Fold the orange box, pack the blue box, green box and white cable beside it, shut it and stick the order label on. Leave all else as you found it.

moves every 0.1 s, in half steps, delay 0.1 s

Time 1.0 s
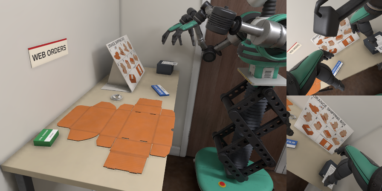C524 R552559600501600500401501514096t515488623i521606624m504606625r487607622l472604602e623577617 L563551557500600499599500486096t515512623i521394624m504394625r487393622l472396602e579512469

hold
B500502500
B501508500
B503517499
R499498494 B505526498
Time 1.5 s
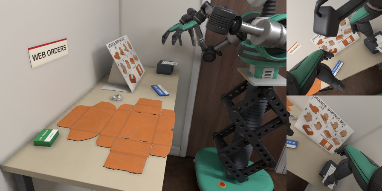C524 R551559599500600500401500514096t515488623i521606624m504606625r487607622l472604602e622577614 L563551555500600499599500486096t515512623i521394624m504394625r487393622l472396602e578512466

B506534498
B507542498
B508549497
B509555496
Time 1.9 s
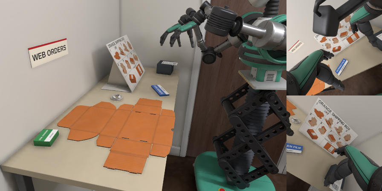C524 R546559583501600500401501515096t515488623i521606624m504606625r487607622l472604602e618577598 L557551540500600499599500485096t515512623i521394624m504394625r487393622l472396602e572512451

B510560496
B511565496
B512569496
B512572496
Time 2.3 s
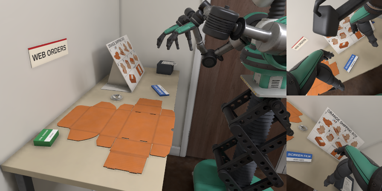C524 R539559559501600500401501516096t515488623i521606624m504606625r487607622l472604602e610577573 L549551515500600499599500484096t515512623i521394624m504394625r487393622l472396602e563512427

B513573496
B513573496
B512572496
B512571496
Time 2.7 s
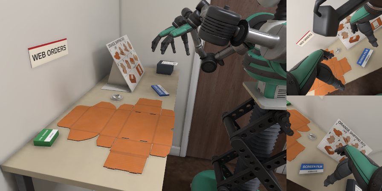C524 R529559530501600500401501517096t515488623i521606624m504606625r487607622l472604602e601577545 L539551487500600499599500483096t515512623i521394624m504394625r487393622l472396602e553512399

B512568496
B511564496
B510559496
B509554497
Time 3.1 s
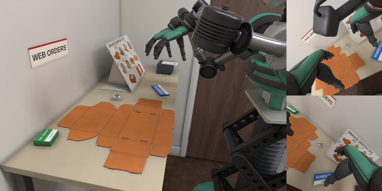C524 R521559506501600501402501518096t515488623i521606624m504606625r487607622l472604602e593577520 L530551462500600500598500482096t515512623i521394624m504394625r487393622l472396602e543512374

B508548497
B507540498
B505532498
B504524499
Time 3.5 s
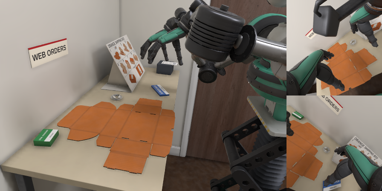C524 R515559490501600501402501519096t515488623i521606624m504606625r487607622l472604602e587577503 L525551446500600500598500481096t515512623i521394624m504394625r487393622l472396602e536512358

B503516499
hold
hold
hold
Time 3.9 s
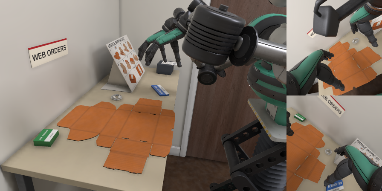C524 R514559486501600501402501519096t515488623i521606624m504606625r487607622l472604602e586577500 L523551443500600500598500481096t515512623i521394624m504394625r487393622l472396602e535512354

hold
hold
hold
hold
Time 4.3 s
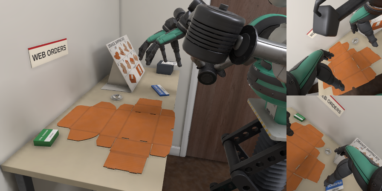C524 R514559487501600500402501519096t515488623i521606624m504606625r487607622l472604602e586577500 L523551443500600499598500481096t515512623i521394624m504394625r487393622l472396602e535512355

hold
hold
hold
L501498494500504498500
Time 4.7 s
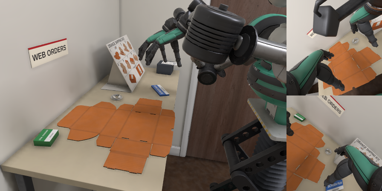C524 R514559487501600500402501519096t515488623i521606624m504606625r487607622l472604602e586577500 L523551443500600499598500481096t515512623i521394624m504394625r487393622l472396602e535512355

L500498486499508492500e498514488
L498498476496514488500e496530472
L497498464496522484500e497542464
L495496452495528481500e499552452
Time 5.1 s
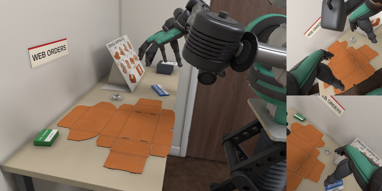C524 R514559487501600500402501519096t515488623i521606624m504606625r487607622l472604602e586577500 L524551439507600497596492471096t515512623i521394624m504394625r487393622l472396602e534517350

L490496437495534479500e503562441
L484496423497538480500e510566434
L480500408500542484500e519568426
L480504394500544486500e528570421
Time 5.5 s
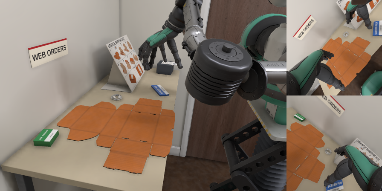C524 R514559487501600500402501519096t515488623i521606624m504606625r487607622l472604602e586577500 L521550424519598491583479448096t515512623i521394624m504394625r487393622l472396602e536531336

L478506384499546490500e536566420
L479508378499546496500e545558422
L483512375498546502500e553548421
L487512375497544505500e556538427
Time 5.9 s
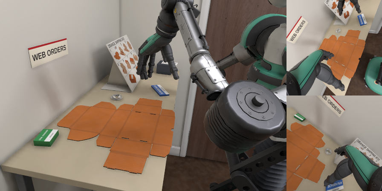C524 R514559487501600500402501519096t515488623i521606624m504606625r487607622l472604602e586577500 L517552399519597485561476424096t515512623i521394624m504394625r487393622l472396602e545543319

L492512382495542507500e555528435
L498510393493538509500e552518444
L500506409491534509500e547508452
L503502425491528509500e539502464
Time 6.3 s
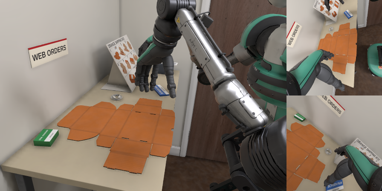C524 R514559487501600500402501519096t515488623i521606624m504606625r487607622l472604602e586577500 L515554376508597477540476411096t515512623i521394624m504394625r487393622l472396602e556547306

L503500443493522507500e530500473
L504500459495516505500e521500481
L503500477
hold
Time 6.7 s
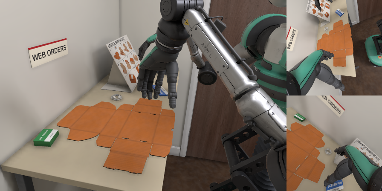C524 R514559487501600500402501519096t515488623i521606624m504606625r487607622l472604602e586577500 L516554367501596474530475408096t515512623i521394624m504394625r487393622l472396602e562547302

hold
hold
Rt502501500i500501500
Rt524515503i501509496m500505499r500501500
Rt552545494i502520490m500517497r499510496l499503498
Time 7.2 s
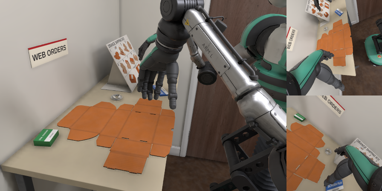C524 R514559487501600500402501519096t517489623i521606624m504606625r487607622l472604602e586577500 L516554367501596473530474408096t515512623i521394624m504394625r487393622l472396602e561547302

Rt558573475i505535476m500530490r498521491l496505496
Rt530589456i505532475m500537481r496525486l491512490
Rt494574457i503518483m501529481r496526482l489518483
Rt480544474m501515488
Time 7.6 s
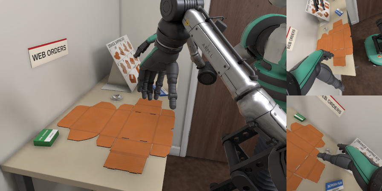C524 R514559487501600500402501519055t580572593i526640601m504643612r485630611l466610598e586577500 L516554367501596473530474408096t515512623i521394624m504394625r487393622l472396602e561547302

Rt483519489i501502497m500506494r499510490l496509490
Rt492508494i500501499r499504495
R499508506500494498500t494504498i500501499l499502497e510500511 L490508501
R498536525499476492500i500501498m500501499e535496543 L463538508
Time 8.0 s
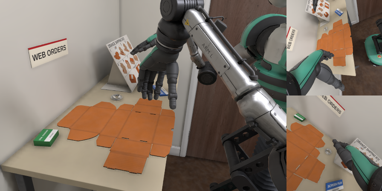C524 R514559487501600500402501519030t559602574i526641601m504653603r482644598l461621588e587577500 L516554367501596474530474408096t515512623i521394624m504394625r487393622l472396602e561547302

R496564543498458488500i501503496e559488572 L437566514
R498580553496450484500i500502497e564482575 L428582517
R500580555496450484500i500502498e552488551 L427584515
R504580550496450484500 L429586513498502502500
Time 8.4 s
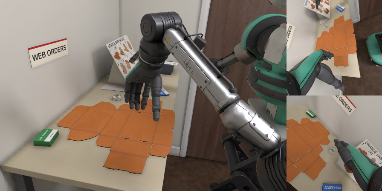C524 R514572496510599500401510490030t556604575i527643597m504654602r482645597l461621588e598574513 L503567370502596474530474408096t515512623i521394624m504394625r487393622l472396602e558553307

R505580548496448486500 L431586512
R507580545496448486500 L433588512
R505580548496450486500 L433588514
R505580546498450484500i500500499 L433588514
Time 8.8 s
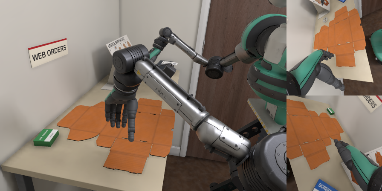C524 R516589505520598502413519455030t556604575i526644597m504654602r482645597l461621588e600573515 L489585372502596473529474408096t515512623i521394624m504394625r487393622l472396602e554559315

R505576544498454486500 L437584514
R503560534498462488500i500500499 L449568512
R503542522499472492500 L465546507
R501518510 L482522503498500502500
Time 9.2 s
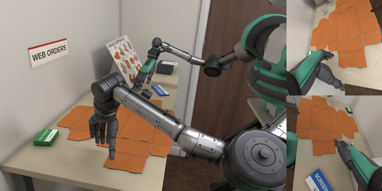C524 R517603514528596507432525431030t556604575i526643596m504654602r482645597l461621588e596571515 L477601375502596473529474408096t515512623i521394624m504394625r487393622l472396602e551562323

R503506504500496500500
Ri500500501
hold
R497506496 L498506498
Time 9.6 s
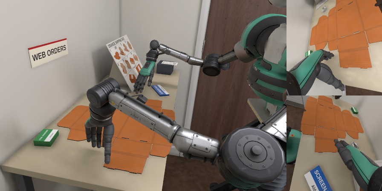C524 R518605515529595508435526428030t556604575i527644596m504654602r482645597l461621588e596571515 L476602375501596472529473408096t515512623i521394624m504394625r487393622l472396602e550562324

R488528490 L490528487502498500500
R483546484 L487546480
R488544488 L492546485
R497534496 L499536494
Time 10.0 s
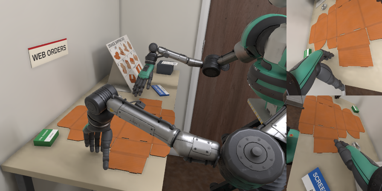C524 R515611513529595508435526428030t556604575i526643597m504654602r482645597l461621588e595572513 L474609373502596473530474408096t515512623i521394624m504394625r487393622l472396602e551564324

R502522500 L502522500
R510512499 L512518496
R525506494 L533516491
R541502492502498500500 L554514486497500496500m501498501
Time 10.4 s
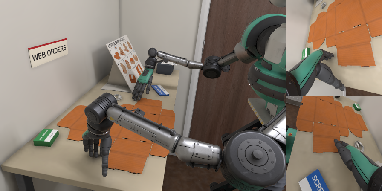C524 R517615512528596508435525428031t556604575i526643597m504654601r482645597l461621588e598574513 L475611373500597475531476408096t515512623i521394624m502394624r487393622l472396602e554565322

R551500490 L568514484
R553500490m501497503 L570514483495500495500m503501502
R551500490 L570514483495500495500m504503502
R551500490m502497503 L568514484
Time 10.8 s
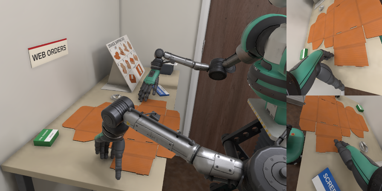C524 R527615510528596509435525428031t556604575i526643597m503655600r482645597l461621588e609577516 L487611370499597476532478408096t515512623i521394624m501390624r487393622l472396602e562566312

R551502488500498498500 L568514484495500493500m505506502
R545502489m502497504 L562512484m505507502
R525500494 L541512490m506508502
Lm505508502
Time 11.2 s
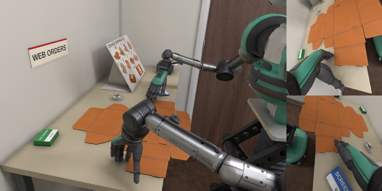C524 R536615508527596509436525428030t556604575i526643597m504654601r482645597l461621588e617578518 L499611368500597477532478408096t515512623i521394624m503391624r487393622l472396602e569564304

Lm504507502
R498502500
R502502500 L507514495
R510502499 L513514494m502505502
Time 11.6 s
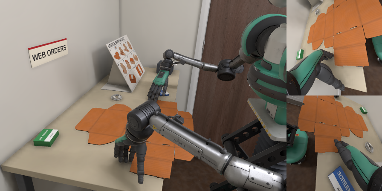C524 R536615508528596508436525427030t556604575i526643597m506653602r482645597l461621588e617578518 L499611368500597476532478408096t515512623i521394624m505394625r487393622l472396602e569564304

R512496498m500498502 L517506493
R506476499 L513488494
R494462501500500500500m500498502 L514468502m501504502
R476470502495498509500m499500500 L542452524497510496500m499500500
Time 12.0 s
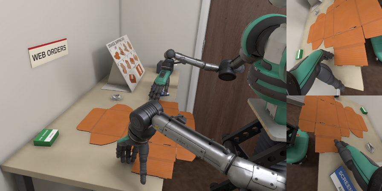C524 R538612508528596509436525427029t556604575i526643597m505652604r482645597l461621588e618577519 L501610367501597475531476408096t515512623i521394624m507398627r487393622l472396602e570562303

R466488503490498516500m499502498 L578452545501518496500m497496499e507478483
R460498504487498520500 L599464556501522496500
R460502504487496522500 L604476557504520497500m498497499
R458508502487496522500 L604490559503520495500
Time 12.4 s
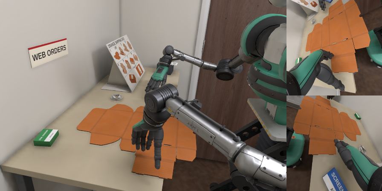C524 R530610508517599502435513425030t556604575i526643597m504653602r482645597l461621588e615578517 L517601376500597475520476405096t515512623i521394624m504395626r487393622l472396602e572559300

R454510503487498522500 L602496559503520495500
R452512501487498522500 L602504561503520495500
R454516501487496520500 L600514560505520495500
R453518499487496520500 L591540555505522495500
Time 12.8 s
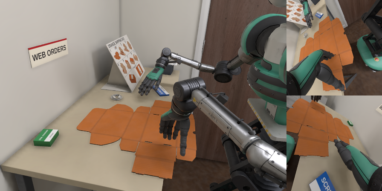C524 R520612508502600493436496423030t556604575i526643597m504653602r482645597l461621588e611580514 L538601388499597478506478403096t515512623i521394624m504394626r487393622l472396602e573562301

R451520499487498522500 L576556545503518495500
R451524497489498522500 L544552526502510498500
R453528497489496522500 L515536508
R455536497487496522500 L500524500
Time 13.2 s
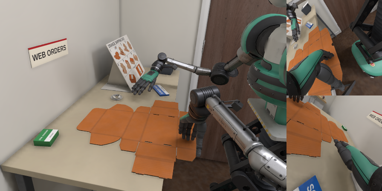C524 R510617508487598484440480423030t556604575i526643597m504653602r482645597l461621588e605581509 L551611395499598479495479402096t515512623i521394624m504394626r487393622l472396602e576568303

R459542496487498522500 L498520498
R467550493487498520500 L498518500m500499500
R475548494489498518500 L500514500
R487530496 L500508500
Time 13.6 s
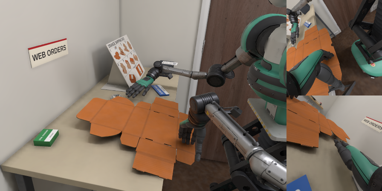C524 R501626507473593475445464425030t556604575i526643597m504653602r482645597l461621588e599582504 L551615395499598480495480402096t515512623i521394624m504394626r487393622l472396602e577569303

R493510493499500504500
R486498476
R477500455
R471502444
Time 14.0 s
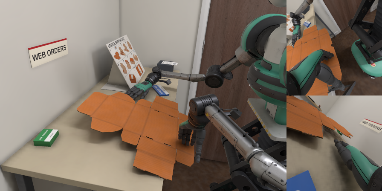C524 R499628503470592473447461425030t556604575i526643597m504653602r482645597l461621588e597583502 L551615395499598480495480402096t515512623i521394624m504393626r487393622l472396602e577569303

R471504442
R471506444
R476508451 L500498500
R486504472 L500490500
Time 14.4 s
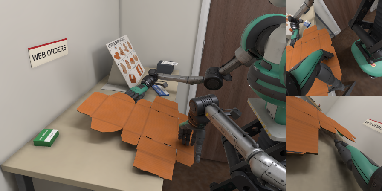C524 R492629492471592473447461425030t556604575i526643597m504653602r482645597l461621588e594584497 L551615395499598480495480402096t515512623i521394624m504393626r488393621l472396602e577569303

L500484500
L500480500
L500474500
L496458501
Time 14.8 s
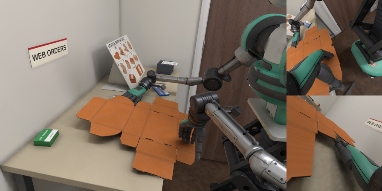C524 R491630489471592473447461425030t556604575i526643597m504653602r482645597l461621588e593584497 L551612395499598480495480402096t515512623i521394624m504393626r488393622l472396602e576568303

L485452508502502500500
L462468532508504501500
L443492553514506500500
L433502563516508502500
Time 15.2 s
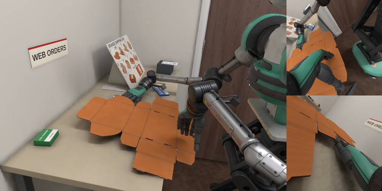C524 R491629489470592473447461425030t556604575i526643597m504653602r482645597l461621588e593584497 L546605399498599483493483402096t515512623i521394624m504393626r488393622l472396602e570570309

R500500500 L433504563516508502500
L432504561517508504500
L432504561517508504500
L434504561517508504500
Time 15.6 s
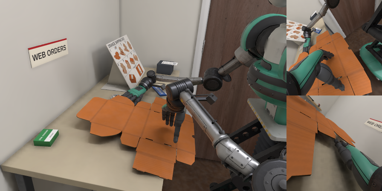C524 R491630489471592473447461425030t556604575i526643597m504653602r482645597l461621588e593584497 L531606413497600495487495401096t515512623i521394624m504393626r488393622l472396602e563575321

Rm501500500 L442502555515508504500
L466502531
L489500510
L500498500
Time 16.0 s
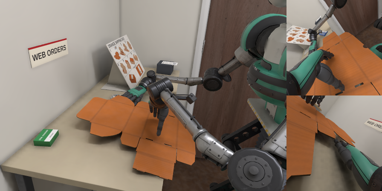C524 R491630490471592473447461425030t556604575i526643597m505653602r482645597l461621588e593584497 L522607422496600503483502401096t515512623i521394624m504393626r488393622l472396602e560576328

hold
Rm499500499
hold
L500514498
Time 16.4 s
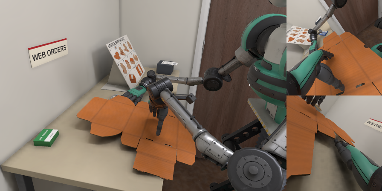C524 R491630489471592473447461425030t556604575i526643597m505653602r482645597l461621588e593584496 L522606422495600503483502401096t515512623i521394624m504393626r488393622l472396602e560576328

L501532496
L502538498
Rm500501500 L502532500
L502526500
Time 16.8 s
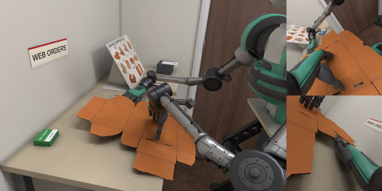C524 R491630489471592473447461425030t556604575i526643597m504653601r482645597l461621588e593584496 L522612422495600503483502401096t515512623i521394624m504393625r488393622l472396602e561578328

Rm500499501 L502526500
R492502485500492500500m500499500 L502520500
R479508467500484500500i500500499 Lm501500500
R471496454502480500500m500501500
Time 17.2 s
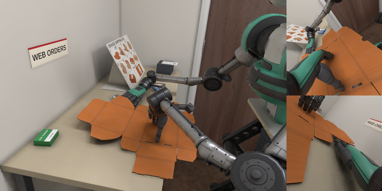C524 R490630488471592472449461423029t556604575i526643598m504652603r482645597l461621588e589582495 L522614422494600504484503401096t514514622i521394624m503394625r488393622l472396602e562579328

R475476455504482499500i500501498m500500501 Lt501498501
R480454461504482499500i501502498m501500500
R487440470506478497500 L504514497
R496428474505478495500m500501499 Lt500497501
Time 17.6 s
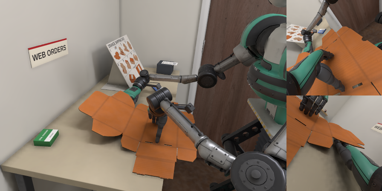C524 R486625479476593471460463416030t555603575i527643597m504652603r482645597l461621588e582577494 L522614422494600504484503401096t515514622i521394624m503394625r488393622l472396602e562579328

R508422474507480495500 Lm502499501
R525424476509484493500t501501498 Lt500496501
R539426478510488488500 Lt501495501
R552436482510490486500
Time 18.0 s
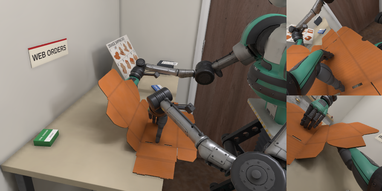C524 R489610474484595474470470409030t554604576i527644597m504653602r482645597l461621588e582576496 L522614422494600504484503401096t515514622i521394624m505393625r488393622l472396602e562579328

R560448485508492489500t503500498 Lt501495502
R561462489508494489500 L502514498500500498500
R555472492507494491500t503500498
R536484495503494493500 Lt502495502m499502501
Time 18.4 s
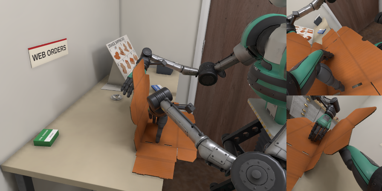C524 R501600471493598480473479406029t554605574i527644597m504653602r482645597l460621587e588579499 L522614422495600504484503401096t514513623i521394624m505393625r488393622l472396602e562579328

Rt503499499l499502497
R474514502496502503500t504499499 Lt502495502
R432536504491506509500t504498500
R411558503486510514500
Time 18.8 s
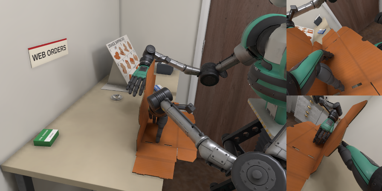C524 R501600471493598479473478406029t556605573i527644597m504653602r482645597l460621588e586578498 L522614422494600504483503401096t514513623i521394624m504393625r488393622l472396602e562579328

R413572501486512516500 Lt503494502m500503501
R428578495488514514500t501499501 Lm499503501
R443574486492518511500t501499501
R461552486495514507500t501499501
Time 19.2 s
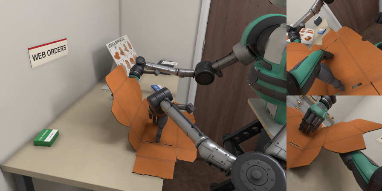C524 R485614470482594471468467411031t558603574i527644597m504653602r482645597l460621588e578575491 L522614422495600504483503401096t515513623i521394624m504393625r488393622l472396602e562579328

R483524493499508504500t499500501
Rt498501500 Lt503494502m499504501
hold
hold
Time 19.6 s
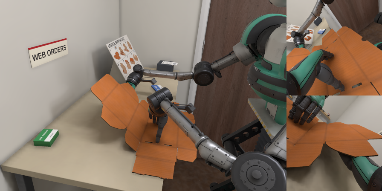C524 R481619469478593471464465414031t557603574i527644597m504653602r482645597l460621588e578575490 L522614422494600504483503401096t514513623i521394624m504393625r488393622l472396602e562579328

hold
R496502501 Lt504493502
Lm499504501
R496500501 Lm499505501
hold
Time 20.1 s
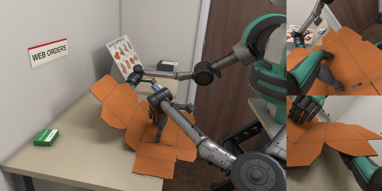C524 R481619469478593471464465414030t556604574i527644597m504653602r482645597l460621588e577575490 L522614422494600504483503402096t515513623i521394624m504393625r488393622l472396602e562579328

hold
L500498498
L497480492500496498500t502487503i500503501m500506501r500503500l500502501
L480470465500480498500t500486502i500508501m500508500r500509500l500506503
R500500500 L465470432500462500500t498487500i500511501m501510499r500512500l500508504
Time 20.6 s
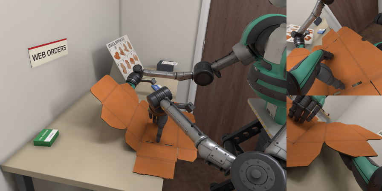C524 R481619469478593471464465414030t556604574i527644597m504653602r482645597l460621588e577575490 L521612421495600503485503401093t517504625i521396625m504398626r488395622l472397603e562577326

L462482409500454500500i500513500m500510499r500512500
L467492402500452500500t499499499i500510500m500510500r500511500l500504502
L473500399500452498500t500499500i500505500m500505500r500505500l501507503
L479504400500452500500t500492500i500503500m500502500r500503500
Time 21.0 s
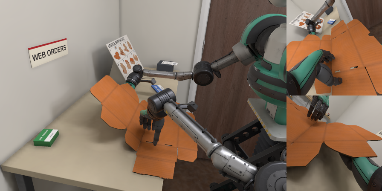C524 R481619469478593471464465414030t556604574i527644597m504653602r482645597l460621588e577575490 L514609403495600502518503402070t515495624i521411625m504410625r488410622l472404607e570572311

L485506399498452500500t500498500m500502500r500501500
L491504402498452500500
L498502417498460500500m500501500
L501504439500472500500t500502500
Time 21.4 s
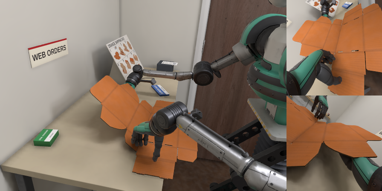C524 R481619469478593471464465414030t556604574i527644597m504653602r482645597l460621588e577575490 L511610382495600500550502413065t515493624i521413625m504412625r488412622l473410609e581563297

L501516469500486498500
L500528490
L500534500
L502530500
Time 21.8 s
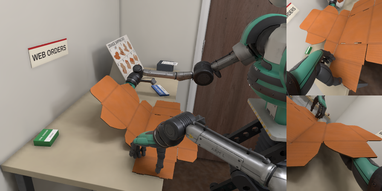C524 R481619469478593471464465414030t556604574i527644597m504653602r482645597l460621588e577575490 L511613377495600499558502418067t515494624i521413625m504412625r488412622l473410609e583561296

L504526497498500500500
hold
hold
R509468491502494498500 L502526498t502498500
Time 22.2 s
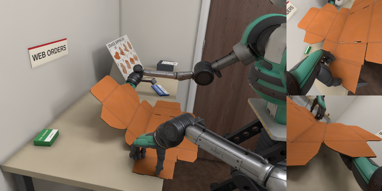C524 R481619470478593471464464414030t556604574i527644597m504653602r482645597l460621588e577575490 L511614377495600498558501419067t514495624i521413625m504412625r488412622l473410609e583562296

R520436483505490495500 L502528498t502498501
R521414466509488493500
R520412448509490491500 Li500499500
R526406433509492491500
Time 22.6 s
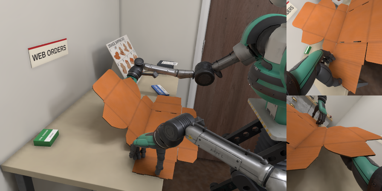C524 R485606465483595473469469410030t556604574i527644597m504653602r482645597l460621588e578575491 L511614377495600497558501419068t514495624i521413625m504412625r488412622l473410609e583562296

R543408425508492489500 Lt503497501
R565418423508492489500
R586434428510492486500
R603462444514494484500 Lt503496500
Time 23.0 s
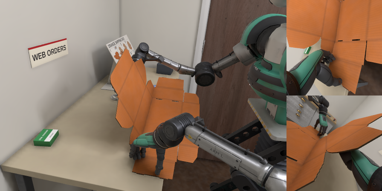C524 R496588450491597479471477407030t554604574i527644597m504653602r482645597l460621588e581578491 L511614377495600497558501418067t514495624i521413625m504412625r488412622l473410609e583562296

R614488463515496481500 L501528496502500500500
R614522481515498480500
R608548494515498480500t504499500 Lt504496501i500499501
R589568501515498481500t504499500
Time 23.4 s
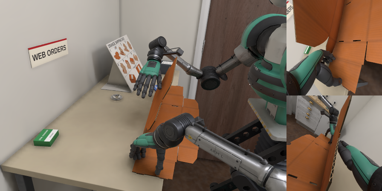C524 R520588443504599489471491405029t554605574i527644597m504653602r482645597l460621588e592584494 L511614377495600497558501418067t514494624i521412625m504412625r488412622l473410609e583562296

R569574504514500486500 Lt504496501
R543572506513502494500t503499500
R524560509510504500500t503499500
R511540506506504501500
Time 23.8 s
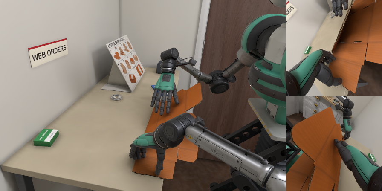C524 R534602445511599499470502405030t557604574i527644597m504653602r482645597l460621587e603589498 L511614377495600498558501418067t514494624i522413626m504412625r488412622l473410609e583562296

R504524501504502499500t500499501 Li499499500
R498512500504500499500i499498503
R494502499t499500501i499497504 Lt504496501
R484476500498496498500i498496505m500501498
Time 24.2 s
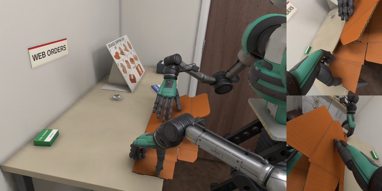C524 R536606445511599500469504405032t558603574i528647593m504654602r482645597l460621587e605589498 L511614377495600498558501418067t514494624i521413626m504412625r488412622l473410609e583562296

R468446503491494497500i498495505m500499500e455488487 Lt505495501i499499499
R436424506486494504500t499500501m501500500
R406418506484498513500i501500499m500500501
R385438517483500519500t500500501i501502498
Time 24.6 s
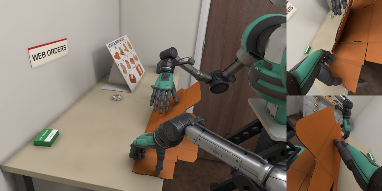C524 R527594446509599493472496404029t556604575i526641599m505654602r482645597l460621587e593585495 L511614377495600497558500418067t515494625i521412625m504412625r488412622l473410609e583562296

R375466531481502521500t501499500l500502497 Lt505495500
R377502545483502521500t502499500m500499500
R383532554485504519500t500500499 Li500501500
R399558556486508516500
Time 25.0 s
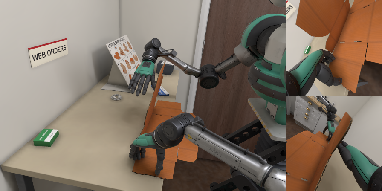C524 R503589453496598481472480406030t557603575i527644597m504652604r482645597l460621587e582578493 L511614377495600497558500418068t515494624i521412625m504412625r488412622l473410609e583562296

R415574555490510514500t499501499m500499500 Li500501501
R437582550492508513500m500499500
R454578541494508511500m500504495 Li500501501
R473552524495506509500t499500500 Lt504494501
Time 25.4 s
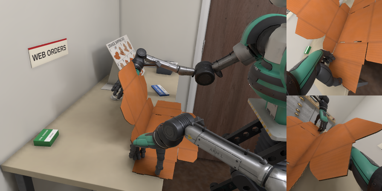C524 R487603464486595473470470410027t556604574i527644597m504648609r482645597l460621587e579575492 L511614377495600497558501418067t515494624i521412625m504412625r488412622l473410609e583562296

R489522510
R496506501 Li500501500
Rm500503496
Rm500499500
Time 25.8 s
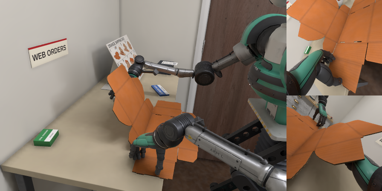C524 R485608466482594472469468411029t555604574i527644597m504651605r482645597l460621587e579575492 L511614377495600497558501418067t515494624i521412625m504412625r488412622l473410609e583562296

hold
Rm500503495 Lt504494501i500502500
R498502498
hold
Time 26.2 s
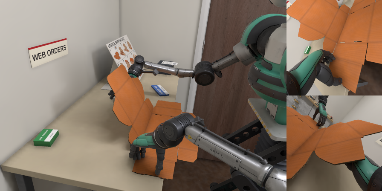C524 R485608466482595473469468411028t555604574i527644597m504649607r482645597l460621587e579575492 L511614377495600497558500418067t515494625i521412625m504412625r488412622l473410609e583562296

hold
R496502499 Lt504493500
hold
Rm500499500
R482484515m500503496 L504518497t504495501i500500501m500498500r500498500l500498499
R457454547500504498500 L502498498t504496501
R438426570498508500500 L503482520502510500500t504501501i501497501m500495500r500495500l499495498
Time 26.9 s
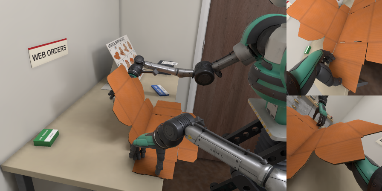C524 R483606468482595473468468411028t555604574i527644597m504649608r482645597l460622587e575571492 L511614376496600497558500418067t515493625i521411626m504411625r488411622l473410609e583562296

R439414578501512506500 L505470558502530502500t502510501i501490500m500491500r500491500l500493497
R455404576501514508500 L511470587502544502500t498516499i500487499m500488500r500489500l499488495
R472394571501514508500 L517478599502550502500t497513499r500491500
R498388553498508502500 L519490600502550500500t497507499
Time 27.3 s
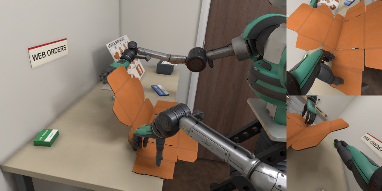C524 R471587484477594474462467414028t555604574i527644597m504650606r482645597l460622587e567554496 L512609389495600499539501408088t518503625i521400626m504401625r488400622l473404606e575568304

R529388532495498495500 L521498598502550500500
R558402511493496491500 L524504591502548500500
R578430496 L525506583500544500500
R591456486498502498500 L524508575500538502500
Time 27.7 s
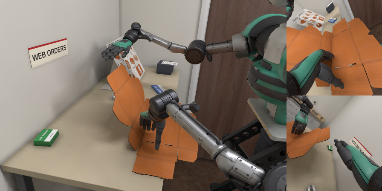C524 R478566489479593471460465415028t555604574i527644597m504650606r482645597l460622587e571556502 L517609408495600502504502400095t515508624i521398625m504398625r488397622l472399604e565575318

R607482484498504498500 L520506566502532502500
R623506481496506499500 L518508552502526500500
R629528483496506499500 L511518531500516500500
R629542483496506499500 L506528511
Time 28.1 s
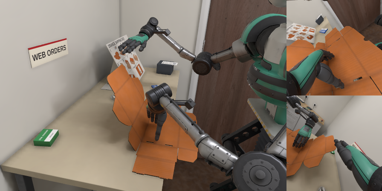C524 R501563486478593470458463417028t555604574i527644597m504650606r482645597l460622587e589574507 L521610421496600503482502402095t515508624i521398625m504398625r488397622l472399604e561577328

R625554483496504499500 L502532500
R621564484496504499500 L502530498
R619570484495504497500 L500524498500500500500
R615574487497506496500
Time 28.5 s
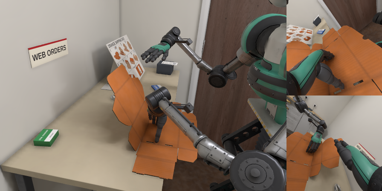C524 R526573482476592469455461420028t555604574i527644597m504650606r482645597l460622587e615588505 L521614422495600503481502402096t515509624i521398625m504399625r488397622l472399604e561578328

R609578487497506496500e632542448
R607580488498504498500
R605582488498504498500 Lt500497501
R605582488498506498500 Lm500498501
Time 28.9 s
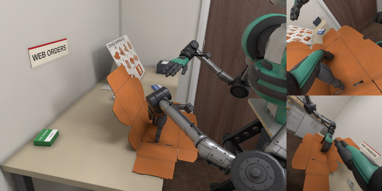C524 R549588479475591468452460422028t555604574i527644597m504650606r482645597l460622586e642594492 L521614422494600503481502402096t515510624i521398625m504399624r488397622l472399604e561578328

R605584484497506496500
R605586482497504496500e630464424 Lt500497501m500497502
R600588477498504498500e633436445 Lt500496501
R597588471498504498500e631412468
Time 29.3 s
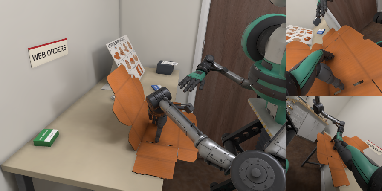C524 R570605476474591467448458425028t555604574i527644597m504650606r482645597l460622586e669587477 L521614422494600504481502402096t515509624i521398625m504399625r488397622l472399604e561578328

R589588462496506499500e612406475
R582588453496506499500e586412477
R567588435498506498500e562426481 Lm501497501
R551586420498504500500e541444488 Lt501496501
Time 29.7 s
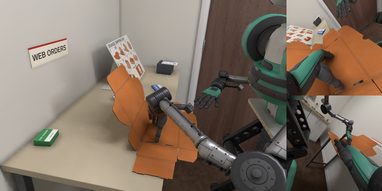C524 R589623467472590466445456429028t555604574i527644597m504650606r482645597l460623586e688569472 L521614422494600504481503402096t515509624i521398625m504399626r488397622l472399604e562578328

R522576406498504500500e520470497 Lm500496500
R496562393496506501500e501498494 Lt500495501m500496500
R467546388496506499500e488522500
R447532389496506501500l500501498e473540498
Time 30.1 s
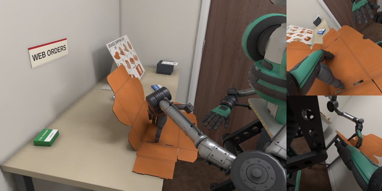C524 R593638446471589466442455432028t555604574i527644597m504650606r482645597l460623586e689568471 L521614422494600504481502402096t515509624i521398625m504399625r488397622l472399604e561578328

R443518407498504500500
R451508433498504500500e472536490
R468500464e484522498
hold
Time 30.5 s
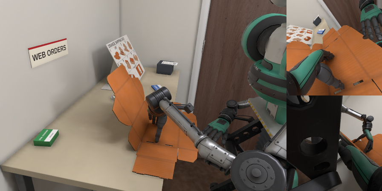C524 R583642429470589466440455434028t555604574i527644597m504650606r482645597l461622587e684575469 L521614421494600503481502402096t515509624i521398625m504398625r488397622l472399604e561578328

Lt500495501
hold
Lt500494501
Lt500494502
hold
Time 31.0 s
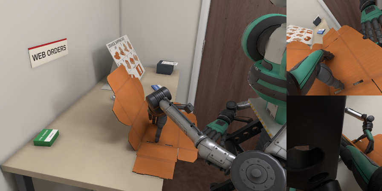C524 R583642428470589466440454434028t555604574i527644597m504650606r482645597l461622587e684575470 L521614421494600503481502402096t515509624i521398625m504398625r488397622l472399604e561578328

R498500502
Lt500494501
Rm500499500
Rm500503496
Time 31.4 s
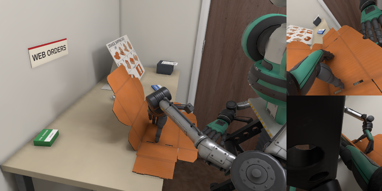C524 R583642429470589466440454434028t555604574i527644597m504650606r482645597l461622587e684575470 L521614421494600503481502402096t515509624i521398625m504398625r488397622l472399604e561578328

Rm500504495
R484500504
R461500508
R453492511 Lt500493501
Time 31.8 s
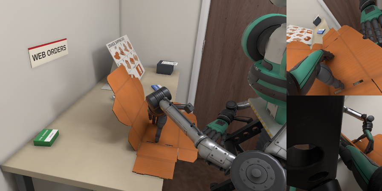C524 R581642429470589466440454434028t555604574i527644597m504650606r482645597l461622587e682577470 L521614421494600503481502402096t515509624i521398625m504398625r488397622l472399604e561578328

R471472506m500499500 Lt500494501
R490454501m500503496 Lt500495501m499496501
R494444499r500500501
R488444500502498500500
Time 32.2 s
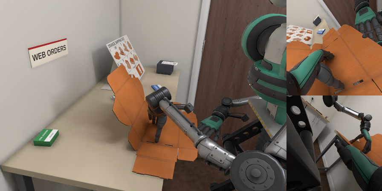C524 R576635430470589466440455434028t555604574i527644597m504649608r482643599l461622587e681578471 L521614421494600503481502402096t515509623i521398625m504398625r488397622l472399604e561578328

R478448503502496500500r500502498e494506501
R471454508505494503500r501500500l500502497e484516502
R464458514511490506500l499503495
R458462516518488509500r500501498l498505494 Lm500496500
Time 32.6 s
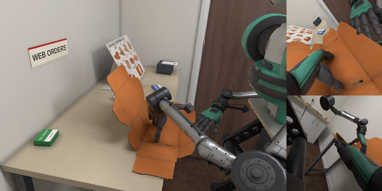C524 R573626431471590467443456431028t555604574i527644597m504650606r483644599l462618591e678580473 L521614421494600504481503402096t515509623i521398625m504398626r488397622l472399604e561578328

R450466520520486511500l497506492
R444470519522488509500l496507490
R442474519521490503500l495506491e433544514
R444478519519494495500l495505491
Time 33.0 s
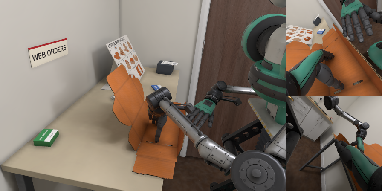C524 R563620435468592478452464420028t555604574i527643597m504650606r482645597l463620589e668588477 L521614421494600503481502402096t515509624i521398625m503398625r488397622l472399604e561578328

R446486518519496491500l495504492 Lt501495501
R448494520519498489500l495503493
R454502519517498489500l495503493
R464508516513500490500l495502493
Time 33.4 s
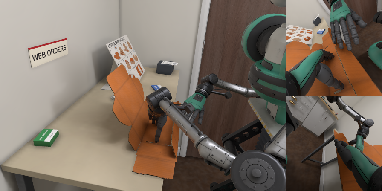C524 R554617439474596489453478414028t555604574i527643597m504650606r482645597l461624584e653595480 L521614421494600503481502402096t515509623i521398625m504398625r488397622l472399604e561578328

R473512510r500499501l496501496
R483514505r497499502l500500499 Lm501496500
Rl503497505
Rr496498502l503497506
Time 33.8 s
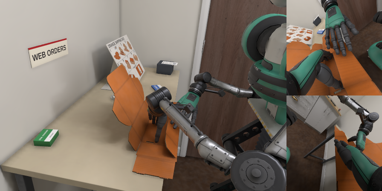C524 R550619441476597493453482413028t555604574i527644597m504650606r485646596l457626580e649596481 L521614421494600503481502402096t515509623i521398625m504398625r488397622l472399604e561578328

Rr495499501l502498504
R502502500498500500500m500499500r495499501 Lm501497500
R517494495494502503500m500503496r495498502l501499501e529492490
R535494489488504504500m500504495r495498502l501500500e556484483
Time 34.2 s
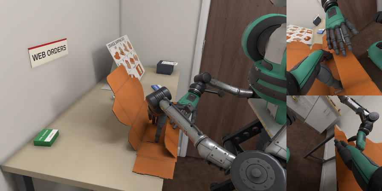C524 R551618441475597492454481413028t555604574i527644597m504648608r483646597l459624584e651595480 L521614421494600503482502402096t515509623i521398625m504398625r488397622l472399604e561578328

R548502481481504507500l501499501e580470482
R553514478477506510500e590458482 Lm500497501
R555524477477508506500r501500500l501497503e590452478
R553528476478510501500r503501499l500498503
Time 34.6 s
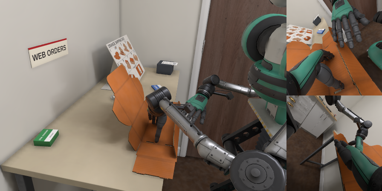C524 R561618436469593480452466419028t555604574i527644597m504650606r479644599l461624584e668588477 L521614422494600503482502402096t515509623i521398625m504398625r488397622l472399604e561578328

R547528477481512495500m500499500
R543530487482512491500m500503496l499498502
R542534508484508490500l498498502 Lt500495501
R533530519489506494500l499500500
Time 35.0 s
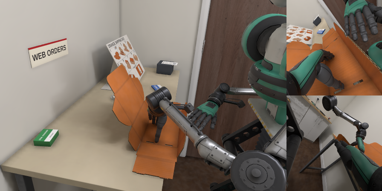C524 R571624432469590470445457428028t555604574i527644597m504649608r482645598l461622587e679579474 L521614421494600503482502402096t515509623i521398625m504398625r488397622l472399604e561578328

R517516516l500501499
R503504506
hold
hold
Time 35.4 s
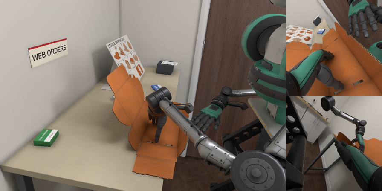C524 R575626434470590467443456431028t555604574i527644597m504650606r482645598l460623586e681577475 L521614421494600503482502402096t515509623i521398625m504398625r488397622l472399604e561578328

hold
R506506542502500498500e506490513
R515512583503504495500
R518512605510508486500
R518506605517514479500
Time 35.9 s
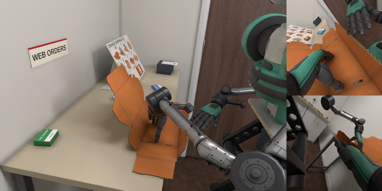C524 R577628445472591469441458431028t555604574i527644597m504650606r482645598l460623586e683574480 L521614421494600503482502402096t515509623i521398625m504398625r488397622l472399604e561578328

R518496603521516477500e513476522
R515490601521516477500e511480519 Lm501497501
R511480599521516477500
R504470592521514479500
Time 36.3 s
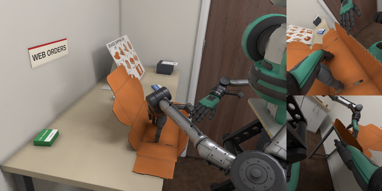C524 R581627466484598484429478434028t555604574i527644597m504650606r482645598l460623586e685569485 L521614421494600503482502402096t515509623i521398625m504398625r488397622l472399604e561578328

R485476561516508483500
R461484526511500490500
R442478515510488488500
R432464518516478483500
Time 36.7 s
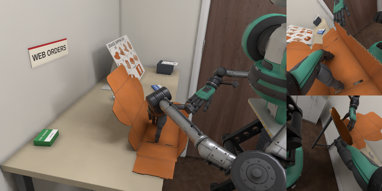C524 R578623477494600495425492435028t555604574i527644597m504650606r482645598l460623586e677573495 L521614421494600503482502402096t515509623i521398625m504398626r488397622l472399604e561578328

R422452522521468481500 Lm501498500
R416448519527458478500
R421452510528454482500e331468613
R428462503524454486500r499502498e350464575
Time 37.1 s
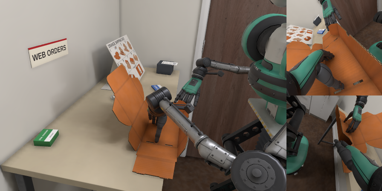C524 R563613482508599512445515418028t555604574i527644597m504650606r483644599l460623586e645572521 L521614422494600503482502402096t515509623i521398625m504398625r488397622l472399604e561578328

R432470492519450491500m500504495r499501498e365488531 Lm500498501
R424476481514440496500m499504494r500500499e365516492
R418482466510432499500m499505493e368528467
R428488452508436501500m499506492
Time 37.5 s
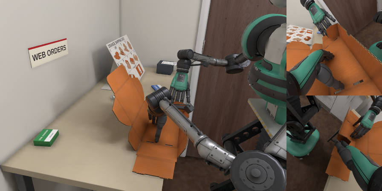C524 R549608481506596528481529406028t555604574i527644597m505649607r482645597l460623586e618573522 L521614422494600503482502402096t515509623i521398625m504398625r488397622l472399604e561578328

R445492446508446501500m499506492r500500501
R466500451506458501500m500504494 Lm500497501
R480502459504470501500i500502498m500500499e457498482 Lt499494501
R492504473504480501500e475490498
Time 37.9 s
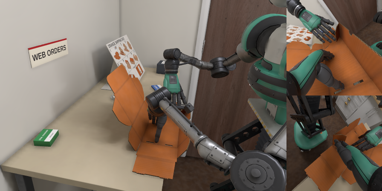C524 R539607472495594534515534407029t555604574i526642598m504652604r482645597l460623586e602574516 L521614422494600503482502402096t515509623i521398625m504398625r488397622l472399604e561578328

R496502484502488502500m500499500e486488504
R499502494m500503495
R498500502498502500500i501501499
R501500522496516499500
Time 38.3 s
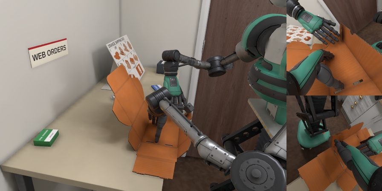C524 R539607469492593535522536409028t555604574i526643597m504649607r482645598l460623586e601573516 L521614421494600503482502402096t515509623i521398625m504398625r488397622l472399604e561578328

R511498545492534499500i501501499
R540502563490558500500
R559506566490568500500 Lm500499500
R543504544494546499500m500499500
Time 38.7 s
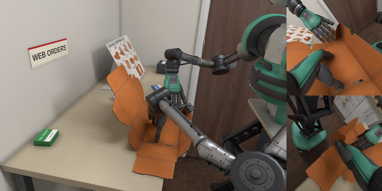C524 R545607478502595531493531405029t555604574i527645596m504650606r482645598l460623586e617569525 L521614421494600503482502402096t515508623i521398625m504397625r488397622l472399604e561578328

Ri500499501m500503496
R496502501500502500500
Lt500495501m501499501
Rm500505494
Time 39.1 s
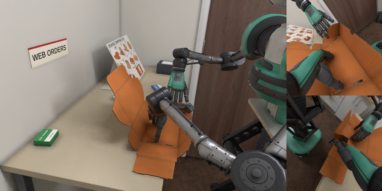C524 R549607481506596528480529406028t555604574i527644597m504649607r482645598l460623586e621567526 L521614421494600503482502402096t515509623i521398625m504397625r488397622l472399604e561578328

Rm501505494
R493500509
R482496543498498498500m501504494
R472492579m500500499
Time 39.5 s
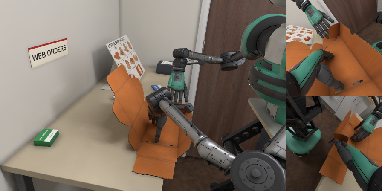C524 R548607482506596528481529406029t555604574i527644597m505652604r482645598l460623586e621567527 L521614421494600503482502402096t515509623i521398625m504398625r488397622l472399604e561578328

R466490598496496501500
R464494596496496501500m500499500
R453500588496496501500m500504495 Lm500499501
R436510574496496501500
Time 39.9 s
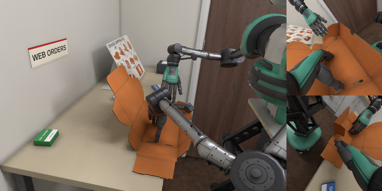C524 R542605502505597525483526405028t555604574i527644597m505648608r482645598l460623586e619563529 L521614421494600503482502402096t515509623i521398625m504398625r488397622l472399604e561578328

R420526548496496501500
R408538522498496500500
R404542496498496500500
R411536475498496500500m500499500 Lm501499501
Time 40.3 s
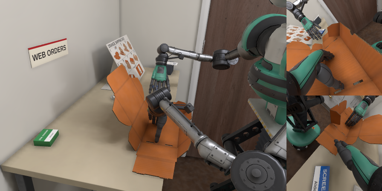C524 R526611510504597522485523404029t555604574i527644597m505650606r482645598l460623586e603567522 L521614421494600503482502402096t515509623i521398625m504398625r488397622l472399604e561578328

R433526443498496500500
R460514425498496502500m500504495
R494506446
R522502470498502502500
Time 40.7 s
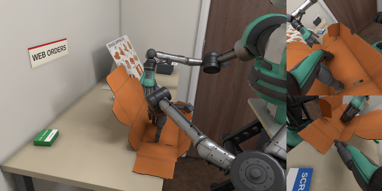C524 R515615501503598521487521403022t555604574i525633608m505649608r482645598l460623586e595569516 L521614422494600503481502402096t516510623i521398625m504399625r488397622l472399604e561578328

R546496481500508500500i502512487
R563490476500514500500i502514486m500499500
R576476466504528499500i501509489 Lm500496501
R582466455508542497500i501505494 Lt499494501
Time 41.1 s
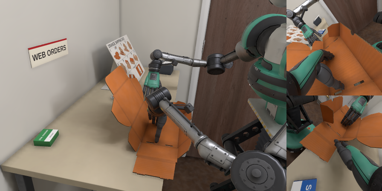C524 R525613497504598521480521404028t555604574i526644596m505649608r482645598l460623586e608571521 L521614421494600504482502402096t515509623i521398625m504399625r488397622l472399604e561578328

R575466436507552495500i501503495m500506493 Lm500496501
R563472420507560495500i501502498
R547482408505568493500
R532490402505570493500i501501499 Lt499495501
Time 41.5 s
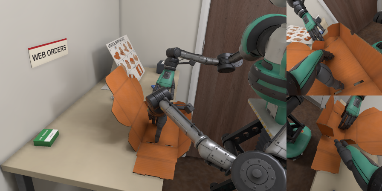C524 R540607483515596523446528420031t555604574i527647592m505651606r482645598l460623586e618571524 L521614421494600504482502402096t515509623i521398625m504399626r488397622l472399604e562578328

R516498405503568493500m500499500
R503500411503562493500i500498502m500502497 Lm500496500
R493502428501552494500i500498502 Lm500495500
R488506445501538494500
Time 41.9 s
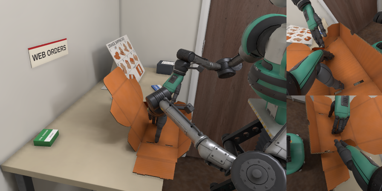C524 R544606463528595516418533454028t555604574i527645595m504648608r482645598l460623586e611579515 L521614421494600504482503402096t515509623i521398625m504399626r488397622l472399604e561578328

R487506466499524496500i500501499m501505493
R489502483500512498500i500501498m501505493
R500488510500494500500m501506492 Lm500494500
R507470535498476502500m501506492
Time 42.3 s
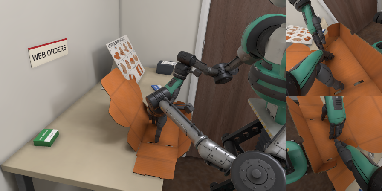C524 R543606457533594512412535467029t555604574i527644596m504650606r482645598l460623586e608581512 L521614421494600503482502402096t515509623i521398625m504399625r488397622l472399604e561578328

R508448555497462505500i500500501m500505492
R503432562497458505500m500505492
R499420557498462502500m500505493 Lm501494500
R500420551500472502500m500503496e493452535 Lm501493500
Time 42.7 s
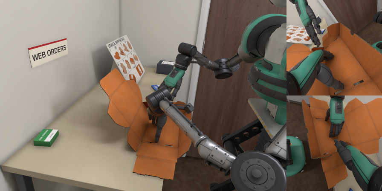C524 R544594468525595518422531445030t555604574i527644597m505653602r482645598l460623586e610573520 L521614421494600503482502402096t515509623i521398625m504399625r488397622l472399604e561578328

R516442564500484500500i500500499e528442548
R532468576i500501499e560444552
R526490553i500500499e549466531
R507498519i500499500
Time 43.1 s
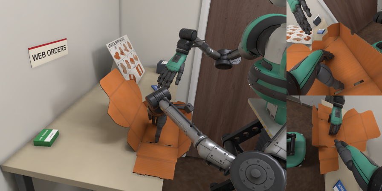C524 R549584481522595520428530437031t555604574i527645596m505654602r482645598l460623586e619563529 L521614421494600503482502402096t515509623i521398625m504397625r488397622l472399604e561578328

Ri500499501
R494502501
R499508506500502500500 Lm500496500
R504528528495504507500e553472518 Lm500497501
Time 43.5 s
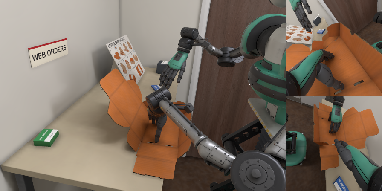C524 R549584482523595520428530437030t555604574i527644597m505654602r482645598l460623586e619562529 L521614421494600503482502402096t515509623i521398625m504396625r488397622l472399604e561578328

R507546547490506514500e591456525
R508554555488508516500e602478509
R520554550491508518500e599534473 Lm500498501
R533554546490508516500e604578438
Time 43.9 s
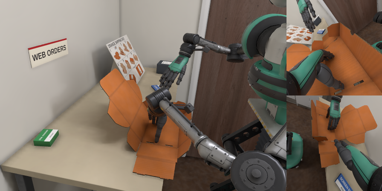C524 R550592490514598513423519439030t555604574i527643597m505654602r482645598l460623586e638560530 L521614421494600503482502402096t515509623i521398625m504397625r488397622l472399604e562578328

R545554544490508516500e605580421
R559556540488508516500e617562405
R584564534487510520500 Lm500498500
R605570529485512524500 Lm500499500
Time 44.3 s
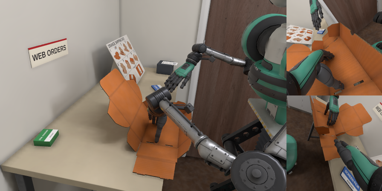C524 R561603498501600503418503443030t555604574i527643597m505654602r482645598l460623586e663574509 L521614421494600504482502402096t515509623i521398625m504397626r488397622l472399604e562578328

R617572523485514524500
R604578506484514525500 Lt500494501
R580592482484512527500
R546604459484512527500
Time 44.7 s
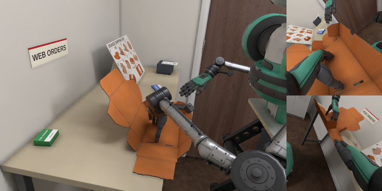C524 R582618500481598493414480452030t555604574i527643597m505654602r482645598l460623586e685572477 L521614421494600503482502402096t514509623i521398625m504397625r488397622l472399604e561578328

R507606438484512527500 Lm500500501
R480592432484510525500e491514455 Lt500495501
R469568442487508520500e496506499
R469542466492506511500e500502526 Lm501501501
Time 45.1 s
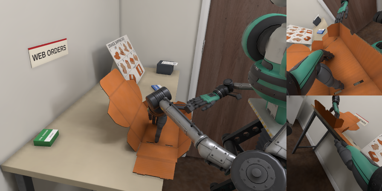C524 R583638487462591484417459463030t555604574i527643597m505654602r482645598l460623586e684574465 L521614421494600503481502402096t515509623i521398625m504397625r488397622l472399604e561578328

R462518490e495504545 Lt500495501
R456502503e488508554 Lm501501501
R451496509e478518540
R455486511500498502500e479522519 Lm500502501
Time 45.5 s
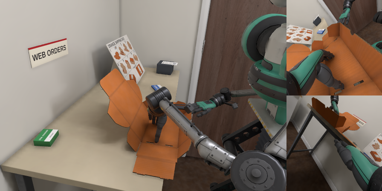C524 R576641485459590483417456466030t555604574i527643597m505654601r482645598l460623586e682576473 L521614422494600503482502402096t515510623i521398625m504397625r488397622l472399604e561578328

R473466508500496502500e492506513
R489448508500492500500
R490436512500482498500
R482432513500472500500m500500499r500500499
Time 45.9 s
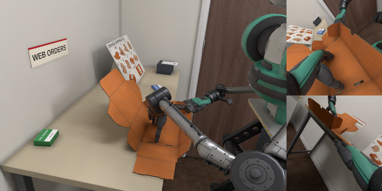C524 R571633487459589481419455462030t555604574i527643597m505654602r482645598l460623586e681576479 L521614422494600503481502402096t515510623i521398625m504397625r488397622l472399604e561578328

R472428512500466500500m499500499
R464428503500462500500m499501498
R456428492502460498500 Lm501502502
R454434479501462496500m500504495
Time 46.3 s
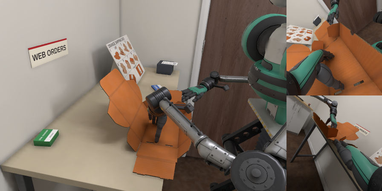C524 R566619488466590472431456443028t555604574i528643597m504649607r482644597l460623586e674576496 L521614422494600503481502402096t515510623i521398625m504397625r488397622l472399604e561578328

R452444465501468496500m500504494
R453458457502472498500i497501499m500505493 Lt500494501m501503501
R457472454502478498500m500505492
R466486461502486498500m501506491
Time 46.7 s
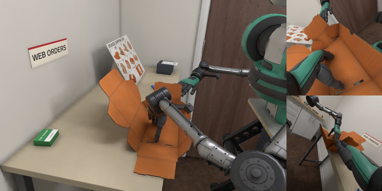C524 R557609481475591467445459427027t555604574i531643597m503648608r482644597l460623586e661576510 L521614422494600503482502402096t515509623i521398625m502397626r488397622l472399604e561578328

R478494473500494498500m501506490 Lm503503501
R496500503498502500500i494501499m502507489 Lm503503501
R516506542498506500500i497500500m501506490
R531510572500512498500i500499500m501504492 Lm503504501
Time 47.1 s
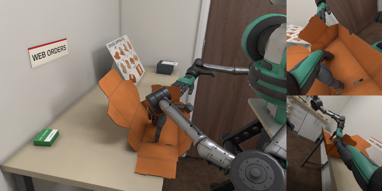C524 R555607478477592467448460425031t555604574i526644596m504654599r482644597l460623586e660575511 L521614422494600503482502402096t516508623i521398625m503397625r488397622l472399604e561578328

R541514583503516495500m501503494 Lm504504501
R546516588511516490500i501500500e543476489
R549510596518508485500m500499503e530466510 Lt499495501
R544486592524498482500m500497507e513456530 Lm503504501
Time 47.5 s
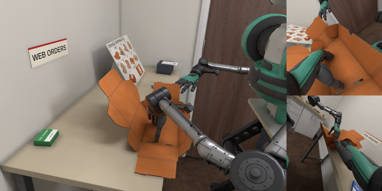C524 R564610495478594473440465428032t555604574i526643596m505658592r482644597l460623586e667571509 L521614422494600503482502402096t515508623i521398625m504398625r488397622l472399604e561578328

R535448574527484478500 Lt499496501
R521436545525480480500m500498504 Lt499495501
R507460521516486487500m500498503
R501488506 Lm501503501
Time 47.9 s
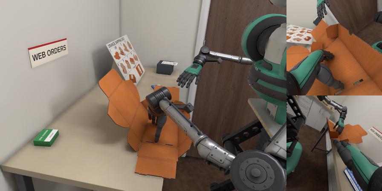C524 R571601509491599488444485419031t555604574i526644597m505655600r482644597l460623586e666563517 L521614422494600503482502402096t515509623i521398625m505399625r488397622l472399604e561578328

hold
hold
Rt503499501m500500501
Rt522482508i499497503m499497503r500500501 Lm501503501
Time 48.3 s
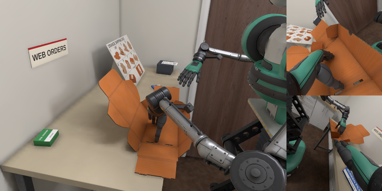C524 R572600509492599489444486418031t556603574i526644597m505654601r482644597l460623586e666563517 L521614422494600503482502402096t515509623i521398625m505399625r488397622l472399604e561578328

Rt530450524i497492507m499491506r502497503l501501499
Rt512417537i495488509m499486505r503494504l504501499 Lm500502502
Rt470398534i496490507m500482503r505489506l507502498
Rt437406511m500489500r503493503l508502498
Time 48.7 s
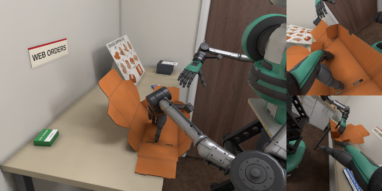C524 R572600509492599489444486418095t575525612i522632606m504638608r485638602l464624585e666563517 L521614422494600504482502402096t515509623i521398625m505399625r488397622l472399604e561578328

Rt443442497m500494499r502496501
Rt465470488m500497499r501496501 Lt500495501
Rt486489492m500498500
Rt495495495r500498501
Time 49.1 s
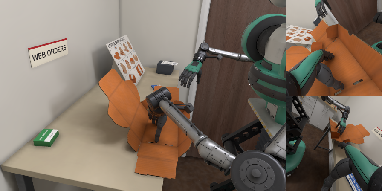C524 R572600509492599489444486418096t517465609i521630607m504631608r488631604l469625583e666563517 L521614422494600504482503402096t514509623i521398625m504399626r488397622l472399604e561578328

Lm500501501
R485492492t499504504i500494505m500495505r500495504l502496505 L499514496t501497501i500499500m500499501r500498500l500498499
R462474477502494500500t500510508i500488509m500489509r500489509l503492510 L499494496
R453468471502492500500t500512509i500487510m500488510r500488510l502491510 L499482496t501497500i500499500m500498500
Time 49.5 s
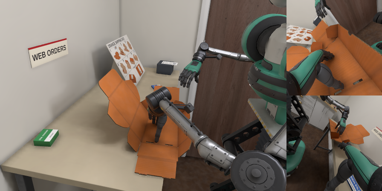C524 R568598508493599489445487417096t515468610i521625611m504626612r488626608l470622588e663562520 L521614421495600503481502402095t515507624i521397625m504397626r488396622l472398603e561578328

R471480482t500510507i500488509m500487509r500488509l501490510e467512511 Lt501499500
Rt500506504i500489507m500488508r500487508l500489509e481544483 L502492500t500503500
Rt500504503i500488507m500487507r500487507l500489508e485556470 Lt500504500
R502500498t500504502i500488506m500488504r500488504l501491506e481552468 L502496500t500502500i500501500m500501499r500502500l500501501
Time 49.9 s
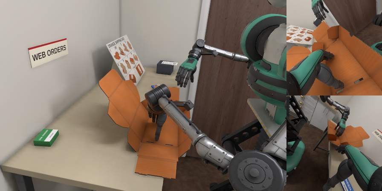C524 R565595505493599489447487416096t515478618i521610622m504610623r488610620l471608600e658568519 L522612421495600503481502402096t515509624i521396625m504396626r488395622l472397603e561578328

R483488482502498500500t500504503i500488504m500488502r500488502l501491505e465542483 L499484470t500503499i500498499m500497499r500498500l500498499
R460472462504492499500t500507504i500489502m500489501r500489500l501492504e447516512 L501464429t500503499
R443462446504490499500t500508504i500490500m500488500r500488500 L507456398m500497500r500497500
R442460440502490502500t500512504i500491500m500495500r500495500 L511462387
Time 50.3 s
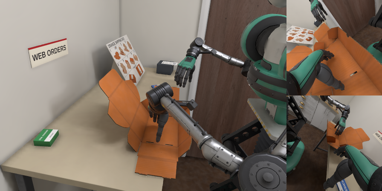C524 R558591499494599491451489414096t515485622i521595626m504595625r488595621l473598605e648572520 L522605409495600503481502402096t515511623i521395624m504394625r487393622l472395602e564573318

R446468435502490502500t500514503i500497500m500495500r500495500 L519480382502492498500
R447476431502490502500t500510501i500497500m500497500l500498501 L524490381502480498500
R449486431502490502500t500510500l500495503 L529498386504472497500
R453494432502490502500t500505501i500497500m500498500 L532504392504470497500
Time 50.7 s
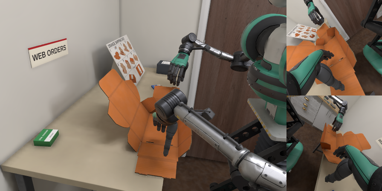C524 R547586486494600493457492410076t515500625i521590626m504590625r488591621l473595607e634566527 L526603386495600505493504400096t515512623i521394624m504393625r487393622l472395602e579560297

R458500440502492502500t500500499i500500499 L532508406504472497500
R466504451500494502500t500503500 L532508432502480498500
R474508459500494500500t500517500i500492500m500495500 L529510451502484498500e494314489
R478510465500494500500t499500500i500500501m499500500 L525510454500484500500e495346507
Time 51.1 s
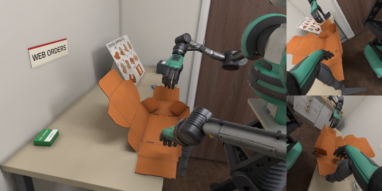C524 R540586475495600495462493408068t515506625i521588625m504589625r488590621l473590609e622567526 L533605371496600507509507401096t515512623i521394624m504393625r487393622l472395602e585525286

R476512461500496502500t500498499i500501500m500501500 L530512447500480500500e514388512
R472518448500494502500 L558522445504474497500
R470526434502492502500 L583532447506468497500
R469530432504490501500i500501500 L594534466507470495500
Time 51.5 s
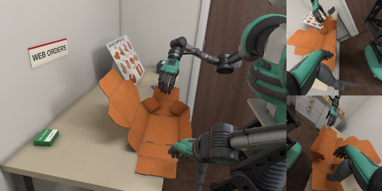C524 R534590465495600496467494406070t515504624i521589625m504589625r488590621l473590609e613572522 L544609361495600508527509404096t515512623i521394624m504393625r487393622l472395602e592507288

R474536437502490502500 L597536485509474493500
R477544441502492500500 L587532499511480490500
R479552439502492500500 L571524503515486490500
R481558438504490501500 L545516505513492492500
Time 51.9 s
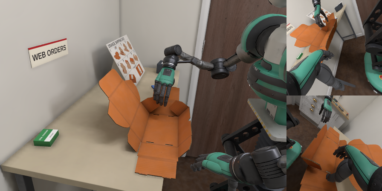C524 R529600452496600498473496404071t515504624i521589625m504589625r488590621l473590609e604577514 L561614360499599516542516411096t515512623i521394624m504393625r487393622l472395602e606510285

R485562440504490501500
R488556449502492502500 L506504501
R492544463500494502500
R497536480
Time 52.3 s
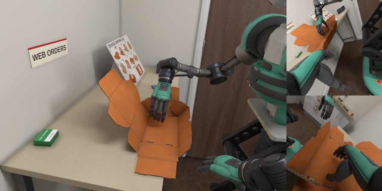C524 R526611442495600499479498402071t515504624i521589625m504589625r488590621l473590609e600581507 L563615360500598519544518412096t515512623i521394624m504393625r487393622l472395602e608512285

R499534492500498500500
R500530498
R500524500
R502522502t500501501
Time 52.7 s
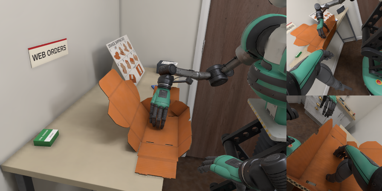C524 R526615440495600500480499402072t515503624i521589625m504589625r488590621l473590609e600582506 L563615360500598519544518412096t515512623i521394624m504393625r487393622l472395602e608511285

Rt500502501
R501522504t500503501
hold
hold
Rt501504501
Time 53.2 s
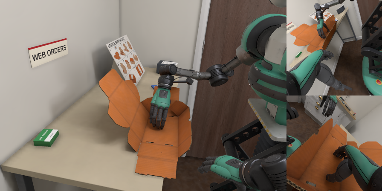C524 R526615440495600501479500402072t515503624i521589625m504589625r488590621l473590609e600582506 L564615360500598519544518412096t515512623i521394624m504393625r487393622l472395602e608512285

L496498501
L494498501
Rt501504501
Ri500500501 L496500503
Rt501505500
Rt500504500i500498500m500499500
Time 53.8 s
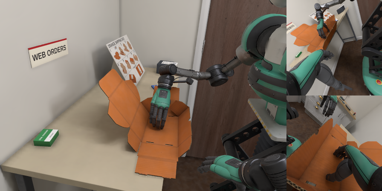C524 R526615440495600501480500402072t515503625i521589626m504589625r488590621l473590609e600582506 L563615360500598519544517412096t515512623i521394624m504393625r487393622l472395602e608512285

Rt501511500i500494500m500497500
Rt501522500i500488500m500494500 Lt502499501i500498500
Rt502529498i500485500m500493499 Lt525484503i501490496m500494499r500498499
Lt553454493i503479488m500480496r499489496l498497498
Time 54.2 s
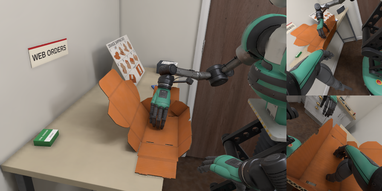C524 R526615440495600501479499402068t515504625i521588626m504585625r488590621l473590609e600582506 L563615360500598519544518412096t517512623i521392624m504393625r487393622l472395602e608512285

Rt502527497 Lt557425474i504471480m500466488r497479490l495495496
Lt528411456i504474480m500467484r496470482l491488490
Lt490425457m500479486l490483484
Rt502511498 Lt478454472m501490491r498488490
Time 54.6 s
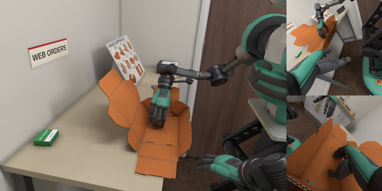C524 R526615440495600500480499402042t515525623i521580625m504582624r488590621l473590609e600582506 L563615360500598519544517412052t579427593i525364606m504357612r484367608l466389598e608512285

Rt501505499 Lt484481488i501496496m501492492r499492492l496492491
Lt492495497i501500499
Rt500496501i500500501m500502500 L497502505t496498500i500500499m500496496l499497497
Rt500489502i500503500m500503500 L492508513498500500500i500497496
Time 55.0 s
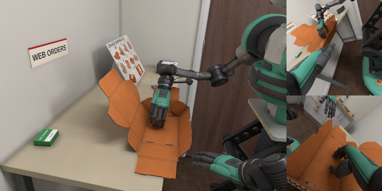C524 R526615440494600498480497402035t516531622i521578625m504582624r488590621l473590609e601582506 L563615360500598519544517412028t557397574i526360601m505347603r483356598l461380589e607512285

Rt500485503i500505501m500504501 L489514522496500501500
Rt500483503i500507501m500504501 L490516528496498501500l499498497
Rt500481503i500508501 L490516528496498503500t501501500l499498497
Rt500481502i500509500m500502500 L490516528496498503500
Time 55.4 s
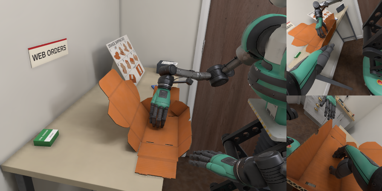C524 R526615440494600498480497402040t515528623i521578626m504586625r488590621l473590609e601582506 L562618364499599517544516412029t556396574i526356597m505347602r483355598l460378587e599514285

Rt500481502i500509500m500502500 L488516528496498503500t500500501
Rt500482502 L482510525494498501500l500498497e435498512
Rt500483502 L472502518492498501500e432488520
Ri500502500 L464494516488500500500e433476524
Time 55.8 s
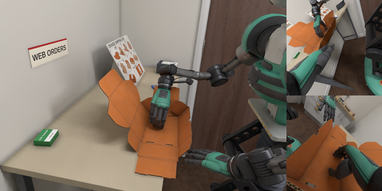C524 R526615440495600500480499402052t516521623i521587626m504588625r488590621l473590609e600582506 L559621369498599513545513412030t556396575i526356597m505347602r483355598l460379587e586514287

L453480509482508499500e420446545
Rt499487501 L444466506477514495500r499499499e406410573
L433454512475526494500e399382610
L426444517470538490500
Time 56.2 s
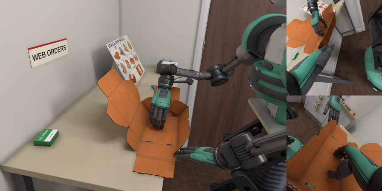C524 R526615440495600501480500402060t514514624i521588626m504588625r488590621l473590609e600582506 L550616369501600500540499408030t556396575i526356597m505347602r483356598l461379588e568497302

L423442524468550491500r499500500
L423446536469558495500r499501500e456438612
L424458548473566498500r500499498e461490563
L429472555480572501500r500499499e457534523
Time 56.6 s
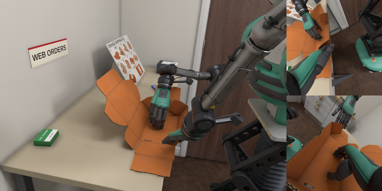C524 R526615440494600501480500402065t513509624i520588626m504588625r488590621l473590609e600582506 L535605374501597476503476403029t556396575i526356597m505349604r482356599l461379588e557483325

L440486560488568502500e453554507
L455494563492560503500m499497496e454554515
L475500562494546503500m499496496e461544522
L492506552496534503500r500500499e471534521
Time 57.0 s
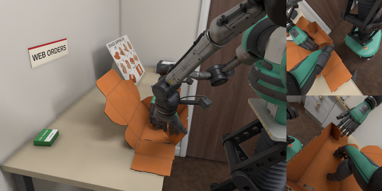C524 R526615440494600500480499402067t513506624i521587626m504588625r488590621l473590609e600582506 L524603385486594470460467414029t556396575i526357597m504347602r482355597l461379588e548494329

L499506536496522503500m501500500e482520515
L501506520498512502500i501499499m500502502r501500500e489512510
L500502500500500500500r501500500e500510488
L497496478504484499500r500500501e512514460
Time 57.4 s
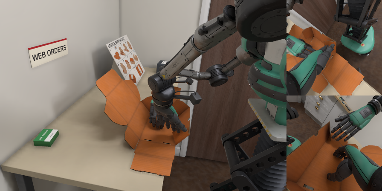C524 R526615440494600500480499402067t513506624i520587626m504588625r488590621l473590609e600582506 L524604391481594470449465422030t556396575i526357597m504346602r483355597l461379588e545497330

L504494449506462497500e534516420
L524498419510438497500
L517502410510440497500r500499499
L478498418508468497500r500499498
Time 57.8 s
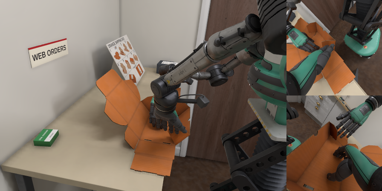C524 R526615440495600500480499402067t513506624i521587626m504588625r488590621l473590609e600582506 L527603379492595471476470408030t556396575i527356597m504347602r482355597l461379587e556499312

L438494422
L422494425502504498500e514526474
L419498429r500499498e500522490
L415502436502504500500e488520502
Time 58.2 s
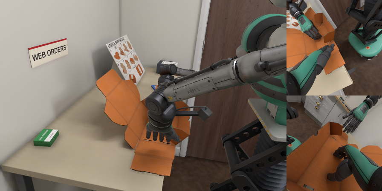C524 R526615440494600500480499402067t513506624i520587626m504588625r488590621l473590609e600582506 L516602364495597474481474405030t556396575i527356597m504347602r483356599l461379587e560505304

L413514457502504500500
L407530490502504500500r500498497
L408544522502504500500
L416548545502504500500
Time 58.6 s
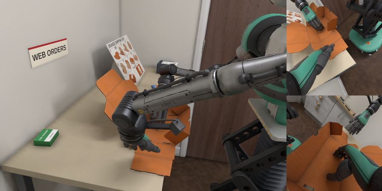C524 R526615440494600500480499402067t512506624i520587626m504588625r488590621l473590609e600582506 L498606357495597477479476405030t556396575i527356597m504347602r483357601l461379587e550512312

L441538566504504499500e439522580
L475524587504504501500e455498576
L501510577
L522504535
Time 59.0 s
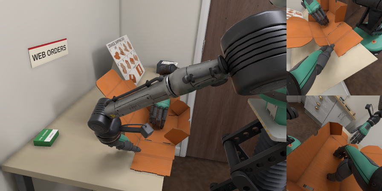C524 R526615440495600500480499402067t513506624i520587626m504588625r488590621l473590609e600582506 L488612371495598479476479405029t556396575i527356597m504348603r483358601l461379587e541514326

L536498501502496500500e521496462
L551494488502490500500i498500500m503496496e532490447
L564482492498480500500m503497497
L580466506494468501500
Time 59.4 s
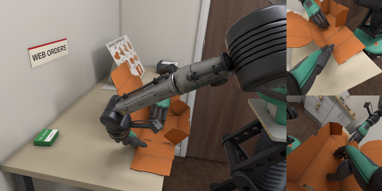C524 R526615440494600500480499402067t513506624i520587626m504588625r488590621l473590609e600582506 L497612372496598480481479404030t556396575i527356596m503346602r483358601l461379587e547511318

L587458529492456499500m503498497
L588462549492446499500m502498497e529414516
L575474557493444497500e514424540
L557486556495450497500m501499499e502436556
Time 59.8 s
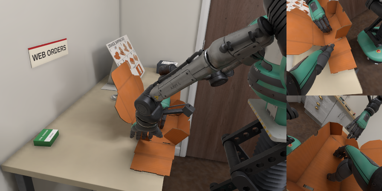C524 R526615440494600500480499402067t513506624i520587626m504588625r488590621l473590609e600582506 L515604377503596473514473405030t556396575i526356597m505346601r483358601l461379587e553493320

L544496552497456494500e497456557
L536496553497458494500m501501500e493482535
L533500558495456495500m501500499e484510517
L528502565495452495500m501500499e475528510
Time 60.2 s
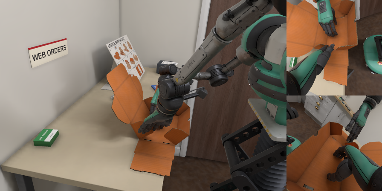C524 R526615440494600500480499402067t513506624i520587626m504588625r488590621l473590609e600582506 L525603387514595472542469415030t556396575i526356597m505347602r483358601l461378587e551488329

L520506566497452496500e469538511
L513506559497458496500m500499499e469544511
L505506546497468496500e473540508
L499506533499480496500e481532507
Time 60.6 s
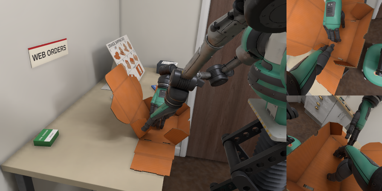C524 R526615440494600500480499402067t513506624i520587626m504588625r488590621l473590609e600582506 L530603400524594475566466433030t556396575i526356597m505346601r483358601l461378587e545496331

L495496509500496500500e495524483
L495482481500512502500m500499500e515514451
L491458457503528504500m500501502
L485438442505540503500
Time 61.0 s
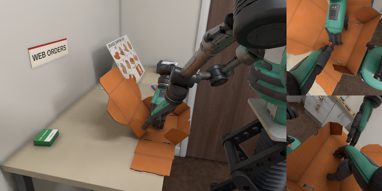C524 R526615440494600500480499402067t513506624i520587626m504588625r488590621l473590609e600582506 L529601399523594475566466433031t556396575i526356597m505345601r483358601l461378587e548499324

L479422442505542503500
L479414453502534502500m500500499
L486426448500522500500
L497452424
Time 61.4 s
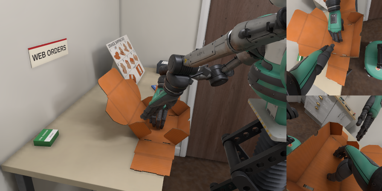C524 R526615440494600500480499402067t513506624i520587626m504588625r488590621l473590609e600582506 L526585388514595473547470417030t556396575i526356597m505347603r483358601l461378587e560499307

L505478424500504498500
L504492457
hold
hold
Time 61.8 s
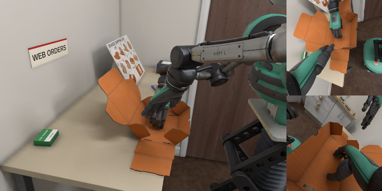C524 R526615440494600500480499402067t512506624i520586626m504588625r488590621l473590609e600582506 L526580377513595474544470415030t556396575i526356596m505347602r483358601l461378587e568505298

hold
hold
Lr499496495l500499499
Lt514509503i500502502m500501501
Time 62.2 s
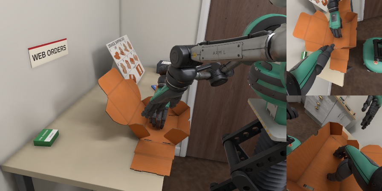C524 R526615440494600500480499402067t513506624i520587626m504588625r488590621l473590609e600582506 L526580377514595473544469415030t556396575i526356596m505347602r483358601l461378587e568504299

Lt529536516i498506505m499506504r500499498l500499498
Lt523570532i496509507m499514506r503506503l503499499
Lt489596538i495511508m499519505r505513507l506498498
Lt444602520i497508505m500512501r504513505l507497496
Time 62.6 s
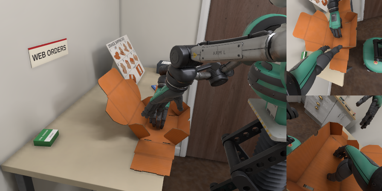C524 R526615440494600500480499402067t513506624i520587626m504588625r488590621l473590609e600582506 L526580377514595473544469415067t583443598i523364603m504358608r484360603l462378587e568504299

Lt439574502m500506499r502503499l506497497
Lt456542490m500503500r501500498
Lt480517491
Lt492506494l501499499
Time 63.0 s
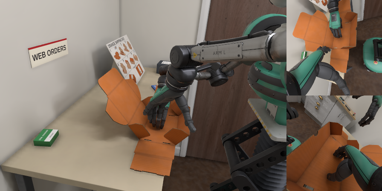C524 R526615440494600500480499402067t513506624i520587626m504588625r488590621l473590609e600582506 L526580377514595473544469415096t521533611i521370607m504368608r488368605l469376584e568504299

Lt496502497m500501500
hold
L495500497500498500500
L490498485498496500500
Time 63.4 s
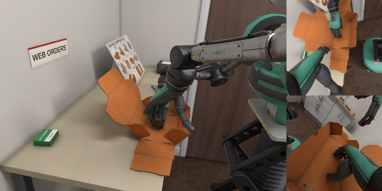C524 R526615440494600500480499402067t513506624i520587626m504588625r488590621l473590609e600582506 L526580377514595473544469415096t515536607i521370607m504370608r488369605l469375583e568504298

L485496468498490502500
L481494452499486504500
L479496439499482504500
L479498430496480503500
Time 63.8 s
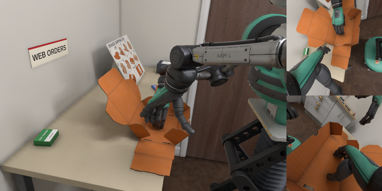C524 R526615440494600500480499402067t513506624i520587626m504588625r488590621l473590609e600582506 L523579370514595473551470419096t515536607i521370607m504370608r488369605l469375583e574510293

L483502428498478500500e549554466
L490506431500480500500e552570470
L496514444504482497500
L500522462505484495500e533602491
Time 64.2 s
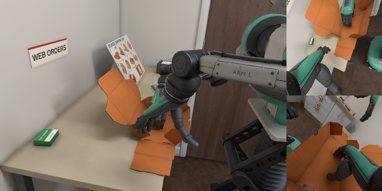C524 R526615440494600500480499402067t513506624i520587626m504588625r488590621l473590609e600582506 L521580355517596476563471428096t515536607i521370607m504370608r488369605l469375583e585526286

L501530482507488493500e520606501
L501530508509494493500e504612516
L503530530509500493500e494612527
L502524550509506495500e480606541
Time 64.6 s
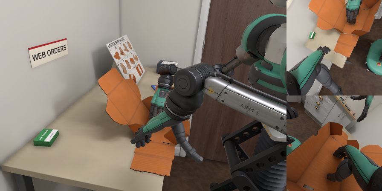C524 R526615440494600500480499402067t513506624i520587626m504588625r488590621l473590609e600582506 L522585353523596484567473431096t515536607i521370607m504370608r488369605l469375583e587549289

L500518565509510495500e467596551
L497510575507514495500e458584557
L498502577506516497500e454568560
L499494573504516499500e458552557
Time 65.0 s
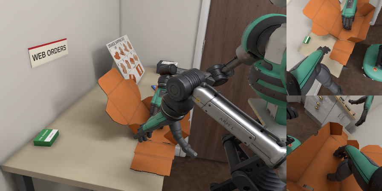C524 R526615440494600500480499402067t513506624i520587626m504588625r488590621l473590609e600582506 L522588367525596488560475424096t515536607i521370607m504370608r488369605l469375583e579566300

L500492565504514501500e465540550
L500492553502512502500e470528541
L499494536500508502500e478518530
L499496520500504500500
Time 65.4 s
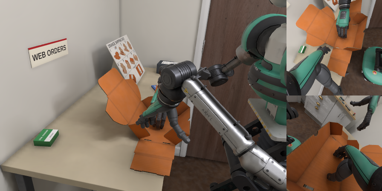C524 R526615440494600500480499402067t513506624i520587626m504588625r488590621l473590609e600582506 L523587379523597487552477418096t515536607i521370607m504370608r488369605l469375583e572572309

hold
hold
hold
hold
hold
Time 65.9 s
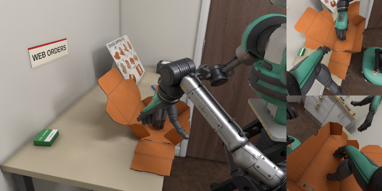C524 R526615440494600500480499402067t513506624i520587626m504588625r488590621l473590609e600582506 L523586380522597487552477418096t515536607i521370607m504370608r488369605l469375583e572573310

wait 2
L484528504515488494500
L473552508528476486500
L467564511533468481500
L466562515534468483500
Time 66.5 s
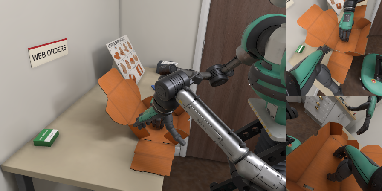C524 R526615440494600500480499402067t513506624i520587626m504588625r488590621l473590609e600582506 L519594382531595506561485422096t515536607i521370607m504370608r488369605l469375583e577577311

L465560522536468482500
L464554528536468482500
L465550534536468482500
L468546539534468483500
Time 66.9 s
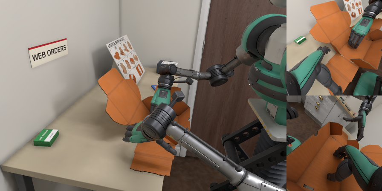C524 R526615440494600500480499402067t513506624i520587626m504588625r488590621l473590609e600582506 L512605389538585537576494435096t515536607i521370607m504370608r488369605l469375583e583585317

L473540549534468483500
L480532552534468483500
L487522546528474488500
L494516537519482491500
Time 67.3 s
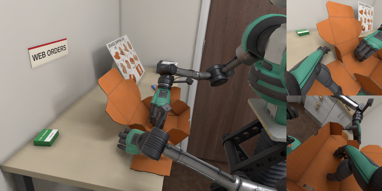C524 R526615440494600500480499402067t513506624i520587626m504588625r488590621l473590609e600582506 L508611399537568563588497452096t515536607i521370607m504370608r488369605l469375583e588592326

L502510538512490498500
L510508541507496503500
L514506536503500508500
L514506528503502508500
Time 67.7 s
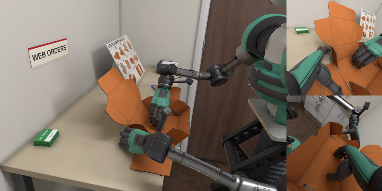C524 R526615440494600500480499402067t513506624i520587626m504588625r488590621l473590609e600582506 L510612407533564569590501456096t515537607i521370607m504370608r488369605l469375583e592595330

L522506515519502503500
L531504505533500501500e551514519
L532502499527500504500i501501501
L526502498512498510500
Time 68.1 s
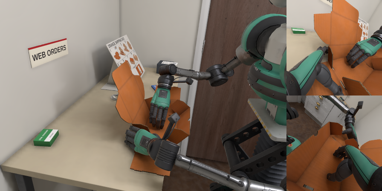C524 R526615440494600500480499402067t513506624i520587626m504588625r488590621l473590609e600582506 L516612409532553578589511456096t515537607i521369606m504370608r488369605l469375583e600597332

L526506498489494510500i500502502
L526514500473490508500
L521512507478484503500
L514508514492480499500i501504503
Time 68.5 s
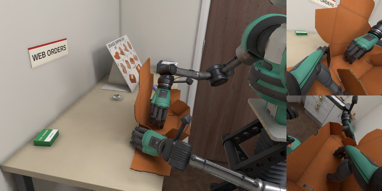C524 R526615440495600500480499402067t513506624i520587626m504588625r488590621l473590609e600582506 L520614408522563574592512462096t515537607i521367605m504370608r488369605l469375583e608596330

L509506519500480498500i501505504
L507504517506484497500i501506505
L504502514527494490500i501507505
L501500510546504485500t500499500
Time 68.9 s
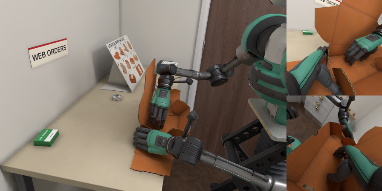C524 R526615440495600500480499402067t513505624i521586626m504588625r488590621l473590609e600582506 L521614411515557581596512474096t513537606i521368605m504370608r488369605l469375583e614597333

L497496509544506483500t501500500i501507505
L497490509532504485500t503500500
L500488510526504482500t505500500i501504503
L498486510523504480500l500502502
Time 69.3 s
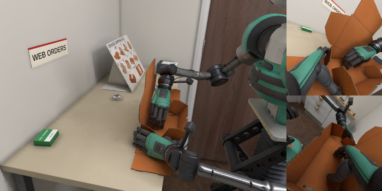C524 R526615440494600500480499402067t512505624i521586626m504588625r488590621l473590609e600582506 L521610411521534592596510474096t511536606i521372609m504370608r488369605l469374582e614598335

L498484510523504476500t507500500
L498482510523504476500t505500500i501501501r500503502l501503504
L496478511524502474500t503495504i500502501m500502501r500507506l502505507
L495480509522500474500t501494505i500501501
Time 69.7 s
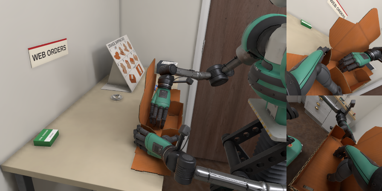C524 R526615440494600500480499402067t512505624i521586626m504588625r488590621l473590609e600582506 L521606412527517595596501473096t513537605i521373609m504370608r488372607l470376585e612598337

L495498507513500482500l501503503
L497516507t503495504i501502501l500499499
L497518507t504496503i500502501r500502501
Ll499498498
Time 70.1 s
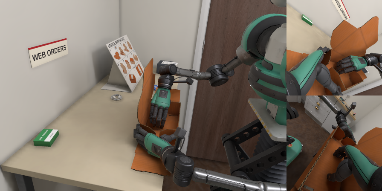C524 R526615440494600500480499402067t512505624i520586626m504588625r488590621l473590609e600582506 L521605412528510596596497473096t513535608i522374610m504372609r488375610l471379588e612599338

L497516507r500502501
Lt501496503r500502501
Li500502502
Lt500496503
R501520504t503500500m500501500
R501502504t503499500i501503500 Lt499498502i500502501l499499499
R501480504t503497500i501505500m500503500r500502500l499503499 Lt500498501i500501500m500499500
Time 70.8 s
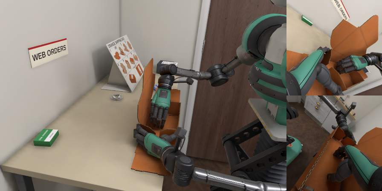C524 R526615440494600500480499402067t512506624i520587626m504589625r488590621l473590609e600582506 L520605412528511596596498473096t514535608i522374610m504372609r488376610l472379588e612599338

R508448501t502496500i501505500m500503500l499504499 Lt501499500i499499499r499500500l499501501
R513424504498500502500i500502500 Lt501500499
R508432539499502508500i500501500
R500450579500504516500 Lt501496503i500502501m500501500l499499499
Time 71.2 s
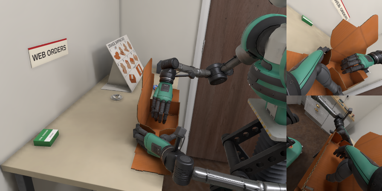C524 R528604441493600499480498402075t514502624i521592626m504592625r488592621l472594607e601579510 L520605412527511596596498473096t514536606i521373609m504371609r488375610l472380589e612599338

R499462603500508526500e569476556 Lt500495504r500501501
R504462605499508536500 Li500503502
R510462604500510540500 Lr500502501l499500500
R515462601500510540500
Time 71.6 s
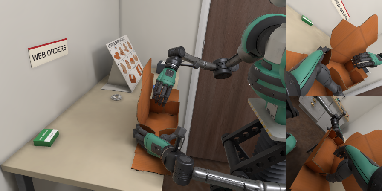C524 R528595461472596500476493403075t514502624i521592626m504592625r488592621l472594607e618573522 L520605413527511596596498473096t514534608i521374609m504372609r488375610l472380589e612598338

R519460598502510540500
R516460593502508538500e604464519
R482474567502504524500e539486506
R443494541 Lt499497502
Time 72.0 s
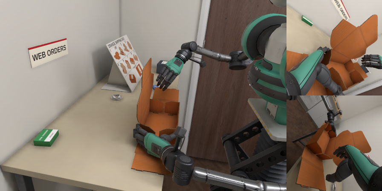C524 R531586481447585503472486405075t514502624i521592626m504592625r488592621l472594607e637566527 L520605413527511596596498473096t514534608i521374610m504372609r488376610l472380589e612599338

R424506522 Lt499498501i501501501
R431514512l501499500 Lt499499501
R449516508 Lr500501501
R462516504 Lt500498502i500504503l498499499
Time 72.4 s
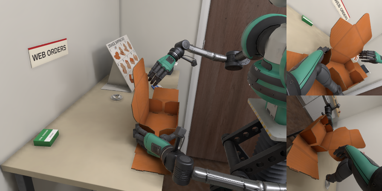C524 R518587485446584503473486405075t514502624i521592626m504592625r488592621l473594607e625568526 L520605413527511596596497474096t514534608i522371608m504372609r488375610l472380589e612599338

R478510501 Lt500498501i500504503
R494504499 Lt500499500m500499500
R524494496r499500501 Lt500500499i500504503l499499499
R550480498t501503500i500498500m500497500r499497501l500492502
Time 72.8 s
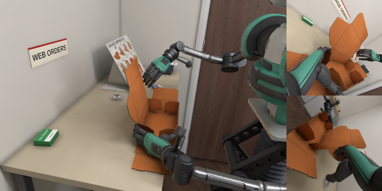C524 R515588485446584503472486405075t514502624i521592626m504592625r488592621l473593607e625568526 L520605413526511596596497474096t514535607i522370607m504371609r488374610l472380589e612599338

R567456512t501509500i500493500m500492500r500491500l500486502 Lt500498502i500507505m500501500r501503501
R569436530t500512500i500489500m500488500r500489500l499484501 Lt500496503i500509505
R566426547t500512500i500489500m500488500r500489500l499488500e560476507 Lt500496503i500508504
R559426558t500511500i500489500m500488500r500488500l500496500 Li500505503l498499499
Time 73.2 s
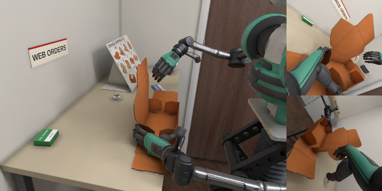C524 R528578489446584504472486405057t515511624i521583626m504582625r488582622l473578609e638562529 L520605413526511596596497474096t514534608i522373609m504372609r489375610l472380589e612598338

R549428571t500510500i500488500m500488500r500488500l500495500
R537432581t500509500i500494500m500495500r500495500
R524438591t500503500i500494500m500496500r500496500 Li500504503m500501501
R515448599t500503500
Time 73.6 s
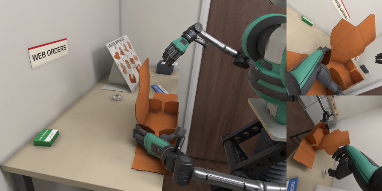C524 R538564503445584503473486405034t515523624i521572626m504571625r488571622l472572609e641562528 L520605413527511596596498473096t514533608i522373609m504372609r489375610l472380589e612598338

R506468606t500507498i500493498m500496499
R496492610t500501500i500499500m500499500 Lt499499501i501504502r500501501
R487526603e492480511 Li500503502m500499500l499500500
R479556588t500498501 Lt500501499i500502501
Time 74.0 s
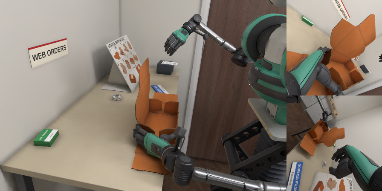C524 R539559525446584503473485405027t515526624i521567625m504568625r488569622l472571609e639559530 L520605413527511596596497474096t514533609i522374609m504373610r488375610l472380589e612598338

R475582560 Li500501501m500499499r500502501
R474596530 Li500501501
R478602489
R482596458498502502500e513540476 Lt500496503i500504503m500501500r500502501
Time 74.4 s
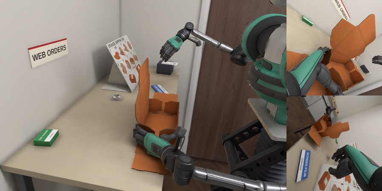C524 R535576535446584503472486405029t515525624i521569626m504569625r488569622l472571609e638562529 L520605413526511596596498474096t514535607i522372609m504372609r488375610l472380589e612598338

R488590435481502511500e522560458 Li500505503
R495584428463502522500
R498580421454504527500
R500576419450504528500 Lr500503501
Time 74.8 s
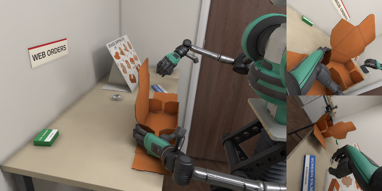C524 R533594522438578490474467409029t515525624i521569626m504569625r488569622l472571609e642577517 L520605413526511596596498474096t514533608i522373609m504372609r488375610l472380589e612598338

R499574415450504530500 Ll498499499
R499570415452504530500 Li500503502r500502501
R499558427459502524500 Lt500499501r500501501
R498540448470502517500
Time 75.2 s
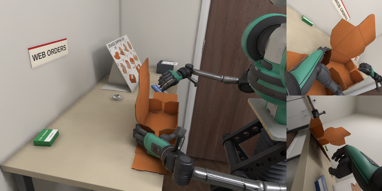C524 R532608503423556469481434428029t515525624i521569626m504569625r488569622l472571609e643592497 L520605413527511596596497474096t514533609i522374609m504372609r488376610l472380589e612598338

R498522472485500508500 Lm500499500r500502501
R499508490494500503500 Lt499500500i500502502
Lt500501499i500501501l499500500
Lr500501501
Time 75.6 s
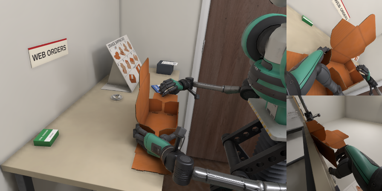C524 R532611498419547464486425435029t515525624i521569626m504569625r488569622l472571609e642594492 L520605413527511596596498474096t514534608i522373609m504372609r488376610l472380589e612598338

hold
Li500501501
R498500502 Lt500499501i500502501r500502501
R501494518 Lt500498502i500503502
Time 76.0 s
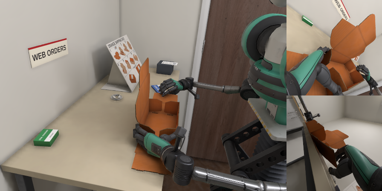C524 R532611498420547464485426435029t515525624i521569626m504569625r488569622l472571609e642594492 L520605413526511596596498474096t514535607i522372609m504371609r488375610l472380589e612598338

R503488536e500490524
R507486545 Li500502501
R507488549 Lt500499500
R507490544 Lt500500499i500501501
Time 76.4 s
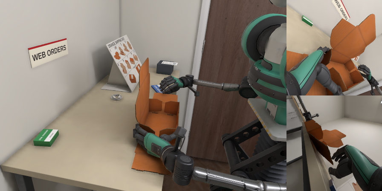C524 R534608506420547464485426435029t515525624i521569626m504569625r488569622l472571609e642592497 L520605413526511596596498474096t514535608i522373609m504371609r488375610l472380589e612598338

R503494532
R501496518 Lt500498501i500503502
Lt500495504i500505503m500501501
hold
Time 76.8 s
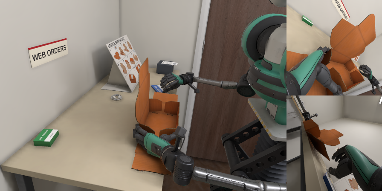C524 R535607511420547464485426435029t515525624i521569626m504569625r488569622l472571609e641591499 L520605413526511596596498474096t514535607i522373609m504372609r488375610l472380589e612598338

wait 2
Lm500501500
R498502500 Lt500498501
Lt500499500
R498502498 Li500503502m500499500l499500500
Lt500500501i500502502
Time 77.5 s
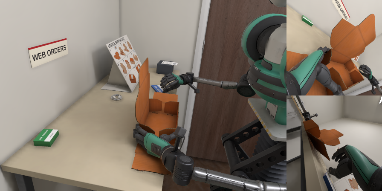C524 R535608511420547464485426435029t515525624i521569626m504569625r488569622l472571609e641591499 L520605413527511596596497473096t514533608i522373609m504373610r488375610l472380589e612598338

Lt500498502i500504503r500503501
Lt500497502i500505503m500501500
Lt500498501i500504502r500502501
R522500499491498497500t500495500i500504500m500504500r500504500l500504500 Lt500499501i500503502m500500501r500501500
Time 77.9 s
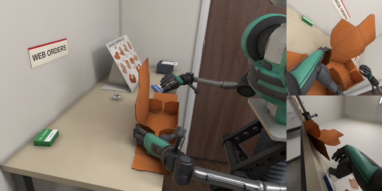C524 R535608510420547464485426435029t515525624i521569626m504569625r488569622l472571609e641591499 L520605413526511596596498474096t514534608i522374610m504373610r488376610l472380590e612598338

R558500495479498495500t500499500i500501500m500501500r500501500l500501500 Lm500499500l499500500
R582502492471498492500t500495500i500505500m500505500r500505500l500505500 Lt500500501i500501501
R590502490468498491500t500498500i500503500l500502500e563494472 Lt500500499r499500500
R586512483466498491500t500495500i500505500m500505500r500505500l500505500e558492471 Ll499501501
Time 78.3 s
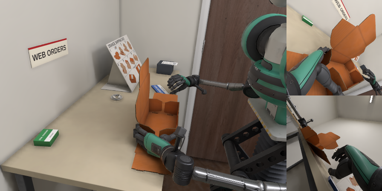C524 R550608508422544455482416449038t515521624i521573626m504573625r488574622l472576609e651591494 L520605413527511596596498474096t514534608i522373609m504372610r488376610l472380590e612598338

R581528476467498493500t500496500i500505500m500505500r500505500l500503500
R563548462467496493500t500495500l500504500 Lt500499501
R541564453466496491500i500503500m500504500r500503500 Lt501497503i500503502r501501501l499500500
R512570448471496492500t500496500i500503500m500503500r500503500l500504500 Lt501495504i500505503m500501500
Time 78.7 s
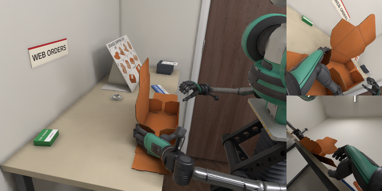C524 R563616501425536444478407470047t515516624i521578626m504578625r488579622l473580609e658591486 L520605413527511596596498474096t514535608i522373609m504372610r488375610l472381590e612598338

R488568445477498493500i500503500m500504500r500504500l500507500 Lt500496503i500504502l498499499
R465550459487498496500t500495500i500504500m500504500r500504500l500505500 Lt500498501i500503502r500502501
R454528479m500504500r500504500l500506500 Lt500499500m500499500l499500500
R451510495t500495500i500504500m500503500r500504500l500502500e468510513 Lt500501500i500502502
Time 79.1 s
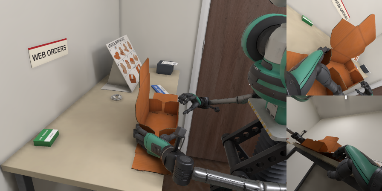C524 R559626492427531440476405480056t515512624i521582626m504583625r488583622l472587609e651595482 L520605413527511596596498473096t514534608i522373609m504373610r488375610l472380590e612598338

R452504503t500491500i500509500m500508500r500508500l501503499e468506515 Lr500501501
R462502504t500487500i500513500m500512500r500512500l500508497e475504510
R480500503r500511499l500507498e488502504 Lt500499500i500502501
Rr500506499
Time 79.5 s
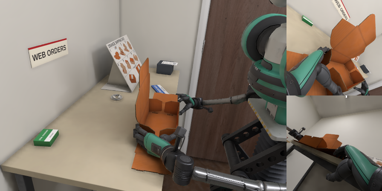C524 R551627493427531440476405480080t515500625i521595626m504594626r487595622l473595607e646596484 L520605413526511596596498474096t514535608i522373609m504372610r488375610l472381590e612599338

Rr500502500l500502499
hold
hold
R497468494504500501500t500503500i500498500m500497500r500496500l499499500
R496436486513502504500t500505500i500497500m500495500l499497501
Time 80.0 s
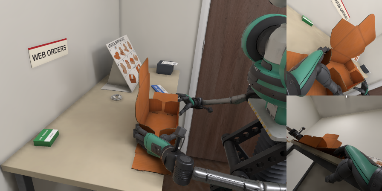C524 R552626493427532440476405480084t515497624i521596626m504596625r487597622l473595607e647596484 L520605413526511596596498474096t514535607i522373609m504372610r488375610l472381590e612599338

R492414475523502505500r500496500l499496502 Lr500502501
R487412466529500508500t500506500i500495500m500495500r500494500l500496501e544484495 Lt500498502
R476416459534500509500i500490500m500495500r500495500l500497500e531486501 Lt501497503i500506504
R461426457536500511500t500506500i500490500m500493500r500494500l500496500e513492508 Li500504503
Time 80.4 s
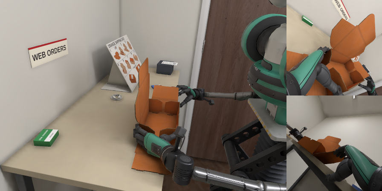C524 R549609487425538446480409463071t515504624i521590626m504590625r488590622l473588609e656593482 L520605413527511596596498474096t514535608i522372609m504372610r488375610l472381590e612598338

R445440460536500511500t500510500i500491500r500495500l499496500 Lt500498501i500503502
R428450466536500511500t500506500i500497500m500495500r500495500l499496500 Li500501501
R407460474532500509500i500496500m500495500r500495500l500496500 Lt500499500
R395468475525500506500t500503500m500495500r500495500
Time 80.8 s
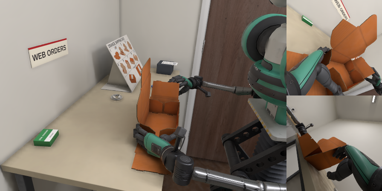C524 R537597480422546457486421441055t515512625i521580626m504582625r488584622l472583609e650594487 L520605413527511596596498473096t514534608i522373610m504372610r488376610l472381590e612599338

R422478463515500504500t501510499i500493499m500498499r500496500
R460488449t501517498i500493499m500496499r500498500l500501500
R485498444t500499500i500504500m500501500
R490506449i500508500r500501500e504504485
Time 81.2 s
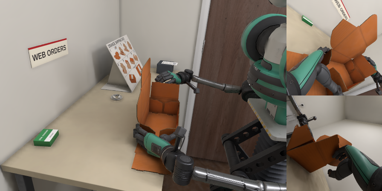C524 R524594472421548461488426434037t516524623i521572625m504578625r488580622l473581609e642596488 L520605413527512596596498474096t514535607i522373610m504372610r488376610l472381590e612599338

R491518457500502500500t499488501i500512500m500504501r500502500l500502500
R490528463t500496500i501509500m500500501r500499500l500499500 Lt501499501i500501501
R493536467t500495500i501511500m500503500r500503500l500503500
R494540475504498499500t500498500m500502500r500502500l500502500
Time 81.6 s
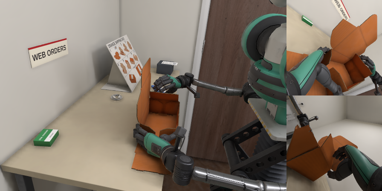C524 R523597463421548462487426434053t515514624i520582625m504580626r488580622l473582609e642597484 L520605413527512596596498473096t514535608i522373610m504372610r488376610l472381590e612598338

R496536484517500495500t500497500i501506500r500503500l500503500
R495528491529498492500t500501500i501498501m500499500r500499500l500499500
R497522492538494484500t501505500r500496500l500495500
R499520492541490478500t501509499i500494500m500497499
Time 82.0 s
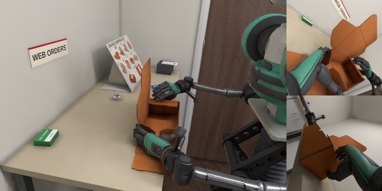C524 R522604460423555468486436424058t515512624i521588625m504582626r488582622l473584609e642595489 L520605413527512596596498473096t514535608i522373610m504372610r488376610l472381590e612598338

R499518494540488472500i500495500
R501518496538488470500t501506500i500495500r500498500l500499500
R501518496540490468500t501505500i501495500m500498500r500497500l500498500
R504518497540492468500i501495500m500498500
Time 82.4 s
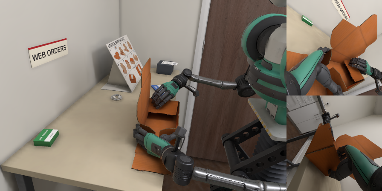C524 R523608460438576481483464408048t515519624i520584625m504579625r488578622l473580609e634590503 L520605413527512596596498473096t514535608i522373610m504372610r488376610l472381590e612598338

R502518502540496470500t501504500i501495500m500497500r500497500l500497500
R503516504538498472500t501504500i500495500m500497500r500497500
R501512510531498479500t500504500m500497500r500497500l500497500
R500508512523500488500t500504499i500496500m500497500r500497500l500497500
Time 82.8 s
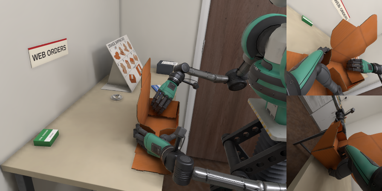C524 R525612461456590503481494402040t515523624i521580625m504576625r488575622l473577609e624586509 L520605413527511596596498473096t514535608i522373610m504372610r488376610l472381590e612598338

R500506510t500504499i500496500m500497500r500497500l500497500
Rt500504499i500496499m500496500l500497500
Rt500504500i500495500r500498500
Rt500504500i500495500m500496500r500498500l500498500
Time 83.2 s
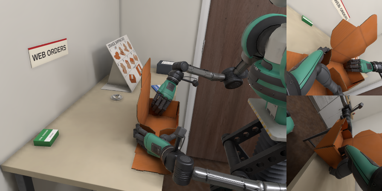C524 R525613462459591510481502402033t515528623i521577625m504574625r488571622l473573609e623586509 L520605413527511596596498473096t514535608i522373610m504372610r488376610l472381590e612598338

Rt500505499i500494499m500496499r500498500l500498500
Rt500506498i500493499m500494499r500497500l500497500
Rt501507498i500492499m500494499r500497500
hold
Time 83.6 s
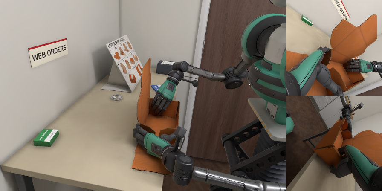C524 R525613462459591510481502402025t516533622i521574625m504571625r488569622l473571609e623586509 L520605413527511596596498473096t514535608i522373610m504372610r488376610l472381590e612598338

Rt501508498i500492499m500495499l500499500
R498500502502500500500t501509498m500495499r500498500l500498500
R498502500510500497500t501511497i500491498m500494499
R498504498514500496500t501512497i500490498r500497499
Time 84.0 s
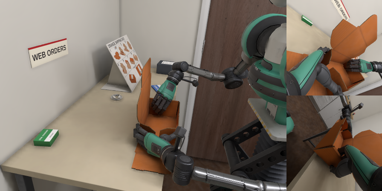C524 R525613462459591510481503402023t516533622i521572625m504570625r488567622l473569609e622586509 L520605413527511596596498473096t514535608i522373610m504372610r488376610l472381590e612598338

R498504500498500500500t501513496i500489498m501493499r500497499l499499500
R499502506478498503500t501515495
R499500508464498505500t501517494i500489498m501493499l500498500
R499500508460500506500t501518494i500488498m500492498e537510488
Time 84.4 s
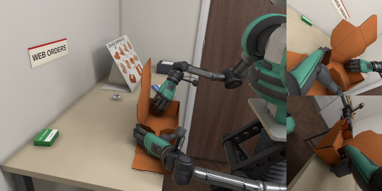C524 R525613462458591505482497402022t516534623i521571625m504569626r487566622l472568609e624586509 L520605413527511596596498473096t514535608i522373610m504372610r488376610l472381590e612598338

R499498508461502508500t502518493i500488497m500491497r500497499e536514482
R499498508463502508500t502520493i500488497m500490497r500496499l500499500
R499498506469500507500t503520493i499488497r501495499l500498500
R499498504476500504500t504521492m500491497
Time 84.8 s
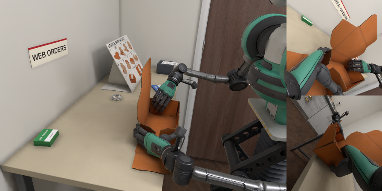C524 R526613463454587481482470406015t514536622i521566625m504566626r487567622l473568610e630588506 L520605413527511596596498473096t514535608i522373610m504372610r488376610l472381590e612599338

Rt504521491r501494498l500495499
R498498500494502501500t504522491i500494498r500494498
Rt504523490
Rt505524490m500494497
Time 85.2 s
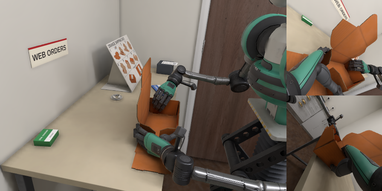C524 R526612463453585475483464408011t515537622i521562624m504564625r488566622l473570610e631589505 L520605413527511596596498473096t514535608i522373610m504372610r488376610l472381590e612599338

Rt505524489i500494498
Rt505525488m500493497r500494498
Rt505526488i499493498
R498498498505502503500l499496499
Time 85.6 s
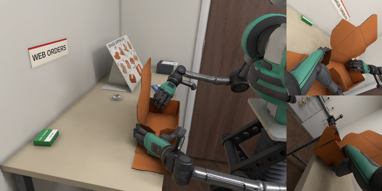C524 R526612463453585476483464408010t515538622i521561624m504563625r487566622l473570610e631589505 L520605413527511596596498473096t514535608i522373610m504372610r488376610l472381590e612599338

R495500493540504510500t505524489i500495498m500494497
R492500489574508519500t504517493i500500499m500497498r501496499l499495499e486460553
R490496489563508531500t503510497i500503501m500499500l500496500e502462550
R491496493532504540500t501506498i500503501l500500501e528480522
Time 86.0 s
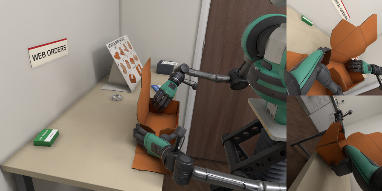C524 R525613464446584506482496402007t517540622i521562623m504562624r488563621l472565609e630583513 L520605413527511596596498473096t514535608i521373610m504372610r488376610l472381590e612599338

R493504497511502531500t499504499r500499500l500500501
R496512499503500520500t498506498i500496499m500497499 Ll499501501
R496516499t497506498i500497499l500498500
R498518498501500504500i500498500 Lr500501501
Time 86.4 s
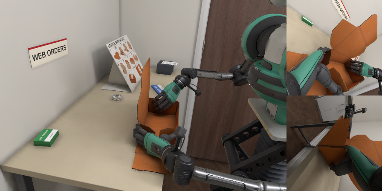C524 R523613464431571513482500402009t518538622i521562624m504561624r488562621l472565610e635583513 L520605413526511596596498474096t515535608i521372609m504372610r488375610l472380590e612599338

R498520498t497505498m500499500
Rt498504499
R496506501t500502500 Lr500502501
R496492501t501501500m500501500l500501500
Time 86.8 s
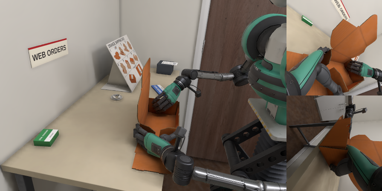C524 R524613464432572513481500402009t517537623i521561624m504561624r488562621l472564609e635583513 L520605413527511596596498473096t515534608i521372609m504372610r488375610l472380590e612599338

R496486501t501500500i500501500r500501500l500502500
R498482500t500499500i500502500m500502500r500502500l500503500
R508468499t500498500i500503500m500503500r500503500l500503500
R519448495t500500499i500501500m500501500r500501500l500501500
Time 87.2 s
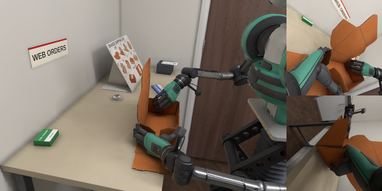C524 R523610464431571513481500402012t518536623i521563624m504562624r488563621l473566609e635582514 L520605413527511596596498474096t515535608i521373610m504372610r488375610l472381590e612599338

R527432494t500493500i500507500m500507500r500507500l500507500
R530428496t499485501i500514501m500512501r500512501l500512500e508486513
R520450497t498478501i500520501m500517500r500513501l500516500
R506480499t498477501i500521501m500519501r500515501l500518499
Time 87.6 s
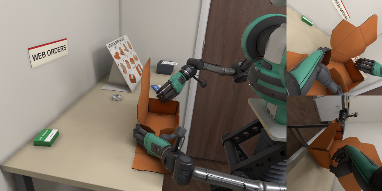C524 R529596462430571513482500402032t517526624i521573625m504572625r488572621l473576610e637579517 L520605413527511596596498474096t515535608i521373610m504372610r488375610l472381590e612599338

R498498500t498483500r500515500l500512499
Ri500505500
hold
R498498498500500498500t500504500m500498500r500498500l500498500
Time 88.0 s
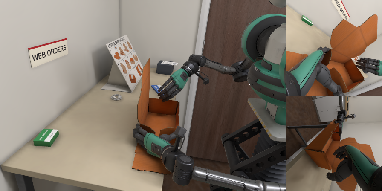C524 R529595462431571513482500402068t515506624i521589625m504588626r488588622l472591609e637579517 L520605413527511596596498474096t515535608i521373610m504372610r488375610l472381590e612599338

R488482472495502481500i500495500m500495500r500495500l500495500 L500506498i500501500r500501500
R477466439490506461500l500496500 L499498494t500501500i500499500r500499500l500500499
R474484419486508448500t500501500i501500500m500500499 L492492477t500501499i500498499m500499499r500499499l500499499
R480522418485508444500t500507500i500498500m500499499e384528439 L487490455t501500500i500501501m500502502r500501500l499501501
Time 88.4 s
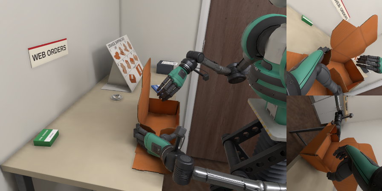C524 R527591455444582511479499402060t515510624i521585625m504583626r488584622l473586609e618583512 L520604412527511596596496473096t514535608i521372609m504372610r488374610l472381590e612598337

R487562441485506442500t500501500e425522443 L484484446i500502500m500507506l500506506
R490586473485506444500m500499500e455516456 L484480448m500512509l501510509
R492584501487506453500e476510473 L489478451497498507500m500512509l501510508
R494568511491504465500e485506482 L495478452493496517500i500499499m500512508l500511508
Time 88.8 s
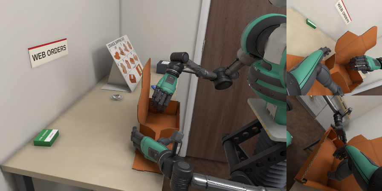C524 R526605445483598504473499404057t515512624i521584625m504583625r488584622l473586609e606587503 L517601401528509596596495473096t515535608i521374609m504380617r488376610l472388597e610597332

R495548509495502481500 L507480450488496526500i500498499m500512507l500509506
R500538502 L519484449486494530500m500513504l500509506
R502532500 L531490453485494533500m500512502l500508504
R502526502500500500500 L538494460485494533500m500511501l500508504
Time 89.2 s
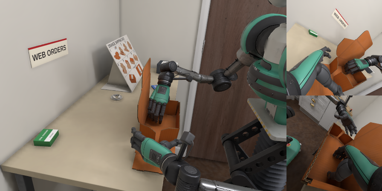C524 R525615446495600501472499404058t515511624i521583625m504583625r488584622l473586609e605587501 L518598391520522595597511477096t515535608i521372608m504396625r488376610l472400604e617595329

R500522502 L544500467485494533500m500512500l500504502
L546506473485494533500m500512500l500501501
Rt501500501 L547508475483494533500m500512500l500504502
Ri501501500 L547512477482494531500m500512500l500510502
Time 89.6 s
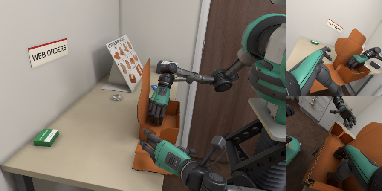C524 R525615445495600501472499404058t514510624i520583625m504583625r488584622l473586609e605587501 L528599384509537593592532479096t515535608i521372608m504411625r488376610l472405607e630592331

L547516477484494531500t500496503i500503502m499500500l500493497e564476507
L545520477485494533500t500482511i499511506m500502499r500502501l500489495e561470499
Ri501501501 L541526476485494533500t500498503i500504503m500504500r500503503l500506501e554470498
L539530478485494533500t500496502i500506505m500505500r500508507l500510503e547472505
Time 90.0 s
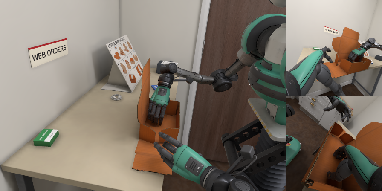C524 R525615445495600502472500404058t515510624i521583625m504583625r488584622l473586609e605587501 L537602379494547588584551479096t515526617i521378612m504416625r488377610l472401605e643587332

Rt501501501 L535536478485494533500t500497501i500507507m500504501r500511508l500500501e540476510
L530542481483494533500t500489505i500509507m500502500r500513508l500497500e532482511
L524548484482494531500t500491505i500511507r499514506l500503501e522488513
L518550487482494531500t500493504i500513507r499512503l500511502e514494512
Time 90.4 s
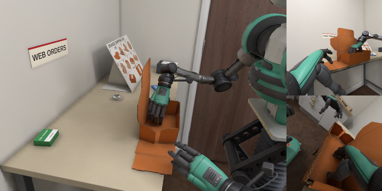C524 R525615446495600501472500404058t515511625i521582626m504583625r488584622l473586609e605587501 L543610374477553582571567476096t515520619i521385619m504422625r488389620l472406608e650583335

Rt501499500 L511552490483494533500t500495503i500511505r500511501l500508501e504500512
Rt500505499i500497499m500499500 L505556495483494533500i500512503r500512500l500505500e496506511
Rt501512499i500494500m500497500 L500556500483494533500t500492503i500511501r500512500l500503500e489512510
Rt501515499i500492500m500496500 L495556505483496533500t500488502i500507499r500512500e485516510
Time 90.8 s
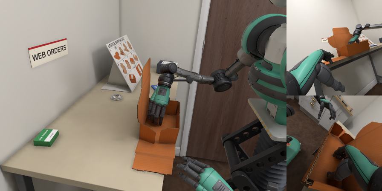C524 R525615446495600501472500404058t515510624i521583625m504583625r488584622l473586609e605587501 L545621372460554574555579471087t515514622i521403627m504422625r487405621l472417609e650584337

Rt501512499i500494500m500498500 L491556507483494533500t500485502i500505498r500512500e479520509
Rt501509500i500496500 L485552510484494531500t500486500i500507499r500511500e475520510
Rt501504500i500497500m500501500 L485544510487496524500t500488500i500512500r500505500e477516506
Rt501501500i500498500m500502500 L485532508492498515500t500489500i500513500r500503500e480512499
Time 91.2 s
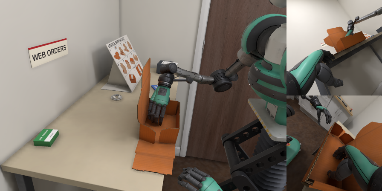C524 R525615446495600501472499404052t515515624i521582625m504580625r488584622l473586609e605587501 L543632373445551566537586465065t515497624i521411625m504422625r487419622l472419609e645588339

Rt501500500i500499500 L479518507t500494500i500503500m500502500e480508485
Rt500499500 L469506507t501475497i500510499m500507499e478506473
L472500504t500498500i500502500m500499500r500501500e482504476
Lt500494500i500504500m500499500e492500489
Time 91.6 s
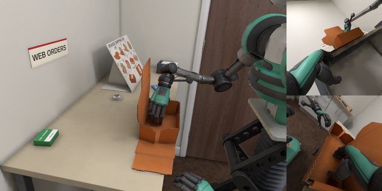C524 R525615445495600501472499404053t515514624i521582625m504582625r488584622l473586609e605587501 L538635374442549565533587463040t516479624i521423625m504426625r487421622l472419609e641589336

Rt501499500i500501500 L496500501t499507501i500498501m500496501
L498500502
Rm500501500 L496500503i500499500m500499500
R501522504t501498501 L482500503
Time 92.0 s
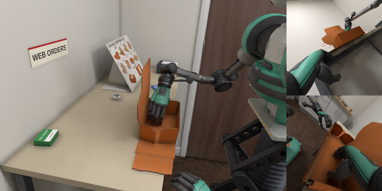C524 R525615445495600501472499404054t514514623i521582625m504582625r488584622l473586609e605587501 L537635374442550565533587463046t515484624i521422626m504422626r487421622l472419609e640589335

L464496505
L466478503498500500500
L479452495496502503500
L491420493493504507500e520478469
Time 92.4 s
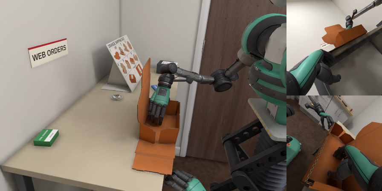C524 R525615445495600501472500404054t515514624i521582625m504583625r488584622l473586609e605587501 L532632375442550565533587462047t515484624i521422625m504422625r487421622l473419609e638590334

L490394500490508514500e520472459
L486388514486510516500e510476458
L482396529485512519500e497484464
L483408549485512519500e487492470
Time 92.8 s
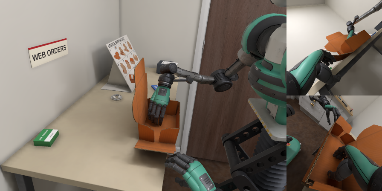C524 R525615445495600501472500404054t514514624i520582625m504583625r488584622l473586609e605587501 L531612376441550564522586454047t515484624i521422625m504423625r488422621l473419609e641585326

L488416565485512519500m500498500e482496472
L491432576485512519500i500499500e474502476
L492446582485514520500i500498500e462506479
L487464573487512518500m500501500e455512485
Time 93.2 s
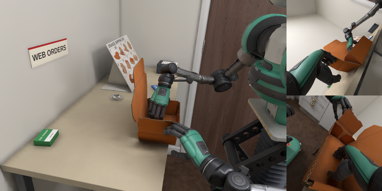C524 R525615445495600501472500404054t514514624i520582625m504583625r488584622l473586609e605587501 L529596389440549564506582443047t515484624i521424625m504421625r487422621l472419609e635585320

L478480554488510516500m500501500e450514487
L454494519488510514500i501498500
L426500489488510514500i501498500
L416504480491508509500
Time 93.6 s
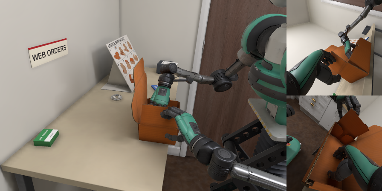C524 R525615445495600501472500404054t514514624i520582625m504583625r488584622l473586609e605587501 L523592397440548564492576436047t515484624i521422625m504422625r487422622l472419609e622588318

L424504493i500498500m500499500r500499500
L453498523
L481494551t500502500i500497500m500498500r500498500l500499500e469508507
L499496559e483506509
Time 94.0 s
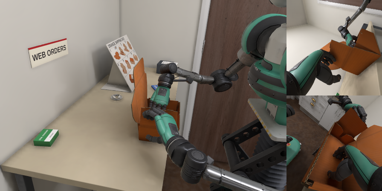C524 R525615445495600501472500404054t515514624i521582625m504583625r488584622l473586609e605587501 L510592398440547564488574434048t515484624i521421625m504421625r487421621l472419609e610591319

L504504554l500498500e490506512
L505514548t500502500i500496500m500498500r500498500l500498500e496508517
L507526544498500500500m500499500
L505534536t500504500i500492501m500497500r500497500l500497500
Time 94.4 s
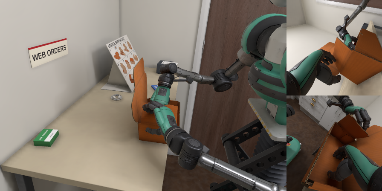C524 R525615445495600501472500404054t514513624i521582625m504583625r488584622l473586609e605587501 L512593409440547564488574434052t515487625i521420625m504419625r487419621l472417609e608592322

L502538528t500501500i500495501m500499500r500499500l500499500
L501536520486500502500t500502500i501496500m500498500r500499500l500499500
L498530512470500504500t500499500i501498500m500501500r500501500l500501500
L500522510460506500500t501495500i501500500r500503500l500503500
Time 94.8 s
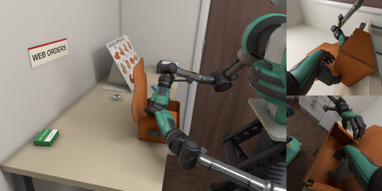C524 R525615445495600501472500404054t514514624i520582625m504583625r488584622l473586609e605587501 L513600413439551561487570429059t514489624i520414626m504418625r487417621l473415609e607593322

L501518508456512492500t501491499i500503500m500502500
L501516506454514489500
L503518506453512485500t502494500i501505500m500502500r500502500l500501500
L503520506453510483500t503495500i501506500m500502500r500502500l500502500
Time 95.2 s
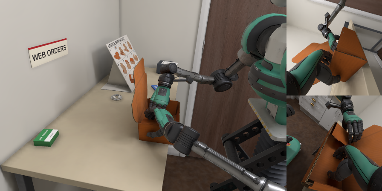C524 R525615445495600501472500404054t515513624i521582625m504583625r488584622l473586609e605587501 L513604414445570546484545412052t513483624i520414625m504419625r487420621l473418609e591584312

L503520504453508483500m500503500r500503500
L502518502453506483500t503495500i500505500l500503500
L502516500453504485500t502495500i500504500m500503500r500503500l500503500
L499512494462502490500t501494500i500505500m500503500l500503500
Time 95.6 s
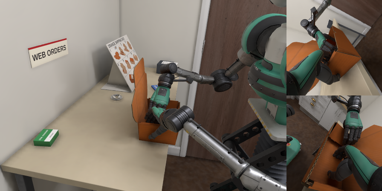C524 R525615445495600501472500404054t514514624i521582625m504583625r488584622l473586609e605587501 L515609413456587521482515403045t515480624i520418625m504422625r487423622l473421609e579582316

L496508488473500496500t500494499m500504500r500503500l500503500
L496506488484500498500t500495499i501504500m500504500r500503500l500503500
Lt500495499i501504500m500504500r500504500l500503500
Li500504499m500504499l500503500
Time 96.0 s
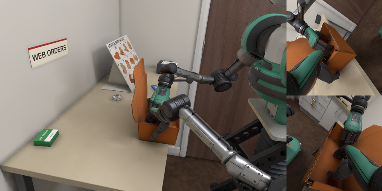C524 R525615445495600501472500404054t515514624i521582625m504583625r488584622l473586609e605587501 L515611410458591506482498402035t516473623i521422625m504425625r488427622l473425609e575581318

Lt500496499i500505499m500505499r500503500l500503500
Lt500495499i500505499m500505499r500502500l500503500
Lt500494499i500505500r500502500
Lt500494499i500505500m500504499
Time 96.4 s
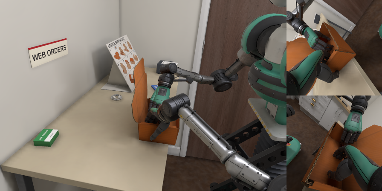C524 R525615445495600501472500404054t515514624i521582625m504583625r488584622l473586609e605587501 L515611410458591506482498402027t516469623i521426625m504429625r488430622l473428609e575581318

Lt500493498i500505499m500505499r500502500l500502500
L498502502492500501500t500492498i500506499m500505499r500503500l500503500
L499504504484500502500t501490497i500506499
L499502504498500500500t501490497m501504499
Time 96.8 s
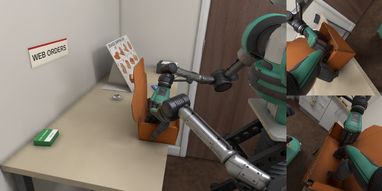C524 R525615445495600501472500404054t514514624i521582625m504583625r488584622l473586609e605587501 L515611410457590503482495402020t515466622i521431624m504433624r488433622l473431609e574581319

L498500502520500497500t501489497i500504500m501504500r500502500l500502500
L498498498536500495500t501487496i500504499
L497498496539500492500t502485495i500505499m500504499r500502500
L497498496539500492500t502484495i500505499m500505499r500502500l500502500
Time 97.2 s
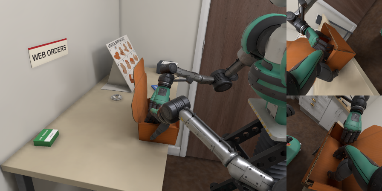C524 R525615445495600501472500404054t514513624i521581625m504583625r488584622l473586609e605587501 L515611410459590515483509402015t515465622i521434624m505435625r488435621l473433609e579581314

L497498496540500494500t502483494i500505499
L498496498534500495500t503482493m500505498r500503499l500502500
L496496501526500496500t503481493i500504499m500506498r500504499
L496496503516498498500t504480492
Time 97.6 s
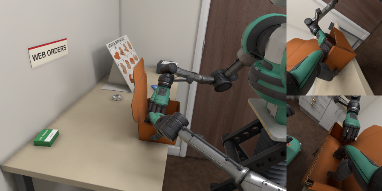C524 R525615445495600501472500404054t514513624i521581625m504583625r488584622l473586609e605587501 L515610409464586537483532407010t515463622i521438623m504438624r487435622l473432610e585581312

Lt504479492i499506498l499504499
Lt504478491i499506498r500504499
Lt504477490m500504499
Lt504476489i500505499
Lt505475489r501505498
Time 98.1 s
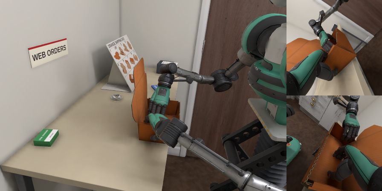C524 R525615445495600501472500404054t514513624i521581625m504583625r488584622l473586609e605587501 L515610409465585539483536408006t515462622i520442623m504440624r487437622l473431609e586582311

L497496507502498502500t505474488i500506498
L498496510480498515500
L498498514454496531500t504479491i500503499m500503499r500504499
L496498517444494543500t503485494i500501500m500501500r500502499
L494496513464494546500t502489496i500501500l500501500
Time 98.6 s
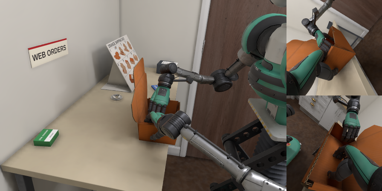C524 R525615445495600501472500404054t514513624i520581625m504583625r488584622l473586609e605587501 L514611409452585520481513403005t517460622i521441623m504440624r488438621l473435609e581580312

L493496509490496542500t500491497i500501500
L495502505503498530500t499493498i500500499m499500500
L497508505505500517500t498494498i500499500r500499501
L497512505t498493498i500501500m500501500
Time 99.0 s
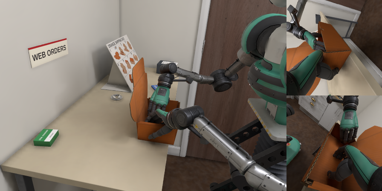C524 R525615446495600501472500404054t515513624i520581625m504583625r488584622l473586609e605587501 L513610410432572512483499402006t518461623i521440623m504439625r488439621l473435609e585582311

L496516503t498494498
L494518503r500501500
L494514503t499496499r500501500
L494500503t501499500i500499500m499500500r500500499
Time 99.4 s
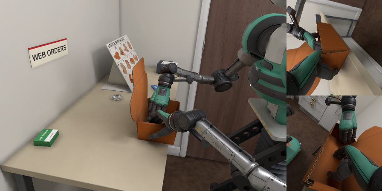C524 R525615446494600501472500404055t514513624i520582625m504583625r488584622l473586609e605587501 L513611410431571512483500402007t516462623i521440624m504440625r488438621l473435609e585582312

L494486503t501500500m500499500r500499500
L494480503501500504500t501500500i500498500m500498500r500498500l500498500
L498476502t500501500i500498500m500497500r500497501l500497500
L510464499t500502499i500497500m500497500r500496500l500497500
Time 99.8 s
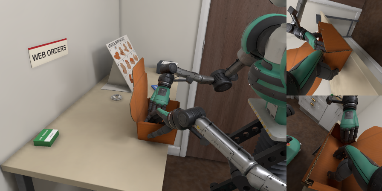C524 R525615446495600501472500404055t514513624i520582625m504583625r488584622l473586609e605587501 L513608410431571512483500402010t517463623i521438624m504438625r488437621l473434609e585581311

L520444497l500498500
L528428496t499510500i500491501m500492500r500493500l500493500
L526428496t499517501i500484501m500487500r500488500l500488500
L516456500t498522501i500480501m500483500r500484500l500484500
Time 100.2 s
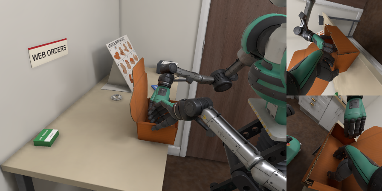C524 R525615446495600501472500404055t514513624i520582625m504583625r488584622l473586609e605587501 L517596409430570512482500402022t517469623i521432624m504432625r488431621l473429609e584578308

Lt499522501i500479501m500482500r500482500l500485500
L498500500i500487501
Li500495500
Lt500503500i500502500l500499500
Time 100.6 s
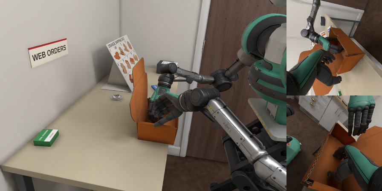C524 R525615446495600501472500404055t514513624i520582625m504583625r488584622l473586609e605587501 L519592409430571512483500402067t515493624i521409626m504413625r488412622l473411609e583578308

L495488505503496495500t500503500i500501500m500498500r500498500l500497499
L490448514513486482500t500508500i500494500m500493500r500493500l500493497
L485408522523476468500t500511500i500489500m500489500r500489500l499490496
L482390525529472463500e439522566
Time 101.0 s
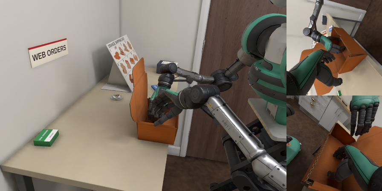C524 R525615446495600501472500404055t514513624i520582625m504583625r488584622l473586609e605587501 L518586410435575512489507401077t515499624i521407626m504408625r488407622l473406607e578579313

L479390523529470461500t500505500e434514571
L477390520529470461500e428500572
L474390516529470461500
L469394509529470461500
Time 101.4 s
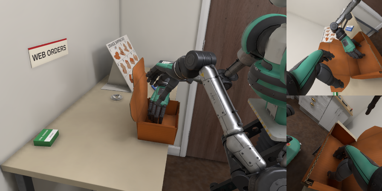C524 R525615446495600501472500404055t514513624i520582625m504583625r488584622l473586609e605587501 L515563415455587517515526405091t515506624i521400626m504401625r488400622l472400605e564580327

L459396498529470463500
L447406482529470463500
L434426465527470464500
L423462445527470462500
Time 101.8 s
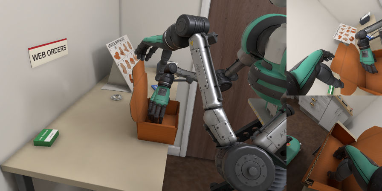C524 R525615446495600501472500404055t514513624i520582625m504583625r488584622l473586609e605587501 L507543413475593528543536417091t515506624i521400626m504401625r488400622l472400605e553573336

L420498429529470463500
L432540423529470463500e531530489
L447570431527470464500
L466592447527470464500
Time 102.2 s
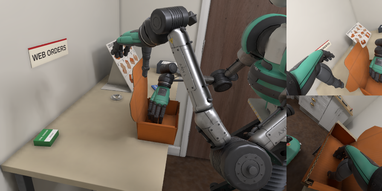C524 R525615446495600501472500404055t514513624i520582625m504583625r488584622l473586609e605587501 L494544400493590543568536436091t515506624i521400626m504401625r488400622l472400605e557577334

L486604464527468464500
L507610481527470462500
L526610498527470462500
L538606512527470462500
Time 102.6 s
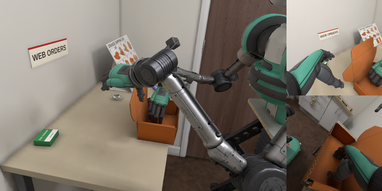C524 R525615446495600501472500404055t514513624i520582625m504583625r488584622l473586609e605587501 L493565394505580560588525460091t515506624i521400626m504401625r488400622l472400605e574590334

L548600521525470464500e604552535
L553594528525470464500
L553580528523474466500e598528522
L541546518515486480500e566510492
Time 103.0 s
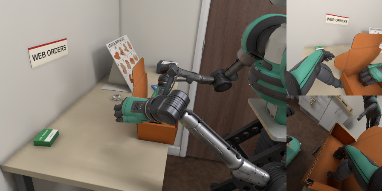C524 R525615446495600501472500404055t514513624i520582625m504583625r488584622l473586609e605587501 L503584398509565575598505483091t515506624i521400626m504401625r488400622l472400605e596599341

L531514505e537500478
L528498500
L535496501
L537496504
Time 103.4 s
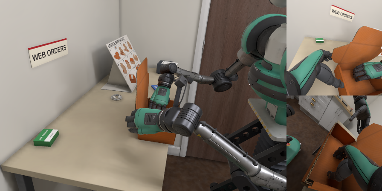C524 R525615445495600501472500404055t514513624i520582625m504583625r488584622l473586609e605587501 L511587400510561579599500487092t515506624i521399625m504401625r488400622l472400605e603599337

L538496512i501502500
L536496523
L535496533
L531498544i501504501
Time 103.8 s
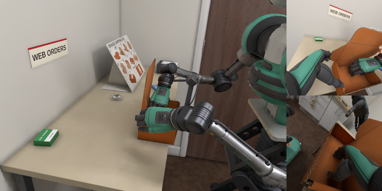C524 R525615445495600501472500404055t514512624i520581625m504583625r488584622l473586609e605587501 L518586402510561579599500488093t515506624i520397624m503400625r488400622l472400605e609599338

L524498553m501500500
L511498561i502505502e489502506
L495498561i502505501e469500497
L482502557i503506502e460502506
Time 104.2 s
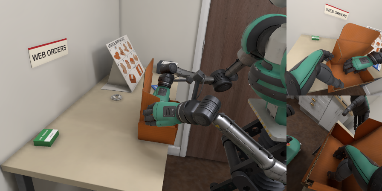C524 R525615445495600501472500404055t514512624i520581625m504583625r488584622l473586609e605587501 L523586412510561579599500488092t515506624i520399625m504400625r488400622l472400605e608599339

L471504549
L467506537i502500500
L468504527e462498502
L474506516i500497499e467494485
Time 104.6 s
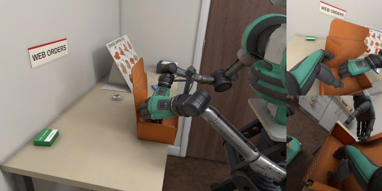C524 R525615446495600501472500404055t514513624i520582625m504583625r488584622l473586609e605587501 L518586420510561579599500487089t515506624i522404626m504401625r488400622l472400605e601600343

L483506509i499497499m500499500e477494481
L490504503m500498500
Li499498500m500497500
Lm500496500
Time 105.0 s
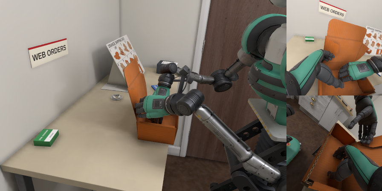C524 R525615446494600501472500404055t514513624i520582625m504583625r488584622l473586609e605587501 L515586422510561579599500487090t515506624i521400625m504403626r488400622l472400605e598599340

hold
Lm500495500
L500502500m500495499
L515498492
L529496479m500495499
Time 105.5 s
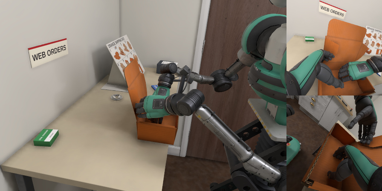C524 R525615446495600501472500404055t514513624i520582625m504583625r488584622l473586609e605587501 L517586421510561579599500487091t515506624i521400626m504401625r488400622l472400605e599599339

L535496462
L531498451m499500500
L520498446m500503500
L505500443
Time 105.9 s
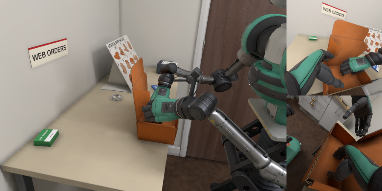C524 R525615446495600501472500404055t514513624i520582625m504583625r488584622l473586609e605587501 L523585412510561579599500487092t515506624i521400626m504398625r488400622l472400605e607597332

L493502440
L486502446
L489502467
hold
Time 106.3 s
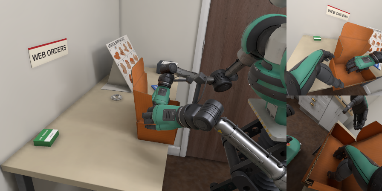C524 R525615446495600501472500404055t514513624i520582625m504583625r488584622l473586609e605587501 L522586401510561579599500487091t515506624i521400626m504400625r488400622l472400605e609595326

hold
hold
hold
R503502504 L472474464491510507500t500496500i500503500m500505500r500504500l501503501
R502476502498502498500t501498501i501501501 L451444429482522515500t500490500i500509500m500510500r500510500l501508503
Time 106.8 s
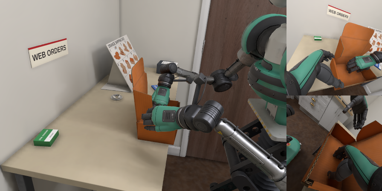C524 R525615446495600501472500404055t514513624i520582625m504583625r488584622l473586609e605587501 L522586401511561578599500486091t515506624i521400626m504400625r488400622l472400605e607594324

R500434490489514496500t501493500i501506500m500506500r500505500l500502500 L440414422476528518500t500488500i500511500m500513501r500512500l501508504
R502396475482526491500t500486500i500513500m500513500r500512500l500508498 L447400445476530518500t500489500i500510500m500513501r500512500l500501501
R506380473478534489500t500483500i500515500m500516500r500515500l500511497 L464386489477530520500t500490500i500510500m500510500r500505500l500503502e373442477
R505378477478534487500i500511500r500511500 L483382533477528520500t500496500i500503500m500505500r500505500l500508501e370438499
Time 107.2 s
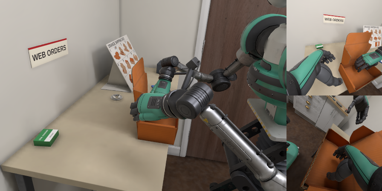C524 R526600442499600494460494409074t515503625i521592625m504592625r488592622l473591608e602586501 L511568387516575564594509466064t515493625i521413626m504415626r488414622l473406608e583583315

R502378484478534487500l500505498 L499396575476528518500t500497500i500503500m500503500r500504500l500510502
R499378490478534487500l500503498 L511424599478528517500i500500499m500501500l500505500
R496378501476534487500e457486484 L522478608479530519500t500495500i500503500m500502500l500502500
R492380511476534487500 L531530609479530519500t500498500m500500499
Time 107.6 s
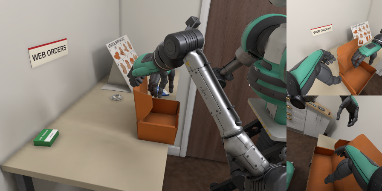C524 R526575439504597478438485423092t515493625i521600625m503600625r488600622l473598605e594584498 L511551402517587547583513446056t515489625i521417625m504419626r488418622l473416609e560572321

R486384526478534487500l500499501 L535572596479528519500t500497500i500502500m500501500
R480390543478534487500 L535594584479528519500t500501500m500499500
R474406567478534485500l500499501 L533608572479530519500
R467424586478534485500l499501500 L530612564479530519500
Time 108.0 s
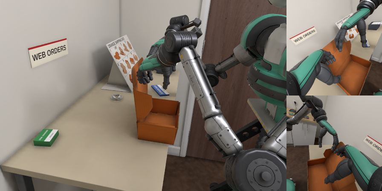C524 R523551445505592461420480444092t515493625i521600625m504600625r488600622l473599605e585577499 L518566420513595529568512428052t515486625i521419625m504419625r488418622l473417609e558575328

R459448601478534487500 L529616556479528519500
R457476606478534489500 L526620551479528519500
R459522601478534487500 L522622541479528519500
R461564589478536487500e544538499 L519620532478528517500
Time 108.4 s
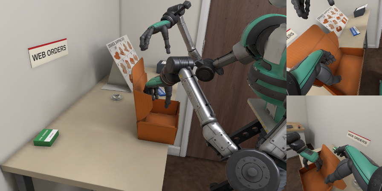C524 R514542465501584446407481468092t515493625i521600625m504600625r488600622l472599605e586575504 L523591430504599511550508414053t515487625i521419625m504419625r488418622l473417609e561580332

R470598569478536487500 L513600518482524515500
R481612551478534487500 L507576507488518512500
R501620534480534487500 L502552502493508507500
R517622520480536489500 L502538500
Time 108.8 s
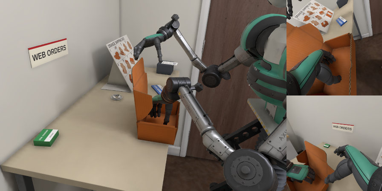C524 R509561478494574433401487495092t515493625i521600625m504600625r488600622l472599605e600586500 L525610433495600500535501406053t515487625i521419625m504419625r488418622l473417609e563582334

R537620504480536489500 L502530500500500500500
R547612493480534487500e607554433 L502524500
R549588487482526489500e589538436
R536564486487520492500 L499518496
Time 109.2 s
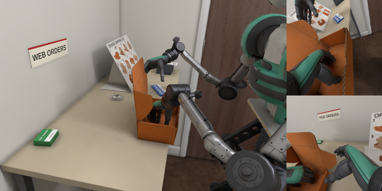C524 R516585478482564426402497521092t515493625i521600625m504600625r488600622l472599605e621597487 L525614434494600499535501406054t514488624i521419625m504419625r488418622l473417609e563583334

R519534491
Lt502499500
R498500500
hold
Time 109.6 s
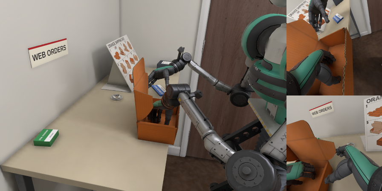C524 R520590477478562424404500527092t515493625i521600625m504600625r488600622l472599605e626599484 L525614434495600499535501406054t514488624i521419625m504419625r488418622l473417609e563583334

R500500498 L499518496
R507496493500500498500 Lt502498501
R519494489
R530492487
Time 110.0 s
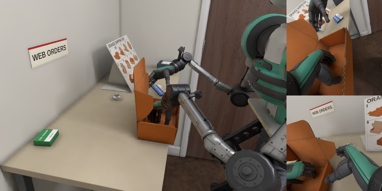C524 R522590476479562424404501527092t515493625i521600625m504600625r488600622l472599605e628599483 L525614434495600499535501406054t514488624i521419625m504419625r488418622l473417609e563583334

R538494486
R538494482e543498502 Lt503498501
R533494475e546492513
R527494468e540494508 Li500501501
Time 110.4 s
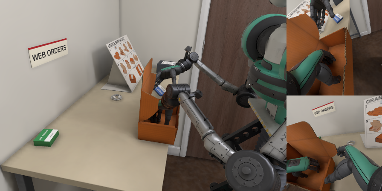C524 R530588472479562424404501527093t515493625i521602625m503600625r488600622l472599605e636598483 L525614434495600498535500406054t514488625i521419625m504419625r488418622l473417609e563583334

R522496460 Lt503498500
R515498449i501496502m501499501
R505498443i502495502
R491498441i502493502
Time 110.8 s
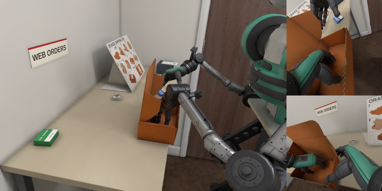C524 R533588463478562424404500528093t515493625i520603625m504600626r488600622l472599605e641598480 L525613434494600499535501406054t515488624i521420626m504419625r488418622l473417609e563583334

R475498445i503494501e484502500 Lt503497500
R463500453i503494501e473500520 Lt503497500i500500499
R458502464e464500518 Lt503496500
R456504478 Li499500499
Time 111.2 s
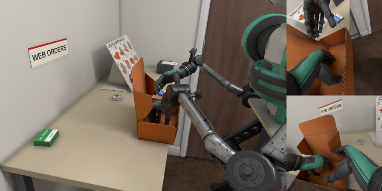C524 R528588454479562424404501527090t515493625i522596626m504600626r488600622l472599605e636599482 L525614433494600499535501406054t515487624i521419625m504419625r488418622l473417609e564583334

R458506488i501501500
R467506495i500503500
R479504497i499503499m500501499
Ri499502499m500503499 Lt504497501i500501501
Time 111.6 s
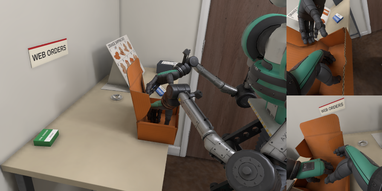C524 R522588452479562424404501527090t515493625i522598626m504597626r488600622l472599605e630599482 L525614433495600498535500406054t514487624i520419625m504419625r488418622l473417609e563583334

Ri499502499
Li501501501
Rm501505500
hold
R498502502m501505499 Li501501500
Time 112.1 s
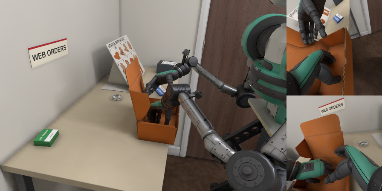C524 R522588452479562424404500527091t515493625i521600625m504598626r488600622l472599605e630599482 L525613433494600499535501406053t515487625i521419626m504419625r488418622l473417609e563583334

R515500504m501505499
R531496507m501505499 Lt504498500
R545494519
R549496531m499500500 Li500501499
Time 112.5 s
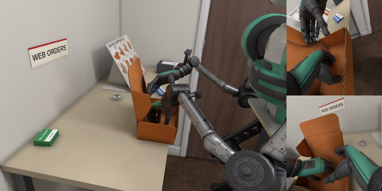C524 R526588453479562424404501527093t515493625i521599625m505603625r488600622l472599605e636598482 L524613433494600499535501406053t515487625i521419626m504419625r488418622l473417609e563583334

R543498542m499497501
R530500550
R517502558 Lt503498501
R509502557m500499500
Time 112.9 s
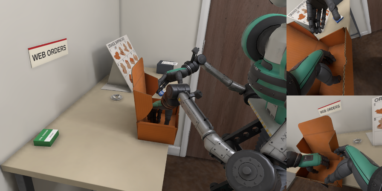C524 R534587462479562424404500527092t515493625i521600625m504600626r488600622l472599605e643596485 L525614433495600498535500406053t515487624i521420625m504419625r488418622l473417609e563583334

R504502540 Li500499501
hold
hold
Li500499500
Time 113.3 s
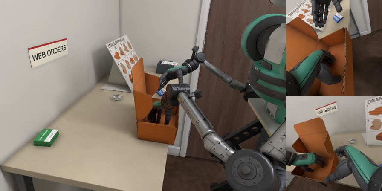C524 R535587468479561424404501527092t515493625i521600625m504600625r488600622l472599605e644596487 L525613433495600498535500406053t515487625i521420626m504419625r488418622l473417609e563583334

hold
R501498508 L502516500502494500500t503499500i500499500
R516494536 L502502500501476496500
R527494559504498499500t500503500i500496500m500497500r500498500l500497502 L502490500501456494500t504499500
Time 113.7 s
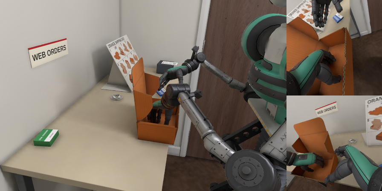C524 R536587469479562424404501527092t515493625i521600625m504600625r488600622l472599605e645595488 L525613433495600498537500407053t514487625i521420625m504419625r488418622l473417609e564583335

R521502560514492500500t500504500i500494500m500495500r500496500 L499486504499446494500
R509510547522484501500t500504500 L496490511499444494500t498501500
R502512540529482502500t500504500i500497500m500496500r500496500 L494496513497446494500
R502514538531482501500t500504501i500497501m500499500 L492498513497446492500
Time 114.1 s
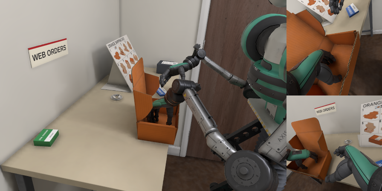C524 R539588481484570430402498520082t515498625i521594625m504595625r488596622l472595607e645592496 L525612434501600497569497427053t517486625i521419626m504419625r488418622l473417609e566587342

R504516538531482501500t500518501i500490501m500495500 L494498513497446492500
R506516538531480501500t500502500i500498500m500499500e491484532 L494498513497446492500
R506514538531480501500t500511500i500494500m500496500 L494498513497446494500
R507514535531482501500t500492499i500506500m500502500 L492498511497452494500
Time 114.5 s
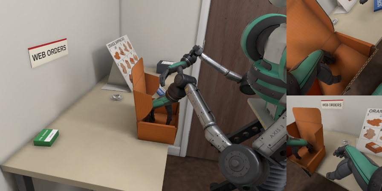C524 R541592489492583445400494505068t515507626i521588626m504592625r488594622l472595607e644588503 L523611437508600497591491459053t516487625i521419626m504419625r488418622l473417609e568590353

R509514535531482501500i500505500 L487500508497470496500
R512514537531482501500m500502500 L479500505
R512514537531482501500t500496499i500502499 L472500504
R513516534531482501500 L466500505
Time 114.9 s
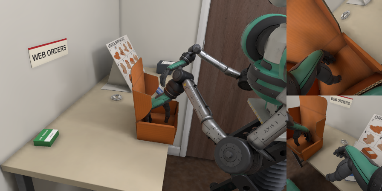C524 R543595498497593464401493491077t515502625i521593626m504593625r488594622l472595607e645584508 L520611439511599497597489476053t516487625i521419626m504419625r488418622l473417609e567589359

R515516534531482501500 L456500507m500501500
R517514534530482499500 L451500507
R519514533530482499500 L447500510
R519512532529482502500 L449500510
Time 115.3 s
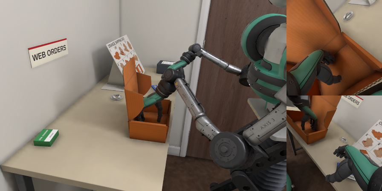C524 R546599506500599485403496476078t515500624i521593625m504593625r488594622l472595607e648580512 L511611440511599497596489476053t516487625i521419626m504420625r488418622l473417609e563586362

R518510526525486502500 L455500507m500499500
R513506516518490501500 L464500505
R507502507 L474500504
L482500503
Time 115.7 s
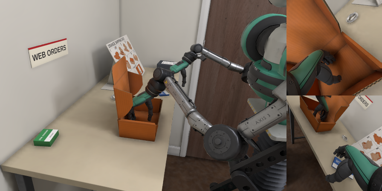C524 R550601511500600500406500467078t515500624i521593625m504593625r488594622l472595607e651578513 L502611442511599497596489476053t516487625i521419626m504419625r488418622l473417609e560584365

R500500500
L500496500
L510482499
L516460496t499504500i500497500m500497500r500497500l500496500e486492490
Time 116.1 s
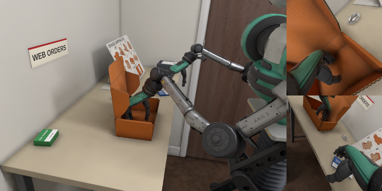C524 R550601511500600500406500467078t515500624i521593625m504593625r488594622l472595607e651578513 L501611442511599497596489476053t516487625i521419626m504419625r488418622l473417609e559583365

L507422491500496502500t499510500i500491500m500491500r500491500l500494500e457462480
L494392487500494502500t500512500i500488500m500488500r500488500l500492498e429430472
L485376484500494502500l500494498e421406470
L485376478500494502500l499494498e429402470
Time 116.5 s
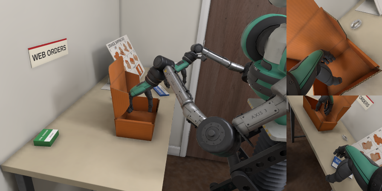C524 R550600511500600500406500467078t515500624i521593625m504593625r488594622l472595607e650579513 L502594440509600498597491479073t515497625i521409626m504409625r488408622l473410609e548571360

L483376468500494502500m500499500l500498500e448418478
L482382458500494500500l500499500e465440485
L477392443500494500500e477454481
L471408426500494502500l500499500e485462466
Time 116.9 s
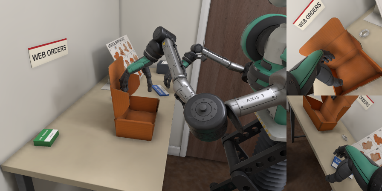C524 R550601511500600500406500467078t515500624i521593625m504593625r488594622l472595607e650579513 L498570433508600498598492483078t515500625i521406626m504407625r488406622l473406607e539558356

L466436406501492504500
L463468390500492502500
L458498385500494502500
L453520388498494502500
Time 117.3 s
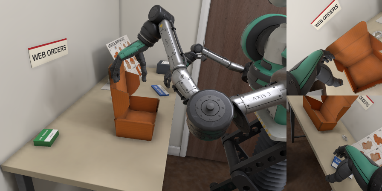C524 R550601511500600500406500467078t515500624i521593625m504593625r488594622l472595607e651579513 L491558414506600499599494488078t515500625i521406626m504407625r488406622l473405607e540555342

L446542399498494502500
L440560412501492504500
L435576429501492504500
L431586444499492504500
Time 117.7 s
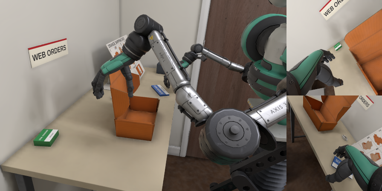C524 R550601511500600500406500467078t515500624i521593625m504593625r488594622l472595607e651579513 L479568394504600499600496493078t515500625i521406626m504407625r488406622l473405607e546560330

L424590455499494504500
L420590464501494504500
L417588470501494504500
L419584476499494504500
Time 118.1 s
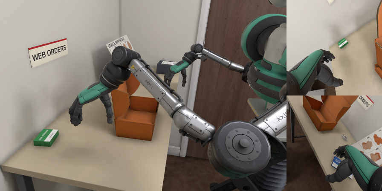C524 R550601511500600500406500467078t515500624i521593625m504593625r488594622l472595607e651579513 L463586385502600500600498497078t515500625i521406626m504407625r488406622l473405607e547563331

L433568484499494504500
L452546491
L475522498
L492506501500498502500
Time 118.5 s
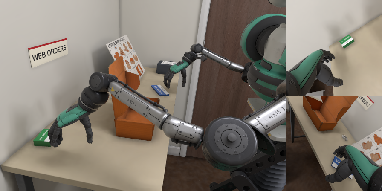C524 R549601511500600500406500467078t515500624i521593625m504593625r488594622l472595607e651579513 L450599381501600499600499500078t515500625i521406626m504407625r488406622l473405607e545563336

hold
hold
hold
hold
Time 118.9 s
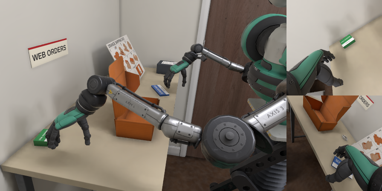C524 R550601511500600500406500467078t515500624i521593625m504593625r488594622l472595607e651579513 L450599382500600499600500501078t515500625i521406626m504407625r488406622l473405607e545563337

hold
R502498500 L502498500
hold
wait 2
B503499500
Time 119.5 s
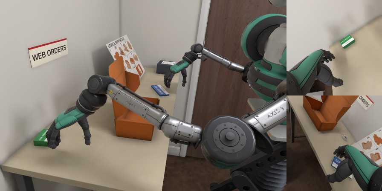C524 R550600511500600500406500467078t515500624i521593625m504593625r488594622l472595607e651579513 L450599382500600499600500501078t515500625i521406626m504407625r488406622l473405607e546563336

B509495498
B519491496
B527487495
B534484494
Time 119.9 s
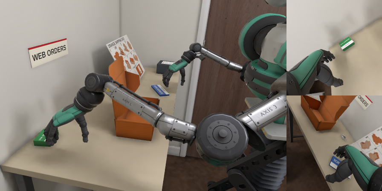C524 R545600516499600500405499468078t515500624i521593625m504593625r488594622l472595607e646579517 L444598387500600500600500500078t515500625i521406626m504407625r488406622l473405607e539563341

B536482493
B536482493
B532484494
B527487495
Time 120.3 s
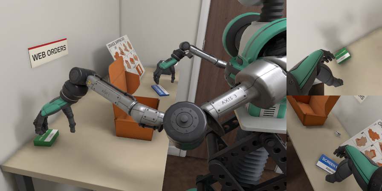C524 R534601528500600500405500470078t515500624i521593625m504593625r488594622l472595607e635579526 L430599401501600499600499498078t515500625i521406626m504407625r488406622l473405607e525563353

B519491496
B509495498
hold
hold
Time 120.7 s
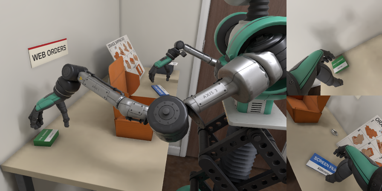C524 R530601532500600500404500470078t515500624i521593625m504593625r488594622l472595607e631579530 L425599406501600499600499498078t515500625i521406626m504407625r488406622l473405607e520563357

hold
hold
R496502503 L496502503
hold
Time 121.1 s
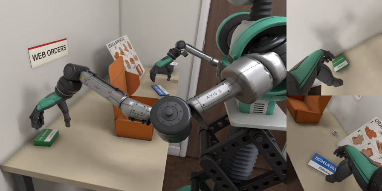C524 R530600532500600500404500470078t515500624i521593625m504593625r488594622l472595607e631579530 L426599406500600499600500498078t515500625i521406626m504407625r488406622l473405607e520563357

hold
hold
hold
hold
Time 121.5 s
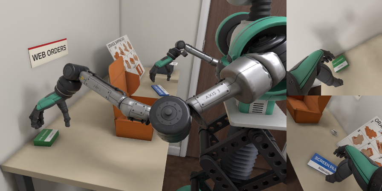C524 R531600532500600500404500470078t515500624i521593625m504593625r488594622l472595607e631579530 L426598406500600499600500498078t515500625i521406626m504407625r488406622l473405607e520563357

hold
Rt500498500i499503500m500489498r500495500l500499500
Rt500494500i497507500m500471487r499478494l501487503
Rt500490499i495510499m501455466r501451471l505458497
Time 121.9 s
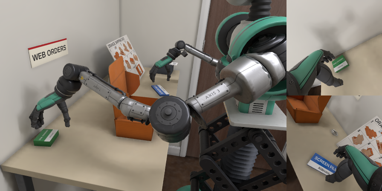C524 R530600532500600500404500470076t515498624i520597625m504580622r488586621l472592608e631579530 L426599406500600499600500498078t515500625i521406626m504407625r488406622l473405607e520563357

Rt500490499i495509499m502465457r502453453l508445473
Rm502481467r503472453l505460454
Rm501495485r501493472l501486460
Rm500498493l500500480
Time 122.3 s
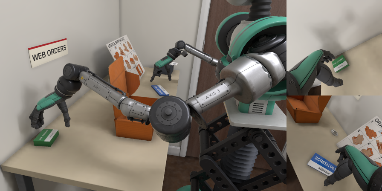C524 R530600532500600500404500471072t515488623i515604624m506544579r490540569l479538568e631579530 L426599406500600499600500498078t515500625i521406626m504407625r488406622l473405607e520563357

Rm500499495r500500497l500501493
R500506500t500504501i500496501l501500496 L488506502
R502522500t500509501i500490501 L455524507
R502538500i500495501 L439538511
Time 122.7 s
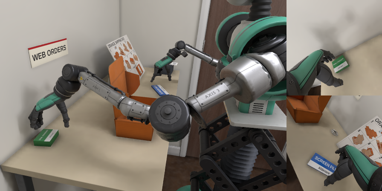C524 R531602532500600500404500470064t515492624i515599626m506543575r490540567l479539560e632579529 L422600406500600500600500498078t515500625i521406626m504407625r488406622l473405607e519562361

R502544500t500506500 L459544508500502502500
R500542500t500503500i500500499 L486542502
R502540500t500505501i500495501m500500499r500500499l500500499 L498542498
R500538498t500502500i500501500m500500499 L498540498m500497500
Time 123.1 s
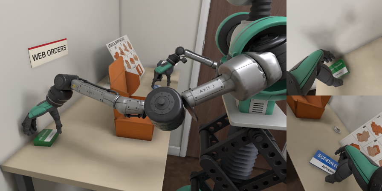C524 R531611532500600500404500470056t515499624i515595626m506543574r490540566l479539560e634580526 L417609407499600500600501497077t515500625i521406626m504408626r488406622l473405607e517562367

R498532500i500501500 L498532500
R498520500t500505500i500496500 L498522500500500498500
R500510500t500510501i500489501m500500497r500500497l501501498 L500512500m500497499
Rt500499500i500499499m500500501r500500501l500500501 Lm501497499
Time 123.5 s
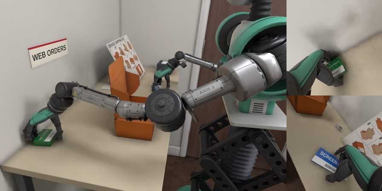C524 R531616532500600500404500470050t515503625i515591626m506543573r490540565l479539559e634581525 L417613407499600500600501497078t515500625i521406626m503407626r488406622l473405607e518563368

R498502500500500498500l500500501
R498502500t500502500i500502499 Lt500497500i500503500m500504500r500504500l500502501
Ri500495500 Li500504500m500505500r500505500
Rt500504500 Li500504500m500505500r500505500l500503501
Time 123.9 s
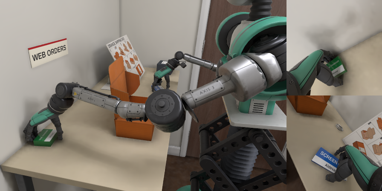C524 R531616532500600500404500470049t515503625i515591625m506543575r490540566l478539560e634581525 L417614407499600500600501497073t516498625i521409626m504410625r488409622l473406608e518563368

Rt500504500i500494500 Lt499497500i500504500m500505500r500505500l500504501
Ri500495500 L500500500t499497500i500504500m500505500r500505500l500503501
Rt500504500i500495500 Lt500497500i500504500m500505500r500505500l500507501
Ri500494500 Lt500497500i500504500m500505500r500505500l500507501
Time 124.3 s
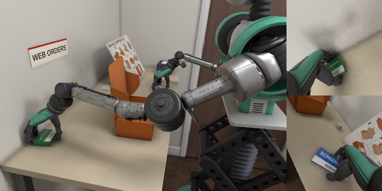C524 R531616532500600500404500471044t515506625i515586625m506543575r490540566l478539560e634581525 L417614407500600500600500497065t515495625i521414626m504416625r488415622l473411609e518563368

Lt500497500i500504500m500505500r500505500
Rt500503500i500495500 Lt500497500i500504500m500505500r500505500l500504500
Rt500503500i500495500 Lt500497500i500504500m500505500r500505500l500503500
Rt500503500i500495500 Lt500497500i500505500m500505500r500505500l500503500
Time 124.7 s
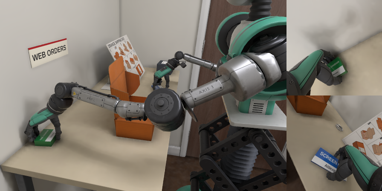C524 R531616532500600500404500470039t515509625i515582625m506543575r490540566l478539560e634581525 L417614407500600500600500497057t515492625i521418626m504421625r488421622l473419610e518563368

Rt500504500i500495500 Lt500501500i500505500m500501500r500505500l499503500
Rt500499500i500499500 L500500500i500505500m500499500r500499500l499503500
Rt501504500i501495500m500500499r500500499l500500499 Li500505500r500499500l500503500
Rt500509499i501491499m500500497r500500497l501500498 Lt500498500i500501500m500501500r500501500l500504500
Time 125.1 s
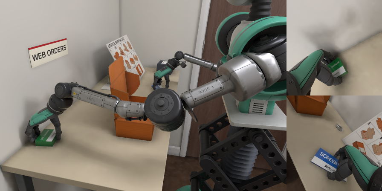C524 R531616532500600500404500470038t515509625i515580625m506543574r490540566l478539560e634581525 L417614407500600500600500497057t515494625i521423626m504421626r488422622l472422610e518563368

Rt501513499i502487499l501500497 Lt500492499i500503499m500503499r500501500
Rm500500497r500500497 Lt501487499i500505499m500505499r500502500
Rt500513499i501485498m500500497r500500497l501500497 Lt500486499i500507499r500502500
Rm500500497r500500497 Lt500486499i500509499m500505499
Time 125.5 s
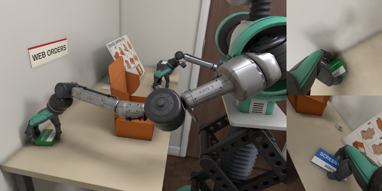C524 R531616532500600500404500471035t515511624i515579625m506543571r490540563l479539556e634581525 L417614407500600500600500497054t516491624i521423625m504423625r488423622l472425610e518563368

Rm500500497r500500497l501500498 Lm500505499
Rt501514499m500500497r500500497l500500498 Lr500502499
hold
R500500502m500500497r500501497l500501498 L500498500
hold
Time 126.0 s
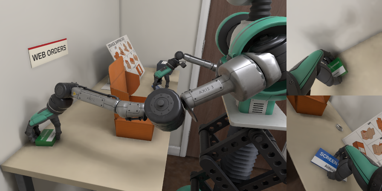C524 R531616532500600500404500470035t515511624i514579625m506544566r490540559l479539553e634581525 L417614407500600500600500497053t516491624i521423625m504424625r488424621l472425610e518563368

Rm500500497l500501498
R500500500
R500498500m500501498r499501499l500501499 L500496500
R500492500 L500492500
R500484500 L500482500
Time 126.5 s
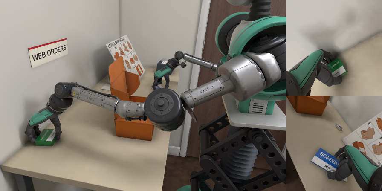C524 R531615532500600500404500471036t515511624i514579625m506544563r490541557l478541551e634581525 L417613407500600500600500497053t516491624i521423625m504424625r488424621l472425610e518563368

R500474500m500501500r500502499l500501500 L500472500
R502462500 L500462500t499486499r500501500l501500500
R502452500 L500452500
R502454500 L500452502
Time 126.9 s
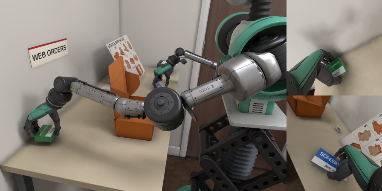C524 R531608532500600500404500470036t515511624i514579625m506545563r490543556l478542551e633580527 L417606407500600500600500497053t515491624i521423625m504424625r488424621l473425610e517561367

R500472500 L500472500
hold
L500500500l500499500
hold
R492488487500502500500
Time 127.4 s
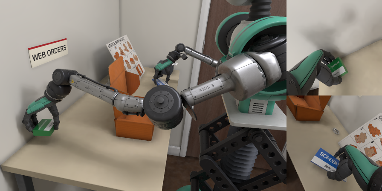C524 R531605532500600500404500470036t515511624i514579625m506545563r490543556l478542551e632579529 L417603407500600500600500497053t515491624i521423625m504424625r488424621l473424610e516560366

R469462456500506500500
R450438425500510502500
R446426411500512502500e426498529
R451424406498514500500e415498525
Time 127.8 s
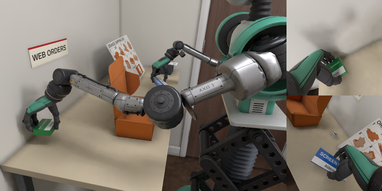C524 R524596521500600500403500475036t515511624i514579625m506545563r490543556l478542551e622578533 L417603407500600500600500497053t515491624i521423625m504424625r488424621l473424610e517560366

R459424405498512500500e404494523
R463424404498512500500e393494514
R467428402498512502500e382498498
R470430397498512502500e374498481
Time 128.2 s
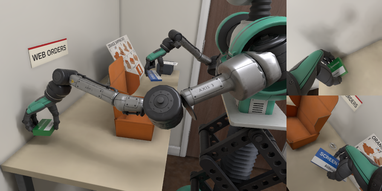C524 R515581502501600500401501484036t515511624i514579625m506545563r490543556l478542551e600577536 L417603407500600500600500497053t515491624i521423625m504424625r488424621l473424610e517560366

R475438390498512500500e370490471
R484446383498512500500e376466480
R494462378498512502500e387444489
R505480376498512502500e399436489
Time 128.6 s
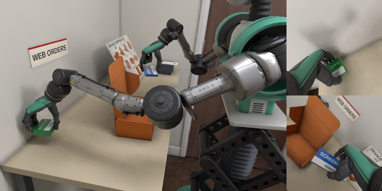C524 R511569479500600500400500493036t515511624i514579625m506545563r490543556l478542551e575571533 L417603407500600500600500497053t515491624i521423625m504424625r488424621l473424610e516560366

R518502378498512500500e410438479
R521526384498510498500e421444472
R510556395498510498500t499514499e439470461
R494580410498512500500e460506449
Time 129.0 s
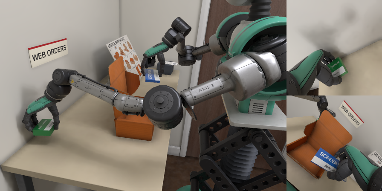C524 R513572455500600501400500502036t515511624i514579625m506545563r490543556l478542551e558561527 L417603407500600500600500497053t515491624i521423625m504424625r488424621l473424610e516560366

R479598430498512500500e482530450
R466608449498512498500e498538458
R456612464498512498500e505538467
R456606474498510500500t502514499e508534472
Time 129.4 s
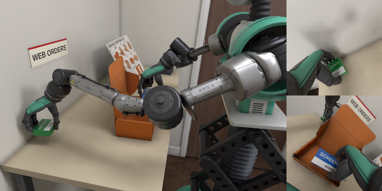C524 R508592442501600500401501511036t514511624i514579625m506545563r490543556l478542551e556567518 L417603407500600500600500497053t515491624i521423625m504424625r488424621l473424610e517560367

R463586485498508502500
R475564494498506502500
R488550498
R496542499
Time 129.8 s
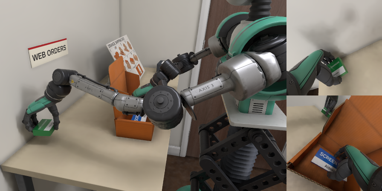C524 R501609439500600500401500516036t515511625i514579625m506545563r490543556l478542551e557572514 L417603407500600500600500497053t515491624i521423625m504424625r488424621l473424610e517560366

R500530500500500500500
R502520502t500508499i501492499
R500508500t500501500i500499500
R500502500t500499500i500501500
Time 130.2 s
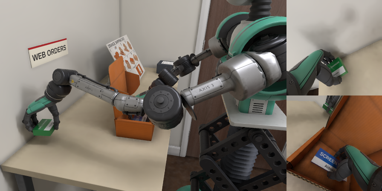C524 R501615439500600500401500516037t514511624i514579625m506545563r490543556l478542551e559573514 L417603407500600500600500497053t515491624i521423625m504424625r488424621l473424610e517560366

Rt500499500i500502500
Rt500498500i500502500
Rt500498500i500502500
Rt500493500i500508500m500499503r500499502l500499502
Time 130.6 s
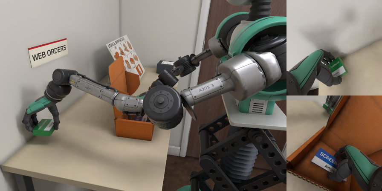C524 R501615439500600500401500516040t514509624i514581625m506545563r490543556l478542551e559573514 L417603407500600500600500497053t515491624i521423625m504424625r488424621l473424610e517560366

Rt500495500i500508500m500498507r500499504
Rt501497500i501506500m500498507r500497505l501498505
Rm500499507r500499506l500499503
R500494500m500500505
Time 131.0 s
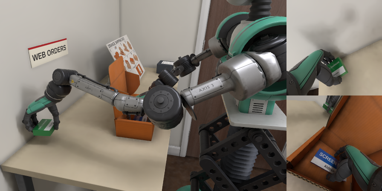C524 R501615439500600500401500516048t515504625i515589625m506543570r490540560l478540555e559573514 L417603407500600500600500497053t515491624i521423625m504424625r488424621l473424610e517560366

R500482500r500500504l501499503
R500466500
R502450500r500500502l501499503e484482500
R505430505t500504500i500495500m500500501l500500502e481474505 Lt501485499i499508499l499499500
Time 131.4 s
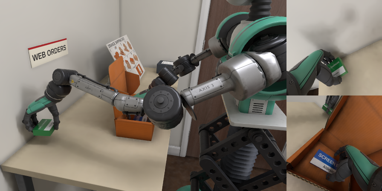C524 R501610439500600500401500516048t515504625i515589625m506543574r490540565l479539558e557572514 L417603407500600500600500497053t515491624i521423625m504424625r488424621l473424610e517560366

R509402519500498500500t500509500i500489500e482466515
R513380534500496500500t500511500i500487500e485460524
R513372545500494500500t500510500i500493500e488454530
R506376556502494498500t500508500i500495500e491452534
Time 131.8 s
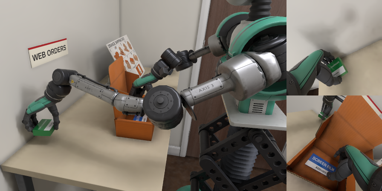C524 R503589444499600500401499515033t515513625i515578625m506543574r490540566l479539560e554564519 L417603407500600500600500497053t516491624i521423625m504424625r487424621l472423610e517560366

R498382567502494498500t500502500i500497500e497444545
R490396582502494500500t500502500e510432563
R478418598500494500500i500497500e529438572
R468448612500494500500t500501500i500499500
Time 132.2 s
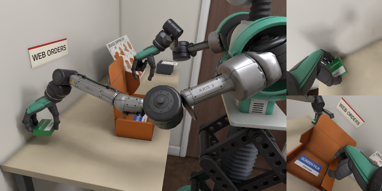C524 R502566458500600500401500510027t515517625i515575625m506543574r490540566l479539560e556551531 L417603407500600500600500497053t516491624i521423625m504424625r487424621l472423610e516560366

R457490618500494500500t500503500i500498500
R451528615500494500500t500501500i500501500
R449562603500494500500
R449582591500494500500
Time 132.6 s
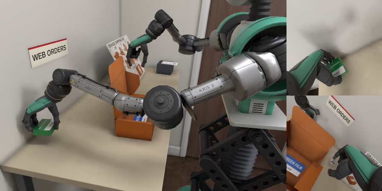C524 R493566482500600499400500506024t515519625i515574625m506543574r490540566l479539560e570551542 L417603407500600500600500497053t516491624i521423625m504424625r487424621l472423610e516560366

R449600577502494500500
R449610562
R448618546500496502500 Lt499486499
R454612533500494502500
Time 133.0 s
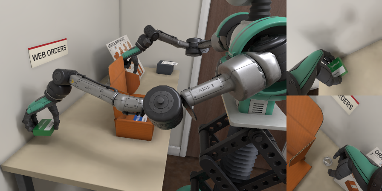C524 R483587497501600500400501502025t515519625i515575625m506543574r490540566l479539560e576556543 L417603407500600500600500497053t516491624i521423625m504424625r487424621l472423610e516560366

R465594520
R477566510500498502500
R490532500
hold
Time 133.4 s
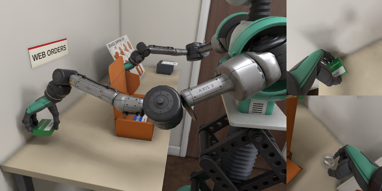C524 R476604502500600500400500499025t515519625i515575625m506543574r490540566l479539560e576561541 L417603407500600500600500497053t515491624i521423625m504424625r487424621l472423610e516560366

R502500498
hold
R509484495t500495500i500504500
R530444481t500490500i500510500
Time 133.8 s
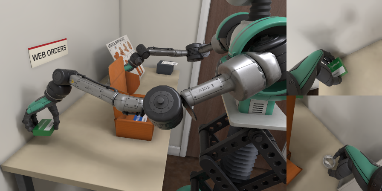C524 R477604502500600500400500499025t515519625i515575625m506543574r490540566l479539560e577561541 L417603407500600500600500497053t515491624i521423625m504424625r487424621l472423610e516560366

R548406470t500485500i500515500
R557392461500502500500t500485500i500515500
R558392459500504498500
R558396453500506498500
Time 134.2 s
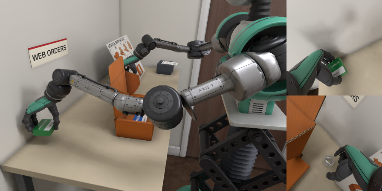C524 R486586495499600500400499501049t515503625i515591625m506543574r490540566l479539560e578556544 L417603407500600500600500497053t515491624i521423625m504424625r487424621l472423610e516560366

R559400447500506498500
R559410432500504498500
R554424417500504498500
R545448398500506498500e424488455
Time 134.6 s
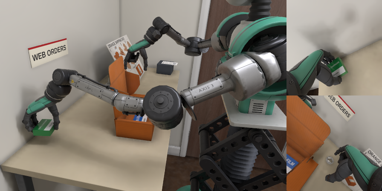C524 R497567483500600500400500504054t515500625i515593625m506543574r490540566l479539560e570552542 L417603407500600500600500497053t515491624i521423625m504424625r487424621l472423610e516560366

R529476386500506498500
R511510385500506500500
R500544395
R497578413500504500500
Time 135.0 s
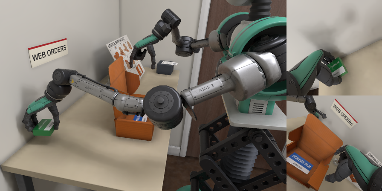C524 R502564461500600500400500509054t515500625i515593625m506543574r490540566l479539560e555553528 L417603407500600500600500497053t515491624i521423625m504424625r487424621l472423610e516560366

R498600434500506500500
R500612445498506500500
R501614451498506500500e508544472
R503616455498506500500e510540474
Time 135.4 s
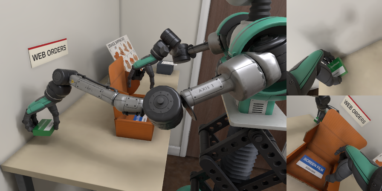C524 R501585447500600500401500512054t515500625i515594625m506543574r490540566l479539560e554563520 L417603407500600500600500497053t515491624i521423625m504424625r487424621l472423610e516560366

R502608461
R502590471500504500500
R501566482
R501552492
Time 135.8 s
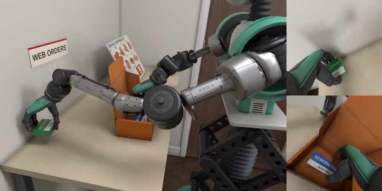C524 R502606440501600500401500516054t515500625i515594625m506543574r490540566l479539560e556570515 L417603407500600500600500497053t515491624i521423625m504424625r487424621l472423610e517560366

R502542498
R502530500
R500520500t500503500i500495500
Rt500504500
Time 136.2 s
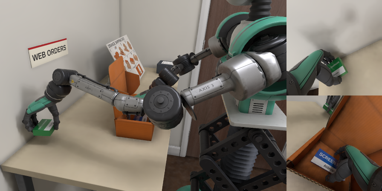C524 R502614439500600500401500516054t515500625i515593625m506543574r490540566l479539560e558572515 L417603407500600500600500497053t515491624i521423625m504424625r487424621l472423610e517560366

Ri500495500
Rt500504500i500495500
Rt500504500i500495500
Ri500495500
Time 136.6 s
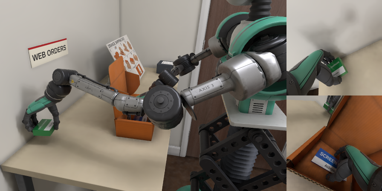C524 R502615439500600500401500516045t515505625i515586625m506543574r490540566l479539560e558572515 L417603407500600500600500497053t515491624i521423625m504424625r487424621l472423610e517560366

Rt500503500i500495500
Rt500503500i500495500
Rt500503500i500495500
Rt500503500i500495500
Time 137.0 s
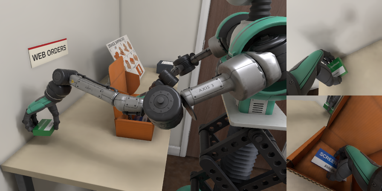C524 R502615439500600500401500516039t515508625i515580625m506543574r490540566l479539560e558572515 L417603407500600500600500497053t515491624i521423625m504424625r487424621l472423610e517560366

Rt500499500i499500500
Rt500504500i500496500m500500499l500500499
Rt501509500i501491499m500500497r500500497l500500498
Rt500513499i501487498l501500497
Rm500500497r500500497
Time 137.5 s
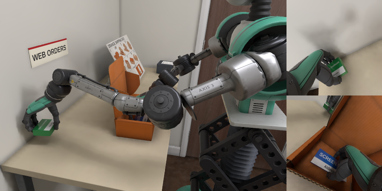C524 R502615439500600500401500516036t515510625i515578625m506543572r490540564l479539558e558572515 L417603407500600500600500497053t515491624i521423625m504424625r487424621l472423610e517560366

Rt500514499i501487498m500500497r500500497l501501497
Rm500500497r500500497
Rm500500497r500500497l500500498
Rm500500497r500500497l500500498
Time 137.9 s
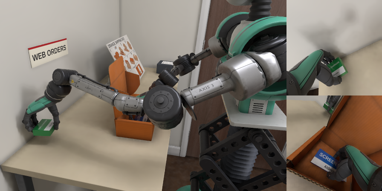C524 R502615439500600500401500516036t515510625i515577625m506543569r490540560l479540555e558572515 L417603407500600500600500497053t515491624i521423625m504424625r487424621l472423610e517560366

hold
R502498500m500500497r500501497l500501498 Lt501486499
R501496496
R499496490
R498496484m500501498r499501499l500501499
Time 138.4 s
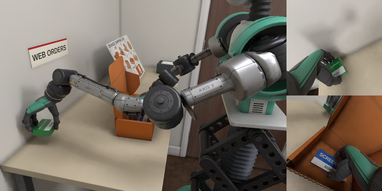C524 R502615438500600500401500516036t515510625i515577625m506543565r490541557l479541552e557572514 L417603407500600500600500497053t515491624i521423625m504424625r487424621l472423610e517560366

R498498484
R498502488
R499502492t501508499i501492499
Rt500501500i500499500m500500501
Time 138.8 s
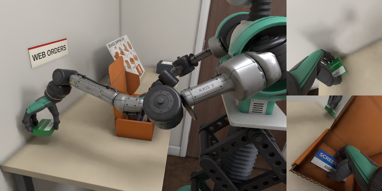C524 R501615436500600500401500516036t515510625i515577625m506544563r490542556l478541551e556573511 L417603407500600500600500497053t515491624i521423625m504424625r487424621l472423610e517560366

Rt500499500i500501500
Rt500499500i500502500
Rt500498500i500502500
Rt500498500i500502500
Rt500493500i500509500m500499503r500500502l500499501
Rt500495500i500509500m500499506r500499504l501497503
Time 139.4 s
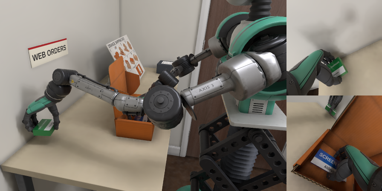C524 R501615435500600500401500516041t515507625i515581625m506544564r490542556l478541551e556573511 L417603407500600500600500497053t515491624i521423625m504424625r487424621l472423610e517560366

Rt500498500m500500506l501498505
Ri500503500m500500506r500499506l500499503
R500494500m500500504l500500502
R500482500m500500503r500500504l500500502e492490503 Lt499486499
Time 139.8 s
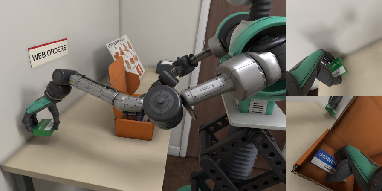C524 R501615435500600500401500516048t515503625i515589625m506543572r490540562l478539556e556573511 L417603407500600500600500497053t515491624i521423625m504424625r487424621l472423610e517560366

R502466500e488486504
R502450500m500500501r500500502l501500502e486484502
R501432508500498500500t500497500i500503500l501500502e487478508
R504404524500490500500e487464524
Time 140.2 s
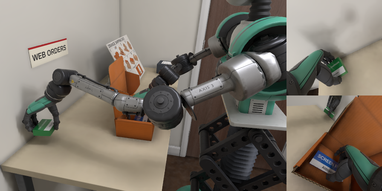C524 R501607435500600500401500516048t515504625i515590625m506543574r490540565l478539558e554569512 L417603407500600500600500497053t515491624i521423625m504424625r487424621l472423610e516560366

R504382540500484500500i500503500e492454540
R506374550500480500500l500500501e495450545
R507378558502480500500e501450548
R508386568502480500500e510450555
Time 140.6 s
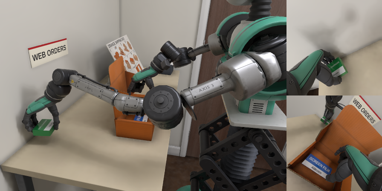C524 R502583444500600500400500505053t515501625i515593625m506543574r490540566l479539559e553560521 L417603407500600500600500497053t515491624i521423625m504424625r487424621l472423610e516560366

R506396582500480500500
R505414600500480500500
R501442615502482500500
R496484622502482498500
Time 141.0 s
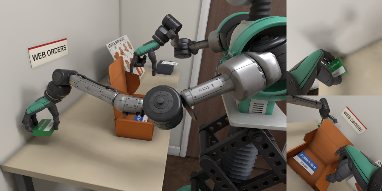C524 R503563462499600500400499491053t515501625i515593625m506543574r490540566l478539560e562552536 L417603407500600500600500497053t515491624i521423625m504424625r487424621l472423610e516560366

R489528617500480498500
R485568603500480500500
R483594588500482500500
R483610571500482500500
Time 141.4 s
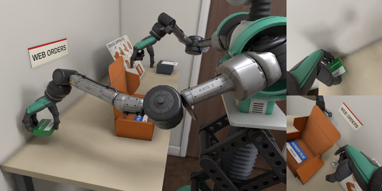C524 R501571484500600500403500477053t515501625i515593625m506543574r490540566l478539560e583552548 L417603407500600500600500497053t515491624i521423625m504424625r487424621l472423610e517560366

R484608557500482500500
R488590542502486502500e538502508
R492562528502490502500
R496530513
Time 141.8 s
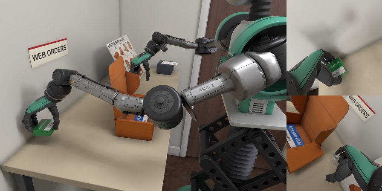C524 R498591496500600500406500466053t515501625i515593625m506543574r490540566l478539560e592553550 L417603407500600500600500497053t515491624i521423625m504424625r487424621l472423610e517560367

hold
hold
hold
hold
L516446498
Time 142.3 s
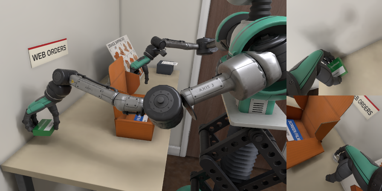C524 R498593496500600500406500465053t515501625i515593625m506543574r490540566l478539560e592554550 L417603407500600500600500497053t515491624i521423625m504424625r487424621l472423610e517560367

L534394495
L546366495e499478452
L552372496e496474460
L559374501e495472468
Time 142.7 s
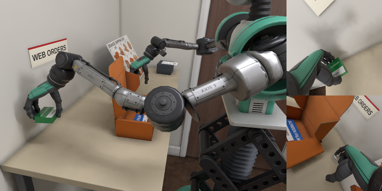C524 R498593496500600500406500465053t515501625i515593625m506543574r490540566l478539560e592554550 L424583407499600500600501497053t515491624i521423625m504424625r487424621l472423610e516557358

L563376505
L572380509502502498500
L581388512502504498500
L592396516
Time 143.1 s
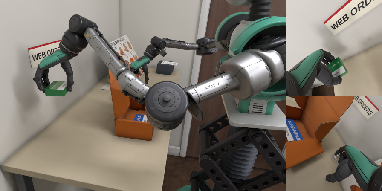C524 R498593497500600500406500465053t515501625i515593625m506543574r490540566l478539560e592554550 L438559408500600500600500496053t515491624i521423625m504424625r487424621l472423610e516552354

L598406522500504498500t501486499i500508499
L607420528500506498500e494466487
L617438535500506498500e497450470
L625464538500504498500e502442459
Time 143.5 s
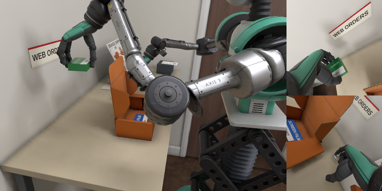C524 R498593497500600500406500465053t515501625i515593625m506543574r490540566l478539560e592554550 L458542412499600500600501493053t515491624i521423625m504424625r487424621l472423610e515545351

L628492541500504498500e504446461
L622526546500506498500e506452463
L614552547502506498500e509456466
L602574545502506498500e509462476
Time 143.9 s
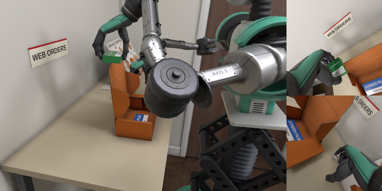C524 R498593496500600500406500465053t515501625i515593625m506543574r490540566l478539560e592554550 L483543421499600499599501489053t515491624i521423625m504424625r487424621l472423610e516535343

L587592541e504478489
L568610536499504496500e500512500
L551620531500506498500e501540506
L532628525500506498500e505556503
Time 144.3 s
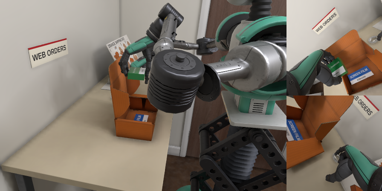C524 R498593496500600500406500465053t515501625i515593625m506543574r490540566l478539560e592554550 L500563429500600500599500486053t515491624i521423625m504424625r487424621l472423610e517536343

L519632519e509556503
L504634516500502500500e510554502
L496628511e516560502
L491606507e516554500
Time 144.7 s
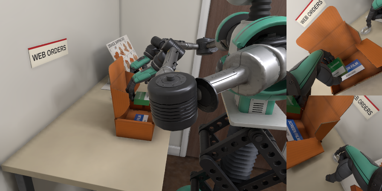C524 R498593496500600500406500465053t515501625i515593625m506543574r490540566l478539560e592554550 L503590433500600499599500484053t515491624i521423625m504424625r487424621l472423610e519548344

L490580503
L492560501
L498546500
L500532500
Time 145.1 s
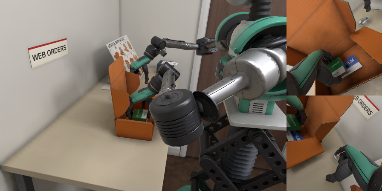C524 R498593496500600500406500465053t515501625i515593625m506543574r490540566l478539560e592554550 L501606434500600500599500484053t515491624i521423625m504424625r487424621l472423610e521555344

L500522498t500489500i500506500m501504500
L500510498t500496500i500502500m500501500r500501500
Lt500501500i500499500m500499500r500499500
Lt500501500r500498500l500498500
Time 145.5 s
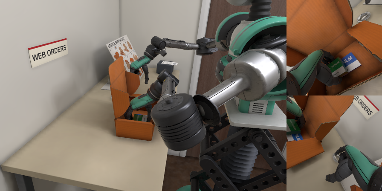C524 R498593496500600500406500465053t515501625i515593625m506543574r490540566l478539560e592554550 L501610434500600500599500484054t515492624i521423626m504423625r487424621l472423610e522556344

Lt500502500i500498500m500498500r500497500l500497500
Lt500502500i500498500m500497500r500497500l500496500
Lt500505500i500493500m500493500r500493500l500493500
L500500500t500505500i500489500m500489500r500489500l500488499
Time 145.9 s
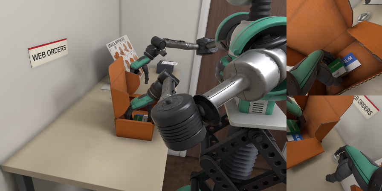C524 R498593496500600500406500465053t515501625i515593625m506543574r490540566l478539560e592554550 L501610434500600500599500484059t515495624i521420626m504420625r487420621l472419610e522556344

Lt500502500
Lt500499500
L500498500r500498500
L500486500
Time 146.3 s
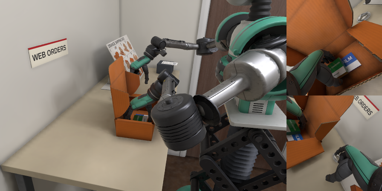C524 R498593496500600500406500465053t515501625i515593625m506543574r490540566l478539560e592554550 L501610434500600500599500484072t515497624i521410626m504410625r487410621l472409608e522556344

L500470500
L500454500
L498444500500504500500e491474497
L493448493493520509500e496466484
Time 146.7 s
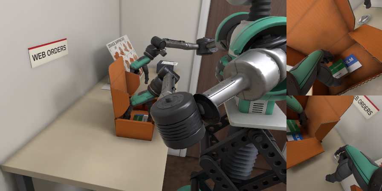C524 R498593496500600500406500465053t515501625i515593625m506543574r490540566l478539560e592554550 L501604434500600500599500484072t515497624i521410626m504410625r487410622l472409608e520553343

L487458484487538518500t500497500i500501500m500503500r500503500l500503501e503462469
L488466475483550523500t500491500i500507500m500508500r500509500l500509501
L492468473482552525500t500488500i500511500m500512500r500512500l500511500
L494468471482550525500t500490500i500511500m500505500r500505500
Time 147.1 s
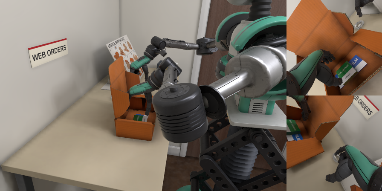C524 R498593496500600500406500465053t515501625i515593625m506543574r490540566l478539560e592554550 L498595430486599493590509457062t515492624i521414626m504415625r487416622l472415610e523545335

L496472470483548523500t500496500i500504500m500505500r500505500l500502499
L496478472487540518500t500502500m500501500
L499486478492528513500t500497500i500502500m500503500
L500494486495514507500t500499500i500502500r500501500
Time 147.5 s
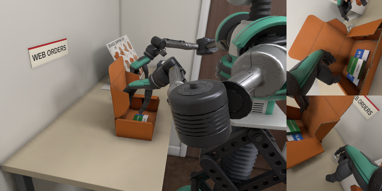C524 R498593496500600500406500465053t515501625i515593625m506543574r490540566l478539560e592554550 L497590424468594489570516430050t515486624i521421626m504421625r487422622l472420609e529540326

Lt500497500
L498498500
hold
hold
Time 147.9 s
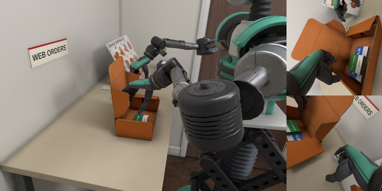C524 R498593496500600500406500465053t515501625i515593625m506543574r490540566l478539560e592554550 L496589423466593489567516427046t515483624i521423626m504423625r487422622l473420609e530540325

Le504516499
Le512538498
L502502500e516548500
Le520552501
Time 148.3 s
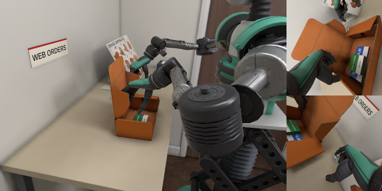C524 R498593496500600500406500465053t515501625i515593625m506543574r490540566l478539560e592554550 L496589423466594489567516428046t515483624i521423626m504423625r487422622l473420609e532546325

Le521556503
Le523556505
Le526558508
Le528558512
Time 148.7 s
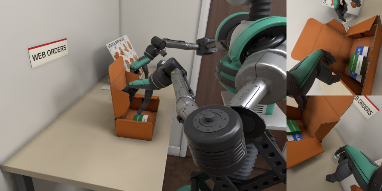C524 R498593496500600500406500465053t515501625i515593625m506543574r490540566l478539560e592554550 L497589423466594489567516427046t515483624i521423626m504423625r487422622l473420609e536557326

Le531562516
Le533564519
Le538568525
L500500500e543570532
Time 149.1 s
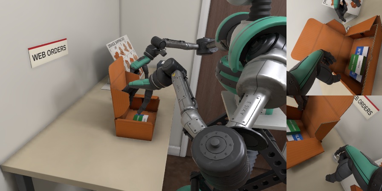C524 R498593496500600500406500465053t515501625i515593625m506543574r490540566l478539560e592554550 L497589423466594489567516427046t515483624i521423626m504423625r487422622l473420609e543570329

L500500498500498500500e546570538
Le549570545
L502500500e554568552
Le558564560
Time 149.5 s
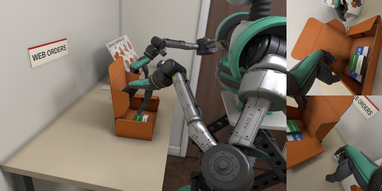C524 R498593496500600500406500465053t515501625i515593625m506543574r490540566l478539560e592554550 L496589423467594490567516428046t515483624i521423626m504423625r487422622l473420609e554585338

Le559560568
L500502500e562554574
L500502500e553540567
L500500500498500500500e530520538
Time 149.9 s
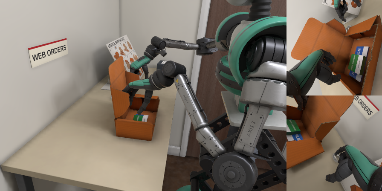C524 R498593496500600500406500465053t515501625i515593625m506543574r490540566l478539560e592554550 L496589423467594490567516428046t515483624i521423626m504423625r487422622l473420609e566596352

L502500500e508506513
hold
L500500500
hold
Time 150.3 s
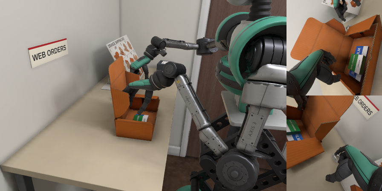C524 R498593496500600500406500465053t515501625i515593625m506543574r490540566l478539560e592554550 L497589423466594489567516428046t515483624i521423626m504423625r487422622l473420609e567596354

Re501512496
Re502536486
Re504554475
Re503564467
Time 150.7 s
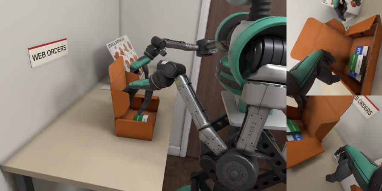C524 R498593496500600500406500465053t515501625i515593625m506543574r490540566l478539560e592560547 L497589423466594489567516428046t515483624i521423626m504423625r487422622l473420609e567596354

R500498502e502566461
Re499570454
R500500502500502500500e498570446
Re495570440
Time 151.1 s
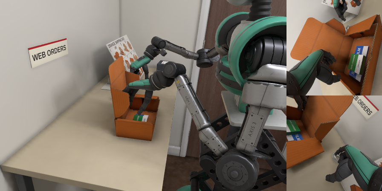C524 R498593496500600500407500465053t515501625i515593625m506543574r490540566l478539560e592574538 L497589423466594489567516428046t515483624i521423626m504423625r487422622l473420609e567596354

R500500502e492566432
R502500502e489562427
Re491542443
hold
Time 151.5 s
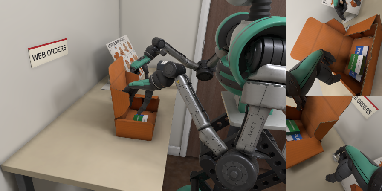C524 R498593496500600500406499465053t515501625i515593625m506543574r490540566l478539560e591586524 L496589423466594489567516428046t515483624i521423626m504423625r487422622l473420609e567596354

hold
hold
hold
Rt500496500i501505499m500501504r500500501
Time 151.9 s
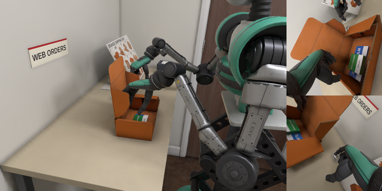C524 R498593497500600500406500465053t515501625i515593625m506543574r490540566l478539560e591586524 L497589423466594489567516428046t515483624i521423626m504423625r487422622l473420609e567596354

Rt500484497i502517494m499508519r500501512l500500502
Rt500472490i504526489m498540539r497521540l500505527
R500500500t499470485i505526487m498573533r495561546l495536545
Rt500478485i504521487m499573515r495587524l487573530
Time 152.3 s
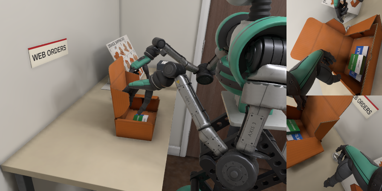C524 R498593496500600500406500465096t515475617i519618616m504579614r487559606l478544588e591586524 L497589423466594489567516428046t515483624i521423626m504423625r487422622l473420609e567596354

Rr499564503l490580498
Rt501496495m500522492r503530492l497551482
Rr503512493l501520483
Rt500502502i500497503m500500502r501502500l504497502 L502498500500502500500t500498500i500503500m500502500r500502500l500503500
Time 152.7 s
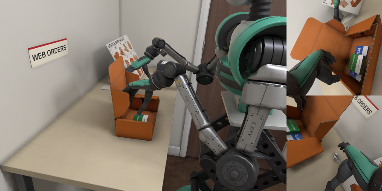C524 R498593496500600500406500465096t515464607i521630607m504629609r487625608l468622587e591586524 L497589423466594489567516428046t515483624i521423626m504423625r487422622l473420609e567596354

R505504493496494511500t500508507i500491507m500491508r500494506l504490510 L512496502489516496500t500493500i500506500m500505500r500505500l500506500
R510508486494488525500t500512510i500487510m500488510r500489509l503488510 L525496502478534491500t500495500i500506500m500505500r500505500l500506500
R515510481493486533500t500513509i500487510m500488509r500489509l501489509 L532496495478548489500t500496500i500506500m500505500r500505500l500506500
R515510481493484535500i500488508m500487508r500488508l500490507 L532498485484556488500t500496500i500505500m500505500r500505500l500505500
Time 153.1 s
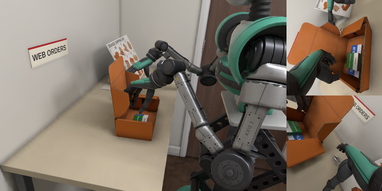C524 R499595494485599496410485459096t515475616i521618617m504618619r488618615l472609599e600589523 L501589423468594485551504414035t516478625i521429626m504428625r487428622l472426609e562594351

R515510481491484534500i500487508m500487507r500488506l500490506 L526500472495562493500m500505500r500505500
R515510481491484534500t500503502i500486506m500487504r500486504l500492505 L521504464508566499500t500498500m500501500r500503500e539480435
R515510481491484534500t500505503i500488504m500488502r500488502l500494503 L516510459518566513500t500493498i500505498m500502499e577482432
R517510481491484536500t500508504i500491501m500489500r500489501 L512516458522560527500t499498500i500500499m500501500e599480434
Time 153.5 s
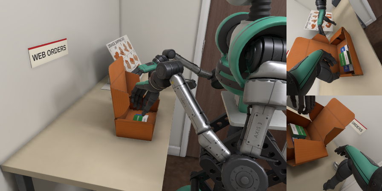C524 R501596490463592487422461451096t515481620i521601625m504602625r488601622l472598605e614591519 L505590417464593503508506400027t516474624i521434625m504432625r487432622l472430609e568590339

R517510481491484536500t500509504i500490500m500488500r500488500l500497502 L510524462518548540500i500499500e603478448
R515510481493484533500t500512503i500490500m500495500r500496500l501494503 L509528468511538543500e596478463
R516512483493484533500t500511502i500495500m500495500r500496500l501497501 L507528481502528538500t500501500
R516510483491484534500t500509501i500497500m500497500r500497500l500496501 L503526491496518529500
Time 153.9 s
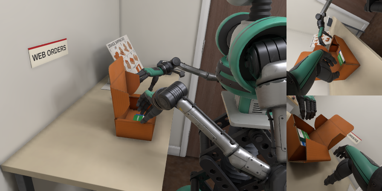C524 R504598485443579477440441446082t515495624i520590625m504592625r488593622l473592608e626590517 L507594412444579525476513404026t515473624i521433625m504433625r487432622l472430609e587586331

R516512485491484534500t500506500 L484540502487496524500
R514512484491484536500t500504500l500499501 L463554510482476525500
R516512483493484535500t500504500 L455556511487478518500
R516510483493484535500t500504500 L457548511493490507500
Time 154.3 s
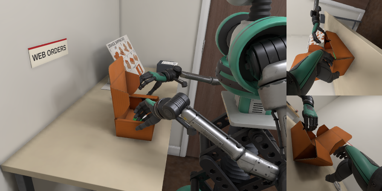C524 R507600482429561465462426445073t515501625i520589625m504589625r488589622l472592608e631592508 L500603413431571513483501402026t515474624i521433625m504433625r487432622l472430609e591588334

R516510483493484533500t500504500i500497500m500498500 L464540505e483514519
R514510484491484534500t500501500i501500500m500499500 L474530504t500498500i500502500m500502500r500502500l500502500
R515508481494488527500t500503500i500498500m500499500 L486516504t500495500i500505500m500505500r500505500l500505500
R515508481497492519500t500501500i500501500m500501500 Lm500505500r500505500
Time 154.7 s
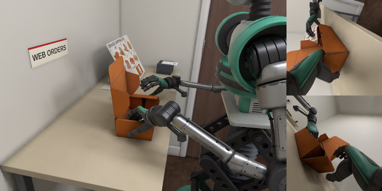C524 R510601478421542455486417446069t515504625i521588625m504588625r488589622l472591608e629596497 L494610414431571511484500401022t515472624i521434625m504435625r487434622l472432609e588590337

R512506486499494508500i500501500 Lt500496500i500505500m500505500r500505500l500505500
R509502491 Lt500496500i500505500m500505500r500505500l500505500
R505500493500500500500 L500504498t500496500i500505500m500505500r500505500l500505500
L500510498t500496500i500505500m500501500r500505500l500505500
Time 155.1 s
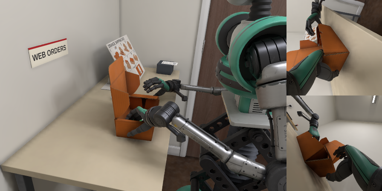C524 R512601475420538453491416447069t515505625i521589625m504589625r488589622l472591608e630596495 L494610414430571511484500401011t515467624i521440626m504441626r487441622l472438609e588590337

L500516498t500496500i500501500r500505500l500505500
L500518500t500496500r500505500l500505500
L500522498t501497499i500503499m500502499r500501499l500505500
L500526498t501491496i500506498m500504498r501503499
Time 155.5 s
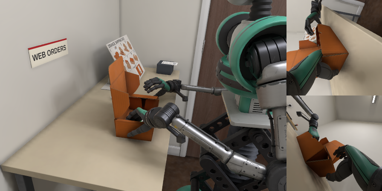C524 R512601475420538453491416447069t515505625i521589625m504589625r488589622l472591608e630596495 L494611414431571511484500401008t514465625i521443625m504441625r487444622l472444609e588590337

Lt502484494i500508497m501506498r501504499l501501500
Lt503483494i500508497r500502499l501501500
Lr500503499
Lm500503499
hold
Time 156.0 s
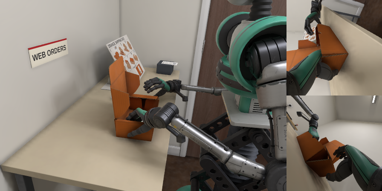C524 R512601475420538453491416447069t515505625i521589625m504589625r488589622l472591608e630596495 L495612414432572511484500401005t513464624i521445625m505444624r487444622l472445610e587590337

hold
hold
hold
R496500499
hold
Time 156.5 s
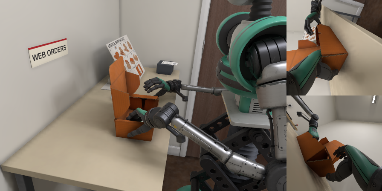C524 R512601475420538453491416447069t515505625i521589625m504589625r488589622l472591608e630596495 L495612414432572511484500401005t513464624i521445625m504444625r487444622l472445610e587590337

R496500499
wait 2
R500498486524500496500t500504500i500495500m500495500r500495500l500494501 L498524498t504479492i499510496m500504498r501504499l501502499
R502498471544500493500t500510500i500489500m500489500r500490500l500488501 L498526498t506466483i498517492m500508496r501505498
R505498467544500493500t500505500i500497500m500499500r500495500l500495500 L497524496t508458475i498522489m500510494r501507497l501503499
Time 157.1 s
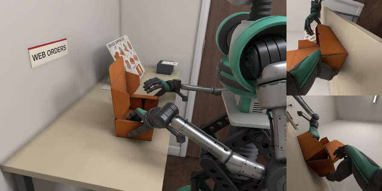C524 R512601474421544457490422438065t515507625i521586625m504586625r488587622l473587609e632595499 L495612414432572511484500401005t513464624i521445625m504444624r488445622l472445609e587590337

R505502469531500493500t501518498i500492499m500496499r500495500l500497500 L497518496m501510495l501502499
R505506469517500495500t500501500i500497500m500497500r500497500l500499500 L498514498t509458475i502522489m501511495
R501508469508500499500t500507500i500495500m500496500r500495500l500496500 L498512498
R495508468506496497500t502519496i500489499m500494499
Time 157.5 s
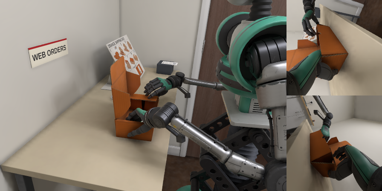C524 R513602468423555467487436424049t514516624i521579625m504580625r488580622l472581610e634593502 L494612414432572511484499401003t514463623i521445624m504445624r487445622l472445609e587590337

R488508472509494493500t502520496r500499500l500499500 L498512498
R482510474514492488500t502505500i500497500m500499500r500501500l500501500
R478512477518492485500t502497501i500499500m500502501r500501500
R479516483522492483500t503495501i500499500m500503501r500501500l500501500
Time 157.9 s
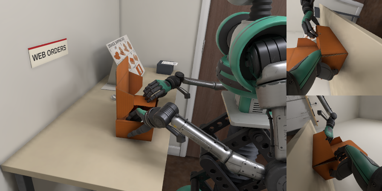C524 R512604463427561469487443419043t511520624i521580625m504577624r488578622l472580609e628593507 L494612413432572510484499401003t514464624i520446624m504445624r488446622l473446609e587590337

R482520489525492480500t503500500i500497500m500499500r500499500l500498500
R485522494531492479500t503508499i501496500m500499500r500496500l500496500
R488528498535494478500t502511499i502493500m500498500
R488536500539496478500t502511499 Ll500501500
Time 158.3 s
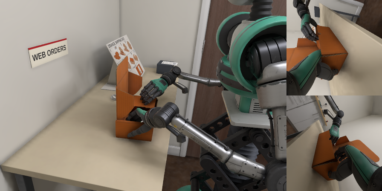C524 R510605461436574477486460410054t514514624i518585625m503580625r488576622l472577609e619593514 L494612413432572510485499401003t514464624i520446624m504445624r488446622l473446609e587590337

R488544500543498477500
R488552502545500477500
R489560508547500475500
R488566516543502475500
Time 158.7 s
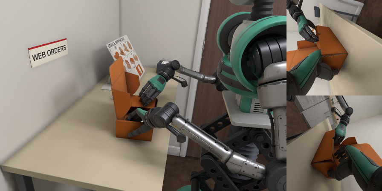C524 R509604461443582492485481403055t516516624i516590624m501581622r488574622l472576609e609592517 L495612413432572510485499401003t514464624i520446624m503445624r488446622l472445609e587590337

R489572524537502476500
R492504501498500500500t500510498i505485501 L492504501500500498500
Rt500511498i505483501m504494503
Rt500512498m503494501
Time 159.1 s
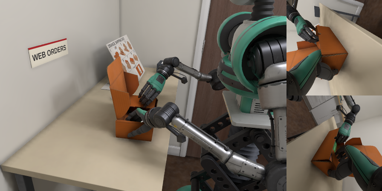C524 R509603461444582494486483403054t517516624i518590625m503580625r488574622l472576609e610592518 L494612413433574508486498401003t514463624i520446624m503445624r488445622l472446609e586591338

R496510501509500495500t499517498m501497500
Rt499518497
R498510500t499511499i501491500m500498500
R498506498t500502500i500498500m500499500 L500508500
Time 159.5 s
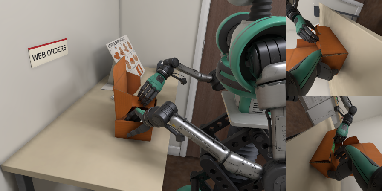C524 R508603461444583495485484402054t517515624i519589625m503579624r488574622l472576609e608592518 L494612413433573509485498401003t514463624i520446624m503445624r488446622l472446609e586590337

R498504498500500498500t500499500i500501500m500501500r500501500l500501500 L500510500
R500506502486500504500t500499500i500502500m500502500r500502500l500502500 L500512500
R503508504475502512500 L500514500
R503508506470502515500 Lt507458474r501505498l499502500
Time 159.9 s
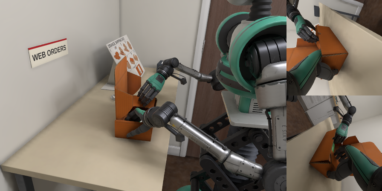C524 R509603461442581490486478404058t517512624i518590625m503580624r488576622l472577609e613592518 L494612413432573509485498401003t514463624i520446624m503445624r488446622l472446609e586590337

R501508508468504515500
R501508508466504513500i500499500e547502479
R501508506472504512500i500497500
R499504504483502507500i500496500
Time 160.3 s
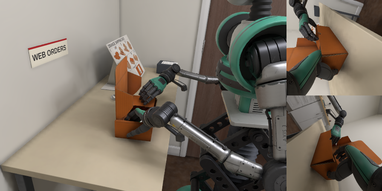C524 R509604462434570474486455412059t516512624i518590625m503581624r488576622l472578609e622592514 L494612413432573509485498401003t513463623i520446624m503445624r488445622l471446609e586590337

Rt501502499i501496500
Ri501496500
Lt507458475m501511494l501502499
Rt501502500
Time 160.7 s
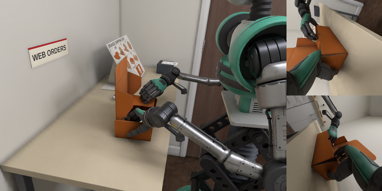C524 R509604462432568471487451414056t516512624i519585625m503581624r488576622l472578609e623592513 L494612413432573509485498401003t513463623i520446624m503445624r488445622l471446609e586590337

hold
hold
R497502496492500503500
R497504494481498507500t502504500i500498500m500498500r500498500l500499500
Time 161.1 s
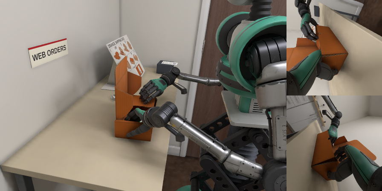C524 R509604462432567470487449415056t516512624i519585625m503581624r488576622l472578609e623592513 L494612413433573509485498401003t513463623i520446624m503445624r488445622l472446609e586590337

R495508495488498504500t502505500
R493512497506498497500t500503501i502498501m501500501r500505500l500505500
R489516496517498493500t499502501i502497501
R489516496521496491500m501499501r500503500l500502500
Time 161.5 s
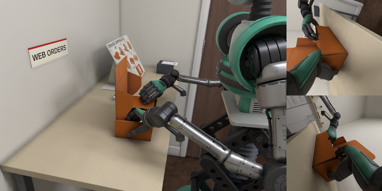C524 R508606461432567469488449415054t516513624i521582625m504580625r488579622l472582610e622593513 L494612413432573509485498401003t513463623i520446624m503445624r488445622l472446609e586590337

R490514498521496489500t500505500i500498500m500499500r500497500l500497500
R492510499520496487500t501521497i499491499m500495499
R494508499515498492500t503534491i499484497m500492498
Rt503533491i500484497
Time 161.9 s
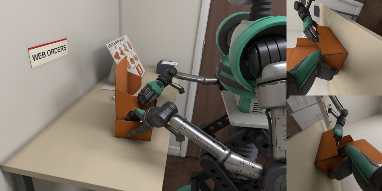C524 R507609462438575478487463408039t514521624i520574625m504576624r488576622l472579610e616592517 L494612413432573509485498401003t513464623i520446624m503446624r488446621l472446609e586590337

R499500494t503524494i500490498m500493499r500499500l500498500 Lr500504498l502502500
Rt504513498i500500501m500497501r500494500l500494500
R500500488498498498500t504505500i500505502m500500501
R498500488500498498500t503503500i500505501r500497500l500497500
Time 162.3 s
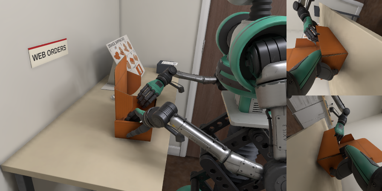C524 R507609463439576478487463408031t513524624i521569624m504570624r488572622l472574610e616591517 L494612413432573509485499401003t513464624i520446624m503446624r487446621l473447609e586590337

R494504489511496494500t501503499i500499499m500501499r500502500l500502500
R493508491525494490500t499505499i500495498m500498499r500504500l500503500
R491512493530496487500i500495499r500501500l500501500
R491514495530498487500t502505500i500503501m500502501r500497500l501497500 Lr500503499l500502499
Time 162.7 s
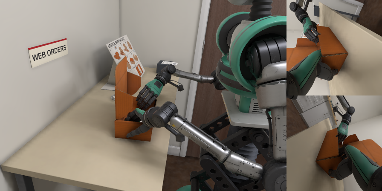C524 R506610462444582488488478403033t513521624i521567623m504569624r488574622l472576610e610591519 L494612413432573509486498401003t513464624i520446624m503446624r487446621l473446610e586590337

R494512499530498487500t504520496i500497500m500499500r500494500l501494500
R494512501529498490500t506535488i500487497m500494499
R495512505523500490500t506543481i500479493m500490497
R497510507515500494500t506538482
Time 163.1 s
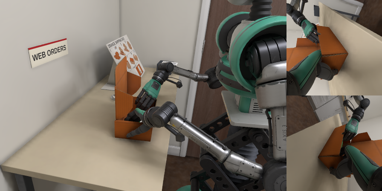C524 R506613464450586505487499401015t514533622i521561623m504565623r488568622l473570610e602590520 L494612413432573508486498401003t513464624i520446624m503446624r487446621l472447609e586590337

R498508500507500495500t506535483i499483494m501492498r500495500l500496500
R499506494504498497500t505531485i499484495m501493499r500494500l500495500 L501512504502502502500
R500506488508498497500i499484495m500494500r500494500l500494500
R498506488514498498500t505531484i499483494m500494499r500495500l500495500
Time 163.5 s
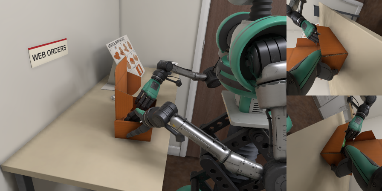C524 R506613466452587511487505401004t514539621i521557622m505558622r488563622l473565610e600590521 L494612413432573508486498401003t513464624i520446624m503446624r487446621l472447609e586590337

R499506492500500500500t506533483i499482493m500494498r500496500l500496500
R499506496479498505500t506534482e532504497
R500504498465498511500
R500504498462498516500m500494497
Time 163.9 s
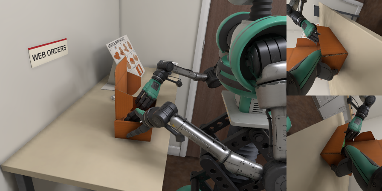C524 R506613465449586502487495401004t513538621i518556623m504558623r488559622l473561610e605590521 L494612413432573508486498401003t513464624i520446624m503446624r487446621l472447609e586590337

R500502498460500518500r500496498
R500502500460502518500m500493496l500498499
R500500500468504515500
R498498500475504512500t509533482i502484492m501492495r501492497l501493498
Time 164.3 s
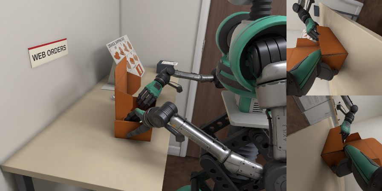C524 R506613465440578483488470405004t511539621i518555623m504559623r487561623l472566610e614590521 L493612413432573509486498401003t513464624i520446624m503446624r487446621l472447609e586590337

R496498499485502508500
Ri500486493r501490496
Ri496488494m500491495l499491498
R498498498493500505500
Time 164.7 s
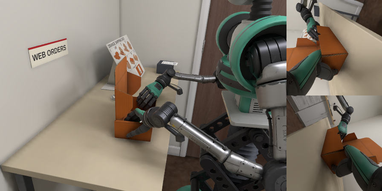C524 R506613465438576480488466407004t511538621i522555623m505558623r487562623l473568610e616590520 L493612413432573509486498401003t513464624i520446624m503446624r487446621l472447609e586590337

hold
Rt511533483r501491496l500491498
R496498499495502505500t510531484i499488494
R492498499511502506500t510526489i500491496m500493496
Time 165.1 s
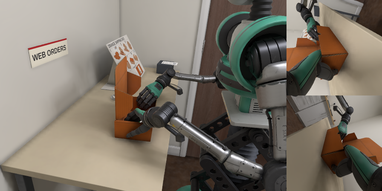C524 R506613465438576480488466407004t511538621i520555623m504558623r487562623l472568610e616590520 L494612413432573509486498401003t513464624i520446624m503446624r487446621l472447609e586590337

R488500500529504508500t509522491i500493497l500492499e490504498
R480498501538506512500t509519492i500493497m500494496
R478498499539506516500t507517494i499493497r501492497
R476498500533504515500t506516494r500493497
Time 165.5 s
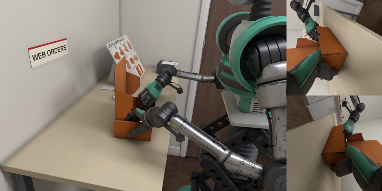C524 R504613466434575500488490401005t516538622i521557623m504559622r488560622l473562609e612591520 L493612413432573508486498401003t513464624i520446624m503446624r487446621l472447609e586590338

R478500501524504513500t502515495r500495498
R482508503514504510500t499516494i499490497m501492497
R486516504507502509500t497515495
R488522504 Lt506457475r501502500l499501500
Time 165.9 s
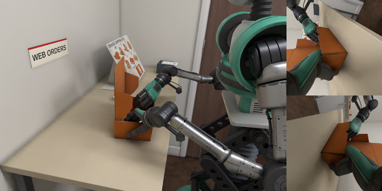C524 R502612466431572508488499401005t519538622i520557624m505558622r487559621l472560609e610591519 L493612412432573507487498401003t513464624i520446624m503446624r487446621l472447609e586591338

R491526505t496515494i500491497m500493497l500499500
R491530505505502505500t500520492i500492497m499498501r500498499
R491534507
R491534507t500520492
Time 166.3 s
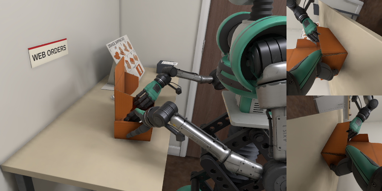C524 R502613466432573508487498401005t518538623i521557624m504558624r487559621l472560609e610591519 L493612412432573507487498401003t513464624i520446624m503446624r488446622l471447609e586591338

hold
hold
hold
R496520503505494507500 Li499521490r500503499l501500500
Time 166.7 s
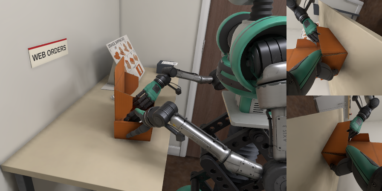C524 R501613466432573508487499401005t517538623i521557624m504559624r487559621l472560609e609591518 L493612412432573507487498401003t513464624i520446624m503446624r488446622l471447609e586591338

R500510502505490507500t501518493r500498499l500499500
R502502502t500506498i500497499m500499499r500499500
R502496502t499500500i500501500m500501500r500501500l500501500
Rt499500500i500499500l500501500
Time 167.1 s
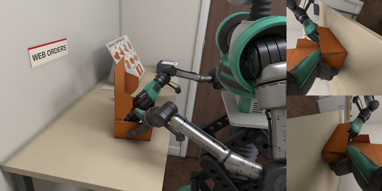C524 R502612466432573507490501401007t518537623i521558624m504559624r487559621l473559609e609591520 L493612413432573507487498401003t513464624i521446625m503446624r487446622l472447609e586591338

R498498500i500499500 Ll500502499
R486500500m500499500
R474500502500498502500t499503499e481504493
R468502503e474506490
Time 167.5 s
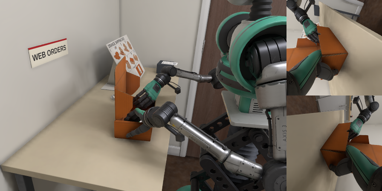C524 R500612466430571507491501400008t518536623i521558624m504559624r487560621l473560609e608591520 L493612413432573508486498401003t513464624i521446625m503446624r487446622l472447609e586590338

R468502501t499504499
R478504501
R490502500t498505498i499498499
hold
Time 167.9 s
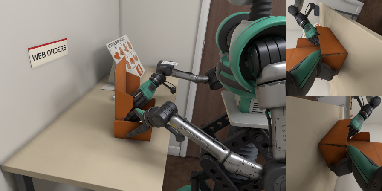C524 R496612467430571507491501400007t517536623i521558624m504558624r487560621l473560609e604591519 L493612413432573508486498401003t513464624i521446625m503446624r487446622l472447609e586590338

Rt497498501i500503501m500500502r500499501l500498500
Rt498496501i501504501m500498501r500496501l500495500
Rm500497501 Li498521489m502509495l502501499
Rm500495500r500494500l500495500
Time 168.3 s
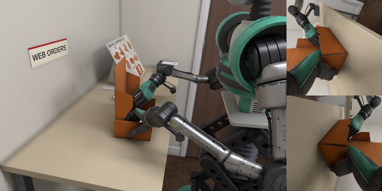C524 R495612466429571507491501400012t515533624i521561625m504557625r487557622l473556609e604591519 L493612413432573508486498401003t513464624i521446625m503446624r487446622l472447609e586590338

Ri500501500m500495500r500494500
Rt500508498i499497499m500498499r500498500l500501500 Lm500508496r501504499
Rt502526490i499488496m501495496r501499499
Rt505539480i499480492m501491494r501500499
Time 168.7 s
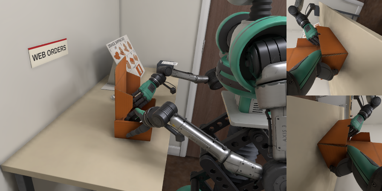C524 R495612466429571507491501400007t515535624i521558624m504555625r487554622l473555609e604591519 L493612413432573508486498401003t513464624i521446625m504446624r487446622l473446609e586590338

Rt506541477i499481491m501488493r501497498
Ri499483492m501486493r501491496l500499500
hold
R498506498i502483492
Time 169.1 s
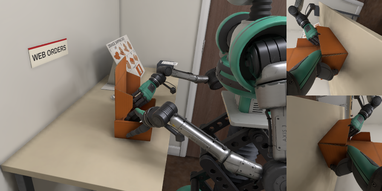C524 R495612467430571507491501400003t515537623i518555623m505555625r487554622l473555609e604591519 L493612413432573508486498401003t513464624i521446625m504446624r488446622l473447609e586590338

R496512499
R496518501t506540477 Lm501509496r500505498l500501500
R496524501
R496530501
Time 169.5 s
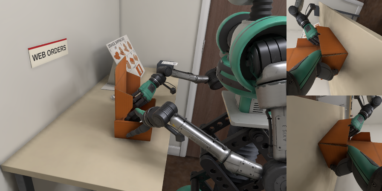C524 R495613466429570507491501400003t514536623i517554623m506554625r487554622l473555609e604591519 L493612413432573508486498401003t513464624i521446625m504446624r487446622l472446609e586590338

R496534501t507541476m499488494r501494497 L500514502
R496534501
Lt506457474l500502499
hold
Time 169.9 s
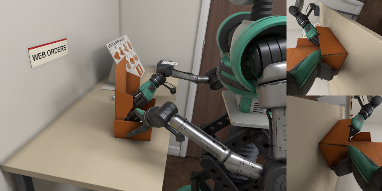C524 R496613466430571507491501400003t513536623i517554623m503554625r487554621l472555609e604591519 L493612413432573508486498401003t513464624i521446625m505446624r487446622l472447609e586590338

hold
R503528504498502502500t504523491i502491497m501494497r501497499
R509522507498506502500t501500500i500499500m500499500r500499500
R509522507t500499500i500501500m500501500r500501500l500501500
Rt501498500r500501499l500502500
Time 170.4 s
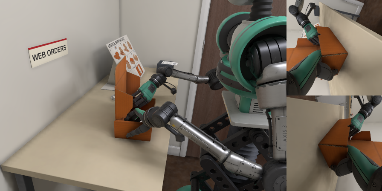C524 R496613466431572508488500401006t512535623i517556623m502556625r487556622l472556609e605592518 L493612413432573509486499401003t513464624i521446625m505446624r487446622l472447609e586591338

Rt501499499i500501499m500501499r500502499
Rt501498499i499502499m500502499r500502499l500503500
R503518506t502493500i500510501m500509499r500506499l499510500
Rt502494501i502513502m501510500r500509500l500507500
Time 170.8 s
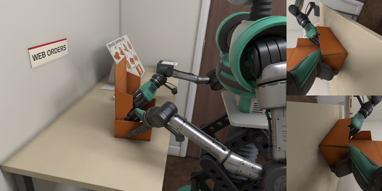C524 R497614467432573509487500401011t513533623i516558623m502558625r487558621l472559609e605592518 L493612413432573509486498401003t513464624i521446625m505446624r487446622l472447609e586590338

Ri502509502m502506500r500507501l500508500 Lr501506498l501502500
R503516506t501496501i503506501m501505501r500507501l501507500
R503508506t501496501i503503501
R503500504t501496501m500504501r500504500l501505500
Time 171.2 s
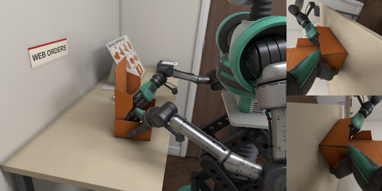C524 R497614467432573509487500401028t515526624i519570625m504568625r487568622l472569609e606592518 L493612413432573509486499401003t513464624i521446625m505446624r487446623l472447609e586590338

R505492503t500497500r500503500l500503500
R510482502t500498500i501499500
R526466500
R542450496e530492510
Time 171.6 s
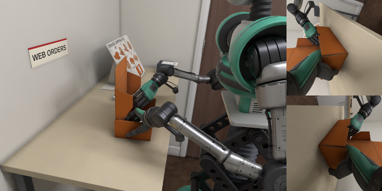C524 R499611467430571509488500401033t515523624i521571625m504570626r487571622l472573609e608591520 L493612413432573509485498401003t513464624i521446625m505446624r487446623l472447609e586590337

R556438494500500502500
R560434493
R547446503
R530462514
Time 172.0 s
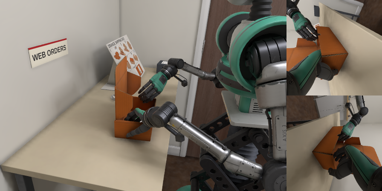C524 R510598466429570509488500401033t515523624i521571625m504571626r487571622l472573609e615588523 L493612413432573509485498401003t513464624i521446625m505446624r487446623l472447609e586590337

R512480512
hold
R498500500
hold
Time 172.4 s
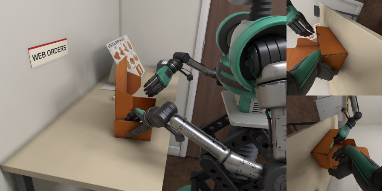C524 R513594468430570509488500401033t515523624i521571625m504571626r487571622l472573609e616587525 L493612413432573509485498401003t513464624i521446625m505446624r487446623l472447609e586590337

R495494497500502498500t500498500i500502500m500503500r500502500l500503500 Lt507457475r502507497
R482462472495512495500t500494500i500506500m500507500r500506500l500506500e451526467 L500520500
R466426451488524490500e402540438 L500524500
R456400462483534484500e372532432 L502528500t508457475m500510495r501508496
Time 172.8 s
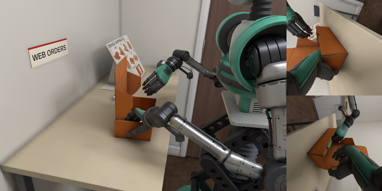C524 R510587463433573512480497402043t515518624i521575625m504576626r487576622l472578610e606591518 L493612413432573509486499401003t513464624i521446625m505446624r488446623l472447609e586590337

R455392495479542481500e368510443 L500532500t506466484i499517492m500507496r501506497
R462400540479546481500e387490464 L500528500t502488496i500506498m500503499r500502499l500501500
R469412574479546481500 L500524500t500501500i500499500m501499500r500499500l500499500
R468432596479544479500 Li499498500m500498500r500498500l500498500
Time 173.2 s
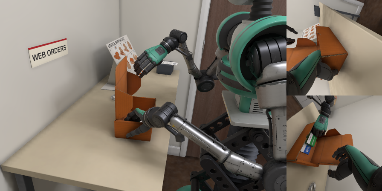C524 R503566469448583519450489414045t515517624i521577625m504578626r487577622l472579609e583591511 L494612414432573509485499401005t512466624i521446625m504446624r487446622l472447609e586590338

R461454603477544479500 L500522498i500499500m500499500r500499500l500499500
R451490605479546479500 L500512498t501499499i500498500m500499500r500499500l500499500
R442526598479546481500 L500502498t501502499i500494500m500496500r500496500l500496500
R438560582481546481500e503504491 L500494498t502508500i500487501m500490501r500488500l500487500
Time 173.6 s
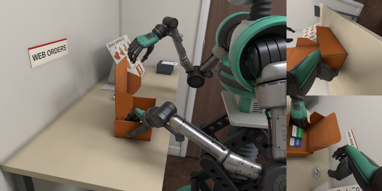C524 R495563490468593518424486437045t515517624i521577625m504578626r487577622l472579609e575587512 L494612414434574509485499401009t513468624i520444624m505443624r487444622l472444609e585590337

R437584564481546481500 L502482498t503509501i501485501m500490501r500488500l500489500
R441600549481546481500 L520466497t502505501i501486501l500492500
R445608541481546481500 L542450496502502502500t501501500i501494500m500497500l500495500
R454614529479544481500 L553438492507510493500i500501500e518482475
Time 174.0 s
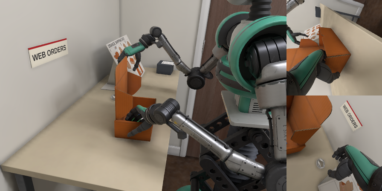C524 R483582502487599511406491467046t515517624i521577625m504578626r487577622l472579609e576589508 L498606413432573510485499401029t515475624i521428625m505434625r487432622l472433609e588589335

R460616516481544483500 L551428492509518482500t500501500i500501500m499496500r500497499l500495500e492480471
R470600504486536486500e508508489 L527404502506514473500t500508500i500495500m499491500r500492499l500491500e428490481
R481576497490526489500e512500512 L496380515499504470500t500513500i500489500m500486500r500488500l500486500e367496502
R492544499495514495500e511500517 L477368520499492478500t500516500i500485500m500484500r500485500l501486500e347494519
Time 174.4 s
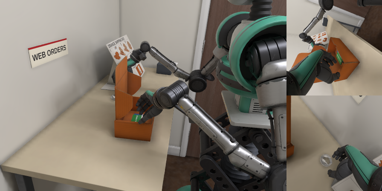C524 R477601503500600501400500493046t515517624i521577625m504578626r487577622l472579609e577590506 L504587413446582518477506403041t515481624i521425625m504425625r487425621l472422610e575586332

R498518498e505502507 L473368522502486486500r500488500e355484528
L468370519506490483500e356468538
R502500498 L460372514509498476500l500497500e353450546
L448374514510502470500e360434554
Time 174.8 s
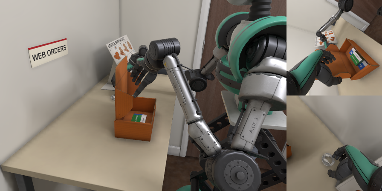C524 R477603503500600500400500495046t515517624i521577625m504578626r487577622l472579609e577590507 L498561417456588516484510402063t515492624i521414625m504414625r487413621l473413609e545580339

L438382516508504471500e375426559
L419402526508504471500
L404436537508502471500
L399494544508502472500
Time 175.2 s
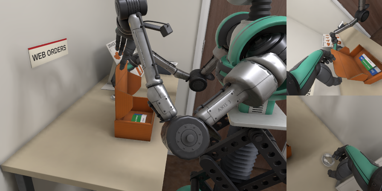C524 R477604503500600500400500495046t515517624i521577625m504578626r487577622l472579609e577590507 L483542422478595521485518403064t515492624i521414625m504414625r487413621l473411609e523565352

L404550547508502472500
L418592547508500472500
L436610544508500472500
L460622541508500472500
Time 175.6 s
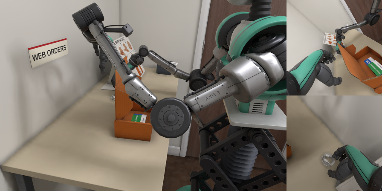C524 R477604503500600500400500495046t515517624i521577625m504578626r487577622l472579609e577590507 L467556432499597526489526404064t515492624i521414625m504414625r487413621l473411609e519564362

L481630535508500472500
L503634530508502472500
L520632523506502473500
L535626519505500477500
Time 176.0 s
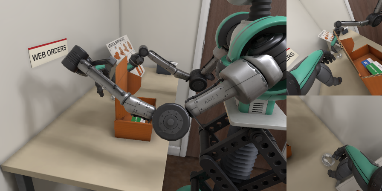C524 R477604503500600500400500495046t515517624i521577625m504578626r487577622l472579609e577590507 L467582438520593531493532406064t515492624i521414625m504414625r487413621l473411609e524572368

L545618517505500481500
L544596512
L533570507
L519536503500500500500
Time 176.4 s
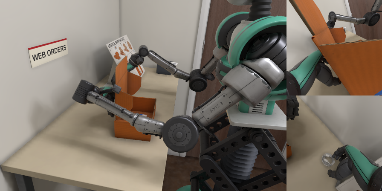C524 R477604503500600500400500495046t515517624i521577625m504578626r487577622l472579609e577590507 L475602441528590533496535406064t515492624i521414625m504414625r487413621l473411609e532581368

hold
hold
hold
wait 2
R504500501
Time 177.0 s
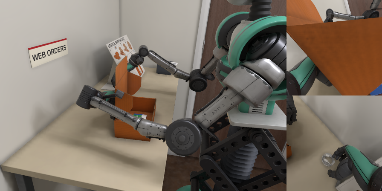C524 R477604503500600500400500495046t515517624i521577625m504578626r487577622l472579609e577590507 L476604441528590533496535407064t515492624i521414625m504414625r487413621l473411609e533581367

hold
L502500498
R500498500
hold
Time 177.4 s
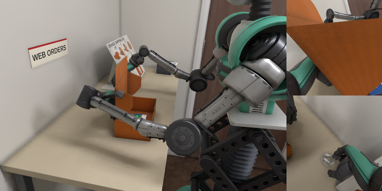C524 R478604503500600500400500495046t515517624i521577625m504578626r487577622l472579609e578590507 L476604441528590533496535407064t515492624i521414625m504414625r487413621l473411609e533581367

hold
Rt500497501i499505501m500495498r500499499
Rt500488501i497514501m501480487r501486494l501494499
Rt500478500i495523500m501472471r502467475l504476491
Rt500476498i495523497m502473458r503465457l507461471
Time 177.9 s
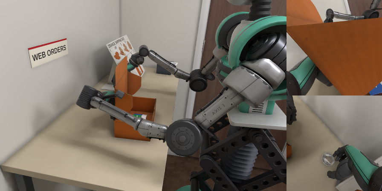C524 R478604503500600500400500495054t515506626i519591627m505558612r488561614l474570608e578590507 L476604441528590533496535406064t515492624i521414625m504414625r487413621l473411609e533581367

Rt501482498i498515497m501486464r502479454l505468456
Rt500491498i498506498m501495482l502486463
Rm501498493l501498481
Rm500500496r500501496
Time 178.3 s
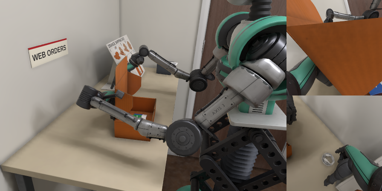C524 R478604503500600500400500495071t515488623i516605624m506544578r490540568l478539564e578590507 L476604441528590533496535406064t515492624i521414625m504414625r487413621l473411609e533581367

R500500500t500506501i499497501r500500498l501500496
R500504500t500512501i499492501
R500508498t500516501i500488501
R498510498500502500500t500513500i500488500
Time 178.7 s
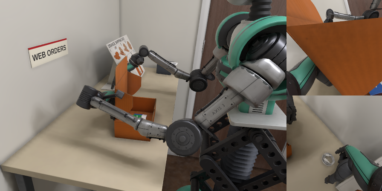C524 R477604503500600500400500495056t515500624i515597625m506544574r490540566l479539560e578590507 L476604441528590533496535406064t515492624i521414625m504414625r487413621l473411609e533581367

R498508498t500512500i500488500
R498508498t500514500i500487500
R500510498t500509500i500487500
R500510498i500489500
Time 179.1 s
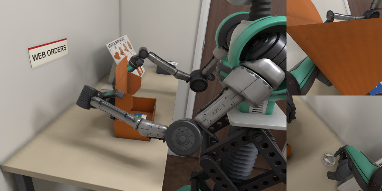C524 R477606503500600500400500496033t515515624i515581625m506544574r490540566l479539560e578591506 L476604441528590533496535407064t515492624i521414625m504414625r487413621l473411609e533581367

R498508498t500503500i500495500
R498508498t500502500i500497500
R498510498t500503500
R500510498500502500500t500501500i500497500
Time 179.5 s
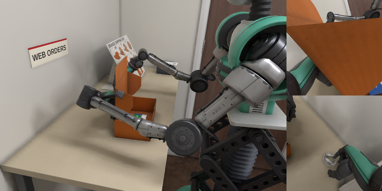C524 R477609502500600500400500496027t515518624i515575625m506544574r490540566l479539560e578591506 L476604441528590533496535406064t515492624i521414625m504414625r487413621l473411609e533581367

R500512498t501505499i501493499m500500498r500501498l500501498 L500498500
R500522498t500501500i500499500m501500500r500501500l500501500
R500532500m500500501
R500532500m500500501r500500501l500500501
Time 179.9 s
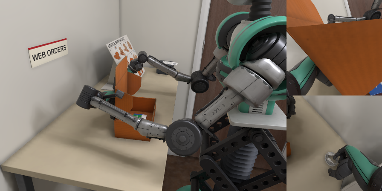C524 R476613502500600500400500497024t515520624i515573625m506544574r490541566l479540559e580592505 L476604441528590533496535406064t515492624i521414625m504414625r487413621l473411609e533581367

R500522500
R500512500l500499500
hold
Ri500501500
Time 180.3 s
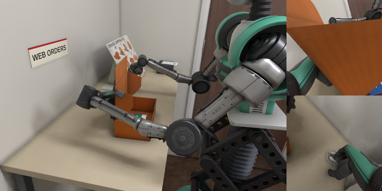C524 R476616502500600500400500497025t515519624i515574625m506544574r490541566l479539560e580592505 L477603441528590533496535407064t515492624i521414625m504414625r487413621l473411609e533581367

Rt500503500i500498500
Rt500505500i500496500
hold
Rt500505500i500496500
Rt500505500i500496500
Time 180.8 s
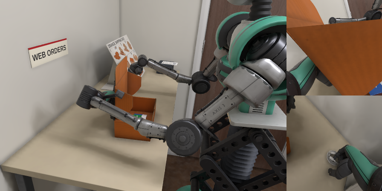C524 R476616502500600500400500497021t515522624i515571625m506544574r490541566l478539560e580592505 L477604441528590533496535407064t515492624i521414625m504414625r487413621l473411609e533581367

Ri500496500
Rt500505500i500495500
Rt500506500i500495500
R500504500i500495500
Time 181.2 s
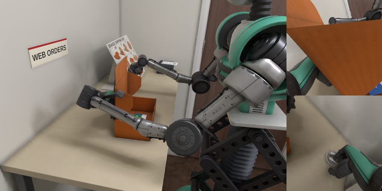C524 R476616502500600500400500497015t515525625i515566625m506544574r490541566l478539560e580592505 L477603441528590533496535407064t515492624i521414625m504414625r487413621l473411609e533581367

Rt500506500i500495500
Rt500507500i500495500
Rt500507499i500495500
Rt500508499i500495500
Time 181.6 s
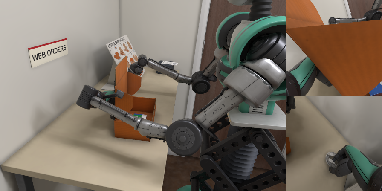C524 R476615502500600500400500497008t515530625i516560626m506544574r490541566l478539560e580592505 L477603441528590533496535407064t515492624i521414625m504414625r487413621l473411609e533581367

Rt501507499i501494500
R500504500t501503499i501497499
Rt501507498i501493497m500500499r500500499l500500499
Rt501512496i502489495m500500497r500500497l501500497
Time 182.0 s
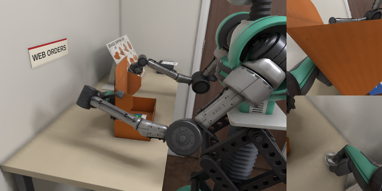C524 R476616502500600500400500497004t515532625i516558626m506544574r490541566l478539560e580592505 L476604441528590533496535407064t515492624i521414625m504414625r487413621l473411609e533581367

Rt501514495i502487495
Ri501490497m500500497r500500497l501501497
Rt501512496m500500497r500500497l501501497
Ri502490497m500500497
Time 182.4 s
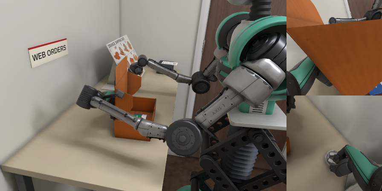C524 R476616502500600500400500497001t515533624i516555625m506544570r490540562l479540556e580592505 L476604441528590533496535407064t515492624i521414625m504414625r487413621l473411609e533581367

Rm500500497r500500497l500500498
Rt502513496m500500497r500500497l500500498
hold
Rm500500497r500501497l500501498
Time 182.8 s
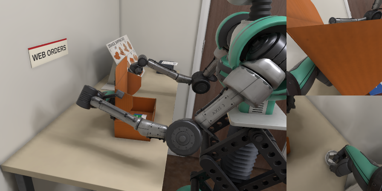C524 R476616502500600500400500497002t515533624i517555625m506544567r490540559l479540553e580592505 L476604441528590533496535407064t515492624i521414625m504414625r487413621l473411609e533581367

hold
R500500500m500500497
R500496500
R500488500m500501498r499501499l500501499
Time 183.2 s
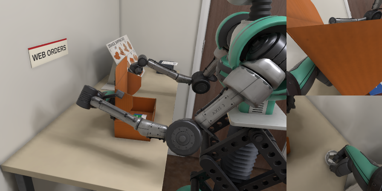C524 R476616502500600500400500497002t515533624i517555625m506544564r490541557l479541552e580592505 L476604441528590533496535406064t515492624i521414625m504414625r487413621l473411609e533581367

R502476500
R502466500
R500454500
R500450500
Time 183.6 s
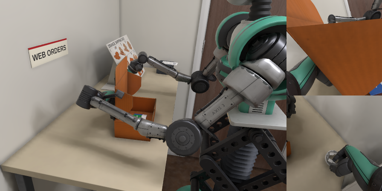C524 R476609502500600500400500497002t515534624i517555625m506545563r490542556l478542551e579591506 L476604441528590533496535407064t515492624i521414625m504414625r487413621l473411609e533581367

R500466500
hold
hold
hold
R525456494t503512497i501490496r500501500
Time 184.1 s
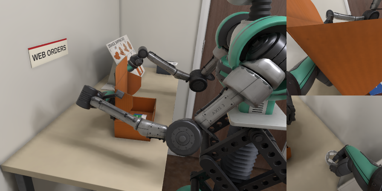C524 R476605502500600500400500497002t515534624i517555625m506545563r490542556l478542551e577590506 L476604441528590533496535406064t515492624i521414625m504414625r487413621l473411609e533581367

R552412486
R568388480
R568390471
R565394462
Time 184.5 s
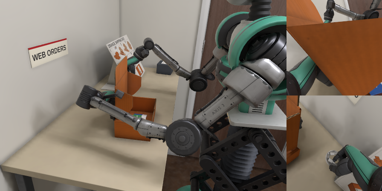C524 R486588499499600500400499497002t516533624i516555625m506545563r490543556l478542551e577590508 L476604441528590533496535407064t515492624i521414625m504414625r487413621l473411609e533581367

R564400452
R559406436e458476502
R554414419e454458531 L500500500
R548430402498498498500e453432564
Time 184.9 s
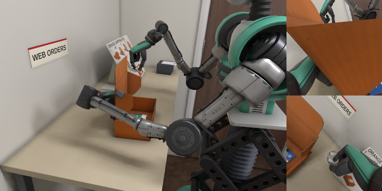C524 R499568488499600501400499497002t516533624i516555625m506545563r490543556l478542551e570585510 L476604441528590533496535407064t515492624i521414625m504414625r487413621l473411609e533581367

R542450388e448416573
R537478381e448424542
R528504378e447442508
R517534382498502498500e457454496
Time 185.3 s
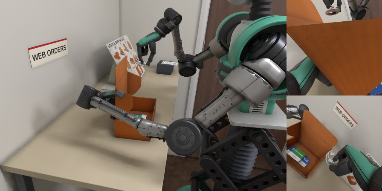C524 R507561466500600501400500497002t516533624i516555625m506545563r490543556l478542551e559570519 L476604441528590533496535406064t515492624i521414625m504414625r487413621l473411609e533581367

R504564392497506496500t501513496e463458497
R494588410497512492500e472468492
R489604427498516488500e482498472
R485612440498520488500e494526458
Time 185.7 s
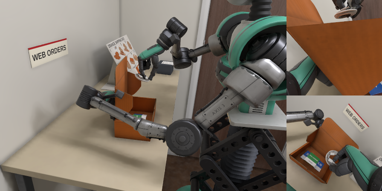C524 R507575445504600500400504503002t516533624i516555625m506545563r490543556l478542551e553564516 L476604441528590533496535406064t515492624i521414625m504414625r487413621l473411609e533581367

R486614446498518488500e503540455
R488596459497512492500e507534467
R492574471e509524482
R494556487
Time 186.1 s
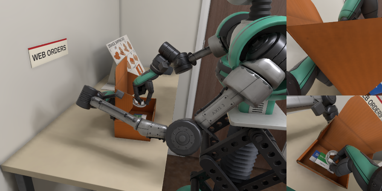C524 R504596436511599499402511514002t516533624i516555625m506545563r490543556l478542551e554571509 L476604441528590533496535407064t515492624i521414625m504414625r487413621l473411609e533581367

R499544496
R500534500
R500524500t500509497i501493497
R500512500t500503499i500497499
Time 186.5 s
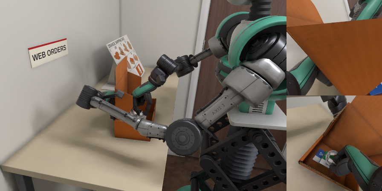C524 R504605435511599498402511514002t516533624i516555625m506545563r490543556l478542551e556573509 L476604441528590533496535406064t515492624i521414625m504414625r487413621l473411609e533581367

Rt500499500i500501500
Ri500501500
Rt501498500i500502500
Rt501498500i500502500
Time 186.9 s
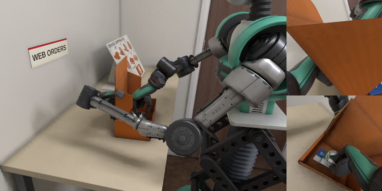C524 R504606435511599498402511513005t516532624i516557625m506545563r490543556l478542551e556573509 L476604441528590533496535406064t515492624i521414625m504414625r487413621l473411609e533581367

Rt500494500i499507500m500500502r500499501l500499501
Rt499493500i499512500r500498504
Ri499510500m500499507r500499504l501498505
Rt499498500i499505500m500497506r500499507l501499504
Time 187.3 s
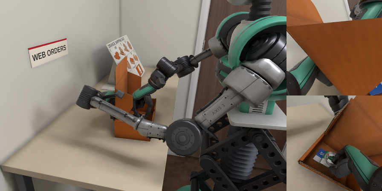C524 R504606435511599498401511513015t516526624i515566625m506545564r490541558l478541552e556573509 L476604441528590533496535407064t515492624i521414625m504414625r487413621l473411609e533581367

R500496500i500501500m500499507l501498504
R500486500m500500505r500499505l500499504
R500472500r500500502l500500504
R502454500m500500502r500500502
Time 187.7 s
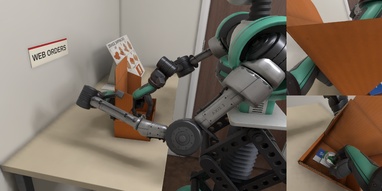C524 R504604435511599498402511514017t515525624i515569625m507543572r490540565l479538558e555573509 L476604441528590533496535407064t515492624i521414625m504414625r487413621l473411609e533581367

R502438500501500504500t500498500i500501500
R503416495497498519500m500500501
R503396493492496538500i500501500e486472516
R503386495489494548500e489468524
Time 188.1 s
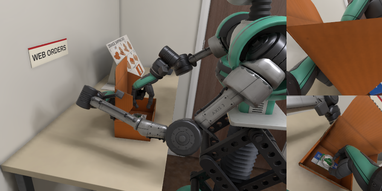C524 R504589434502600497401502512019t515523624i515570625m507543574r490540566l478539560e552568510 L476604441528590533496535407064t515492624i521414625m504414625r487413621l473411609e533581367

R501384496489494550500e489468522
R498386498489494548500e491470520
R492388501489494548500e493470523
R477394512489494548500
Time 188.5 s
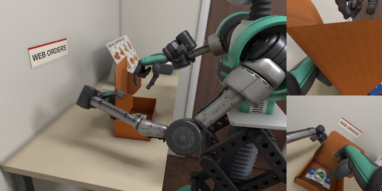C524 R502565433468594489406468509019t515523624i515571625m507543574r490540566l478539560e551562515 L476604441528590533496535407064t515492624i521414625m504414625r487413621l473411609e533581367

R463404524489494550500
R446432545489494550500
R434462561489494548500
R442496559492494540500e570508572
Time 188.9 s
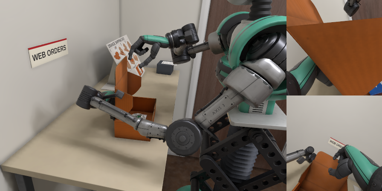C524 R492547439438576480422438509020t515523624i515571625m507543574r490540566l478539560e558560526 L476604441528590533496535407064t515492624i521414625m504414625r487413621l473411609e533581367

R461518546494496529500e561510554
R480520525496498517500
hold
hold
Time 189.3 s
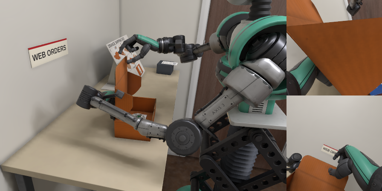C524 R485549447426563476434426509020t515523624i515571625m507543574r490540566l478539560e566561533 L476604441528590533496535406064t515492624i521414625m504414625r487413621l473411609e533581367

R500502500
R500504502t500504500i500498500 L500498502500500498500
R497522505497498509500t500505500i500496500 L505498507498504488500
R495540505496494517500t500506500i500494500 L508496513496508476500
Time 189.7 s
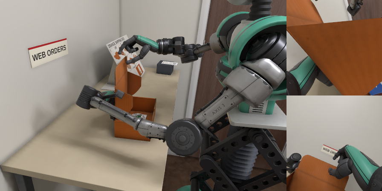C524 R485549447426562476434425509017t515524624i515570625m507543574r490540566l478539560e567562534 L476603441529590533496535406064t515492624i521414625m504414625r487413621l473411609e532581368

R495542505495490521500t500505500i500496500 L510498511498510472500
R499526504495490519500t500504500i500496500 L507500505498510472500
R502514502494488517500t500504500i500496500 L504502501498510476500
R504510501494488515500i500496500 L500502500499508480500
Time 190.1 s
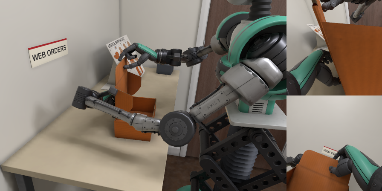C524 R484556448420551469444418508009t515530624i515565625m507543574r490540566l478539560e575567536 L479603443548583528496534406064t515492624i521414625m504414625r487413621l473411609e527576374

R510508500498492527500t501515495i502484495m500500499r500500498l501500499e529518504 L498500500500506486500e479476511
R516510500504498540500t503529487i506468485m500500497r500500497l501500497e531530493 L498500500500504490500
R520512497506502550500t504536482i507463481e530536487
R520516497506502552500t502531485i506470485m500500497r500500497l501500497 L500498500494500499500t502503500i500498500m500498500r500498500l500499500
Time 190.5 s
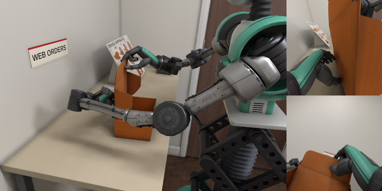C524 R486557447413534465462408505000t517536623i516557623m507543572r490540564l479539558e582572536 L479603443557578526496534406063t514492624i521414625m504414625r487413621l473411609e524572377

R520516497506500554500t502531485m500500497r500500497l501500498 L500492502468508503500e478470499
R520514497506500552500t501529485i505477488m500500497l500500498 L501484504441514509500i500498500l500499500e463446510
R522516497505500548500t500525488i504479490m500500497r500500497l500500498 L501476506431512523500t502506500i500495500m500496500r500496500l500496499
R526516496504500542500t499519492i503483493m500500497l500500498 L505472509435508538500t500502500i500497500m500498500r500498500l500498499
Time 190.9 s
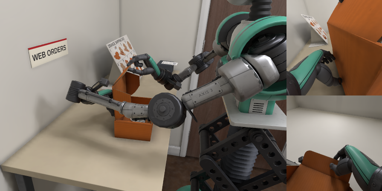C524 R490560447406504466495400500000t518539622i516555623m507543569r490540561l479539555e583575533 L478601442554584500489507401068t516495624i521411625m504412625r487411621l473410609e518564378

R530520496503500532500t498513495i502488496m500500497r500501497l500501498 L507470509442508545500t499506500i501492500m500493500r500493500l500494498
R533524493501500522500t497507498i501493498m500500497l500501498 L509470509446510547500t499501500i501496500m500498500r500498500l499497499
R540534494t497503499i500496499m500500497r500501497l500501498 L509472509450508544500t499506500i501491499m500493500r500493500l499493497
R547544493500500498500t498499500i500498499r500500499 L512476510451502538500t500502500i501495500m500498500r500498500l499496499
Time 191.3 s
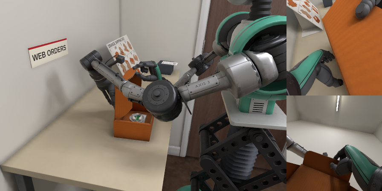C524 R497564446407487466515401498000t516541622i516557624m507544565r490541558l479540553e584577531 L479596442525589461489463408079t515500624i521404625m504407625r487406622l473406608e516559379

R551564492498500484500t500499500i500498499m500500501l500500501 L515478508456488529500t500507500i501491499m500493500r500493500l499493497e484462517
R551578492496500472500t502498500i500498499r500500502 L519480505461474522500t500502500i501496500m500498500r500498500l500496498e481454511
R549574493494500462500t502498500i500497499 L521484503470456517500t500507500i501493498m500493500r500493500l500494497e482454503
R545560493494500458500t501497500i500498499r500500501 L521490503479446511500t500509498i500494498m500490499r500491499l500493496e488464500
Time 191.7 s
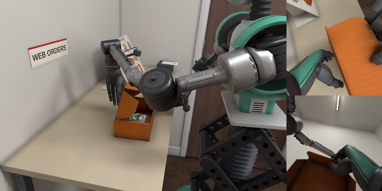C524 R508577444406499466502400500000t516540622i515562625m507543565r490541558l478541553e592580532 L482591443514577438510436424092t515505624i521395624m504401625r487400622l472401605e513551381

R540548496493500456500t501497501i501498499 L516496500493454509500e493478481
R532544497495500456500t500492501i501501499m500500502r500500501l500499501 L514502496507468509500t500502499i500501500m500498500r500498500l500499499e497496466
R522540497496502458500t499485502i500509500m500499503r500500503l500500502 L509504495513480508500t500501500i500502501m500499500r500499500l500499500
R512536498496502462500t499482502i500514500m499500506r500500504l500500503 L508504497513484508500
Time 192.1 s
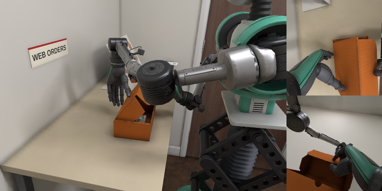C524 R516588443410525465472404504006t517535623i516567625m507543566r490541559l478540554e600579534 L486591442526577442536436432096t515513623i521391623m504393625r487393621l472395602e512549376

R506530499495500464500t499486501i500513499m499500506l500500503 L506504497511488506500i500501501
R502524502495500468500t499492501i500508499r500500503 L504504497511490504500i500502501
R498518500498500472500t499496500m500500503l500500502 L504504497509492503500t502500500
R496516501499502478500r500500502 L506504497507494503500t503499500
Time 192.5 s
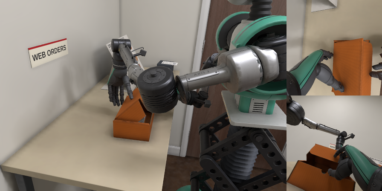C524 R519594443417543464451413507030t515518624i516583624m506543573r490541564l478540557e603579535 L487592442528582450544443431096t513514622i521392623m504392625r487392621l472396602e512551371

R496514501498502484500t500499500i499500501r500500502 L506504497507496503500
R494512501499500490500i499499501l501500501 L504504499505496503500t504499501
R494508501i499498501l501499502 Lt504499501i501502500
Ri499497500l501499501 Lt504499501
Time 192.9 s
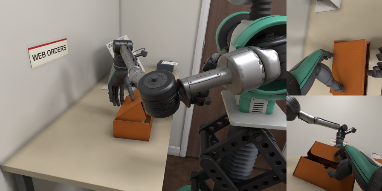C524 R519597442422550463444418508032t515517624i515583625m506543574r490541566l478540559e603579535 L488592442527585454548447430096t513514622i520392623m504392625r487392621l472396602e513552369

Ri499497500 Lt504499501
Ri499497500 Lt504499501
Ri500497500 Li501501501
L498502500
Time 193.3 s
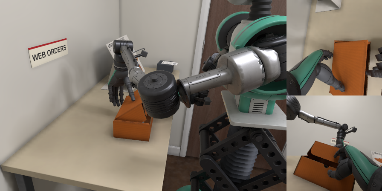C524 R519597442422551463443418507030t515517624i515580625m506543574r490541566l479539559e603579535 L488593442527585454548447430096t515514622i521393623m504392625r487392621l472396602e513552369

Ri500498501 L496506501502502502500t502498501i501499500m500501500r500503500l500501501
R500510500500502498500 L498508498509500505500t500488504i500504501m500504501r500505500l500503502
R504522497499502496500 L501510496518496509500t499476505i500509502m500507501
R506528497499502494500i500501500 L505510495520492513500t500462505i499517504m500510502
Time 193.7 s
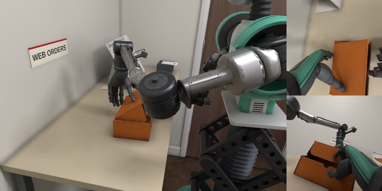C524 R519599442422551463443418508029t515517624i515577626m506543574r490541566l479539559e604579535 L487594442526587458549451428096t515511623i521394624m504394625r487396621l472397603e514553365

R508524499499502494500e498504498 L505512495520492513500t501466503m500508501
R512514502i500505500 L505514495520492513500t503477501i500512503m500508500r500502500l500501501
R518506511i499507500 L503516495520492513500t503492499i501508502m500503499r500505500l500503502
R521498531i499508500 L503516495518494513500t503502499i501503501m500499499r500503500l500502501
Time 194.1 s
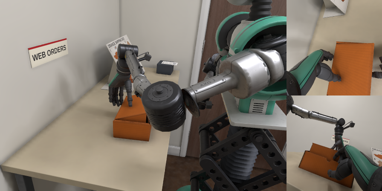C524 R522603442424553464440420508027t515517624i516574625m506543574r490541566l479539559e605579535 L487595442519594472558466426067t512486627i520403626m504405626r487398621l472399604e517557357

R519492556t500503500i499497500 L505514495518498511500t502514499i501497500m500495500r500500501l500499500
R506474582t500505500i500495500 L505512495516500512500t502521498i501493499m500493500r500496500l499497498
R495458598t500505500 L503512495516500512500i500495499m500496500r500499500l499498499
R492462610t500505500i501494500 L501512496514500510500t501516496i500497499m500497499r500499500l500498499
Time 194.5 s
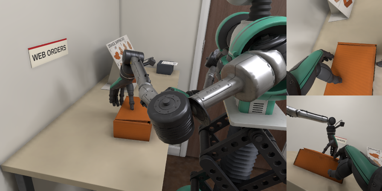C524 R525600455423553464440420509024t515520624i515575626m506543574r490541566l479539559e610565546 L488597442511598484561480423086t514501626i521400626m504400626r487398622l472400604e521559350

R495480616500498500500t501510498i502488498m500500499r500500499 L501510496511502508500t501510497l501500500
R500496619t500501500i500498500m500501500r500499500 L501508496507502505500t501508498l500499500
R502504621503500495500t500508498i500491498 L500502498
R502510621510498472500t499497501i499503501 L494482499t501500500
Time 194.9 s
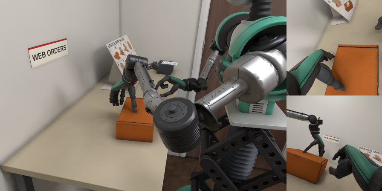C524 R525596480424554463440421508015t516526624i516568625m506543574r490540566l479539559e617543554 L488599442507599490561488422096t515515622i521400626m504398625r487397622l472398604e523560347

R500512617519494449500 L490460500t500498500i500498499m500504500r500503500l500502501
R504512617523494438500 L490460501502506502500t499491502i500504499m500509500r500508500l500505503
R509516616523496436500 L492474501503514504500t499489502i500507499m500513500r500512500l500509504
R516516617519500440500e533424481 L492482503505522503500t499487502i500507499m500513501r500512500l500510504
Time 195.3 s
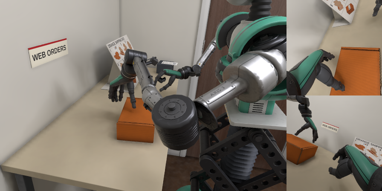C524 R526600505449580470416446498018t515525624i515570626m506544574r490540566l479539559e624517553 L486593442506599491559489420091t515509623i521404627m504404625r487403622l472403606e521558347

R522516616516502445500e534458483 L492484503504526501500t500486500i500508499m500512500r500512500l500509502
R527516609513504455500e540490486 L497484505504526501500t500488500i500511500m500512500r500512500l500511501
R533516600512504462500e531496489 L501486504503524504500t500489500i500512500m500512500r500512500l500512500
R541514599511504468500e519490489 L503484506503524504500t500488500i500512500m500505500r500510500l500510500
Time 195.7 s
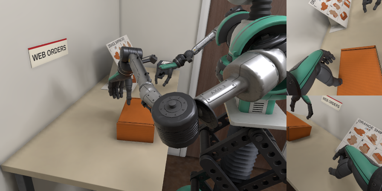C524 R532604528480596479402479496018t515524624i515570626m506544574r490540566l479539559e632512550 L485589443503600493544492411061t515493624i521415625m504420625r487418622l473417609e521557347

R548514604510506474500e521486489 L503482506504526501500t500489500i500510500m500505500r500505500l500505500
R558514604507510483500e530496485 L503484504504526501500t500490500i500505500m500503500r500503500l500503500
R566512603509512491500e544502481 L505482503505526503500t500497500i500503500
R576512600508514501500 L507484503505526503500t500501500m501500500l500501500
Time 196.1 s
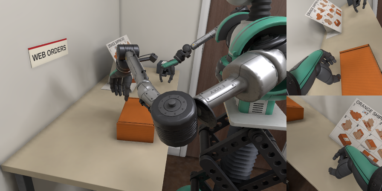C524 R544606549495599485400495501018t515524624i515570626m506544574r490540566l479539559e638511547 L486586444500600495527495404040t515481624i521426625m504426625r487426622l473424609e520556347

R579510597510514511500 L509482503504528501500t501492498i500506499m500503499
R583508595509516521500 L509484503504528501500t500498500i500501500m500501500
R581504595510516529500 L507484503504526501500t501492499i500504500m500503500
R579500595512516537500e582588439 L506486501502522502500t500502501i500497501m500499501
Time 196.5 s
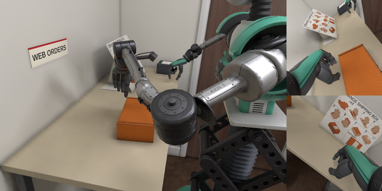C524 R560608569484598492402485511018t515524624i515570626m506544574r490540566l479539559e654520538 L487583445498600498508499400033t515477624i521430625m504428625r487426622l473425609e520555347

R576496600513516545500e569606433 L504488501502518502500m500499500
R572490604516516554500e546634432 L502492502502512502500e498498502
R565486608519516562500e515650439 Le498494498
R553480609520516566500e478648459 L500500500
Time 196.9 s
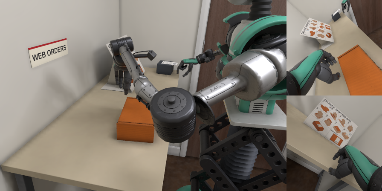C524 R574607590451587505415451519018t515524624i515570626m506544574r490540566l479539559e664546525 L488581445496600500496500400036t515478624i521427626m504428625r487426622l473425609e519554348

R539472609523516569500
R525472597522514565500
R514474577520512554500
R506480550513508534500
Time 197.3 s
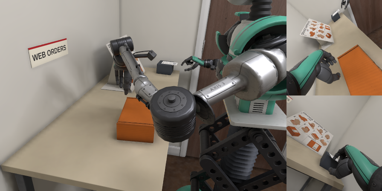C524 R580601611419554522449416516018t515524624i515570626m506544574r490540566l479539559e650568526 L488581445496600500496500400036t515478625i521427626m504427625r487426622l473425609e519554348

R502488524506504515500
hold
hold
hold
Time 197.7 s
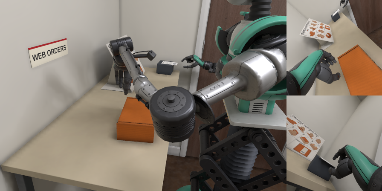C524 R580598615414544527458410513018t515524624i515570626m506544574r490540566l479539559e646570527 L488581445497600500496500400036t515478625i521427626m504427625r487426622l473425609e519554348

R470504513t500502500i500498500
R443510525t501507499i501494499m500500499r500501499l500500499
R437510524t501503500i500497500m500499500r500501500l500500501
R452506517t500504500i500495500
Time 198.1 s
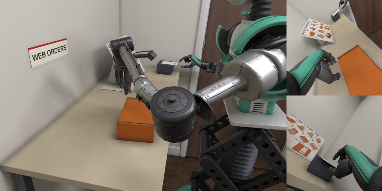C524 R573600619414544526458410513013t515528624i516566625m506544574r490540566l479539559e640571532 L488581445496600500496500400036t515478625i521427626m504427625r487426622l473425609e519554348

R469502509t499503500m500500501l500500501
R483500505t500504500i500495500
Rt500504500i500495500
R498500500t500504500i500495500
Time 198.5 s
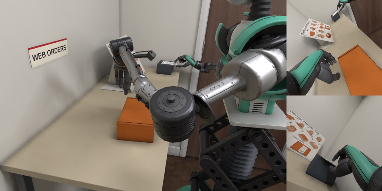C524 R567600620414544527458410513007t515532624i516562626m506544574r490541566l479539560e637571534 L488581445497600500496500400036t515478625i521427626m504427625r487426622l473425609e519554348

Rt500504500i500494500
Rt500504500i501494500
Rt500504500i501494500
R500498500t500504500i501494499
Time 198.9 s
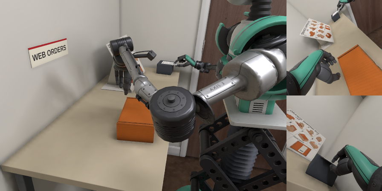C524 R567601621414544527458410513000t515536624i516556626m506544574r490541566l479539560e637571534 L488581445497600500496500400036t515478625i521427626m504427625r487426622l473425609e519554348

Rt500504500i500499499
R500498500t500501500i500497499
R502494500t500506498i501491498m500500499r500500499l500500499
R506484497t501510496i503485495m500500497r500500497l500500497
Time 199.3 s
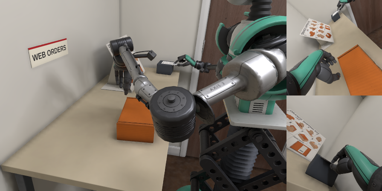C524 R567600621414544527458410513000t515538625i516554626m506544574r490541566l479539560e637571533 L488581445497600500496500400036t515478625i521427626m504427625r487426622l473425609e519554348

R513472494t501513495i503484494l501500497
R521458493m500500497r500500497
R527442490t501512495i501486494m500500497r499500497l501501497
R527430490m500500497e544480483
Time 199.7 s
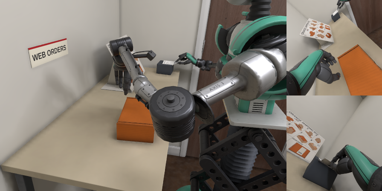C524 R570594620414544527458410513000t515541623i518551625m506544571r491541563l479539557e644568531 L488581445497600500496500400036t515478625i521427626m504427625r487426622l473425609e519554348

R529424490m500500497r500500497e546478481
R524426484t503512496m500500497r500501497l500500498e545478479
R494456450500498500500e543494463
R460490411500496502500m500500497r500501497l500500498e545500449
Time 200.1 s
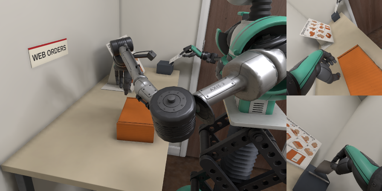C524 R575579617414544527458410513000t514540623i517550625m506544567r490541559l479540554e654564526 L488581445497600500496500400036t515478625i521427626m504427625r487426622l473425609e519554348

R442510387501494504500e547490450
R440514384501494504500m500500497r500501498l500501498e545476463
R440512386500494502500e538472470
R440510386500494502500e529472479
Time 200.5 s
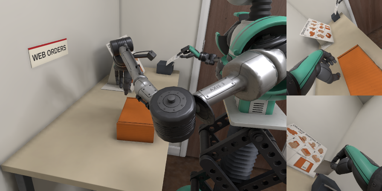C524 R563580594413543524459410512000t514540623i517550625m506544564r490542557l478541552e663561517 L488581445497600500496500400036t515478625i521427626m504427625r487426622l473425609e519554348

R440510384501494504500m500501499r499501499l500501499e523468490
R442510383501494504500e517472495
R442508385500494502500e510484497
R442506387500494502500e503498495
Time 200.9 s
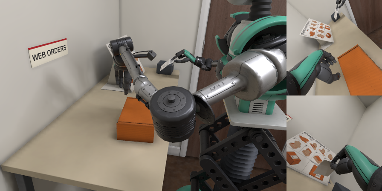C524 R551582571411541522460409510000t514541623i517550625m506545563r490543556l478542551e666556515 L488581445497600500496500400036t515478625i521427626m504427625r487426622l473425609e519554348

R444506387500494502500e498506498
R449500392503492504500e494498513
R465486418505488505500e481432576
R479492453501492504500e445364642
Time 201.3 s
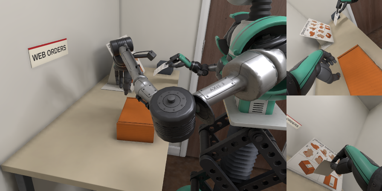C524 R540583548410539518462408508000t515541623i517550625m506545563r489543556l478542551e665552519 L488581445497600500496500400036t515478625i521427626m504427625r487426622l473425609e519554348

R483512478496502499500e427376634
R484520486e442444573
R487506484500502500500t504512496i502487495e470486529
R493498481e484498513
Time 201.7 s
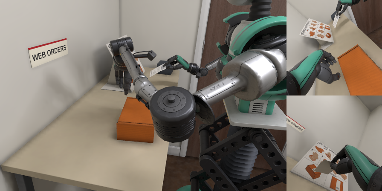C524 R537584544410540518461408508000t515541623i517550625m506545563r489543556l478542551e655536538 L488581446497600500496500400036t515478625i521427626m504427625r487426622l473425609e519554348

R493498479e488496512
R491500481e486498512
R489500481e486498512
R491502483500498500500e482498513
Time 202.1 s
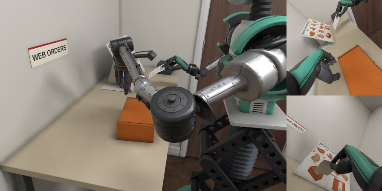C524 R535584539410539518462408508000t515540624i517550625m506545563r489543556l478542551e652536540 L488581445496600500496500400036t515478625i521427626m504427625r487426622l473425609e519554348

R491500479e478496515
R487498470500498502500e461492526
R472500435500498502500e417486551
R457502403500496502500e366488567
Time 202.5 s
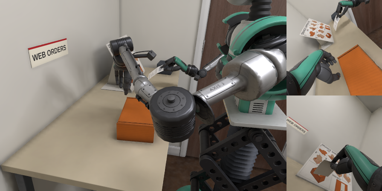C524 R532584534409538517462408507000t515540624i517550625m506545563r489543556l478542551e643534546 L488581445496600500496500400036t515478625i521427626m504427625r487426622l473425609e519554348

R448502384500496502500e335498561
R449502380498496502500e334518537
R455498377498496502500e350540515
R461498374498494502500e378562494
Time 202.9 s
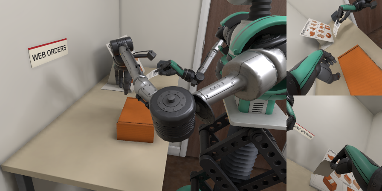C524 R522584511408537514463407506000t515540624i517550625m506545563r489543556l478542551e610537555 L488581445497600500496500400036t515478625i521427626m504427625r487426622l473425609e519554348

R465490376e396570481
R471490375500494502500
R475488374500494502500t504513495
R479488376
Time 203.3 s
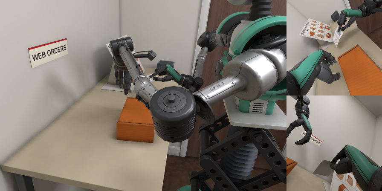C524 R515583485407536511464407504000t515540624i517550625m506545563r489543556l478542551e588552549 L488581445496600500496500400036t515478625i521427626m504427625r487426622l473425609e519554348

R485488373500496502500e398566428
R489488372e404564415
R489490372e425570406
R492490378e451574402
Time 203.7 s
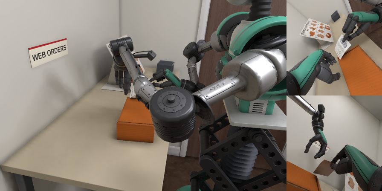C524 R511581459407535510465406503000t515541624i517550625m506545563r489543556l478542551e569566533 L488581445497600500496500400036t515478625i521427626m504427625r487426622l473425609e519554348

R495492402e469558416
R497494430e487542439
R499496464
hold
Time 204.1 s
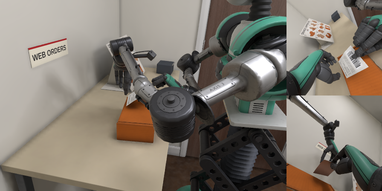C524 R509579440407535509465406503000t515541624i517550625m506545563r489543556l478542551e565576519 L488581445496600500496500400036t515478625i521427626m504427625r487426622l473425609e519554348

R500500502498500500500
R500500502
hold
R500500500496500501500
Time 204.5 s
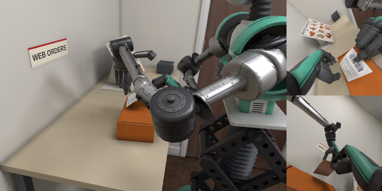C524 R509579440407535509465406504000t515541624i517550625m506545563r489543556l478542551e565576519 L488581445497600500496500400036t515478625i521427626m504427625r487426622l473425609e519554348

R495508507478504501500e525524492
R492512511464508503500t505513495e534536487
R495510509472506502500
hold
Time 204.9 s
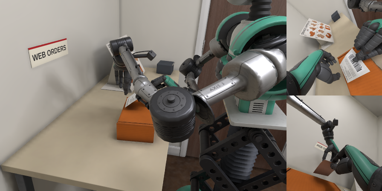C524 R508581441406535507467408520000t515541624i517550625m506545563r489543556l478542551e570580517 L488581445497600500496500400036t515478625i521427626m504427625r487426622l473425609e519554348

hold
R500502500 L502500498
R498508500498500500500 L512504486500496500500
R498514500496500501500 L522510474498490500500
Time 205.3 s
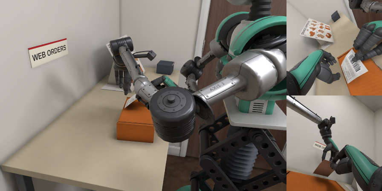C524 R508582441406535506467408522000t515541624i517550625m506545563r489543556l478542551e570581517 L488581445497600500497500400036t515478625i521427626m504427625r487426622l473425609e520554346

R500516500 L521518477
R502516498498500498500 L512526488
R504520499498500488500 L506530499
R506526501499500478500 L504534501
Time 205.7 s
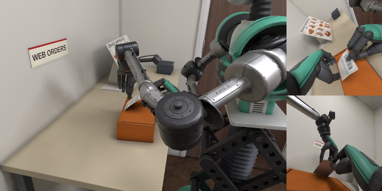C524 R508585441407536506467409524000t515541624i517550625m506545563r489543556l478542551e571582517 L492585441496600499501500400036t515478625i521427626m504427625r487426622l473425609e523556342

R510526500498500472500 L504534501
R512524498498500472500 L504532499
R508516499499498482500 L502530500
L500528498
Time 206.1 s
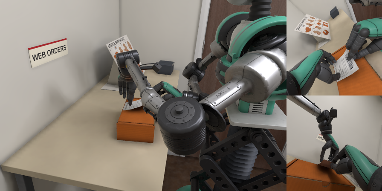C524 R510591441415552505450417526000t515541624i517550625m506545563r489543556l478542551e574583517 L492592441497600499501499400036t515478625i521427626m504427625r487426622l473425609e524558342

R500500500 L500524500
Rt504510497i502490497 L500518500
Rt501503499i500497499 L500510500
Rt500499500i500501500 Li501499500
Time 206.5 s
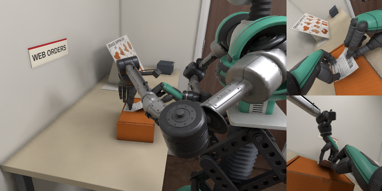C524 R510592441415553504449418525000t515540624i517550625m506545563r489543556l478542551e574583517 L492595441496600500501500400036t515479625i521428626m504427625r487426622l473425609e525559342

R500498500 L500508498
Rt500499499i499503500
Rt500499499i499504500 Li500499500
Rt501495500i498513501m500500502r500499501l500499501 Lt499501500
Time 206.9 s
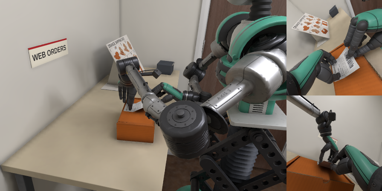C524 R510591441415553504449418525000t515537624i517549625m506545563r489543556l478542551e574583517 L492596441496600500501500400036t516479624i521428625m504427625r487426622l473425609e525559341

Rt501490500i498522500m500499506r500499502
Rt501488500i498514499m500498507r500498506l501498505
Rt501490500i499506499m500500505r500499505l501499504 Lt499501500
Rt502493500m500501504l501499506
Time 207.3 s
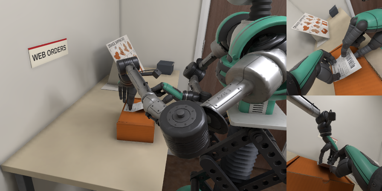C524 R510591441415553504449417525014t514526624i515567625m506543569r490541559l478540554e574583517 L492596441496600500501500400036t515479624i521428625m504427625r487426622l473425609e525559342

R504496497i500498500m500501503r501498503
R506494497t503498500r501498503l501499504
R514492498t503500500m500500502r500499503l500500502e496498499
R522492497t502502500l500500501e502502498
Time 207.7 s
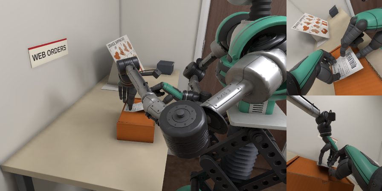C524 R511591441415553505450417525018t515522624i515565625m506544572r491539564l479539559e573583517 L492596441497600500501500400037t516479624i521428625m504427625r487426622l473425609e525559342

R530494496t501503500m500500502e518512497 Lt498500500
R536496499t501504500r500501501e534520497
R540492508t500504500r500501501e533512507 Lt497500500
R538490523t500504500e528498522 L500506498
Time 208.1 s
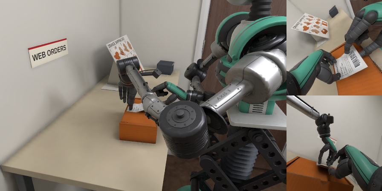C524 R516590441415553505450417525016t517524625i515565625m507544574r490540565l478539559e578585518 L493595441497600500501500400037t516479624i521428625m504428625r487426622l473425609e525559342

R532486552t499504499e528478550 L502490500i499498500
R522482582500502500500e536458577 L508474499
R514476605501504504500t499502500e547440594 L526464500i500499500
R513472613501506510500e555426595 L542470498t501500500i500501500
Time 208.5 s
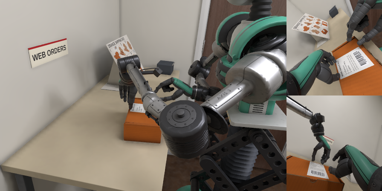C524 R522587453415553505450417526012t516528624i515565625m507544574r490540566l478539559e586577532 L494592441497600499501499400038t514479624i521426625m504428625r487427622l473425609e525558341

R515472613503506520500e559424584 L542496496
R514472603503508530500e557430566 L530520496
R508480580502506526500 L516534498
R504484554503502518500 L504530499
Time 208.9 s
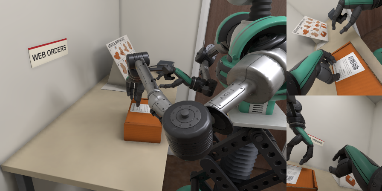C524 R525580476409539509464410526011t516528624i515565625m507544574r490540566l478539559e597563546 L501593440496600499501499400037t514479624i521427625m504428625r487427622l473425609e527559338

R502494528 L500522500
R501498510501500504500
L508490499
L518474497t501499500
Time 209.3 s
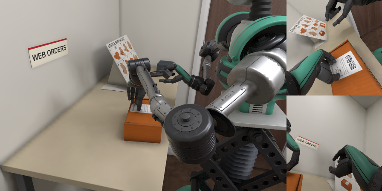C524 R525579481406534510469408525011t516528624i515565625m507544574r490540566l478539559e600560548 L501596440496600499501499400037t514480624i521428625m504428625r487427622l473425609e527559338

L534474497
L544490497
L538512496
L522524497
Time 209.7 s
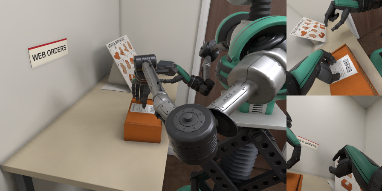C524 R525579481406534510469408525011t516528624i515565625m507544574r490540566l478539559e600560548 L508592440496600499501499400037t515479624i521427625m504428625r487427622l473425609e529559336

L508524499
L500516502
hold
L500502500
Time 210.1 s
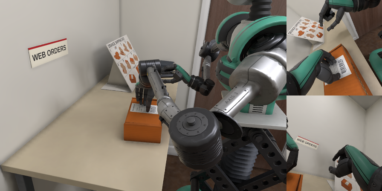C524 R525579481406534510469408525011t516528624i515565625m507544574r490540566l478539559e600560548 L510596440496600500501500400037t515479624i521428625m504428625r487427622l473425609e530560335

L500488500
R498500500 L499468496
L499438480
L497420456
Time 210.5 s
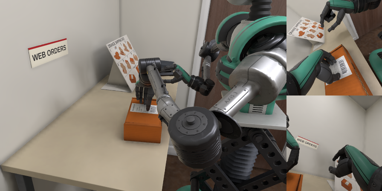C524 R525579481406534510469408525011t516528624i515565625m507544574r490540566l478539559e600560548 L510592439497600499501499400036t515479624i521427625m504428625r487427622l473425609e529558334

L500422421
L504438394e557432408
L510460381
L513476385
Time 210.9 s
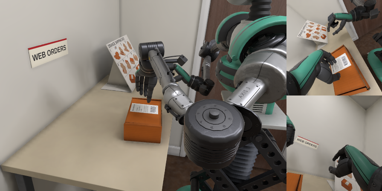C524 R525579481406534510469408525011t516528624i515565625m507544574r490540566l478539559e600560548 L510578422496600500501500400036t515479624i521427625m504427625r487427622l473425609e539545318

L510490407
L506496434500500500500
L503500465
hold
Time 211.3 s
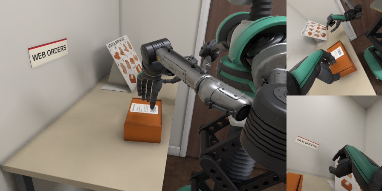C524 R525579481406534510469408525011t516528624i515565625m507544574r490540566l478539559e600560548 L512576405496600500501500400036t515479624i521427625m504428625r487427622l473425609e553533308

hold
L498500498
hold
hold
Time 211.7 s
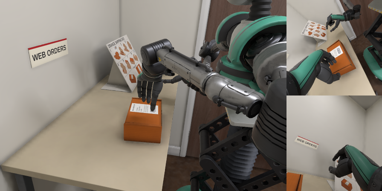C524 R525579481406534510469408525011t516528624i515565625m507544574r490540566l478539559e600560548 L512576404496600500501500400036t515479624i521427625m504427625r487427622l473425609e553533308

L505514536500498500500
L511530571
L515542597500498498500
L514546603
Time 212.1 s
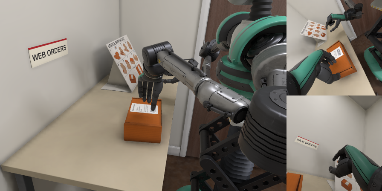C524 R525579481406534510469408525011t516528624i515565625m507544574r490540566l478539559e600560548 L514580413496600500502500400036t515479624i521427625m504427625r487427622l473425609e544543314

L516546603
L515544597
L512542579e461546563
L511538557
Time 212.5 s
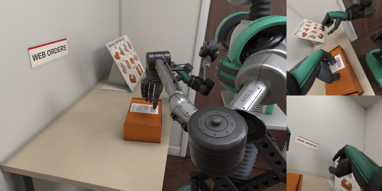C524 R525579481407534510469408525011t516528624i515565625m507544574r490540566l478539559e600560548 L516589433497600499502499400036t515479624i521427625m504427625r487427622l473425609e532557330

L505534532
L504530512
L500524502
L500518500
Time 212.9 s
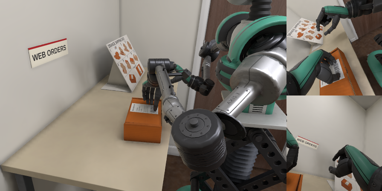C524 R525579481406534510469408525011t516528624i515565625m507544574r490540566l478539559e600560548 L517596439497600499502499400036t515479624i521427625m504427625r487427622l473425609e531561333

hold
L500506500
L500492498
L499470496
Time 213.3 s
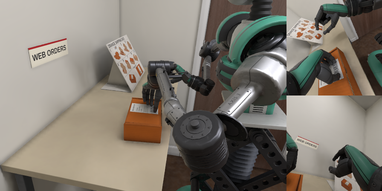C524 R525579481406534510469408525011t516528624i515565625m507544574r490540566l478539559e600560548 L517596439497600499502500400037t515479624i521428625m504428625r487427622l473425609e531561334

L499440480i501500500
L498422458
L491424427
L486436405
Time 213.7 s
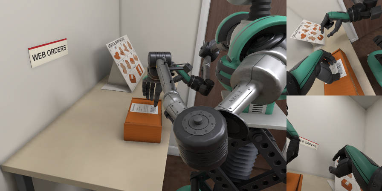C524 R525579481406534510469408526011t516528624i515565625m507544574r490540566l478539559e600560548 L517584434496600500502500400036t515479624i521428625m504427625r487427622l473425609e533553327

L484452391
L483468389
L486482407500500500500
L488490433
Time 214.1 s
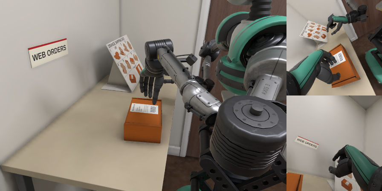C524 R525579481406534510469408525011t516528624i515565625m507544574r490540566l478539559e600560548 L513576412496600500502500400036t515479624i522428625m504427625r487427622l473425609e548538311

L493496465
hold
hold
hold
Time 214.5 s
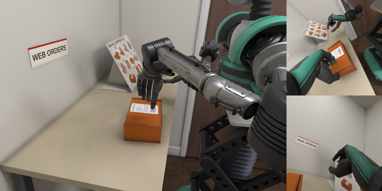C524 R525579481406534510469408525011t516528624i515565625m507544574r490540566l478539559e600560548 L512575406496600500502500400036t515479624i522428625m504427625r487427622l473425609e552534309

hold
hold
hold
hold
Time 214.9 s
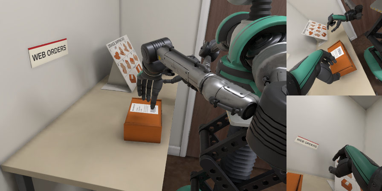C524 R525579481406534510469408525011t516528624i515565625m507544574r490540566l478539559e600560548 L512575406497600500502500400036t515479624i522428625m504427625r487427622l473425609e552534309

hold
hold
hold
hold
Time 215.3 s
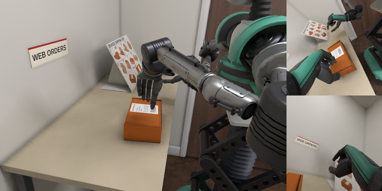C524 R525579481406534510469408525011t516528624i515565625m507544574r490540566l478539559e600560548 L512575406497600500502500400036t515479624i522428625m504427625r487427622l473425609e552534309

done
